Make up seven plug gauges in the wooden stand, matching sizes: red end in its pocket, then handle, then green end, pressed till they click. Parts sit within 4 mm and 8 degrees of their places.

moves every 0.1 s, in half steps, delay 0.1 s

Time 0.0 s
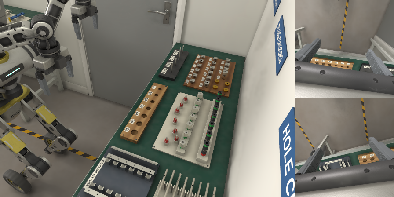C542 R419630406500600500544500590110e352593385 L432615481500600500544500590110e393589534

hold
R500496500 L500496500
R500486500e500486500 L500486500e500486500
R500472500e500470500 L500472500e500470500
R500460500e500460500 L500460500e500460500
R500450500e503458503 L500450500e499456496
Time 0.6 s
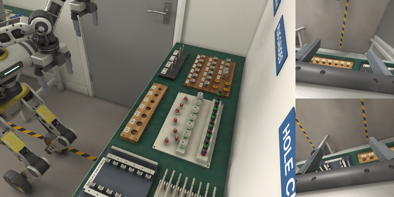C542 R419624406500600500544500590110e352588385 L432610481500600500544500590110e393583534

R500450500e503458503 L500450500e499456496
R500456500e501458502 L499456498e500458500
R500458500e500458500 L500458500e500458500
R500458500e500458500 L500458500e500458500
R500458500e500458500 L500458500e500458500
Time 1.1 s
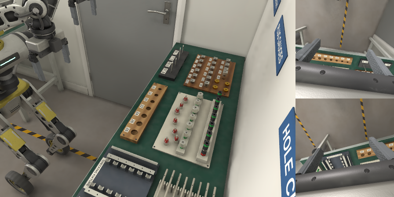C542 R419612406500600500544500590110e353576385 L432597481500600500544500590110e393572533

R500458500e500458500 L500458500e500458500
R500460500e500458500 L500460500e500458500
R500460500e500458500 L500460500e500458500
R500460500e500458500 L500460500e501458502
R500462500e499458498 L500462500e500460503
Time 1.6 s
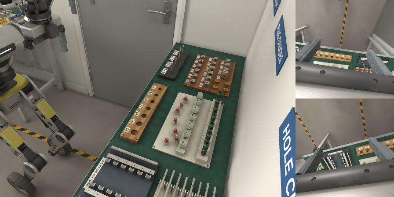C542 R419601406500600500544500590110e353565385 L432586481500600500544500590110e393560533

R500470500e499460496 L500470500e502462506
R500482500e499472496 L500482500e502474506
Le500488503
hold
R500498500
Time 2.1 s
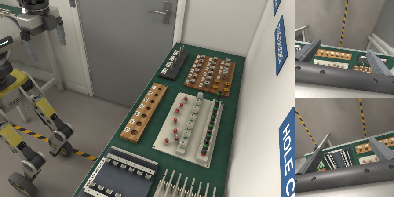C542 R419597406500600500544500590110e352559385 L432582481500600500544500590110e393555534

hold
hold
B502500499
B509500497
B519500493
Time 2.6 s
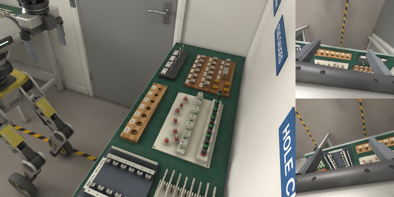C542 R420596405500600500544500590110e353559384 L433582480500600500544500590110e394555533

B530500489
B541499486
B550499483
B556499480
B561499478
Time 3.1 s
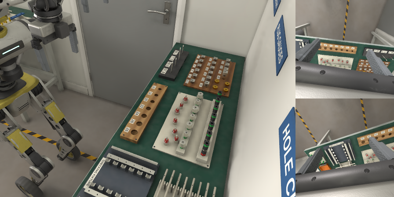C542 R437596389500600500549500587110e369559372 L454582463500600500549500587110e418555519

B565499477
B568499476
B568498476
B567498476
B563499478
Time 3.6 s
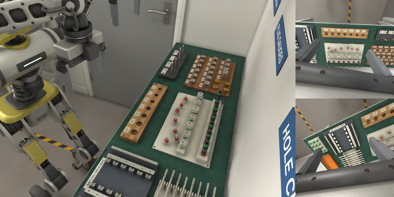C542 R461596362500600500557500582110e392559351 L485582434500600500556500583110e454555493

B558499479
R498500501 B551499482
B544499484
R498498501 B534500488
B524500491
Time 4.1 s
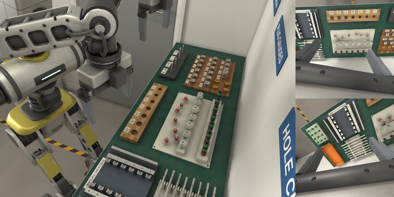C542 R478596341500600500562500578110e408559335 L506582411500600500562500579110e479555472

B513500495
hold
hold
hold
hold
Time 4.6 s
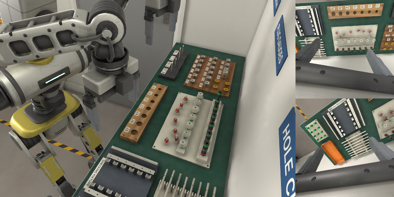C542 R479596339500600500563500578110e410559333 L508582409500600500562500578110e482555469

hold
hold
L503500500499500498500
L506500498497502497500
L510500497495504494500
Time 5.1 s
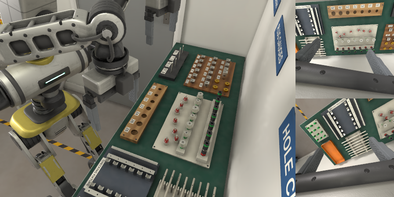C542 R479596339500600500563500578110e410559333 L509582408501600499563500578110e482555470

L516500497492504491500e493500511
L522498498490506488500e490498516
L525498495489508483500e491500518
L529498494486510480500e491502520
L535494495485512479500e488504523
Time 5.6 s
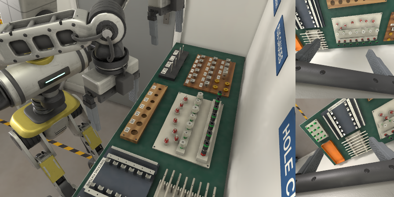C542 R479596338500600500563500578110e410559333 L515582407513598489568499574110e480555474

L540490495484512474500e489504525
L545486494483514470500e487504529
L547482494483518464500e487506531
L549478496484520462500e487508534
L550472497484522459500e485510536
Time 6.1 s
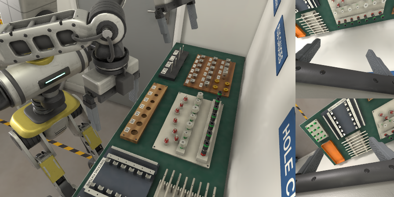C542 R479596338500600500563500578110e410559333 L527578406538588471576488564110e477557482

L550466497486524455500e484512537
L547460497488526451500e485516538
L543454498488528445500e485518541
L540446501490528441500e483520542
L535440505492528437500e485524541
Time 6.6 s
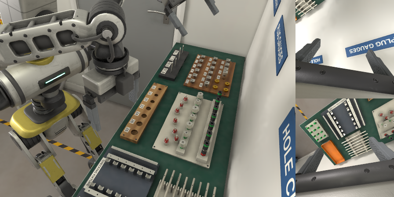C542 R479596338500600500563500578110e410559333 L539566405563559449577457547110e473561492

L529434507493528433500e486528543
L525428511497526427500e489532543
L517424517497524422500e492538543
L508424522501522416500e497544544
L499426527502518412500e502550543
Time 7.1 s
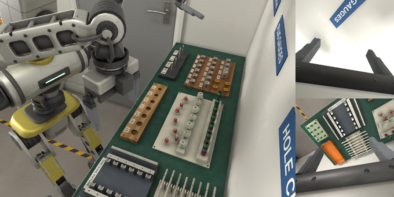C542 R479596338500600500563500578110e410559333 L545547409572508432541415533110e470570504

L492436528505516412500e505552537
L483452527508514416500e508554532
L475468520510512419500e515554527
L466484513513512422500
L459500503516512422500e523556518
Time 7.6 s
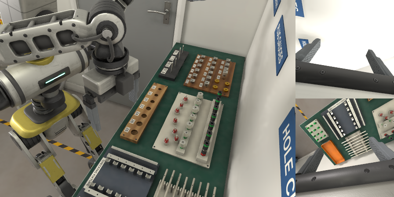C542 R479596339500600500563500578110e410559333 L540536415551465421472407523110e473584512

L451518494517514423500e529560513
L445538484521516425500e528556508
L438554476524518428500e527550504
L433572470526520429500e528548500
L429588465528522427500e530548496
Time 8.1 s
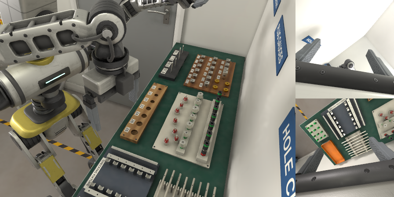C542 R479596339500600500563500578110e410559333 L524547410509460409420442517110e480599514

L429602465529524429500e529542491
L431614467531528430500e531538487
L433622470533530433500e534536482
L440630475534532435500e534536482
L448636481533532436500e533532480
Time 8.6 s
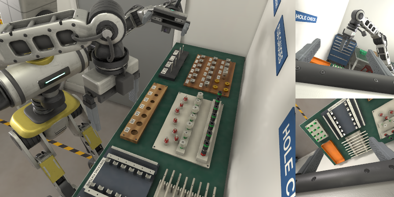C542 R479596338500600500563500578110e410559333 L506578402469495405405493532110e488609510

L455638490534534438500
L465636498537534441500
L477632504536534444500
L488626510535532445500e531520472
Re499496498 L496616517536532447500e527512473
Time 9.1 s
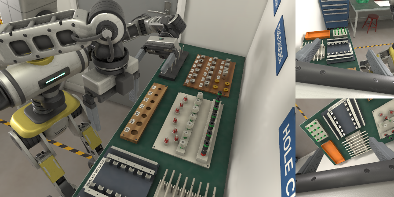C542 R479596339500600500563500578110e410559333 L498614401452545425426526563110e496616504

L505606522537530451500e528508471
Re500502500 L515594524537528454500e527508470
L522584526534528456500e525506474
L527570529532526458500
L530558530531522462500
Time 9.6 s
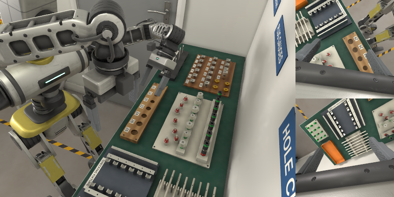C542 R479596338500600500563500578110e410559333 L502638408463583458459526587110e503618496

L533548527530520464500
L533538524528518469500e518498477
L532530523525516471500e513494481
L531522521522512474500
L528516518521510478500
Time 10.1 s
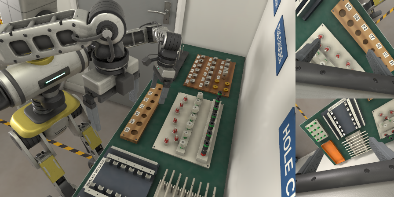C542 R479596339500600500563500578110e410559333 L510648415485598485479512597110e507618490

L524510516519510482500
L521506513516508484500
L517504512513506487500
L512502508509504490500
L509502505506502492500
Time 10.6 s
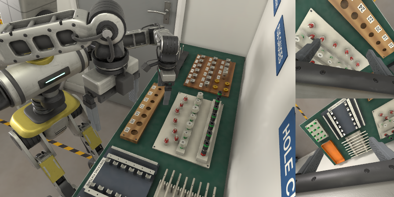C542 R479596338500600500563500578110e410559333 L516650418498600499487501599110e509618487

hold
hold
hold
hold
L512514495500500500460
L527530488500500500460
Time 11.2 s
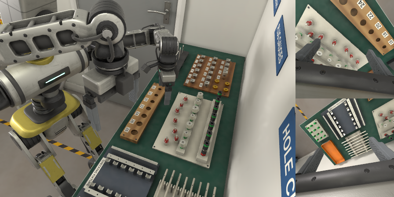C542 R479596338500600500563500578110e410559333 L517651418500600500487500599096e509619486

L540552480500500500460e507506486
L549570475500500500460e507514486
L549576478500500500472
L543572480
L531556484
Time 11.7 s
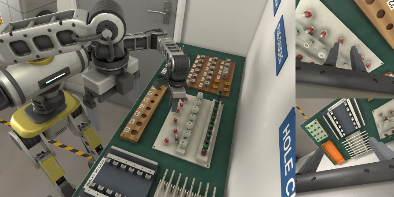C542 R479596339500600500563500578110e410559333 L529668413499600500487500599028e511623481

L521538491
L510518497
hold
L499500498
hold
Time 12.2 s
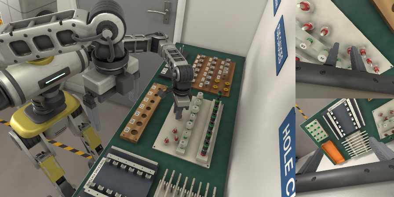C542 R479596338500600500563500578110e410559333 L532673411500600500487500599028e512625480

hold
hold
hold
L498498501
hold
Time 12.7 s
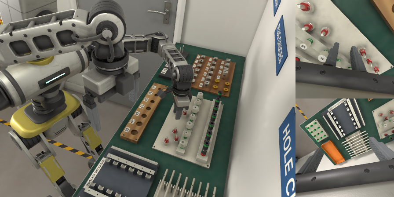C542 R479596338500600500563500578110e410559333 L531673411500600500487500599028e512625480

hold
hold
L513500513500504500500
L526500528500512500500
L541500544500518500500
L548500551500520500500
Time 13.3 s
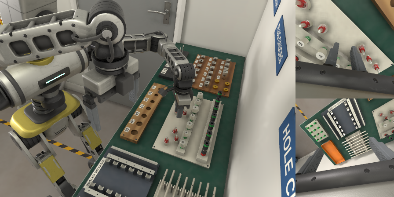C542 R479596338500600500563500578110e410559333 L535673415500600500493500600028e510624483

L540500542500518500500
L527500529499512498500
L514500514
L504500505502502499500
hold
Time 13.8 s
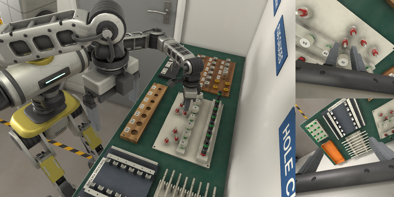C542 R479596339500600500563500578110e410559333 L543673423500600499504501600028e508623487

L500500500
L500502500
L502512499
L502524499
L501532502
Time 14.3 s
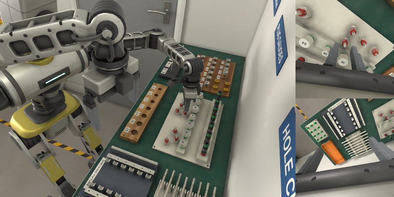C542 R479596338500600500563500578110e410559333 L543674423500600500505500600028e509624487

L501534502
L500528500
L500522500
L500512500
hold
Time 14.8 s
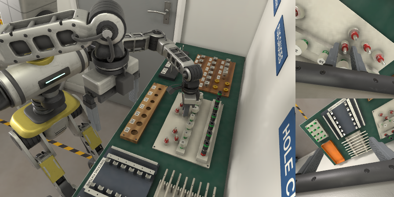C542 R479596338500600500563500578110e410559333 L543682424500600500505500600028e508625487

hold
L500500500500500500472
hold
hold
hold
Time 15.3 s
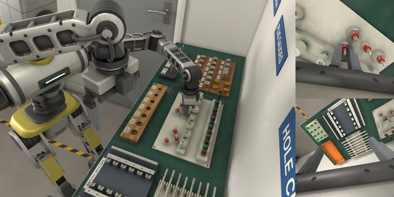C542 R479596338500600500563500578110e410559333 L543682424500600500505500600014e508625487

L500498500
L500480500
L500458500
L496438501500496500500
L489430506500492500500
L468448518500492500500
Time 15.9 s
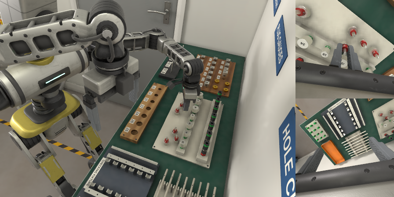C542 R479596338500600500563500578110e410559333 L542670424500600500502500600014e508623487

L446476532500492500500
L426500543500492500500
L415512548500490503500
L407516551500490503500
L407516551500490500500
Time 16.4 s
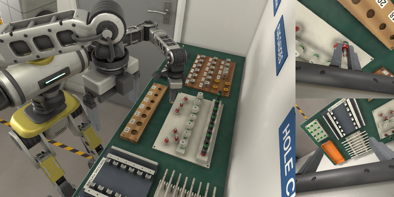C542 R479596338500600500563500578110e410559333 L523669435500600500494500600014e497618503

L415516548500490500500
L427520540500490503500
L454526526
L479528512
L495518504
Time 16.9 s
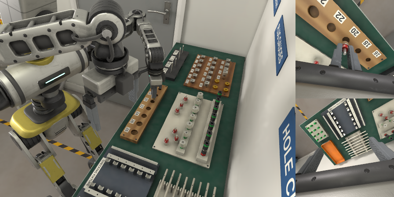C542 R479596338500600500563500578110e410559333 L507675444500600500487500599014e486612512

hold
hold
hold
L503506500
L501512502
L500516500
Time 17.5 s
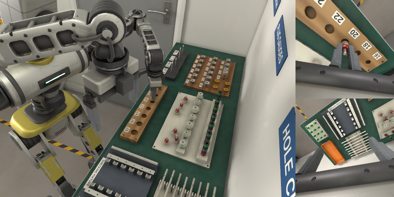C542 R479596338500600500563500578110e410559333 L507677444500600500487500599014e486612512

L500518500
L500518500
L500516500
L500510500
hold
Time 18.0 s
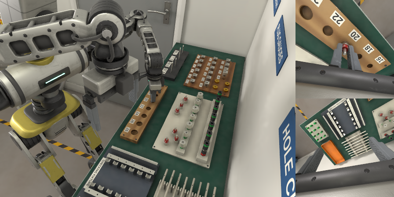C542 R479596338500600500563500578110e410559333 L507681444500600500487500599014e487612512

hold
L501502502500500500514
hold
hold
hold
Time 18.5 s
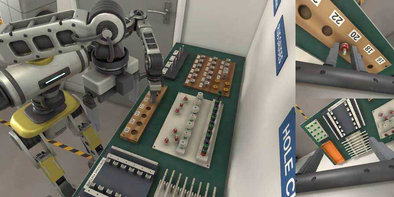C542 R479596338500600500563500578110e410559333 L507682444500600500487500599028e486612512

L502490499
L506476495
L524466485
L550462469
L571468457
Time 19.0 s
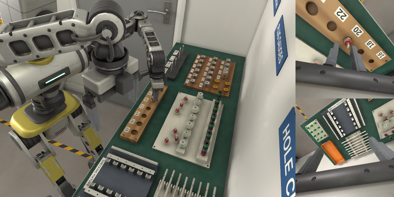C542 R479596339500600500563500578110e410559333 L513675441500600500487500599028e490614509

L581476451
L581484451e559524443
L574490454
L560498463
L539510475
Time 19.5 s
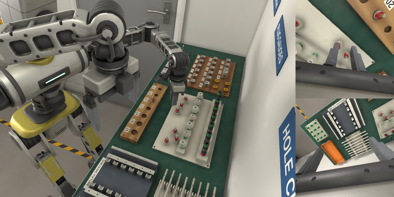C542 R479596338500600500563500578110e410559333 L532672429499600500487500599028e504620495

L521510488
L509506495
hold
hold
hold
L498510501
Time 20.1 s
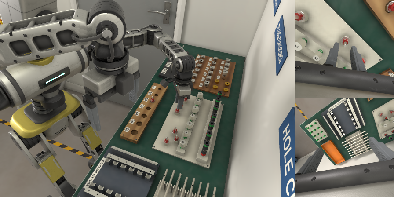C542 R479596338500600500563500578110e410559333 L535673427500600500487500599028e505621493

L498522501
L498532501
L500534500
L500530500
L500524500
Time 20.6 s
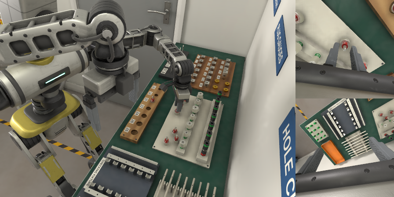C542 R479596338500600500563500578110e410559333 L535680427500600500487500599028e505623493

L500514500
hold
hold
L500498500500500500472
hold
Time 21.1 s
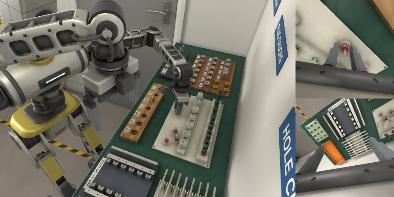C542 R479596338500600500563500578110e410559333 L535682427500600500487500599026e505623493

hold
hold
L499498498
L491484495
L478470489
L450466477
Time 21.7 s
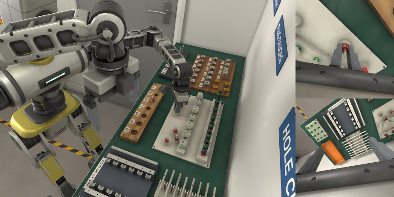C542 R479596338500600500563500578110e410559333 L533679426500600500487500599014e505623493

L421472464
L406478459
L402484457
L400490455
L403494456
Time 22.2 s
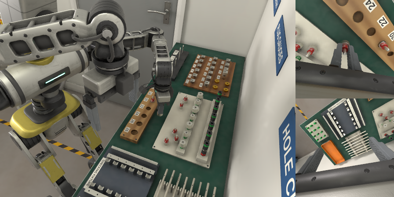C542 R479596339500600500563500578110e410559333 L509674416500600500487500599014e508624487

L411498459
L425504466e522510451
L451512478
L475516489
L492512496
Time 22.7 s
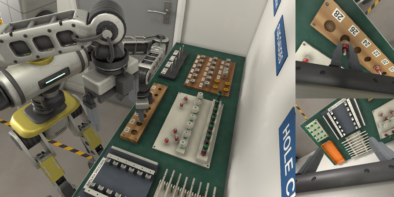C542 R479596338500600500563500578110e410559333 L492675408500600500487500599014e512627477

hold
L500500500
hold
L500502500
L500506500
L500512503
L500516503
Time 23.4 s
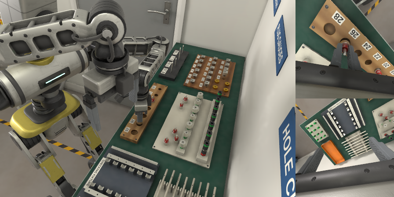C542 R479596338500600500563500578110e410559333 L492677408500600500487500599014e512628477

L500518500
L500518500
L500516500
L500510500
hold
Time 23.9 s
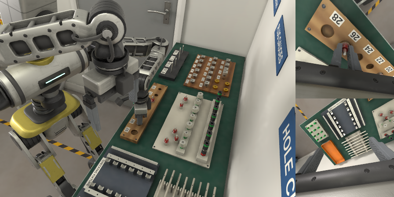C542 R479596338500600500563500578110e410559333 L492682408500600500487500599014e512630478

hold
L500502500500500500514
hold
hold
hold
L504490499
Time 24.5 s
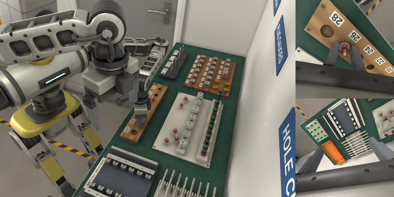C542 R479596338500600500563500578110e410559333 L492682408500600500487500599028e512630477

L512472495
L535462489500496500500
L569464479500490500500
L594470472500486500500
L604476468500486500500
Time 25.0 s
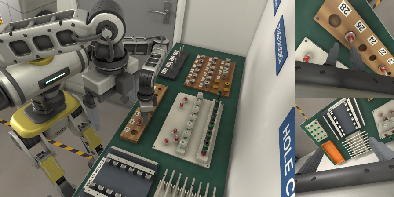C542 R479596338500600500563500578110e410559333 L502674405500600500482500598028e513627475

L604484468500486500500
L601492468500486497500
L583500475500488497500
L556508482
L531510490499496498500
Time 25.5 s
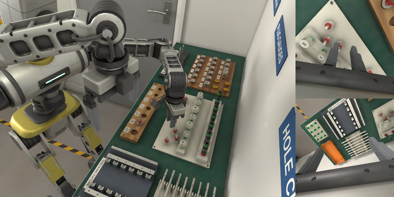C542 R479596338500600500563500578110e410559333 L527672397500600500471499596028e515627467

L515506496
L504502499
hold
hold
L497512500
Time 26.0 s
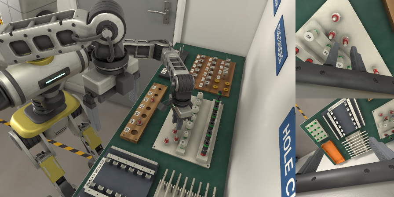C542 R479596338500600500563500578110e410559333 L530673397500600500470500595028e516627467

L497522500
L498530501
L498534501
L500532500
L500524500
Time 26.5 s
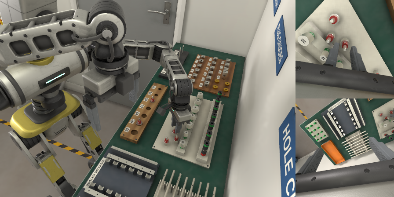C542 R479596338500600500563500578110e410559333 L529680397500600500470500595028e515630467

L500512500
hold
L500500500
L499500498500500500472
hold
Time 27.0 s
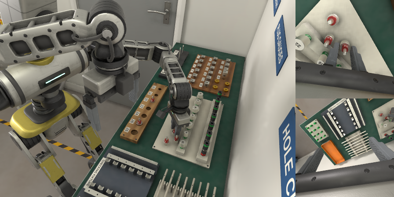C542 R479596338500600500563500578110e410559333 L529682397500600500470500595014e515630467

L500500500
hold
L497492503
L492478506
L476468518500502500500
L451468535500508500500
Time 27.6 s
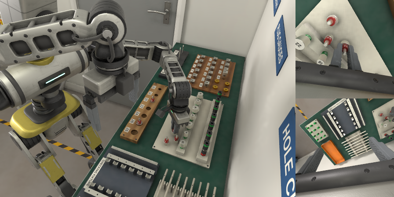C542 R479596338500600500563500578110e410559333 L528679398500600500470500595014e515629469

L432474549500512500500
L424480555501512502500e482482559
L422486557501512502500e479482559
L421492558501512502500e476482556
L425498554501512502500
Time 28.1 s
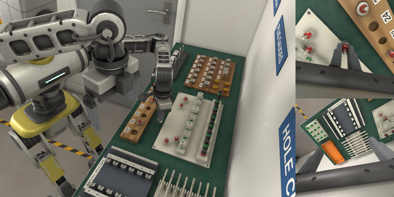C542 R479596338500600500563500578110e410559332 L510674411501600500480500598014e510624485

L436502545501510502500
L453508531500508500500
L476516518
L491516508
hold
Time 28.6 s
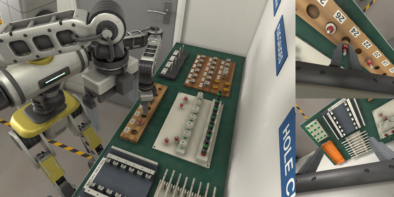C542 R479596338500600500563500578110e410559333 L497676420501600500487500599014e506623492

hold
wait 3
L502500499
hold
hold
hold
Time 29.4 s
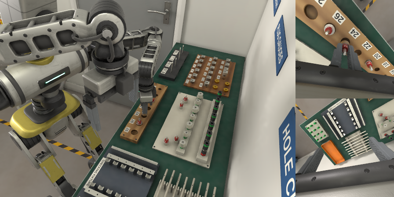C542 R479596338500600500563500578110e410559333 L497676420500600500487500599014e506623491

L498506501
L498512501
L500516503
L500518500
L500518500
L500516500
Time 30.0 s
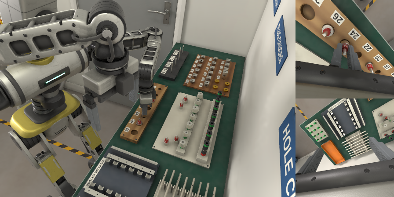C542 R479596338500600500563500578110e410559333 L497680420500600500487500599014e505624492

L500510500
L500504500
hold
hold
L500502500501500502514
hold
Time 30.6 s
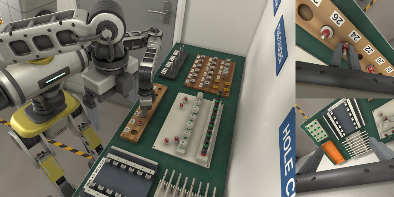C542 R479596338500600500563500578110e410559333 L497682420500600500487500599014e505625492

L500502500500500500500
hold
L500490500
L500474500
L508460494500504500500
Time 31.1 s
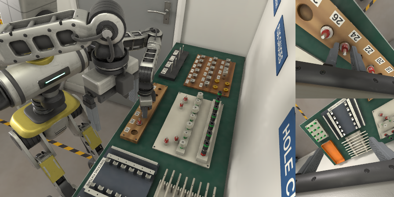C542 R479596338500600500563500578110e410559333 L497680420500600500487500599028e505624492

L520454481500512500500
L536462462500520500500
L553478445500526500500
L564492433500530500500
L569496430500530500500e529506429
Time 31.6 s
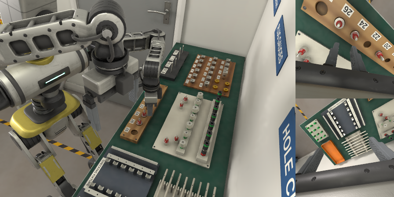C542 R479596338500600500563500578110e410559333 L506672411500600500503500600028e511625481

L571496428500530500500e525504427
L571494428499530498500e521502425
L569496432499528498500e516502429
L563500438499526498500e513498434
L548506452500522497500
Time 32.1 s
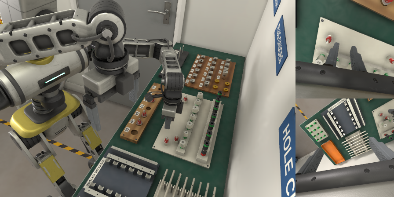C542 R479596338500600500563500578110e410559333 L524670392499600500530500595028e517626461

L531514469500514497500
L516516484499506498500
hold
L501504502500500500500
hold
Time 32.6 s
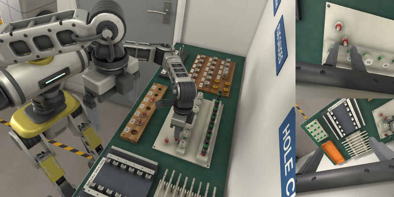C542 R479596338500600500563500578110e410559333 L530673386500600500538500592028e517626457

hold
L500500500
hold
L500510500
L497522500
L498532501
L498532501
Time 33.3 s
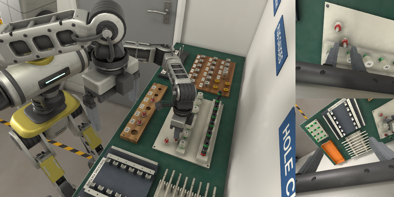C542 R479596338500600500563500578110e410559333 L530676386500600500538500592028e517628457

L498530501
L500524500
L500512500
hold
L499500498
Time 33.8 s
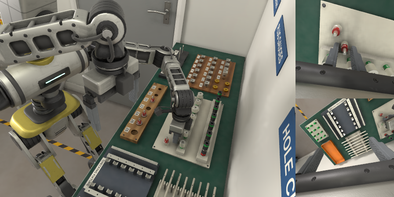C542 R479596338500600500563500578110e410559333 L530682387500600500538500592028e516630457

L500500500500500500472
hold
L500500500
hold
L500498500
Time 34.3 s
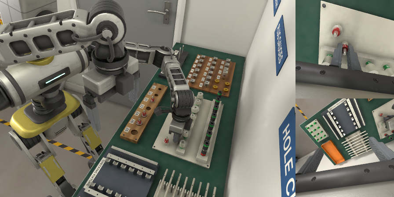C542 R479596338500600500563500578110e410559333 L530682387500600500538500592013e516630457

L498486510
L495472525500498500500
L486468556500490500500
L479472585500482500500
L475480601500476500500
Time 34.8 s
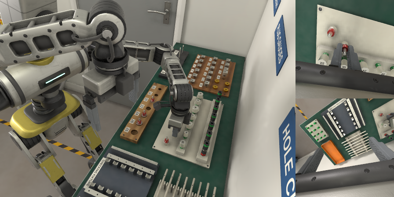C542 R479596338500600500563500578110e410559333 L528677395500600500534500594014e515627469

L472488607500476500500
L472492607501476502500
L472494607501476502500
L473494608501476502500
L473494608500476500500
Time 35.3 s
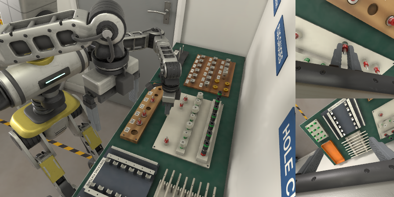C542 R479596338500600500563500578110e410559333 L520674423500600500512500599014e502621496

L472494607500476500500
L473496605501476502500
L476502596501478502500
L480506582500482500500
L487514553500488500500
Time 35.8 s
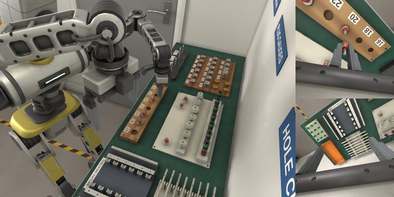C542 R479596339500600500563500578110e410559333 L514673451500600500491500600014e480609516

L493518526
L498514510
hold
hold
hold
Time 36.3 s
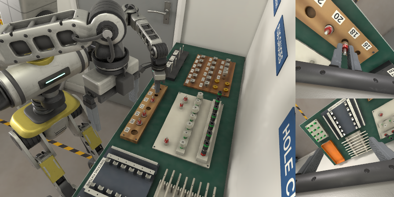C542 R479596338500600500563500578110e410559333 L512676456500600500487500599014e476607517

L502506499
L500512500
L500516500
L500518500
L500518500
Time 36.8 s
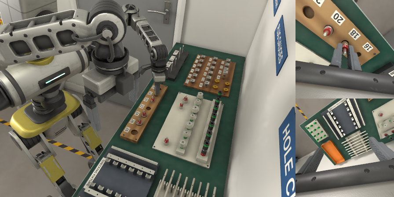C542 R479596338500600500563500578110e410559333 L512679456500600500487500599014e477607517

L500516500
L502510499
hold
hold
L502502499500500500514
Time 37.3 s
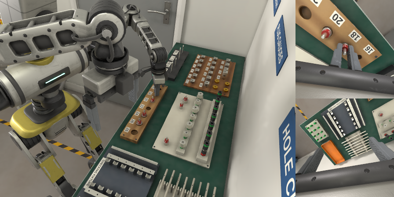C542 R479596339500600500563500578110e410559333 L512681456500600500487500599014e478608517

hold
hold
hold
L498496501
L500482500
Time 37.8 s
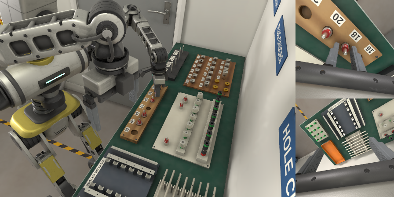C542 R479596338500600500563500578110e410559333 L512682456500600500487500599028e478608517

L503466497e494506505
L514456491
L529456481
L552470465
L570486452
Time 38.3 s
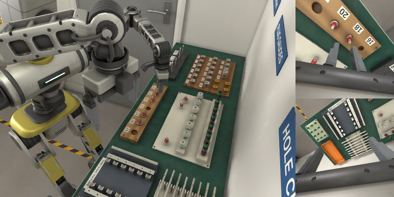C542 R479596339500600500563500578110e410559332 L518672452500600500487500599028e483611514

L577494446
L580494446
L574496449
L564500455
L544508471
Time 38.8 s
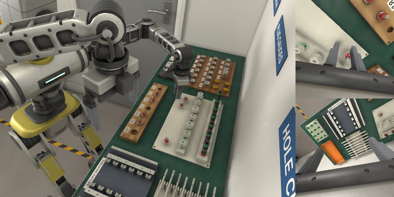C542 R479596338500600500563500578110e410559333 L538671438499600500487500599028e500619499

L524516485
L509514495
hold
hold
L500500500
L500502500
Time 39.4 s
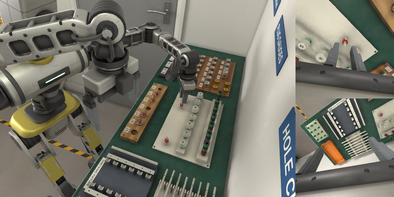C542 R479596338500600500563500578110e410559333 L541673436500600500487500599028e502620497

L499510498
L497522500
L497530500
L500534500
L500530500
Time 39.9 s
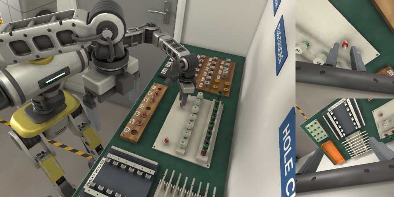C542 R479596338500600500563500578110e410559333 L541679436500600500487500599028e502621497

L500522500
L500512500
hold
hold
L500500500500500500472
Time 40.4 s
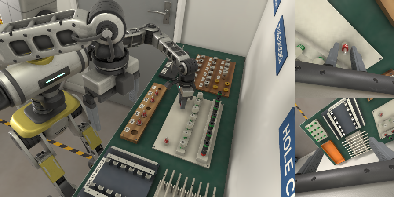C542 R479596338500600500563500578110e410559333 L541682436500600500487500599028e502622497

hold
hold
hold
L498498501
L497486505
L490472513
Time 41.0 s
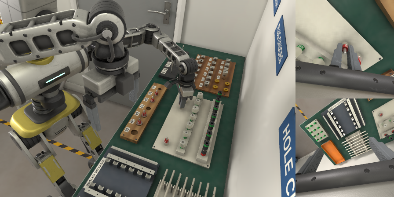C542 R479596338500600500563500578110e410559333 L541681437500600500487500599013e502622497

L473466536
L458470559
L446478573
L442484577
L442488577e418462561
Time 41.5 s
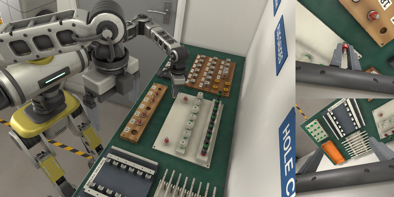C542 R479596338500600500563500578110e410559333 L529674452501600500487500599013e488612511

L443492576
L451500567
L459506554
L474512532
L489516515
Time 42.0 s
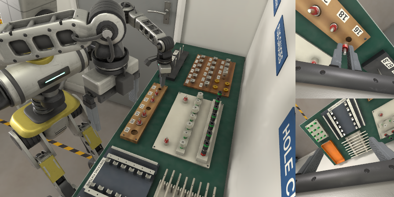C542 R479596339500600500563500578110e410559332 L518674467500600500487500599013e470605520

L497512505
hold
L500500500
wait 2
L500506500
L501514502
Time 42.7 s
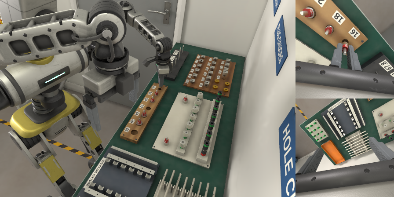C542 R479596338500600500563500578110e410559332 L517676468500600500487500599013e470605520

L501518502
L500518500
L500518500
L500516500
L500510500
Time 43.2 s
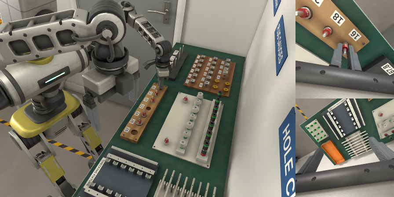C542 R479596338500600500563500578110e410559332 L517681468500600500487500599013e471605519

hold
hold
L502502499500500500515
hold
hold
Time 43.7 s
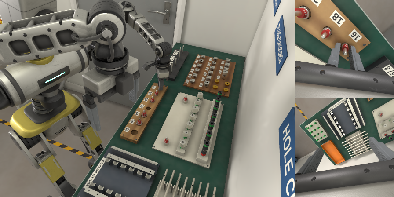C542 R479596338500600500563500578110e410559332 L517682468500600500487500599028e472605519

hold
L500490500
L500474500
L509456492
L526444484
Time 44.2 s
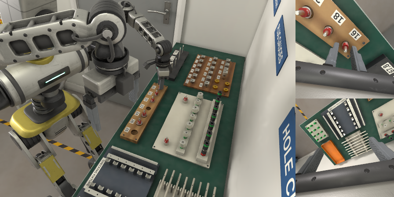C542 R479596338500600500563500578110e410559332 L518677467500600500487500599028e471605520

L545450470
L565472456
L577490446
L582500445
L577504449
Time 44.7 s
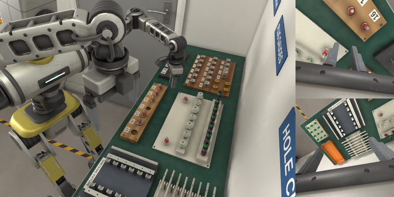C542 R479596338500600500563500578110e410559332 L535670456500600500487500599028e488612511

L570508452
L555512462
L536516475
L519514489
hold
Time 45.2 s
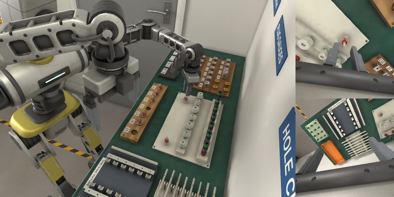C542 R479596338500600500563500578110e410559332 L548673447500600500487500599028e499619501

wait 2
L500500500
L500502500
L498510501
L498522501
L498530501
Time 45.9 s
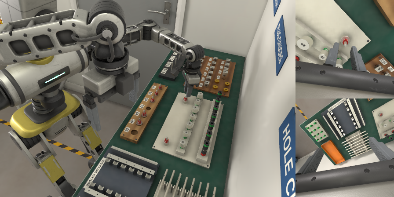C542 R479596338500600500563500578110e410559332 L548674448500600500487500599028e499619501

L498534501
L498530501
L500524500
L500512500
L500504500
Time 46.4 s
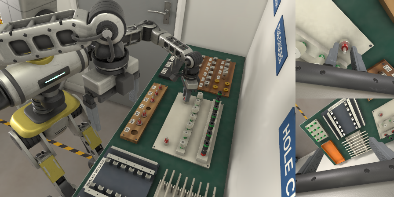C542 R479596338500600500563500578110e410559332 L547682448500600500487500599028e499620501

hold
L500500500500500500472
hold
hold
hold
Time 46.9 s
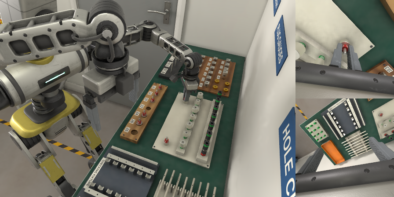C542 R479596338500600500563500578110e410559332 L547682448500600500487500599014e499620501

L499498498
L492484494
L482470484
L459464464
L437466446
L425472435
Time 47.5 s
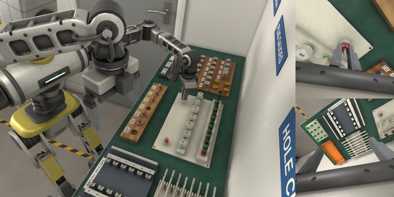C542 R479596339500600500563500578110e410559332 L541676442501600500487500599014e499619501

L420478432
L418482430
L418484430
L420484429e533508455
L418486430e535508448
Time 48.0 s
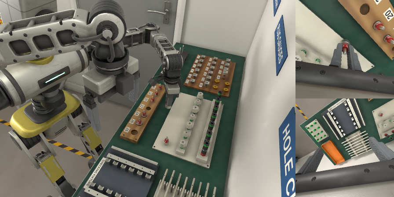C542 R479596338500600500563500578110e410559333 L520671424501600500487500599014e505622492

L418484430
L418486430
L420492429
L421500430
L428516438
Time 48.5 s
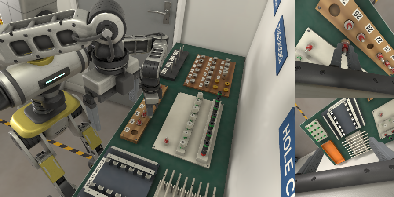C542 R479596338500600500563500578110e410559333 L498668405501600500487500599014e515627471

L439532449498500501500
L464538470
L487534487
L499522498
hold
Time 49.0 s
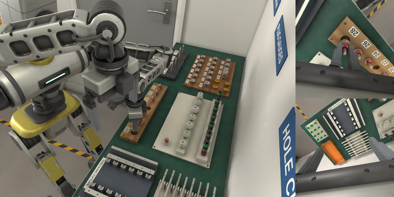C542 R479596339500600500563500578110e410559333 L487676396500600500487500599014e516632461

L500500500
hold
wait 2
L498504501
L500512503
L500516503
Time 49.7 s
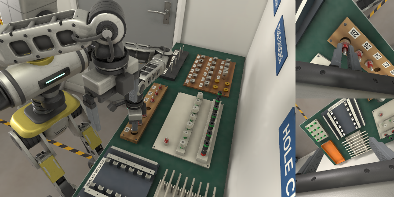C542 R479596338500600500563500578110e410559333 L487677396500600500487500599014e515633462

L500518500
L500518500
L500516500
L500510500
hold
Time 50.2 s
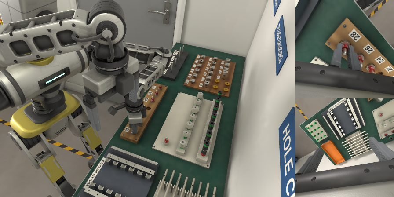C542 R479596338500600500563500578110e410559333 L487682396500600500487500599014e515635462

hold
L500500500500500500514
hold
hold
hold
L503492500
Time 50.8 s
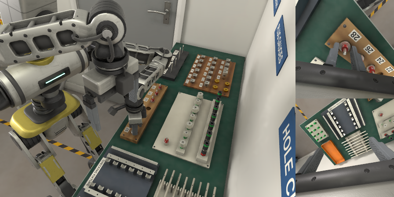C542 R479596338500600500563500578110e410559333 L487682396500600500487500599028e515635462

L509476498
L529464489
L559462477
L581468469
L593478465
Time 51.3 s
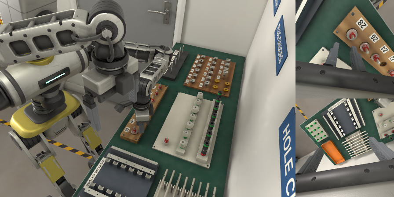C542 R479596338500600500563500578110e410559333 L498674392500600500487500599028e516630461

L594486466
L588490468
L572498474
L549508480
L528510490
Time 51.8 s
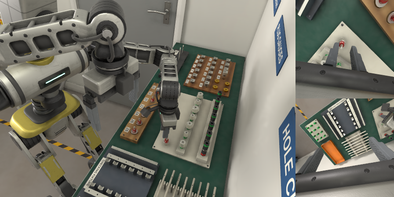C542 R479596338500600500563500578110e410559333 L519672384500600500487500599028e517629456

hold
hold
hold
hold
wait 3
L497512500
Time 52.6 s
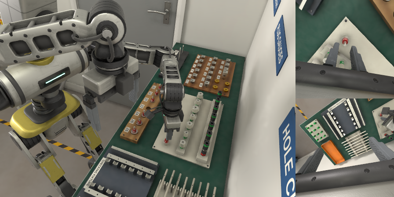C542 R479596338500600500563500578110e410559333 L520673384500600500487500599028e517629455

L497524500
L497532500
L500534500
L500530500
L500524500
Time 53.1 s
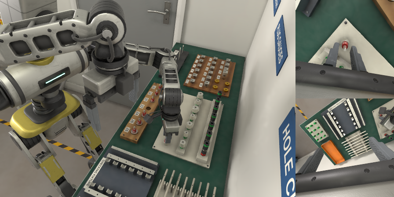C542 R479596338500600500563500578110e410559333 L520680384500600500487500599028e516632456

hold
hold
hold
L500500500500500500472
hold
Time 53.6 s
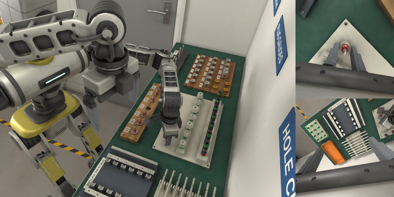C542 R479596338500600500563500578110e410559333 L520682384500600500487500599026e516633456

hold
hold
L498492504
L496480511
L490470529
L479470556
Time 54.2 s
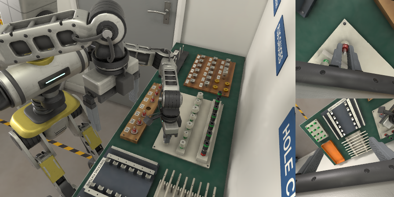C542 R479596338500600500563500578110e410559333 L519679386500600500487500599014e516631459

L470476580
L468482589
L467486592
L466490593
L464494595
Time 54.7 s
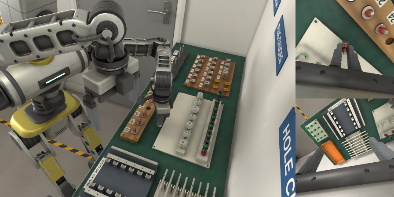C542 R479596338500600500563500578110e410559333 L511674407500600500487500599014e511626482

L466496593
L467498585
L474502571
L481510552
L490516529
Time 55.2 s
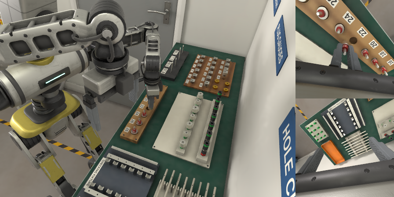C542 R479596339500600500563500578110e410559333 L503674429500600500487500599014e497619503

L496516511
hold
hold
hold
L501506502
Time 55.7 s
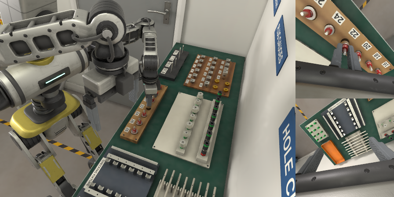C542 R479596338500600500563500578110e410559333 L502676432500600500487500599014e496618504

L500512503
L500516503
L500518500
L500518500
L500516500
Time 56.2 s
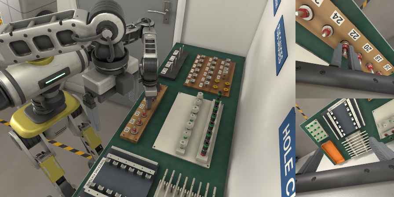C542 R479596338500600500563500578110e410559333 L502680432500600500487500599014e496619504

L500512500
hold
hold
L500502500500500500514
hold
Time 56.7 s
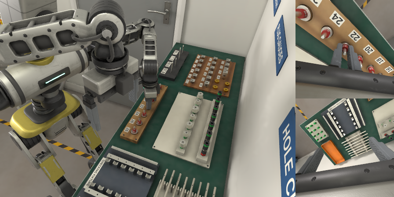C542 R479596338500600500563500578110e410559333 L502682432500600500487500599022e496619504

hold
hold
L503490500
L510476499
L530464498
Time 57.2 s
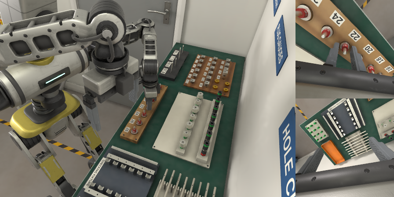C542 R479596338500600500563500578110e410559333 L503679432500600500487500599028e496618504

L559460495
L581462495500500500506
L594468494
L600472495
L600476495e527504470
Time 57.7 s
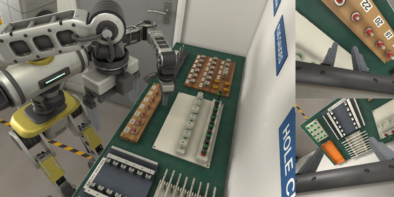C542 R479596338500600500563500578110e410559333 L524670431500600500487500599034e500620499

L600476495
L600476495
L601478494
L601478494
L601478494
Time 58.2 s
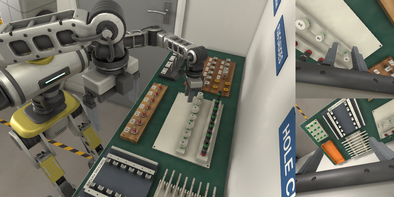C542 R479596338500600500563500578110e410559333 L551664429499600500487500599034e509621487

L603478495
L600482495
L593486496
L574494495
L550504497
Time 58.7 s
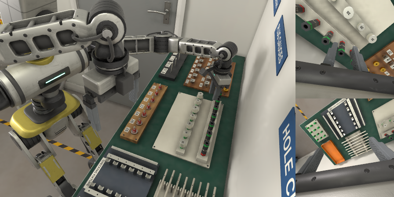C542 R479596338500600500563500578110e410559333 L575659428499600499487500599034e516619467

L528508500
L514504501
hold
hold
hold
L500514500
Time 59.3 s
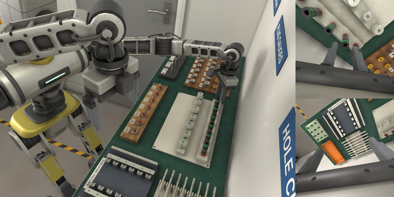C542 R479596338500600500563500578110e410559333 L579660428500600500487500599034e517618463

L498526501
L498536501
L500536500
L499534498
L499526498
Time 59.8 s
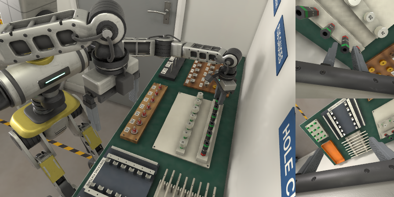C542 R479596338500600500563500578110e410559333 L579668428500600500487500599034e517622464

L500514500
hold
hold
L500500500500500500466
hold
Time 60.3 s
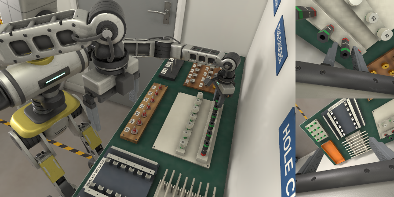C542 R479596338500600500563500578110e410559333 L579671428500600500487500599033e516623464

hold
hold
L500498500
L500488500
L499474498
L497458500
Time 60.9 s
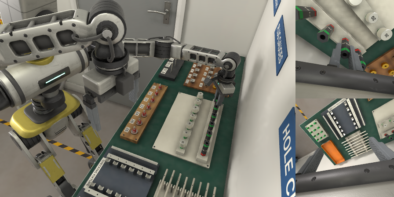C542 R479596338500600500563500578110e410559333 L579669428500600500487500599018e517622464

L496450501
L490462501
L486480502
L488494502
hold
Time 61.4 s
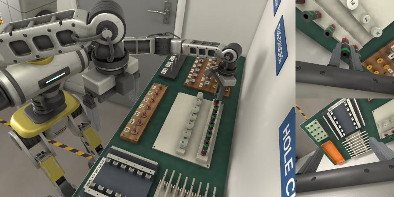C542 R479596338500600500563500578110e410559333 L576660428500600500487500599018e516619467

L499500498
hold
hold
hold
L486488496
L467478491
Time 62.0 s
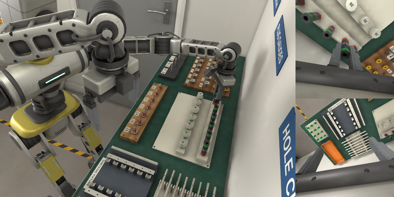C542 R480596338500600500563500578110e410559333 L575659428500600500487500599018e516619467

L435478484
L407486479
L394494476
L390500474
L390504474
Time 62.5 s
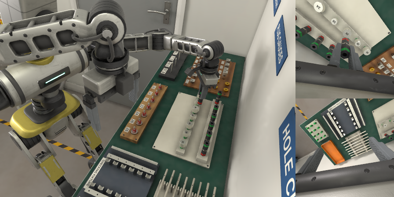C542 R479596338500600500563500578110e410559333 L552656422501600500487500599018e512621480

L390506474
L390506474
L390504471
L390504471e500496500
L390506471
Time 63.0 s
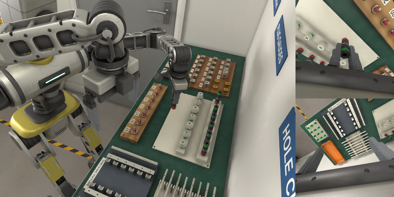C542 R479596338500600500563500578110e410559333 L523658415501600500487500599018e510621484

L390506471
L392508473
L401512475
L417516478
L444520486
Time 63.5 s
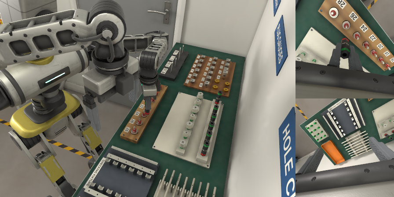C542 R479596338500600500563500578110e410559333 L496660409501600500487500599018e513623476

L471520493
L490514498
hold
hold
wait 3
L502500499
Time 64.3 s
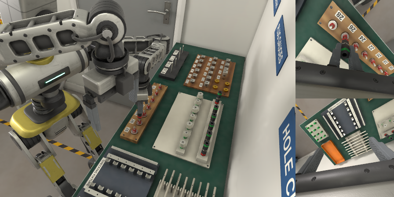C542 R479596338500600500563500578110e410559333 L492663408500600500487500599018e513625475

hold
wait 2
L500502500
L498506501
L498514501
L500522500
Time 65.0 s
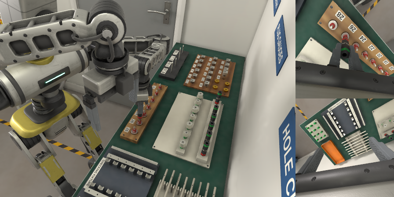C542 R479596338500600500563500578110e410559333 L492664408500600500487500599018e513625475

L500524500
L500524500
L500524500
L500524500
L500528500
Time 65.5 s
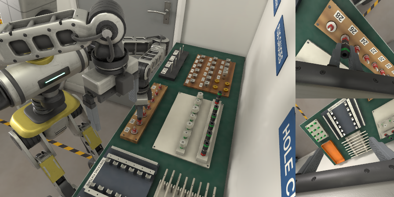C542 R479596339500600500563500578110e410559333 L492669408501600500487500599018e513627476

L502530499
hold
hold
L500518500
L500506500
L500498500
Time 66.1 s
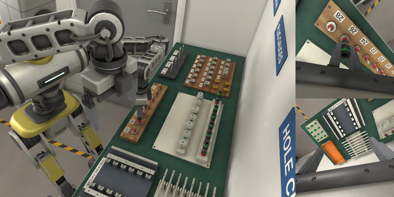C542 R479596338500600500563500578110e410559332 L492669408501600500487500599018e513627476

L500490500
hold
hold
hold
L500504500
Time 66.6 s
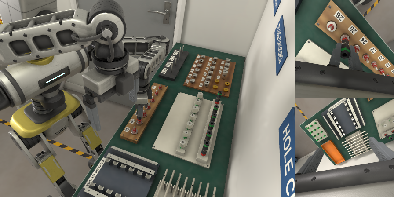C542 R479596338500600500563500578110e410559333 L492668408500600500487500599018e513627476

L500508500500500500516
hold
hold
hold
L500498500
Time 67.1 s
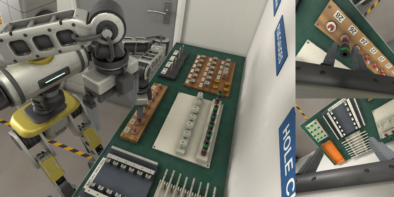C542 R479596338500600500563500578110e410559333 L492669408500600500487500599034e513627476

L500480500
L502460499
L512444493
L526442484e510470484
L548462468e511464478
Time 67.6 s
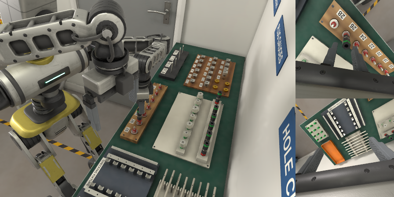C542 R479596338500600500563500578110e410559333 L495658406500600500487500599034e514622473

L571486454e510478468
L586500444
L591502440
L592502439
L594502440
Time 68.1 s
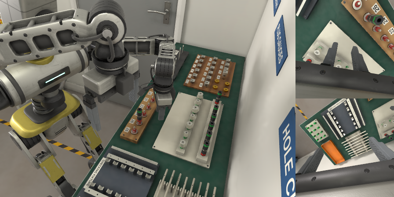C542 R479596338500600500563500578110e410559332 L517656392500600500487500599034e517620462

L594504440
L594504440
L592502439
L592502439
L586506444
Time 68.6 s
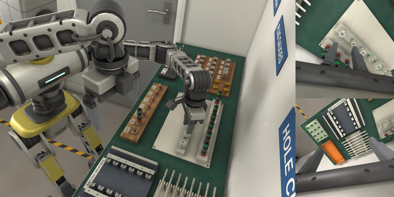C542 R479596338500600500563500578110e410559332 L541657376499600500487500599034e517618442

L578506450
L556514464
L532520479
L516518492
hold
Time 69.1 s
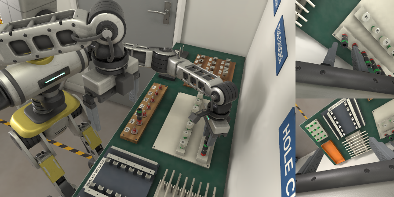C542 R479596338500600500563500578110e410559332 L554660368500600500487500599034e514616427

hold
hold
L497514500
L497526500
L497536500
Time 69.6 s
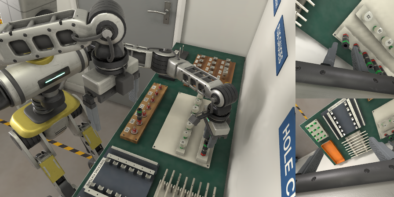C542 R479596338500600500563500578110e410559332 L554663368500600500487500599034e514617428

L500536500
L500534500
L500528500
L500516500
hold
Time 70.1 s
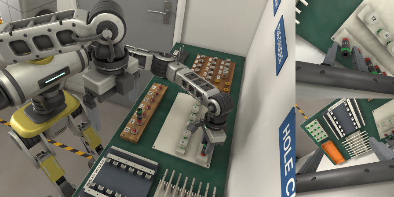C542 R479596338500600500563500578110e410559332 L554671368500600500487500599034e514621428

hold
L500500500500500500466
hold
hold
hold
L500490500
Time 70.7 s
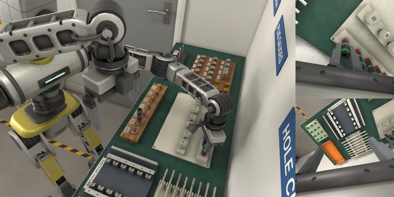C542 R479596338500600500563500578110e410559332 L554671368500600500487500599018e514621428

L500472500
L495460509
L486460530
L474468556
L463478580
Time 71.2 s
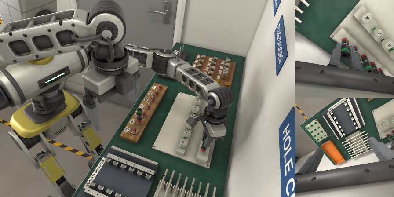C542 R479596338500600500563500578110e410559332 L552663372501600500487500599018e517619437

L456486594
L453492599
L453498599
L453498599
L453498599
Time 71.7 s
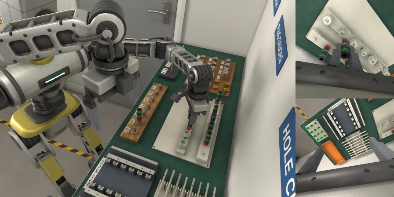C542 R479596338500600500563500578110e410559332 L540660397501600500487500599018e516620467

L453498599
L453500599
L453500599
L451498598
L451498598
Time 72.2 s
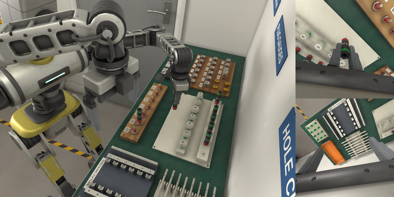C542 R479596338500600500563500578110e410559332 L527660424501600500487500599018e504618494

L454498598
L454500598
L457504593e409480575
L461508582
L472512560
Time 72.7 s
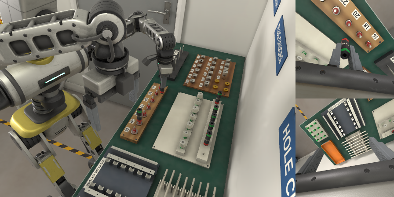C542 R479596338500600500563500578110e410559333 L515660449500600500487501599018e481612515

L484518534
L493516514
L498508504
hold
hold
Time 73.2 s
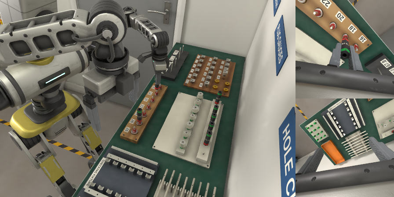C542 R479596338500600500563500578110e410559333 L512663456500600500487500599018e475611518

L503504500
L503508500
L500514500
L500520500
L500524500
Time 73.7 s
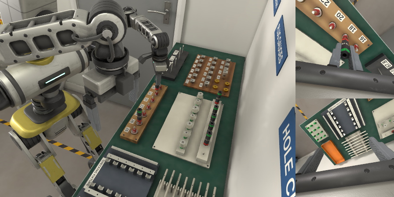C542 R479596338500600500563500578110e410559333 L512665456500600500487500599018e475610518

L500526500
L500526500
L500524500
L500528500
L500530500
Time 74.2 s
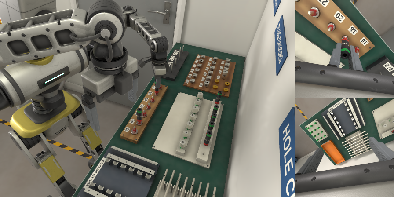C542 R479596338500600500563500578110e410559333 L512669456501600500487500599018e475610518

hold
L502528499
L502518499
L500506500
L500496500
L500490500
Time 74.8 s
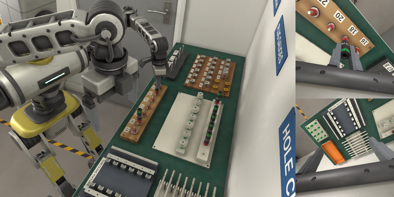C542 R479596338500600500563500578110e410559333 L512669456500600500487500599018e475610518

L500490500
hold
hold
L500502500
L500506500500500500516
L500506500
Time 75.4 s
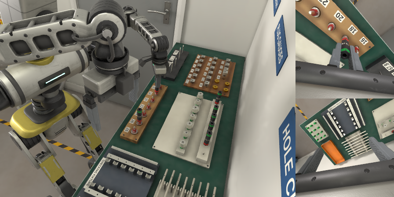C542 R479596338500600500563500578110e410559333 L512668456500600500487500599018e475610518

hold
hold
L500498500
L500480500
L502460499
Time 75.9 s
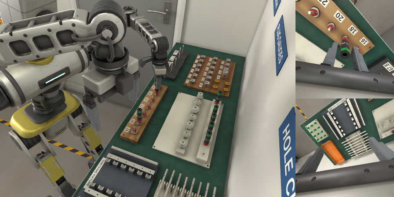C542 R479596338500600500563500578110e410559333 L512668456500600500487500599034e475610518

L509446492
L524442482
L551462468
L574486454
L586500444
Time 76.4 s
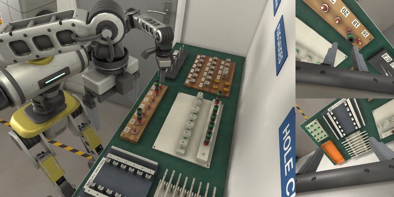C542 R479596339500600500563500578110e410559333 L520656451500600500487500599034e487613512

L589502441
L591504440
L594504440e568516422
L595502439e562512415
L594500440e555504413
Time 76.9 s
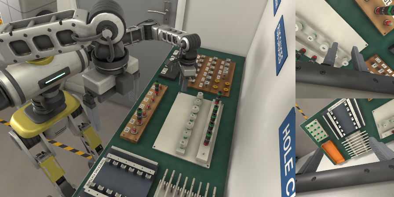C542 R479596339500600500563500578110e410559333 L544657435499600500487500599034e506618491

L594504440e547502409
L595502442e542502400
L589504444e535498398
L578508450
L557512465
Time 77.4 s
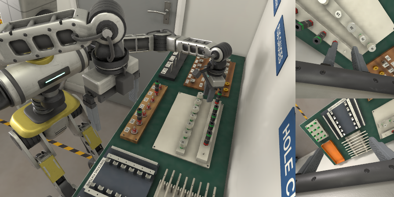C542 R479596338500600500563500578110e410559333 L568658420499600500487500599034e517618464

L534518482
L516514494
hold
hold
L501500502
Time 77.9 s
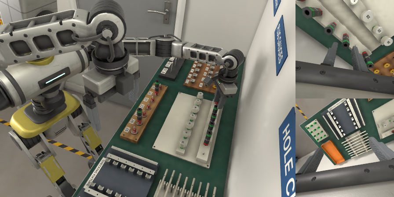C542 R479596338500600500563500578110e410559333 L574660416500600500487500599034e518618459

L501504502
L498514501
L498524501
L498534501
L498538501
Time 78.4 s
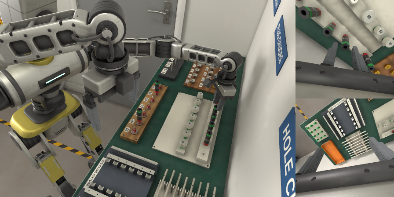C542 R479596338500600500563500578110e410559333 L574665416500600500487500599034e517620460

L498534501
L501526502
L500514500
L500506500
hold
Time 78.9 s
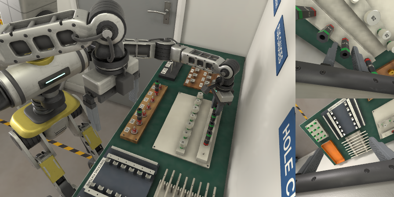C542 R479596338500600500563500578110e410559333 L574671416500600500487500599034e517622461

L500500500500500500466
hold
hold
hold
L500496500
L500480500
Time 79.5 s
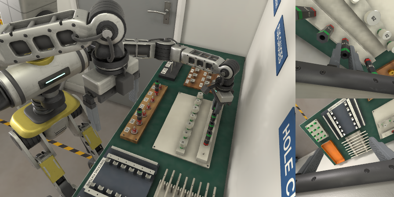C542 R479596338500600500563500578110e410559333 L574671416500600500487500599018e517622461

L497464503
L483458517
L464462535
L441472554
L424484568
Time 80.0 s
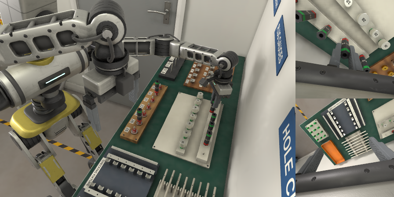C542 R479596338500600500563500578110e410559333 L568662421501600500487500599018e515620472

L418492576
L418494576
L416496575
L416498575
L415498576
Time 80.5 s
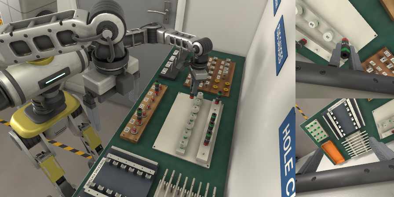C542 R479596338500600500563500578110e410559333 L547660441501600500487500599018e500618499

L418498576
L418500576
L418500573
L424504568e407474551
L436510558e415482539
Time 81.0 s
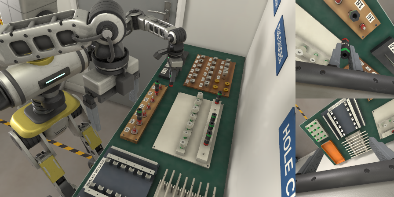C542 R479596338500600500563500578110e410559333 L525660461501600500487500599018e476610518

L460516536e444490523
L480518517e472494510
L492512506e490498503
Le498504501
L501500502
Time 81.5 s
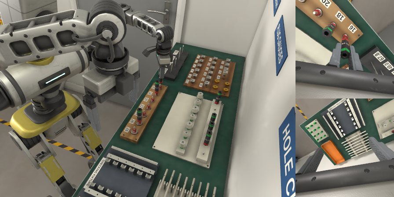C542 R479596338500600500563500578110e410559333 L517663468500600500487500599018e468609521

hold
hold
L502502499
L502506499
L500516500
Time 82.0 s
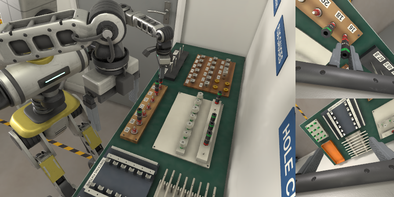C542 R479596338500600500563500578110e410558332 L517664468500600500487500599018e468609521

L500522500
L500524500
L500524500
L500524500
L500524500
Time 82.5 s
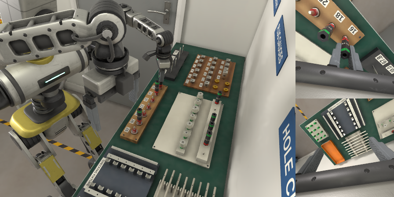C542 R479596338500600500563500578110e410558332 L517669468500600500487500599018e468608521

L502526499
L502530499
hold
L500528500
L500518500
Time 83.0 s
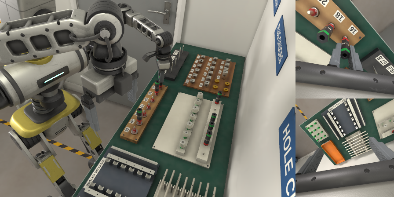C542 R479596338500600500563500578110e410558332 L517669468501600500487500599018e469608521

L500506500
L500496500
L500490500
L500490500
L500494500
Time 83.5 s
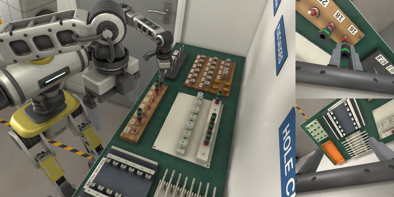C542 R479596338500600500563500578110e410559332 L517668468500600500487500599018e468608521

hold
hold
L500504500
L500508500500500500516
L500508500
hold
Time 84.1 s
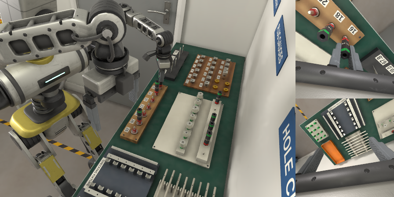C542 R479596338500600500563500578110e410558332 L517669468500600500487500599032e468608521

hold
L500496500
L502482499
L503464497
L519456492
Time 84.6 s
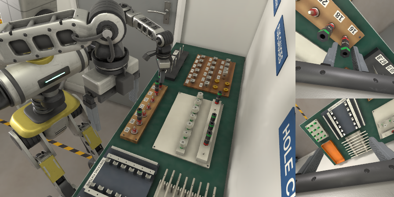C542 R479596338500600500563500578110e410558332 L517667468500600500487500599034e468608521

L538458484
L565474472
L584490464
L595498460
L596498459
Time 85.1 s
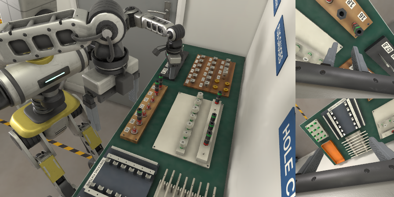C542 R479596338500600500563500578110e410558332 L533659461500600500487500599034e486612512

L596498459
L596498462
L597498461
L597498461
L599496459
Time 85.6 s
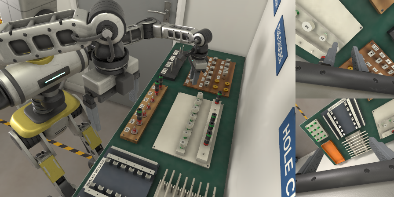C542 R479596339500600500563500578110e409558332 L558658451499600500487500599034e505618492

L597496461
L591498463
L580502468
L556510480
L532516489
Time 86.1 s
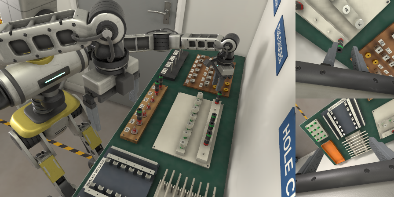C542 R479596338500600500563500578110e409558332 L581658441499600500487500599034e516617466

L517514499
hold
hold
hold
hold
hold
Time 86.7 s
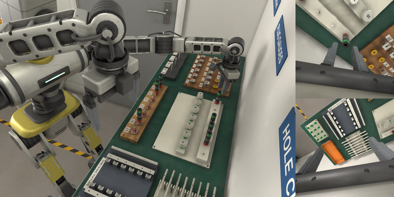C542 R479596338500600500563500578110e410558332 L584661440500600500487500599034e517617463

L497512500
L496526501
L497534503
L500536500
L500534500
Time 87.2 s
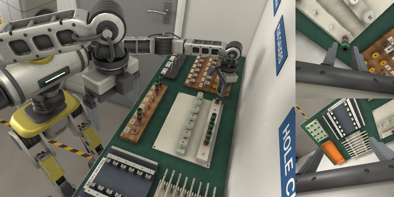C542 R479596338500600500563500578110e410558332 L584667440500600500487500599034e516620465

L500528500
hold
L500504500
L500500500
L500500500500500500466
hold
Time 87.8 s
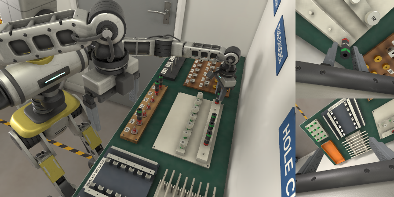C542 R479596338500600500563500578110e410558332 L584671440500600500487500599034e516622466

hold
L500500500
L500490500
L500472500
L487460500
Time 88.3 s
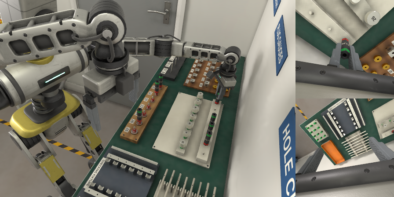C542 R479596338500600500563500578110e410558332 L584669440500600500487500599018e516621465

L463460502
L437468506
L413478505
L396486503
L387492505
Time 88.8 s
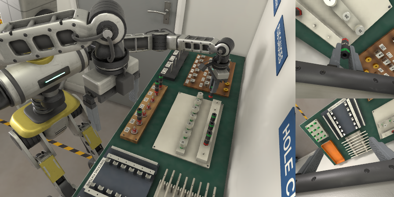C542 R479596338500600500563500578110e410558332 L569661441501600500487500599018e510621485

L386496507
L387498505
L386498504
L386496504
L387498505
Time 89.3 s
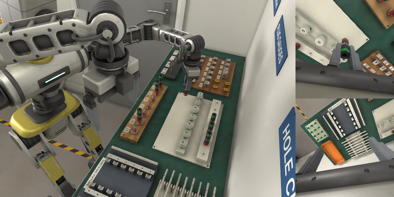C542 R479596338500600500563500578110e410558332 L539660443501600500487500599018e497616503

L387500505e455482546
L392502504e457486539
L402506504e463490531
L424510503
L456518500
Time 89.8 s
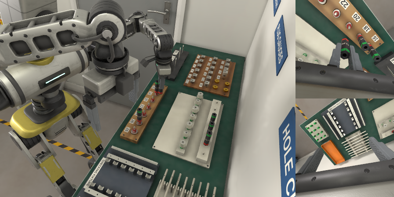C542 R479596339500600500563500578110e410559333 L511660444501600500487500599018e486612512

L482518500
L494510499
hold
hold
hold
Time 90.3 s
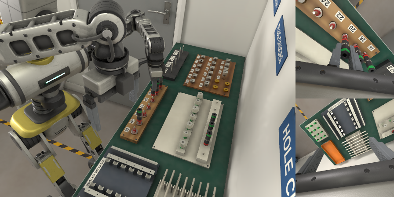C542 R479596338500600500563500578110e410559333 L507663444500600500487500599018e485612513

L500502500
L500506500
L500516500
L500522500
L500524500
L500524500
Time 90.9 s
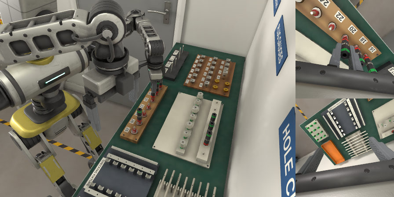C542 R479596338500600500563500578110e410559333 L507668444500600500487500599018e485612513

L500524500
L500524500
L500526500
L500530500
L500530500
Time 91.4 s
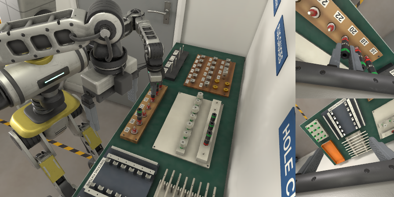C542 R479596338500600500563500578110e410559332 L507669444501600500487500599018e485612513

L500528500
L500518500
L500506500
L500496500
L500490500
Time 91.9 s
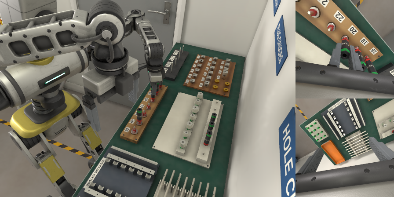C542 R479596338500600500563500578110e410559333 L507669444500600500487500599018e485612513

hold
L500494500
hold
hold
L500504500
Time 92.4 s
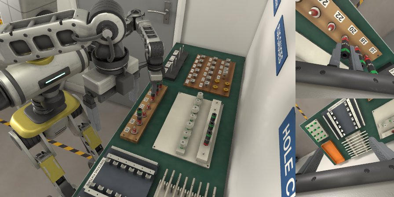C542 R479596339500600500563500578110e410559333 L507668444500600500487500599018e485612513

L500510500500500500516
L500508500
hold
hold
L500498500
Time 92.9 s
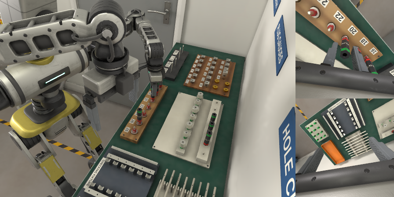C542 R479596338500600500563500578110e410559333 L507669444500600500487500599034e485612513

L500480500
L502460499
L511444491
L524442482
L550462469
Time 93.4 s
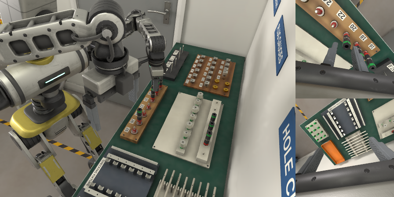C542 R479596338500600500563500578110e410559333 L510658442500600500487500599034e488613511

L572486456
L586500444
L591502440
L594502440e560518422
L594502440
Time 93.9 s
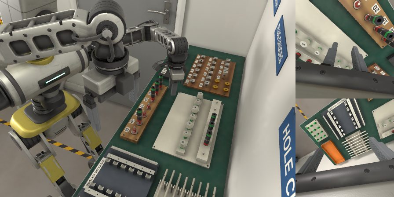C542 R479596338500600500563500578110e410559333 L532657428499600500487500599034e505619493

L594502440
L594504440
L594502440
L592502442
L589504444
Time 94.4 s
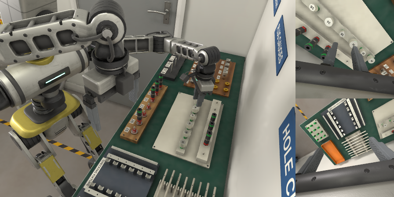C542 R479596338500600500563500578110e410559333 L556657412499600500487500599034e516621468

L581506451
L557514465
L533520480
L516514494
L507506499
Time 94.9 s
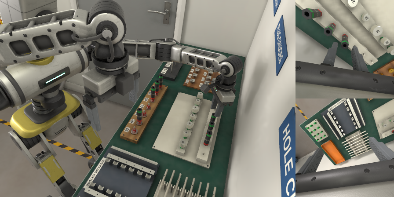C542 R479596338500600500563500578110e410559333 L569660404499600500487500599034e518620453

hold
hold
L498512501
L497526500
L498534501
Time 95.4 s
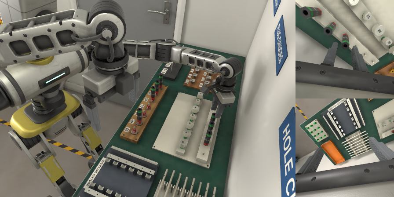C542 R479596338500600500563500578110e410559333 L569663404500600500487500599034e518621453

L498536501
L498534501
L500528500
L500516500
hold
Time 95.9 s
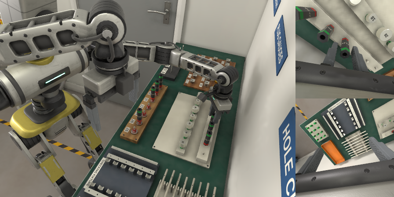C542 R479596338500600500563500578110e410559333 L569671404500600500487500599034e517624454

hold
L500500500500500500466
hold
hold
hold
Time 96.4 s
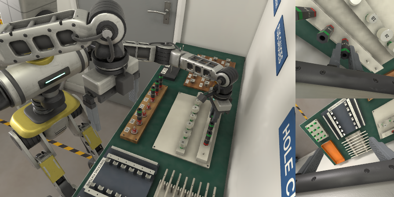C542 R479596338500600500563500578110e410559333 L569671404500600500487500599018e517624454

L500496500
L500482500
L497466500
L480458504
L456462510
L429472518
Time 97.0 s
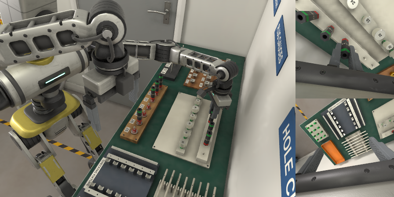C542 R479596338500600500563500578110e410559333 L564663405501600500487500599018e517622459

L406482521
L395490524
L393494524
L393496524
L391498523
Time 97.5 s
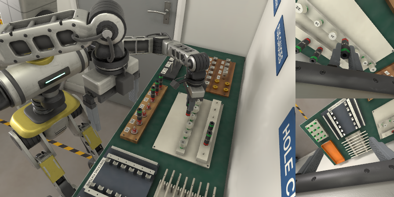C542 R479596338500600500563500578110e410559333 L537660411501600500487500599018e513623477

L391498523
L393498524
L393498524
L394502523
L406506521
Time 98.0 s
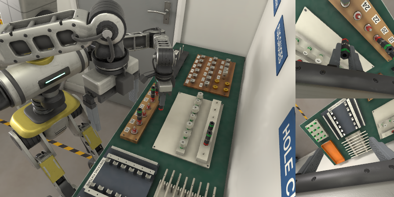C542 R479596338500600500563500578110e410559333 L509660417501600500487500599018e508622487

L422510516
L448516509
L475518505
L491512502
hold
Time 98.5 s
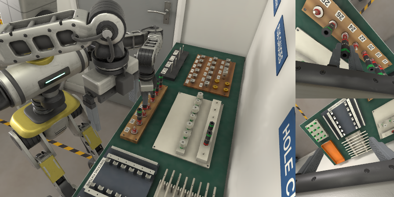C542 R479596338500600500563500578110e410559333 L497663420500600500487500599018e507622490

hold
hold
L502504499
L502508499
L500514500
L500520500
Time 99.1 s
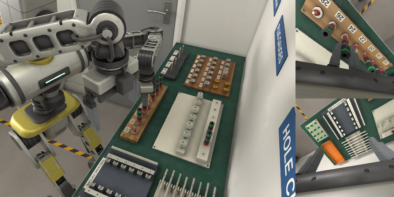C542 R479596338500600500563500578110e410559333 L497665420500600500487500599018e506623490

L500524500
L500526500
L500526500
L499524498e498500504
L500528500e498498504
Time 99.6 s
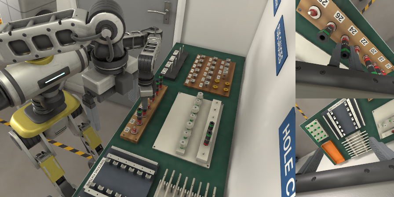C542 R479596339500600500563500578110e410559332 L497669420501600500487500599018e506623491

L502530499
hold
hold
L499518498
L499504498
L499496498
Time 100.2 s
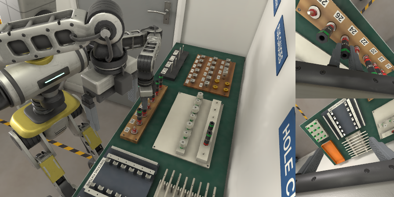C542 R479596338500600500563500578110e410559333 L497669420501600500487500599018e506623491

L499490498
L500488500
hold
hold
hold
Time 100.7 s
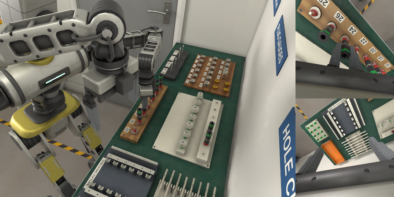C542 R479596339500600500563500578110e410559333 L497668420500600500487500599018e506622491

L500506500
L500510500500500500516
L500508500
hold
hold
L500496500
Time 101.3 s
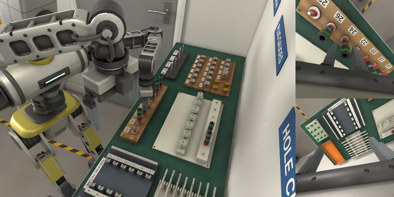C542 R479596338500600500563500578110e410559333 L497669420500600500487500599034e506623491

L500480500
L502460499
L511446494
L527442488
L553462479
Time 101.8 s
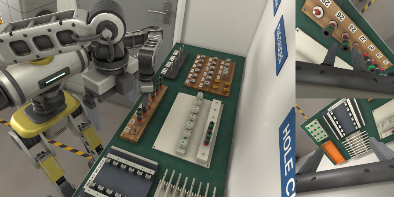C542 R479596338500600500563500578110e410559333 L499660419500600500487500599034e508621488

L578486469
L593500462
L599502459
L600502458
L600502458
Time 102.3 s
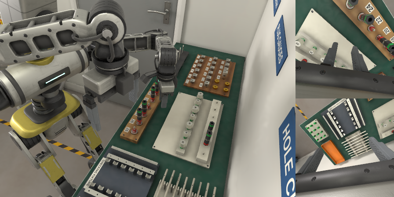C542 R479596338500600500563500578110e410559333 L521657410499600500487500599034e513623477

L602504457
L603502458
L602502457
L600502458
L595504460
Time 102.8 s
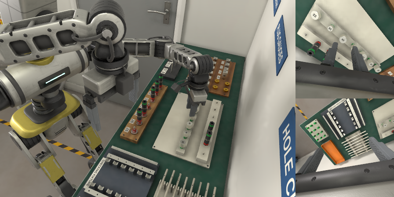C542 R479596338500600500563500578110e410559333 L548657399499600500487500599034e517622458

L586506465
L562514474
L537520485
L516516494
hold
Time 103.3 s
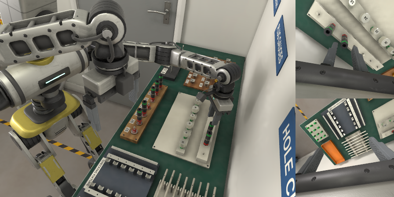C542 R479596338500600500563500578110e410559333 L564660392499600500487500599034e518620445

hold
hold
L500514500
L498526501
L498536501
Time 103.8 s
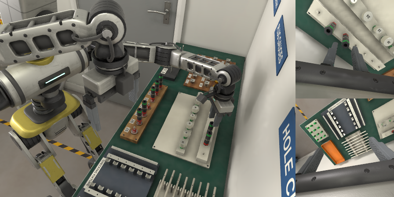C542 R479596338500600500563500578110e410559333 L564662392500600500487500599034e518621446

L500536500
L500534500
L500526500
L500516500
hold
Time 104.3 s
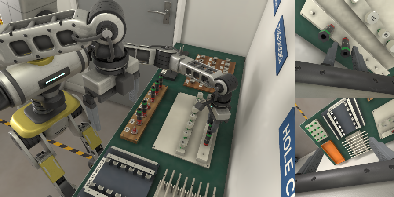C542 R479596338500600500563500578110e410559333 L564671392500600500487500599034e517625447

L500500500
L500500500500500500466
hold
hold
hold
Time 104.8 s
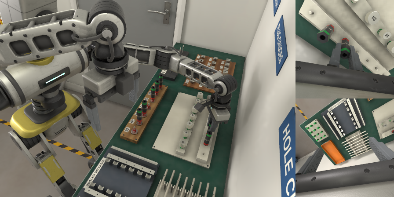C542 R479596338500600500563500578110e410559333 L564671392500600500487500599018e517625447

L500496500
L500482500
L496464501
L474458500
L450462503
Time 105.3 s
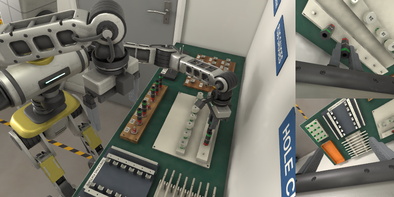C542 R479596338500600500563500578110e410559333 L562665392500600500487500599018e518623448

L420472504
L399482506
L389492507e495504554
L387494505e496490545
L387498505e497488534
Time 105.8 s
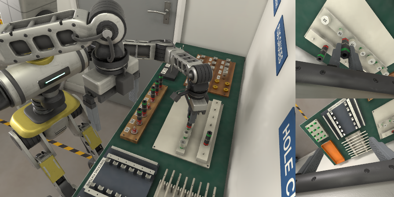C542 R479596339500600500563500578110e410559332 L536660393501600500487500599018e517623461

L386498507
L386498507
L387498505
L386500504e502488499
L389500504e503484487
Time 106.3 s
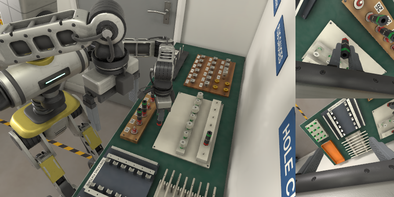C542 R479596339500600500563500578110e410559333 L506660395501600500487500599018e517621464

L397504505e504496483
L413510505e504506476
L444516502e503506485
L470518499
L489514499
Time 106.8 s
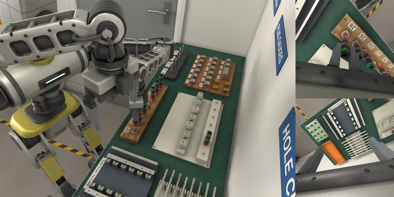C542 R479596339500600500563500578110e410559333 L487662396500600500487500599018e517622460

hold
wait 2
L502502499
L503506500
L500514500
L500522500
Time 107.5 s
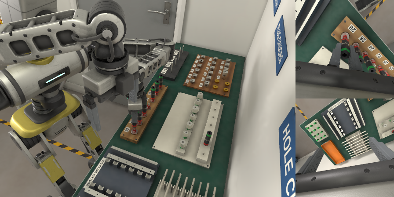C542 R479596338500600500563500578110e410559332 L487664396500600500487500599018e517623460

L500526500
L500526500
L500524500
L500522500
L500528500
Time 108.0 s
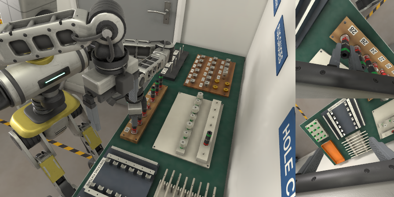C542 R479596339500600500563500578110e410559332 L487669396501600500487500599018e517625461

L502530499
L502530499
L500528500
L500518500
L500506500
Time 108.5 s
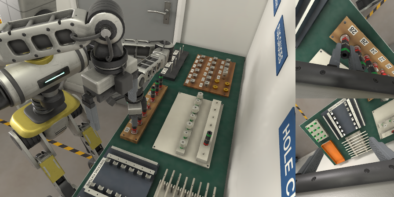C542 R479596339500600500563500578110e410559332 L487669396500600500487500599018e517625461

L500496500
L500490500
hold
L500494500
hold
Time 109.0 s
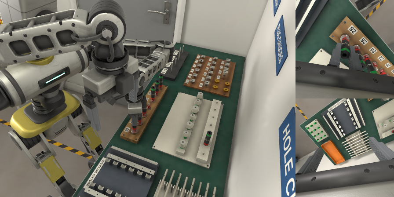C542 R479596338500600500563500578110e410559333 L487668396500600500487500599018e517625461

hold
L502504499
L502508499500500500516
L500506500
hold
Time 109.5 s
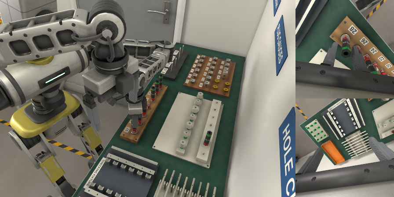C542 R479596338500600500563500578110e410559333 L487669396500600500487500599034e517625461

hold
L502498499
L507486499
L520472496
L549468490
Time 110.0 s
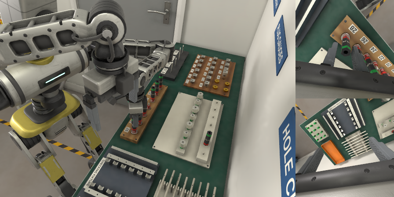C542 R479596338500600500563500578110e410559333 L489666396500600500487500599034e517623461

L580472480
L599478478
L606486477
L607490476
L607492476
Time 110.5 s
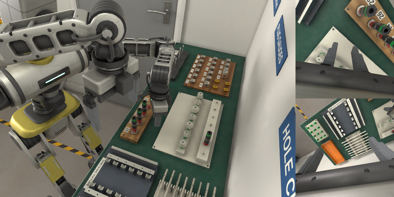C542 R479596339500600500563500578110e410559333 L514661390499600500487500599034e517621460

L609492475
L609494475
L609494475
L607494476
L603498477
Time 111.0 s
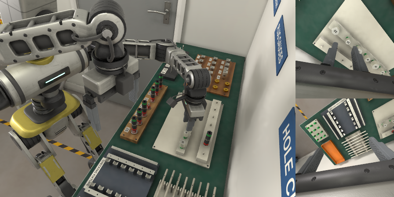C542 R479596338500600500563500578110e410559333 L543659384499600500487500599034e518619449

L591502479
L567510483
L544512490
L522508495
L507504496
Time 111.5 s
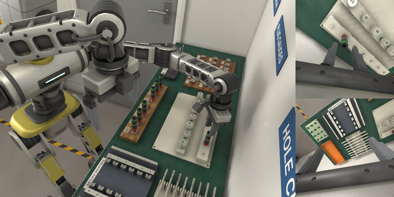C542 R479596338500600500563500578110e410559333 L559660380499600500487500599034e517616437

hold
hold
hold
hold
L498512501
L498526501
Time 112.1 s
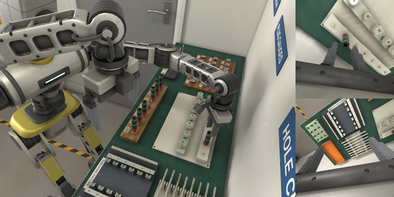C542 R479596338500600500563500578110e410559333 L559661380500600500487500599034e517617438

L498536501
L500536500
L500534500
L500526500
L500516500
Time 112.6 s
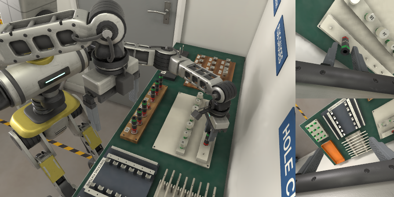C542 R479596338500600500563500578110e410559332 L559670380500600500487500599034e517621438

hold
hold
L500498500500500500466
hold
hold
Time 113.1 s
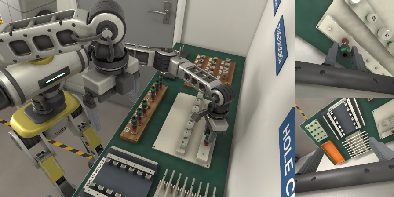C542 R479596338500600500563500578110e410559333 L559671380500600500487500599018e517621438

hold
L499496498
L499482498
L497464503
L481458518
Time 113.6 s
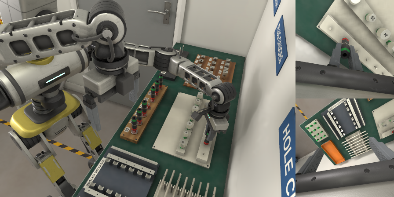C542 R479596338500600500563500578110e410559333 L559667380500600500487500599018e517620439

L463464536
L442474556
L426482567
L419490575
L416496577
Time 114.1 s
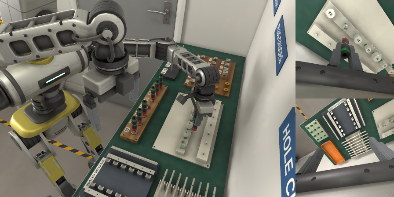C542 R479596338500600500563500578110e410559332 L543660395501600500487500599018e517620461

L416498577
L415498576
L415498576
L416498577
L418500576
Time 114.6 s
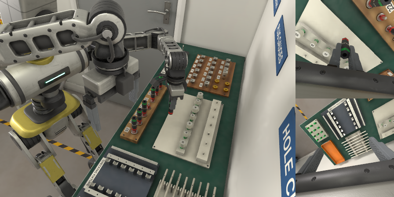C542 R479596338500600500563500578110e410559332 L521660415501600500487500599018e510619485

L418500573
L424506568
L436510558
L458516537
L478518518
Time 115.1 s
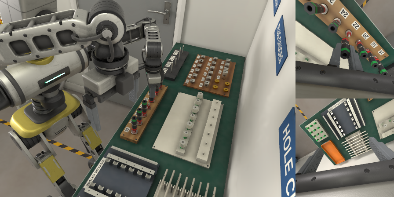C542 R479596339500600500563500578110e410559332 L503661431500600500487500599018e497616502

L492514506
hold
hold
hold
L503502500
L504506499
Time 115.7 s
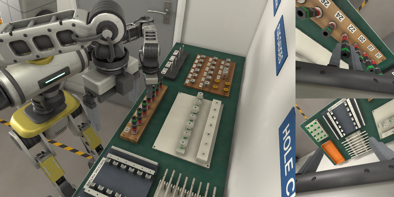C542 R479596338500600500563500578110e410559333 L502663432500600500487500599018e496616504

L502514499
L500522500
L500526500
L500526500
L500524500
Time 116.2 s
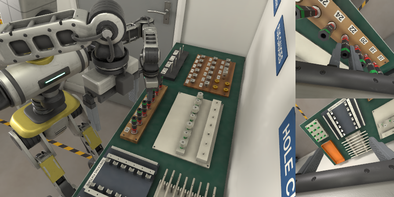C542 R479596338500600500563500578110e410559333 L502669432500600500487500599018e496617504

L500522500
L500526500
L500530500
hold
L500528500
L500516500
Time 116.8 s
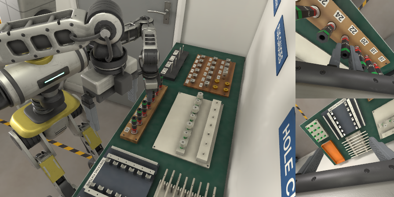C542 R479596338500600500563500578110e410559332 L502669432501600500487500599018e496617504

L500504500
L500496500
L500490500
L500488500
hold
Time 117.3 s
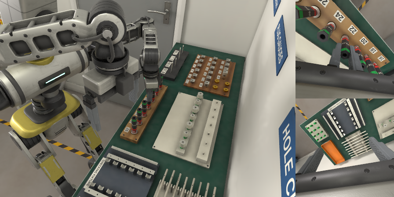C542 R479596338500600500563500578110e410559333 L502668432500600500487500599018e496617504

hold
hold
L500506500
L500510500500500500516
L500508500
hold
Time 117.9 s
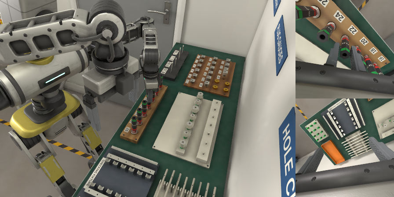C542 R479596338500600500563500578110e410559333 L502669432500600500487500599034e496617504

hold
L500496500
L500478500
L502458499
L513448494
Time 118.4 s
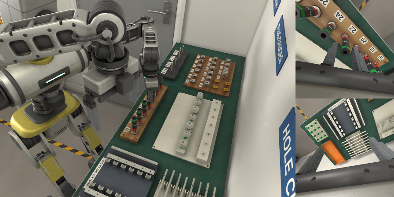C542 R479596338500600500563500578110e410559333 L502665432500600500487500599034e496616504

L528450487
L555476475
Re501500502 L581504466e534506459
L597520461e537506454
L602522457
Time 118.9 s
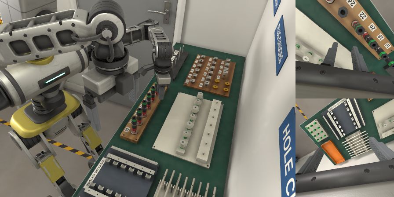C542 R479596338500600500563500578110e410559333 L519660425500600500487500599034e504617494

L602526457
L603526458
L599526459
L589526463
L564528473
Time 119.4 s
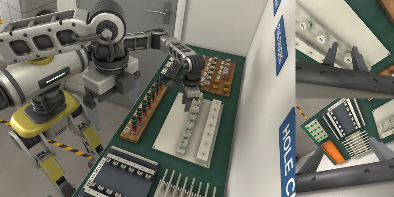C542 R479596338500600500563500578110e410559333 L545666414499600500487499599034e513621478

L537528485
L516520494
hold
hold
hold
hold
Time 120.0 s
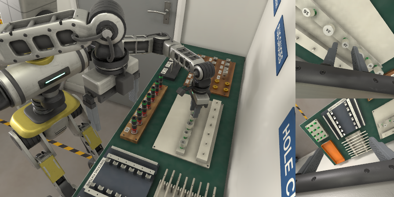C542 R479596338500600500563500578110e410559333 L550670412500600500487500599034e514623474

L498512501
L498522501
L498530501
L498534501
L499530498
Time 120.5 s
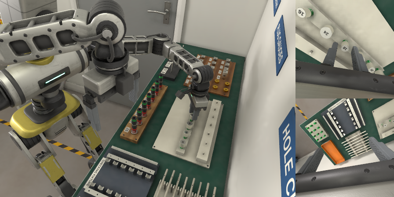C542 R479596338500600500563500578110e410559333 L549676412500600500487500599034e514624475

L500524500
hold
L500504500
hold
L500500500500500500466
hold
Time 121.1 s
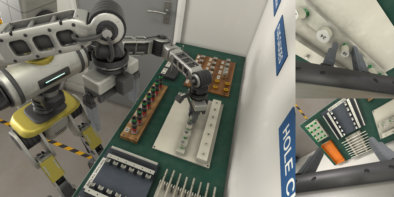C542 R479596338500600500563500578110e410559333 L549680412500600500487500599034e513625475

hold
hold
L500490500
L500472500
L494456508
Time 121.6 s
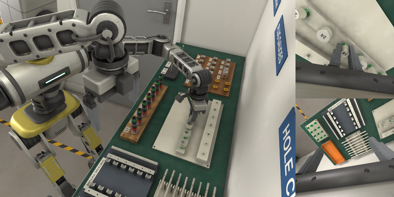C542 R479596338500600500563500578110e410559333 L549677412500600500487500599017e514625475

L479450522
L465450542
L449450561
L439454571
L435460575
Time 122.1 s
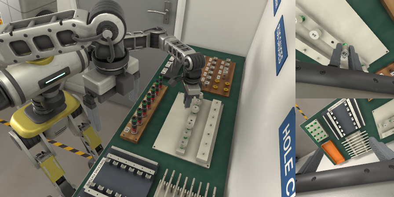C542 R479596338500600500563500578110e410559333 L539664425501600500487500599017e508620489

L433464576
L433466579
L433466579
L435466578
L438472572
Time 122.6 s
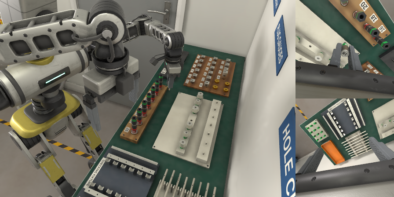C542 R479596338500600500563500578110e410559333 L521655445501600500487500599017e490614509

L444480564e427494553
L459492547
L476506528
L489512512
L498508504
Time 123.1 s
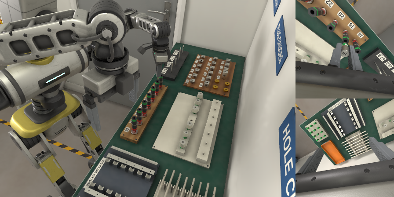C542 R479596338500600500563500578110e410559333 L512653456500600500487500599017e477613518

hold
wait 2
L500500497
L500504497
L500514500
L500522500
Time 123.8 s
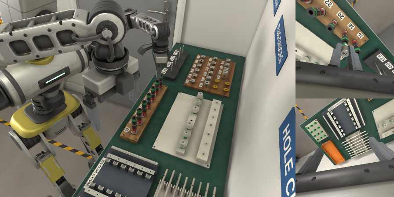C542 R479596338500600500563500578110e410559333 L512654456500600500487500599017e477613518

L500524500
L500524500
L500524500
L500524500
L500528500
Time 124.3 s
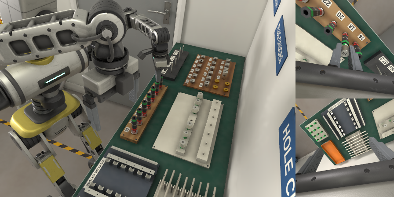C542 R479596338500600500563500578110e410559333 L512659456501600500487500599017e476612518

L500528500
L500530500
L500528500
L500516500
L500504500
L500496500
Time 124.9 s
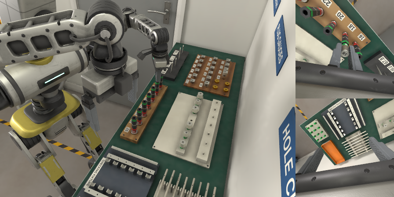C542 R479596338500600500563500578110e410559333 L512659456500600500487500599017e476612518

L500490500
L500490500
hold
hold
L500502500
L500506500500500500515
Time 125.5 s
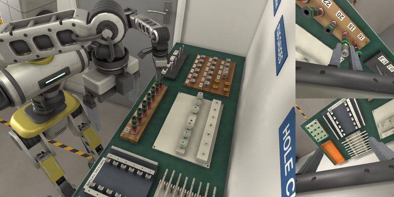C542 R479596339500600500563500578110e410559333 L512658456500600500487500599017e476612518

L500506500
hold
hold
L500498500
L504488499
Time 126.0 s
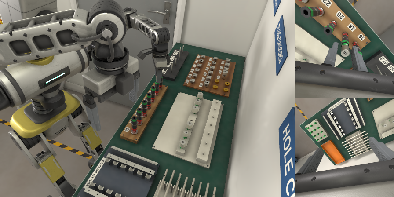C542 R479596338500600500563500578110e410559333 L512659456500600500487500599032e476612518

L513478497
L540484492
L569496489500500500508
L588510487
L596520488
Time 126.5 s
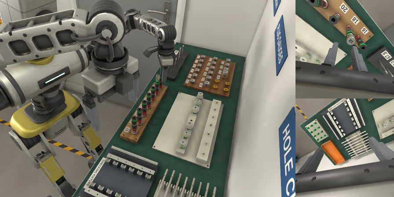C542 R479596338500600500563500578110e410559333 L523656454500600500487500599040e485613513

L599526485
L599528485
L599528485
L597530485
L591532487
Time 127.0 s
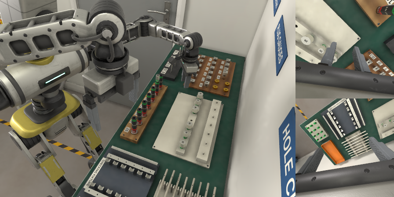C542 R479596338500600500563500578110e410559333 L549663450499600500487500599040e500617499

L579532489
L556528492e528508461
L535522495e516502476
L517512499e506496492
Le500502497
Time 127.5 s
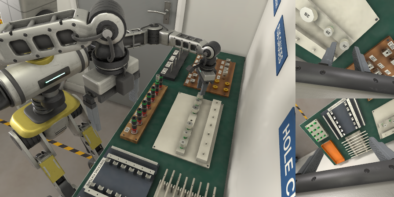C542 R479596338500600500563500578110e410559333 L564670448499600500487500599040e507619490

hold
hold
hold
L498512501
L497522500
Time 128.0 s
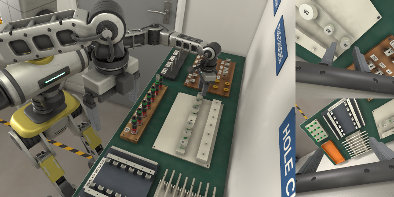C542 R479596338500600500563500578110e410559333 L565671448500600500487500599040e506620491

L497532500
L500534500
L498530501
L500522500
L500512500
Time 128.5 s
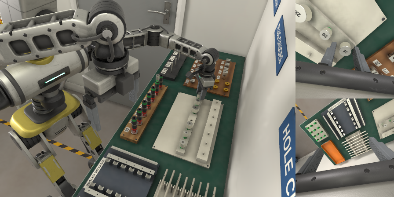C542 R479596338500600500563500578110e410559333 L564679448500600500487500599040e506622491

hold
hold
L500500500500500500460
hold
hold
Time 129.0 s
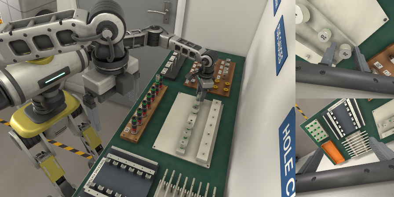C542 R479596338500600500563500578110e410559333 L564680448500600500487500599026e506622491

hold
L500496500
L500482500
L497464497
L481452490
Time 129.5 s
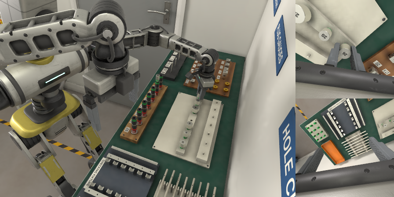C542 R479596338500600500563500578110e410559333 L564676448500600501487499599025e506621491

L461450478
L439456467
L422460456
L409466450
L405472449
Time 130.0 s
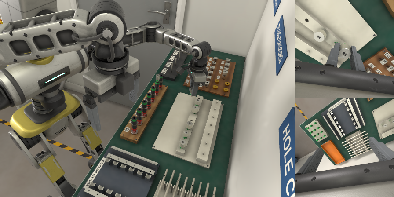C542 R479596338500600500563500578110e410559333 L547665439501600500487500599025e503618495

L408474449
L407474447
L407474447
L407474447e516492479
L407474447e523490471
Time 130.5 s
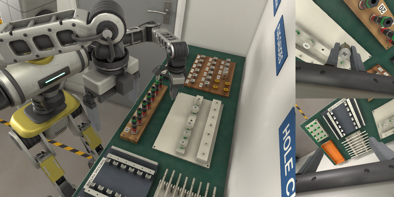C542 R479596339500600500563500578110e410558333 L522658425501600500487500599025e505617493

L407476447
L407476447
L410478448
L418484454
L431492461
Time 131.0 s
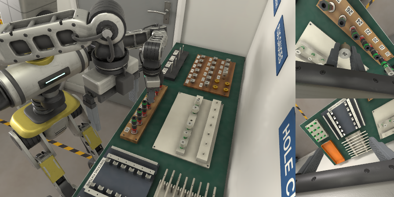C542 R479596338500600500563500578110e410559333 L499652412501600500487500599025e512616480

L455504475
L476514486
hold
L499504498
L500500500
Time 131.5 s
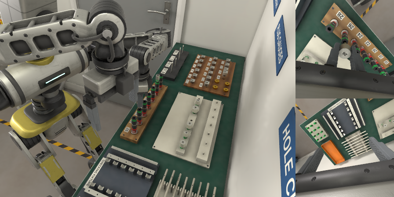C542 R479596338500600500563500578110e410559333 L492654408500600500487500599025e514617474

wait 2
L502502499
L502504499
L500512500
L500520500
L500524500
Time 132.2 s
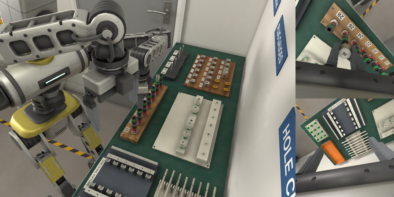C542 R479596338500600500563500578110e410559333 L492656408500600500487500599025e514618474

L500526500
L500526500
L500524500
L500526500
L500530500
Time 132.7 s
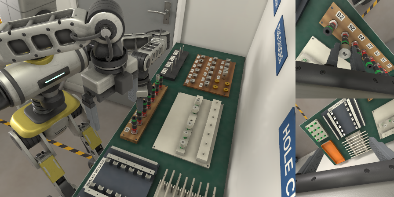C542 R479596339500600500563500578110e410559333 L492659408501600500487500599025e514619475

hold
L500528500
L500518500
L500506500
L500496500
L500490500
hold
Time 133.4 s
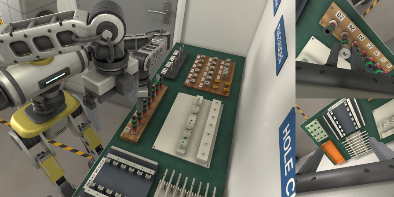C542 R480596338500600500563500578110e410559333 L492659408500600500487500599025e514619475

hold
hold
L500502500
L500506500500500500515
hold
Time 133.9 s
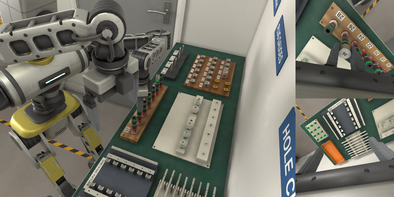C542 R479596338500600500563500578110e410559333 L492659408500600500487500599025e514619475

hold
hold
L500498500
L500482500e502488499
L502464499e503476497
L507450496e502476493
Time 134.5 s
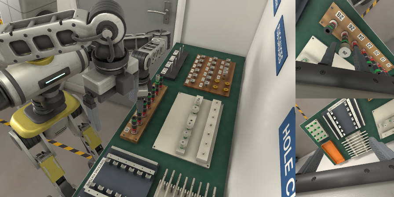C542 R479596338500600500563500578110e410559333 L492657408500600500487500599040e514617475

L516450492
L538478484
L559508474500500500490
L577528470
L586536465
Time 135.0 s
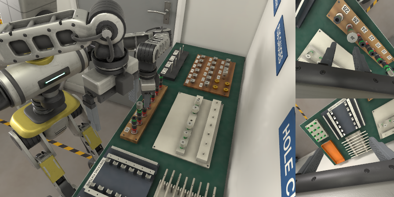C542 R479596338500600500563500578110e410559333 L502651404500600500487500599030e515616471

L590540461
L590542461
L591542463
L591540463
L583538465
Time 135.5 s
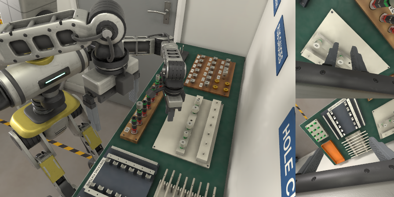C542 R479596338500600500563500578110e410559333 L526661394500600500487499599030e517621463

L573538468
L550536479
L527530488
L511518494
L503506497
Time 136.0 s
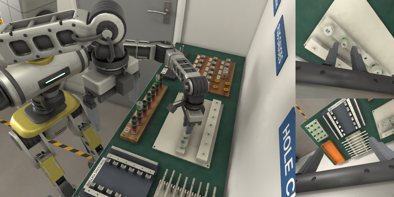C542 R479596338500600500563500578110e410559333 L540670388500600500487500599030e517623456

hold
hold
hold
L498510501
L498522501
L498532501
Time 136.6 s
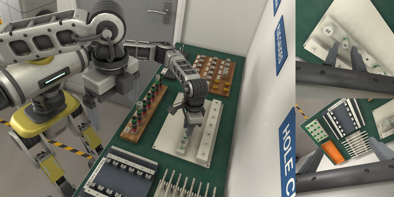C542 R479596338500600500563500578110e410559333 L540673388500600500487500599030e517624457

L498534501
L498530501
L499522498
L499512498
hold
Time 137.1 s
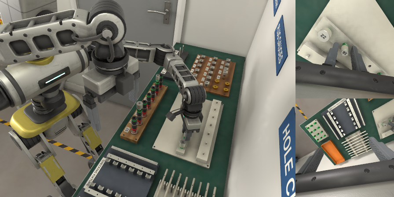C542 R479596338500600500563500578110e410559333 L539679388500600500487500599030e517627457

hold
L500500500500500500470
hold
hold
hold
L500490500
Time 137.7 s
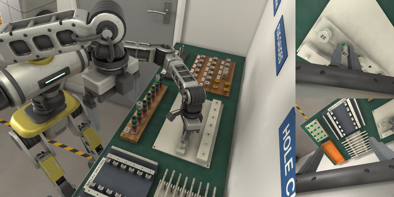C542 R479596338500600500563500578110e410559333 L539679388500600500487500599015e517627457

L500472500
L498458510
L492452530
L485454557
L478460580
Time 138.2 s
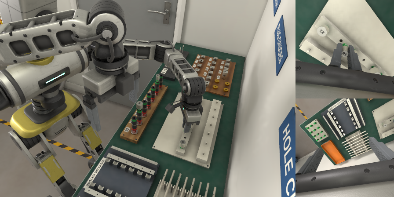C542 R479596338500600500563500578110e410559333 L537669395501600500487500599015e517623463

L473464595
L472470601
L472472601
L471474602
L471476602
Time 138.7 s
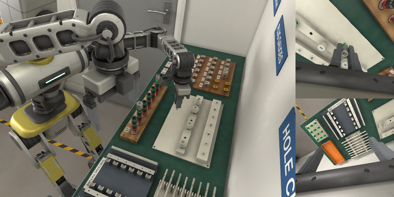C542 R479596338500600500563500578110e410559333 L530661421501600500487500599015e508619488

L471476602
L471474602
L472474604
L472476601
L472478601e416492565
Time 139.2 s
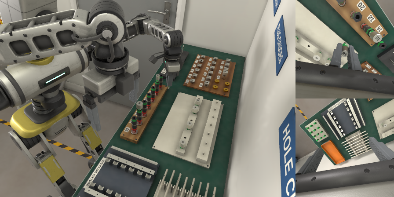C542 R479596338500600500563500578110e410559333 L522654448500600500487500599015e488613511

L473482595e414494553
L477488584e422494541
L481498562e439498530
L491510536e463498515
L497514515e484496506
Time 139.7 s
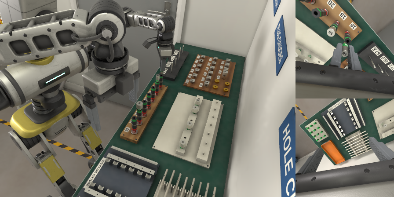C542 R479596338500600500563500578110e410559333 L517653468500600500487500599015e470612521

Le496498501
hold
hold
hold
L500502500
L500504500
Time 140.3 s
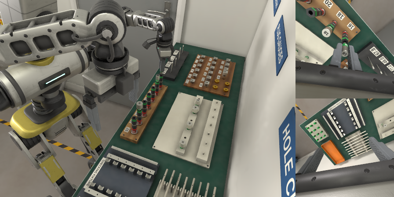C542 R479596339500600500563500578110e410560333 L517654468500600500487500599015e470612521

L500512500
L500522500
L500526500
L500524500
L500524500
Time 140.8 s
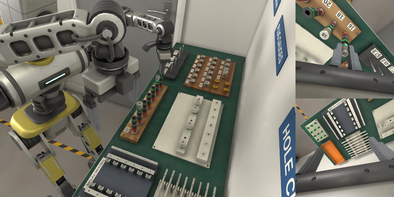C542 R479596339500600500563500578110e410560333 L517658468500600500487500599015e469612521

L500524500
L500528500
L503530500
L500530500
L500528500
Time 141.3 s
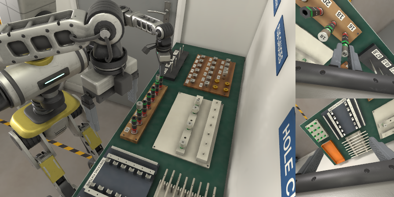C542 R479596338500600500563500578110e410559333 L517659468501600500487500599015e468611521

L500516500
L500504500
L500496500
L500490500
hold
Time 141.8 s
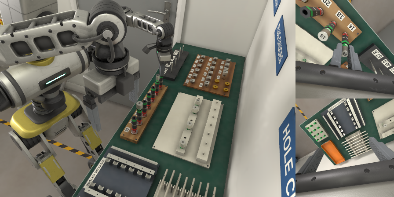C542 R479596338500600500563500578110e410560333 L517659468500600500487500599015e469612521

L500494500
hold
hold
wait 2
L499506498
L499510498500500500515
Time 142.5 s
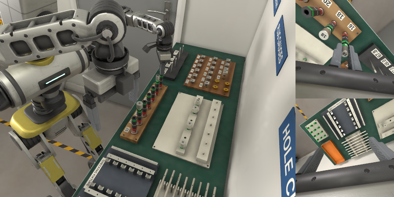C542 R479596339500600500563500578110e410560333 L517659468500600500487500599015e469611521

L500508500
hold
hold
L500498500
L500480500e504506499
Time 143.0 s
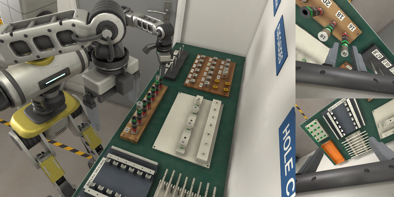C542 R479596338500600500563500578110e410560333 L517659468500600500487500599030e469611521

L500462500e509512498
L506450495e519504492
L515452487e534500485
L535478473
L555508460500500500504
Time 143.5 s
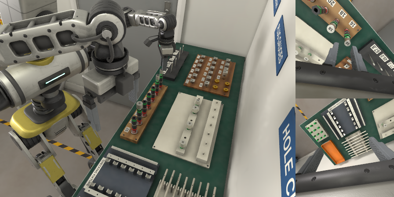C542 R479596338500600500563500578110e410559333 L521649465500600500487500599030e476613518

L569530448
L576536442
L581538441
L581538441
L581540441
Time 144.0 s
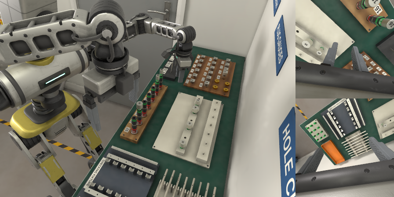C542 R479596338500600500563500578110e410559333 L541658450500600500487500599034e495616505

L581540441e562514433
L573538444e553510432
L566534451
L546534467
L526530484
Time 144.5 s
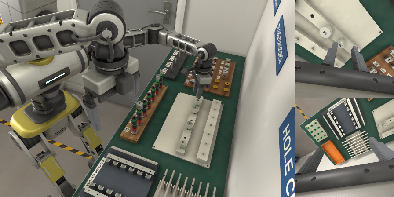C542 R479596338500600500563500578110e410559333 L558668437500600500487500599034e508620488

L509518495
hold
hold
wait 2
L500510500
L498522501
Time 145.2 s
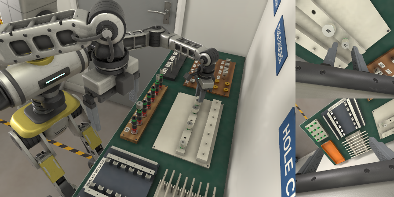C542 R479596338500600500563500578110e410559333 L560671436500600500487500599034e509621487

L500532503
L500534503
L500530500
L499522498
L500512500
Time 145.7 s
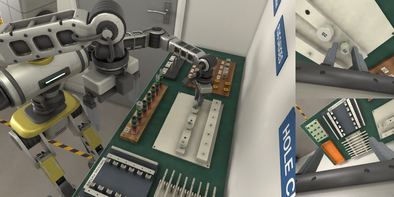C542 R479596338500600500563500578110e410559333 L559678436500600500487500599034e508622487

L500504500
hold
L500500500500500500466
L500500500
hold
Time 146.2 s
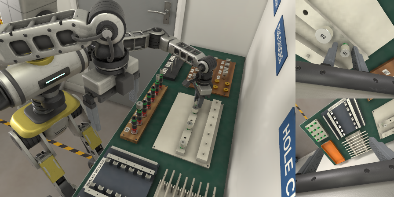C542 R479596338500600500563500578110e410559333 L559679436500600500487500599019e508623487

hold
L500498500
L500482500
L497464500
L483454501
L465450505
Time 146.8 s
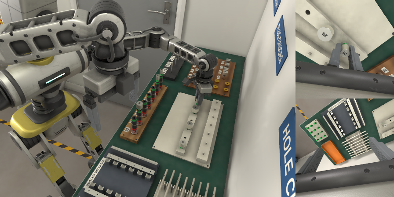C542 R479596338500600500563500578110e410559333 L559675436500600500487500599019e508621488

L441450510
L421452511
L409456513
L406460516
L405462514500500503500
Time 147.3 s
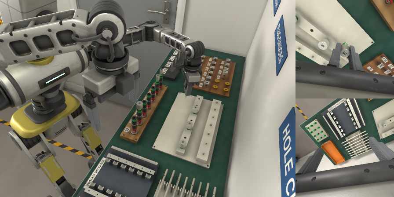C542 R479596338500600500563500578110e410559333 L540662439501600500487500599019e499617500

L404464512
L405466514
L408468514
L417476512
L431486508
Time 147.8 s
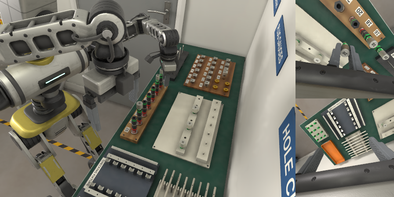C542 R479596338500600500563500578110e410559333 L515653443501600500487500599019e490614510

L455500506
L478510502
L493510501
hold
hold
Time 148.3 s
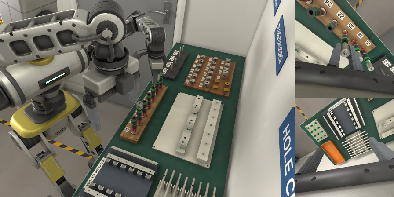C542 R479596338500600500563500578110e410559333 L507654444500600500487500599019e487613512

L500500500
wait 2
L500502500
L500512500
L500520500
L500524500
L500524500
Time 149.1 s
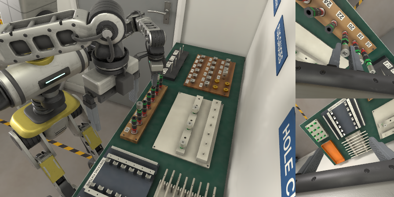C542 R479596338500600500563500578110e410559333 L507657444500600500487500599019e486613512

L500526500
L500524500
L500524500
L500528500
hold
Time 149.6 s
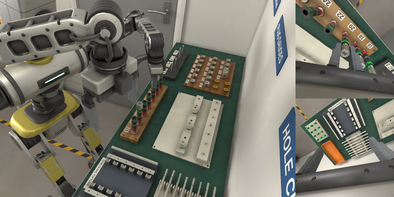C542 R479596338500600500563500578110e410559333 L507659444501600500487500599019e486613513

L500526500
L500514500
L500502500
L499494498
L499488498
L500488500
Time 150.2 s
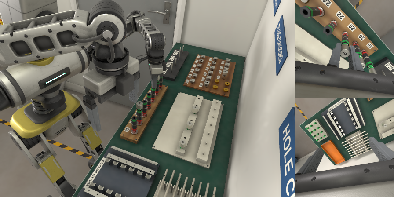C542 R480596338500600500563500578110e410559333 L507659444500600500487500599019e486613512

L500494500
hold
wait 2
L500504500
L500508500500500500515
L500508500
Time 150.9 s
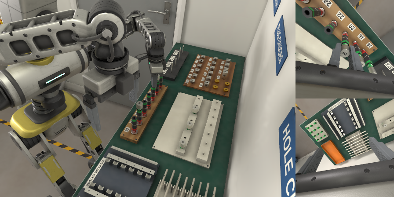C542 R479596338500600500563500578110e410559333 L507658444500600500487500599024e486613512

hold
hold
L498496501
L498480501
L502464499
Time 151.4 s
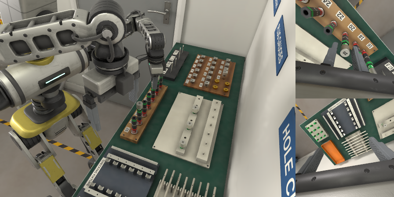C542 R479596338500600500563500578110e410559333 L507658444500600500487500599034e486613512

L509452495
L518450493
L537476485
L559508474500500500508
L577530467
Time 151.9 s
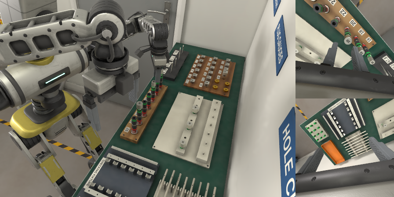C542 R479596338500600500563500578110e410559333 L513649442500600500487500599034e493614507

L587538464
L590540464e544510453
Re499494496 L590540461e542508450
L590540461e542510447
L590540461
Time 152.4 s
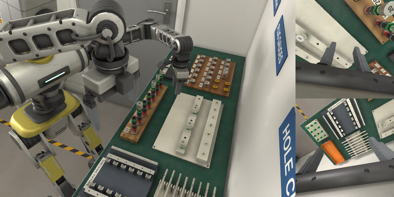C542 R479596339500600500563500578110e410559332 L536659432499600500487500599042e505618493

L586538465
L574538470
L549534480
L528530490
L512518498
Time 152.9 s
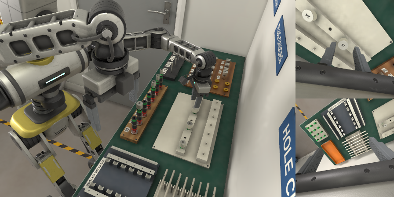C542 R479596338500600500563500578110e410559333 L554669424499600500487500599042e511621482

hold
L500500500
hold
L500502500
L499512498
L497522500
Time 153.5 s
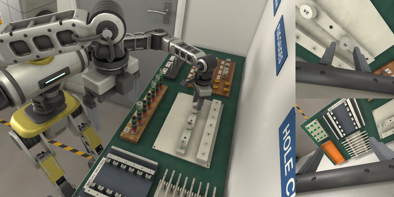C542 R479596338500600500563500578110e410559333 L555671424500600500487500599042e511622482

L497530500
L498532501
L500530500
L500524500
L500512500
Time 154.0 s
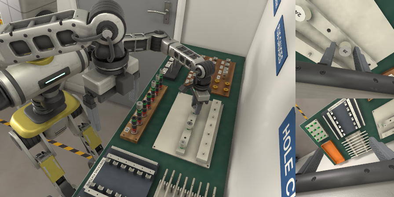C542 R479596338500600500563500578110e410559333 L554679424500600500487500599042e511624482

hold
L500500500
L500500500500500500460
L500500500500500500460
L500500500500500500460
L499500498500500500490
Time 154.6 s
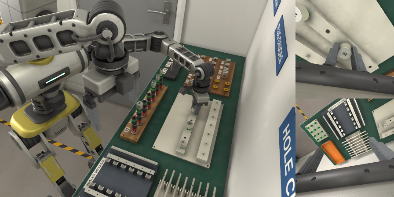C542 R479596338500600500563500578110e410559333 L554679424500600500487500599027e511624482

L500490500500500500490
L500472500500500500490
L491454495
L469446487
L444448476
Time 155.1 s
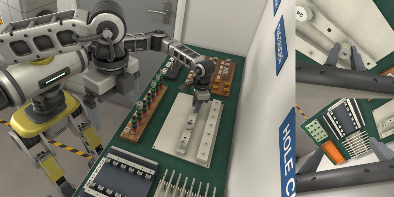C542 R479596338500600500563500578110e410559333 L553673424500600500487500599027e511622482

L422452466
L408456462
L403462461
L401464460
L403466458
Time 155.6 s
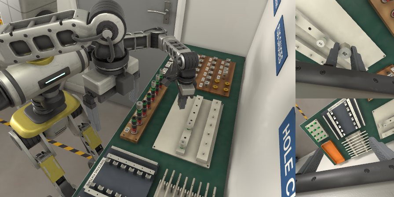C542 R479596338500600500563500578110e410559333 L530661414501600500487500599027e511620482

L402466457e514488467
L402466457e517484458
L400468458
Re500502500 L400470458e517478442
L406478459e515468440
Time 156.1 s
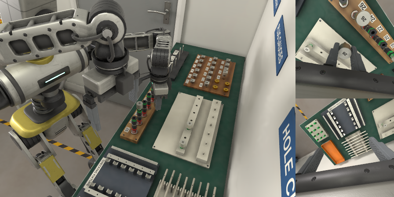C542 R479596338500600500563500578110e410559332 L504652403501600500487500599027e516616470

L412490464
L433504473
L463518484
L486522493
hold
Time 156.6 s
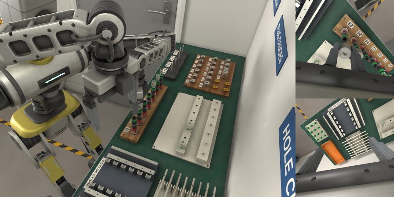C542 R479596338500600500563500578110e410559332 L487653396500600500487500599027e517614459

hold
hold
L502502499
L502504499
L499512498
L499520498
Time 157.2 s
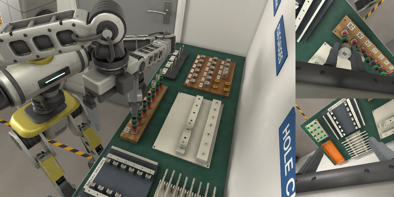C542 R479596338500600500563500578110e410559332 L487654396500600500487500599027e518615459

L500526500
L501526502
L500524500
L500522500
L500528500
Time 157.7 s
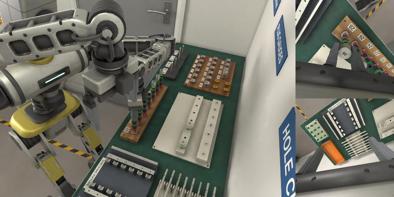C542 R479596339500600500563500578110e410559332 L487659396500600500487500599027e517617460

L500530500
L502530499
L502528499
L500516500
L500504500
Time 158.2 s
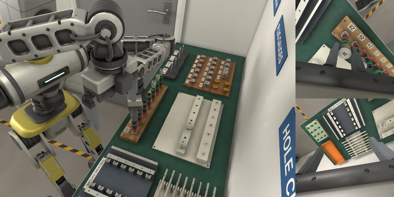C542 R479596339500600500563500578110e410559332 L487659396500600500487500599027e517617460

L500496500
L500490500
hold
hold
L502496499
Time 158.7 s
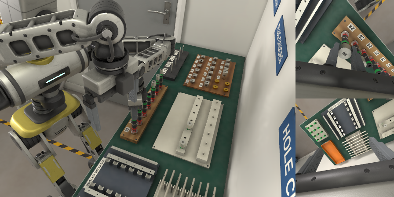C542 R479596338500600500563500578110e410559332 L487658396500600500487500599027e517617460

hold
hold
hold
L500504500
L500508500500500500515
L500508500
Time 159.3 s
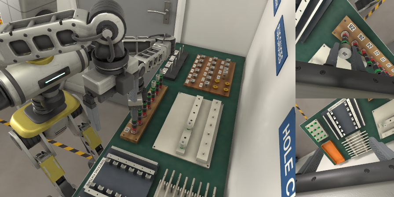C542 R479596338500600500563500578110e410559332 L487659396500600500487500599042e517617460

hold
hold
L498496501
L498480501
L502464499
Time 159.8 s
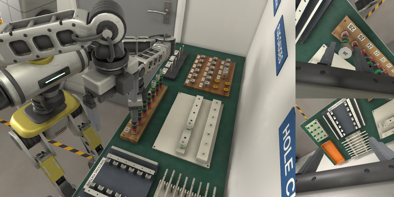C542 R479596338500600500563500578110e410559332 L487658396500600500487500599042e517617460

L507452496
L516450492e500464500
L538476484e498466504
L560506476500500500494e498488501
L578528469
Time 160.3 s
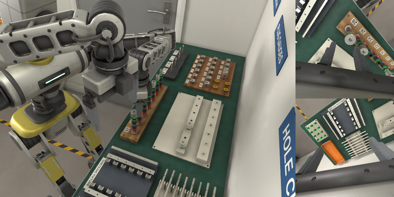C542 R479596338500600500563500578110e410559333 L495650393500600500487500599036e517610459

L584538464
L589540463
L591540463
L590540461
L589540463
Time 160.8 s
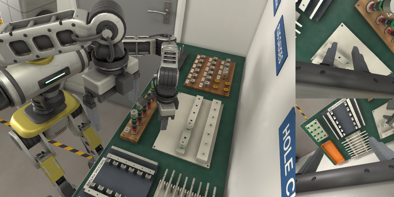C542 R479596338500600500563500578110e410559333 L519660383499600500487500599036e518616454

L583538465
L574536470
L550534479
L525530487
L509518495
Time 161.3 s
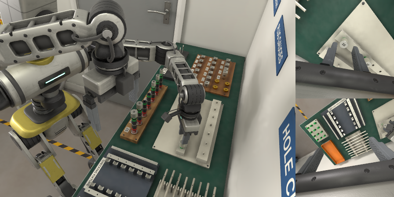C542 R479596338500600500563500578110e410559333 L534670376500600500487500599036e518619446

L502508499
hold
hold
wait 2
L500510500
L498522501
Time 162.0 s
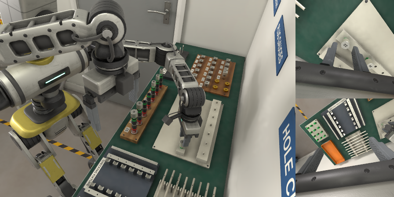C542 R479596338500600500563500578110e410559332 L535671376500600500487500599036e518620446

L498530501
L498532501
L500530500
L500524500
hold
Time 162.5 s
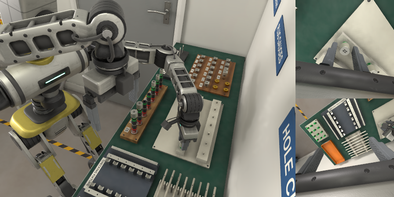C542 R479596338500600500563500578110e410559332 L534678376500600500487500599036e517623446

L500504500
hold
L500500500500500500464
hold
hold
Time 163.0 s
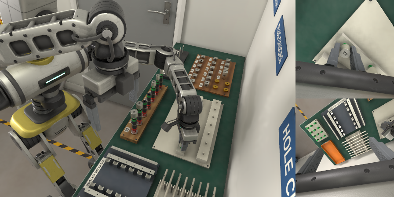C542 R479596338500600500563500578110e410559333 L534679376500600500487500599021e517623446

hold
L500490500
L500474500
L495460507
L487452521
L475452542
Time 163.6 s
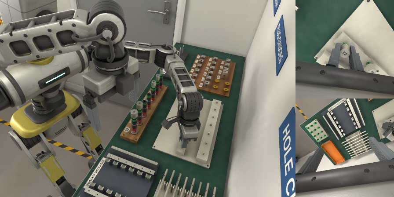C542 R479596338500600500563500578110e410559333 L534674377500600500487500599021e518620449

L464454563
L456460578e496476579
L453464584e489480584
L450468583
L450468583
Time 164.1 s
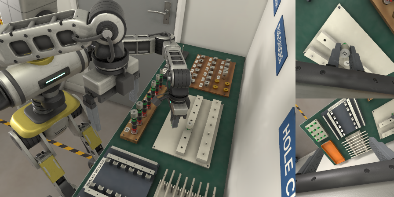C542 R479596338500600500563500578110e410559333 L523662396500600500487500599021e516616470

L451468585
L451470585
L451472585
L449472586
L454476580
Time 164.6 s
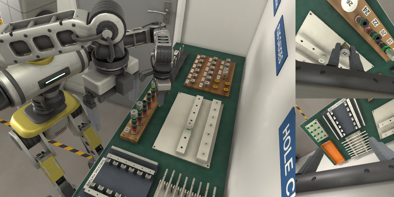C542 R479596338500600500563500578110e410559333 L510654418500600500487500599021e506614491

L461484569
L471498550
L483510527
L493512511
hold
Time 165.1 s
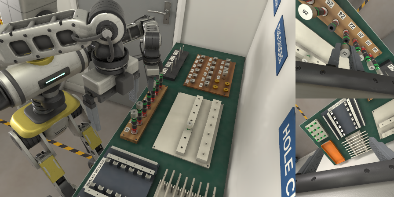C542 R479596339500600500563500578110e410559333 L502653432500600500487500599021e498614502

hold
L500500500
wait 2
L500502500
L500508500
L500516500
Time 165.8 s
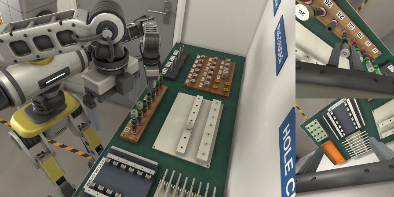C542 R479596338500600500563500578110e410559333 L502654432500600500487500599021e497615502

L500522500
L500526500
L500526500
L500524500
L500526500
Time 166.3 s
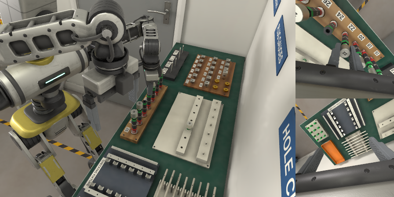C542 R479596338500600500563500578110e410559333 L502659432500600500487500599021e497615503

L500530500
L500530500
hold
L500522500
L500508500
L500498500
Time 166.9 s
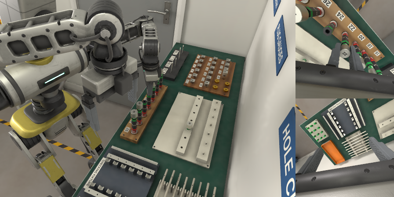C542 R479596338500600500563500578110e410559332 L502659432500600500487500599021e497615503

L500492500
L500488500
hold
hold
hold
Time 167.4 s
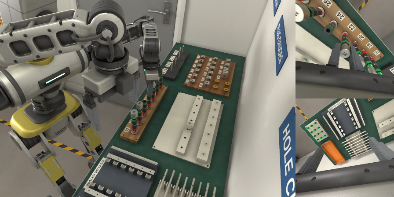C542 R479596338500600500563500578110e410559333 L502658432500600500487500599021e497615503

hold
hold
L497498500
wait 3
L498504501
L498510501500500500515
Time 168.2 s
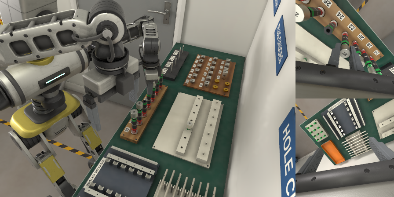C542 R479596338500600500563500578110e410559333 L502658432500600500487500599021e497615503

hold
hold
hold
L502498499
L500482500
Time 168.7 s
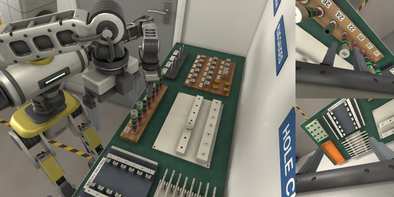C542 R479596338500600500563500578110e410559333 L502659432500600500487500599036e497615503

L502462499
L506450495
L515452487
L535478473
L555508460501500502503e531496459
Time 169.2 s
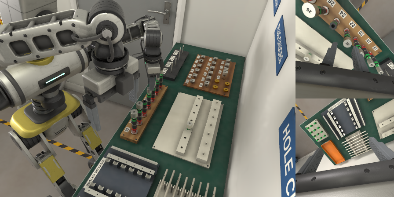C542 R479596338500600500563500578110e410559333 L506649429500600500487500599036e501614498

L569530448e536496452
L576536442
L579540439499500498500
L581540441
L581540441
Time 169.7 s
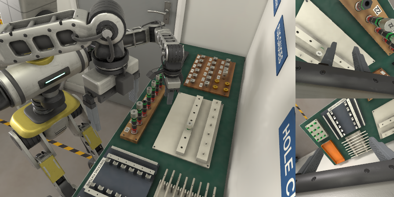C542 R479596338500600500563500578110e410559333 L526658414499600500487500599039e511615484

L581540441
L576538445
L566538451
L544536466
L524532482
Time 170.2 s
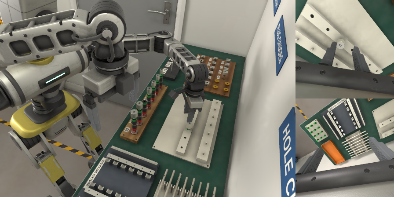C542 R479596338500600500563500578110e410559333 L543668401499600500487500599039e516619467

L511518494
hold
hold
hold
L498512501
L498524501
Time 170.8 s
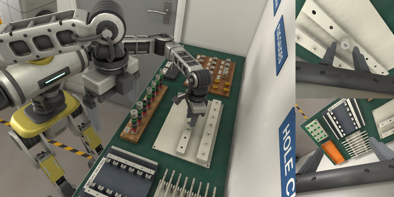C542 R479596338500600500563500578110e410559333 L544670400500600500487500599039e516620467

L498532501
L500532500
L500530500
L500524500
hold
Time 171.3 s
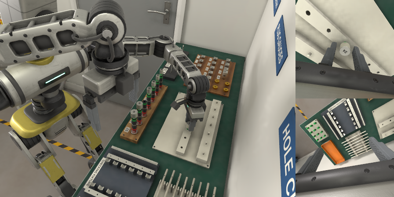C542 R479596338500600500563500578110e410559332 L544678400500600500487500599039e516622467

L500504500
hold
L500500500500500500461
hold
hold
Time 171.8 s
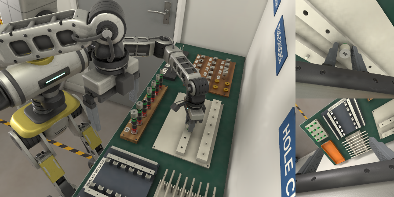C542 R479596338500600500563500578110e410559333 L544679400500600500487500599023e516623467

hold
L500490500
L500474500
L493460504
L479452509
L459448516
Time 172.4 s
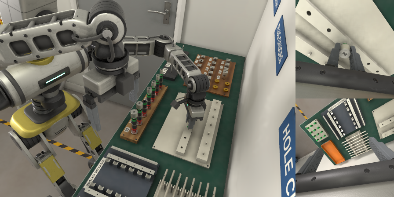C542 R479596338500600500563500578110e410559332 L543674401500600500487500599023e516620468

L436450527
L422454534e487478547
L416458536
L414460535
L413464536
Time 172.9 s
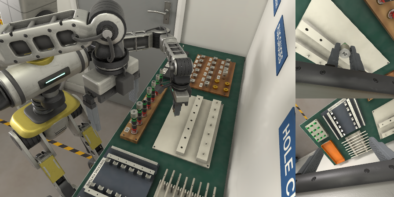C542 R479596338500600500563500578110e410559333 L525661408501600500487500599023e512616480

L413466536
L413466536
L419472534
L431480529
L450492521
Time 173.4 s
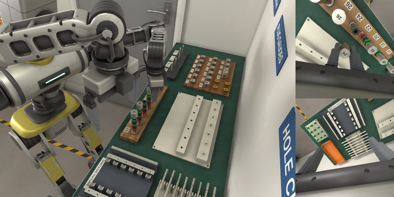C542 R479596338500600500563500578110e410559333 L502653418501600500487500599023e508614488

L471506511
L488512505
hold
hold
hold
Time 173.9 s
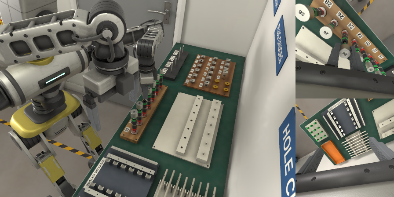C542 R479596338500600500563500578110e410559333 L497654420500600500487500599023e507614490

L499502498
L499504498
L500512500
L502520499
L500524500
L500526500
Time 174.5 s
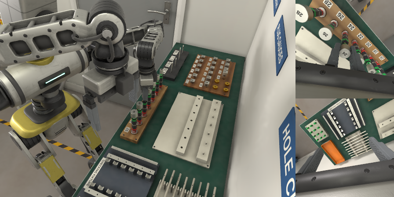C542 R479596338500600500563500578110e410559333 L497657420500600500487500599023e507615490

L500526500
L500524500
L500526500
L500530500
hold
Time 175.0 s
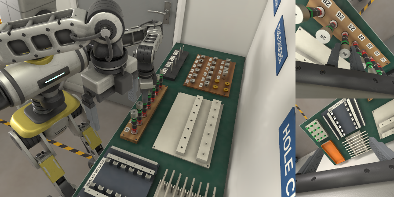C542 R479596339500600500563500578110e410559332 L497659420501600500487500599023e507616491

L500528500
L500516500
L500504500
L500496500
L499490498
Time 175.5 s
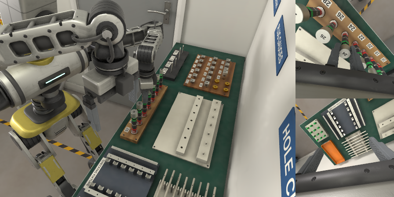C542 R480596338500600500563500578110e410559333 L497659420500600500487500599023e507616490

hold
L500494500
hold
hold
L500502500
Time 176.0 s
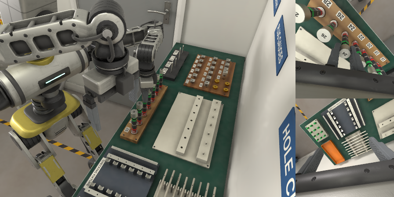C542 R479596339500600500563500578110e410559333 L497658420500600500487500599023e507615490

L500508500500500500515
hold
hold
hold
L500498500
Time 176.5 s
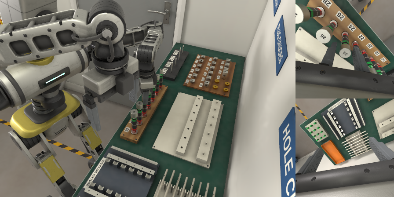C542 R479596338500600500563500578110e410559333 L497659420500600500487500599038e507616490

L500482500e499488498
L500460500500500500532
L499432498
L502412499
L509406495
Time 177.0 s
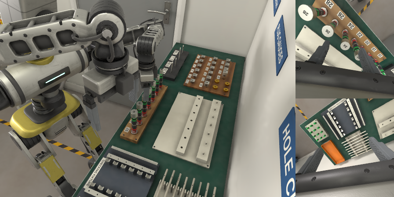C542 R479596338500600500563500578110e410559332 L497646420500600500487500599070e508611488

L521414491
L543438483e511472470
L560464476e508474475
L556484477e506482482
L540496482e504490489
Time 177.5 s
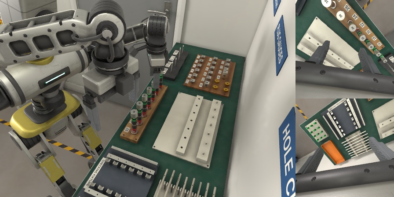C542 R479596338500600500563500578110e410559333 L508631415500600500487500599070e511605481

L521500491e502496496
Le500498500
hold
hold
L489496493
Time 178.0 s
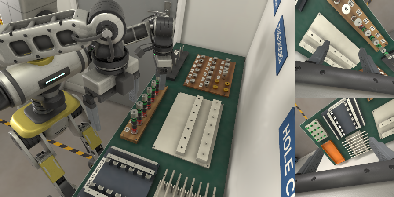C542 R479596338500600500563500578110e410559333 L511631414500600500487500599070e511604481

L476490486e503484487
L458482475e504470476
L448476465e505464465
L447476464e502458465
L450478468e499460467
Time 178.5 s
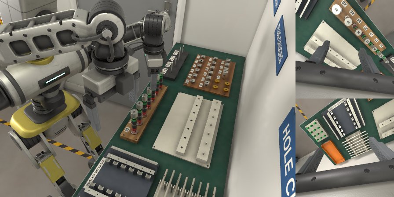C542 R479596338500600500563500578110e410559333 L500626407500600500487500599070e512596474

L462484477
L474490485
L488494492
hold
hold
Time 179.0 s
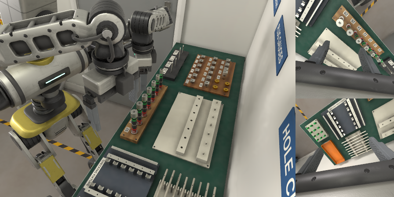C542 R479596338500600500563500578110e410559333 L494624403500600500487500599070e512592469

hold
hold
hold
hold
hold
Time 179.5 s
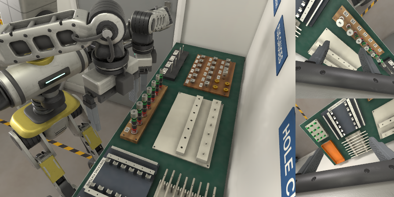C542 R479596338500600500563500578110e410559333 L494624403500600500487500599070e512592469

hold
hold
hold
hold
hold
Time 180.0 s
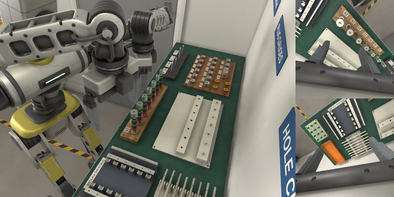C542 R479596338500600500563500578110e410559333 L494624403500600500487500599070e512592469

done
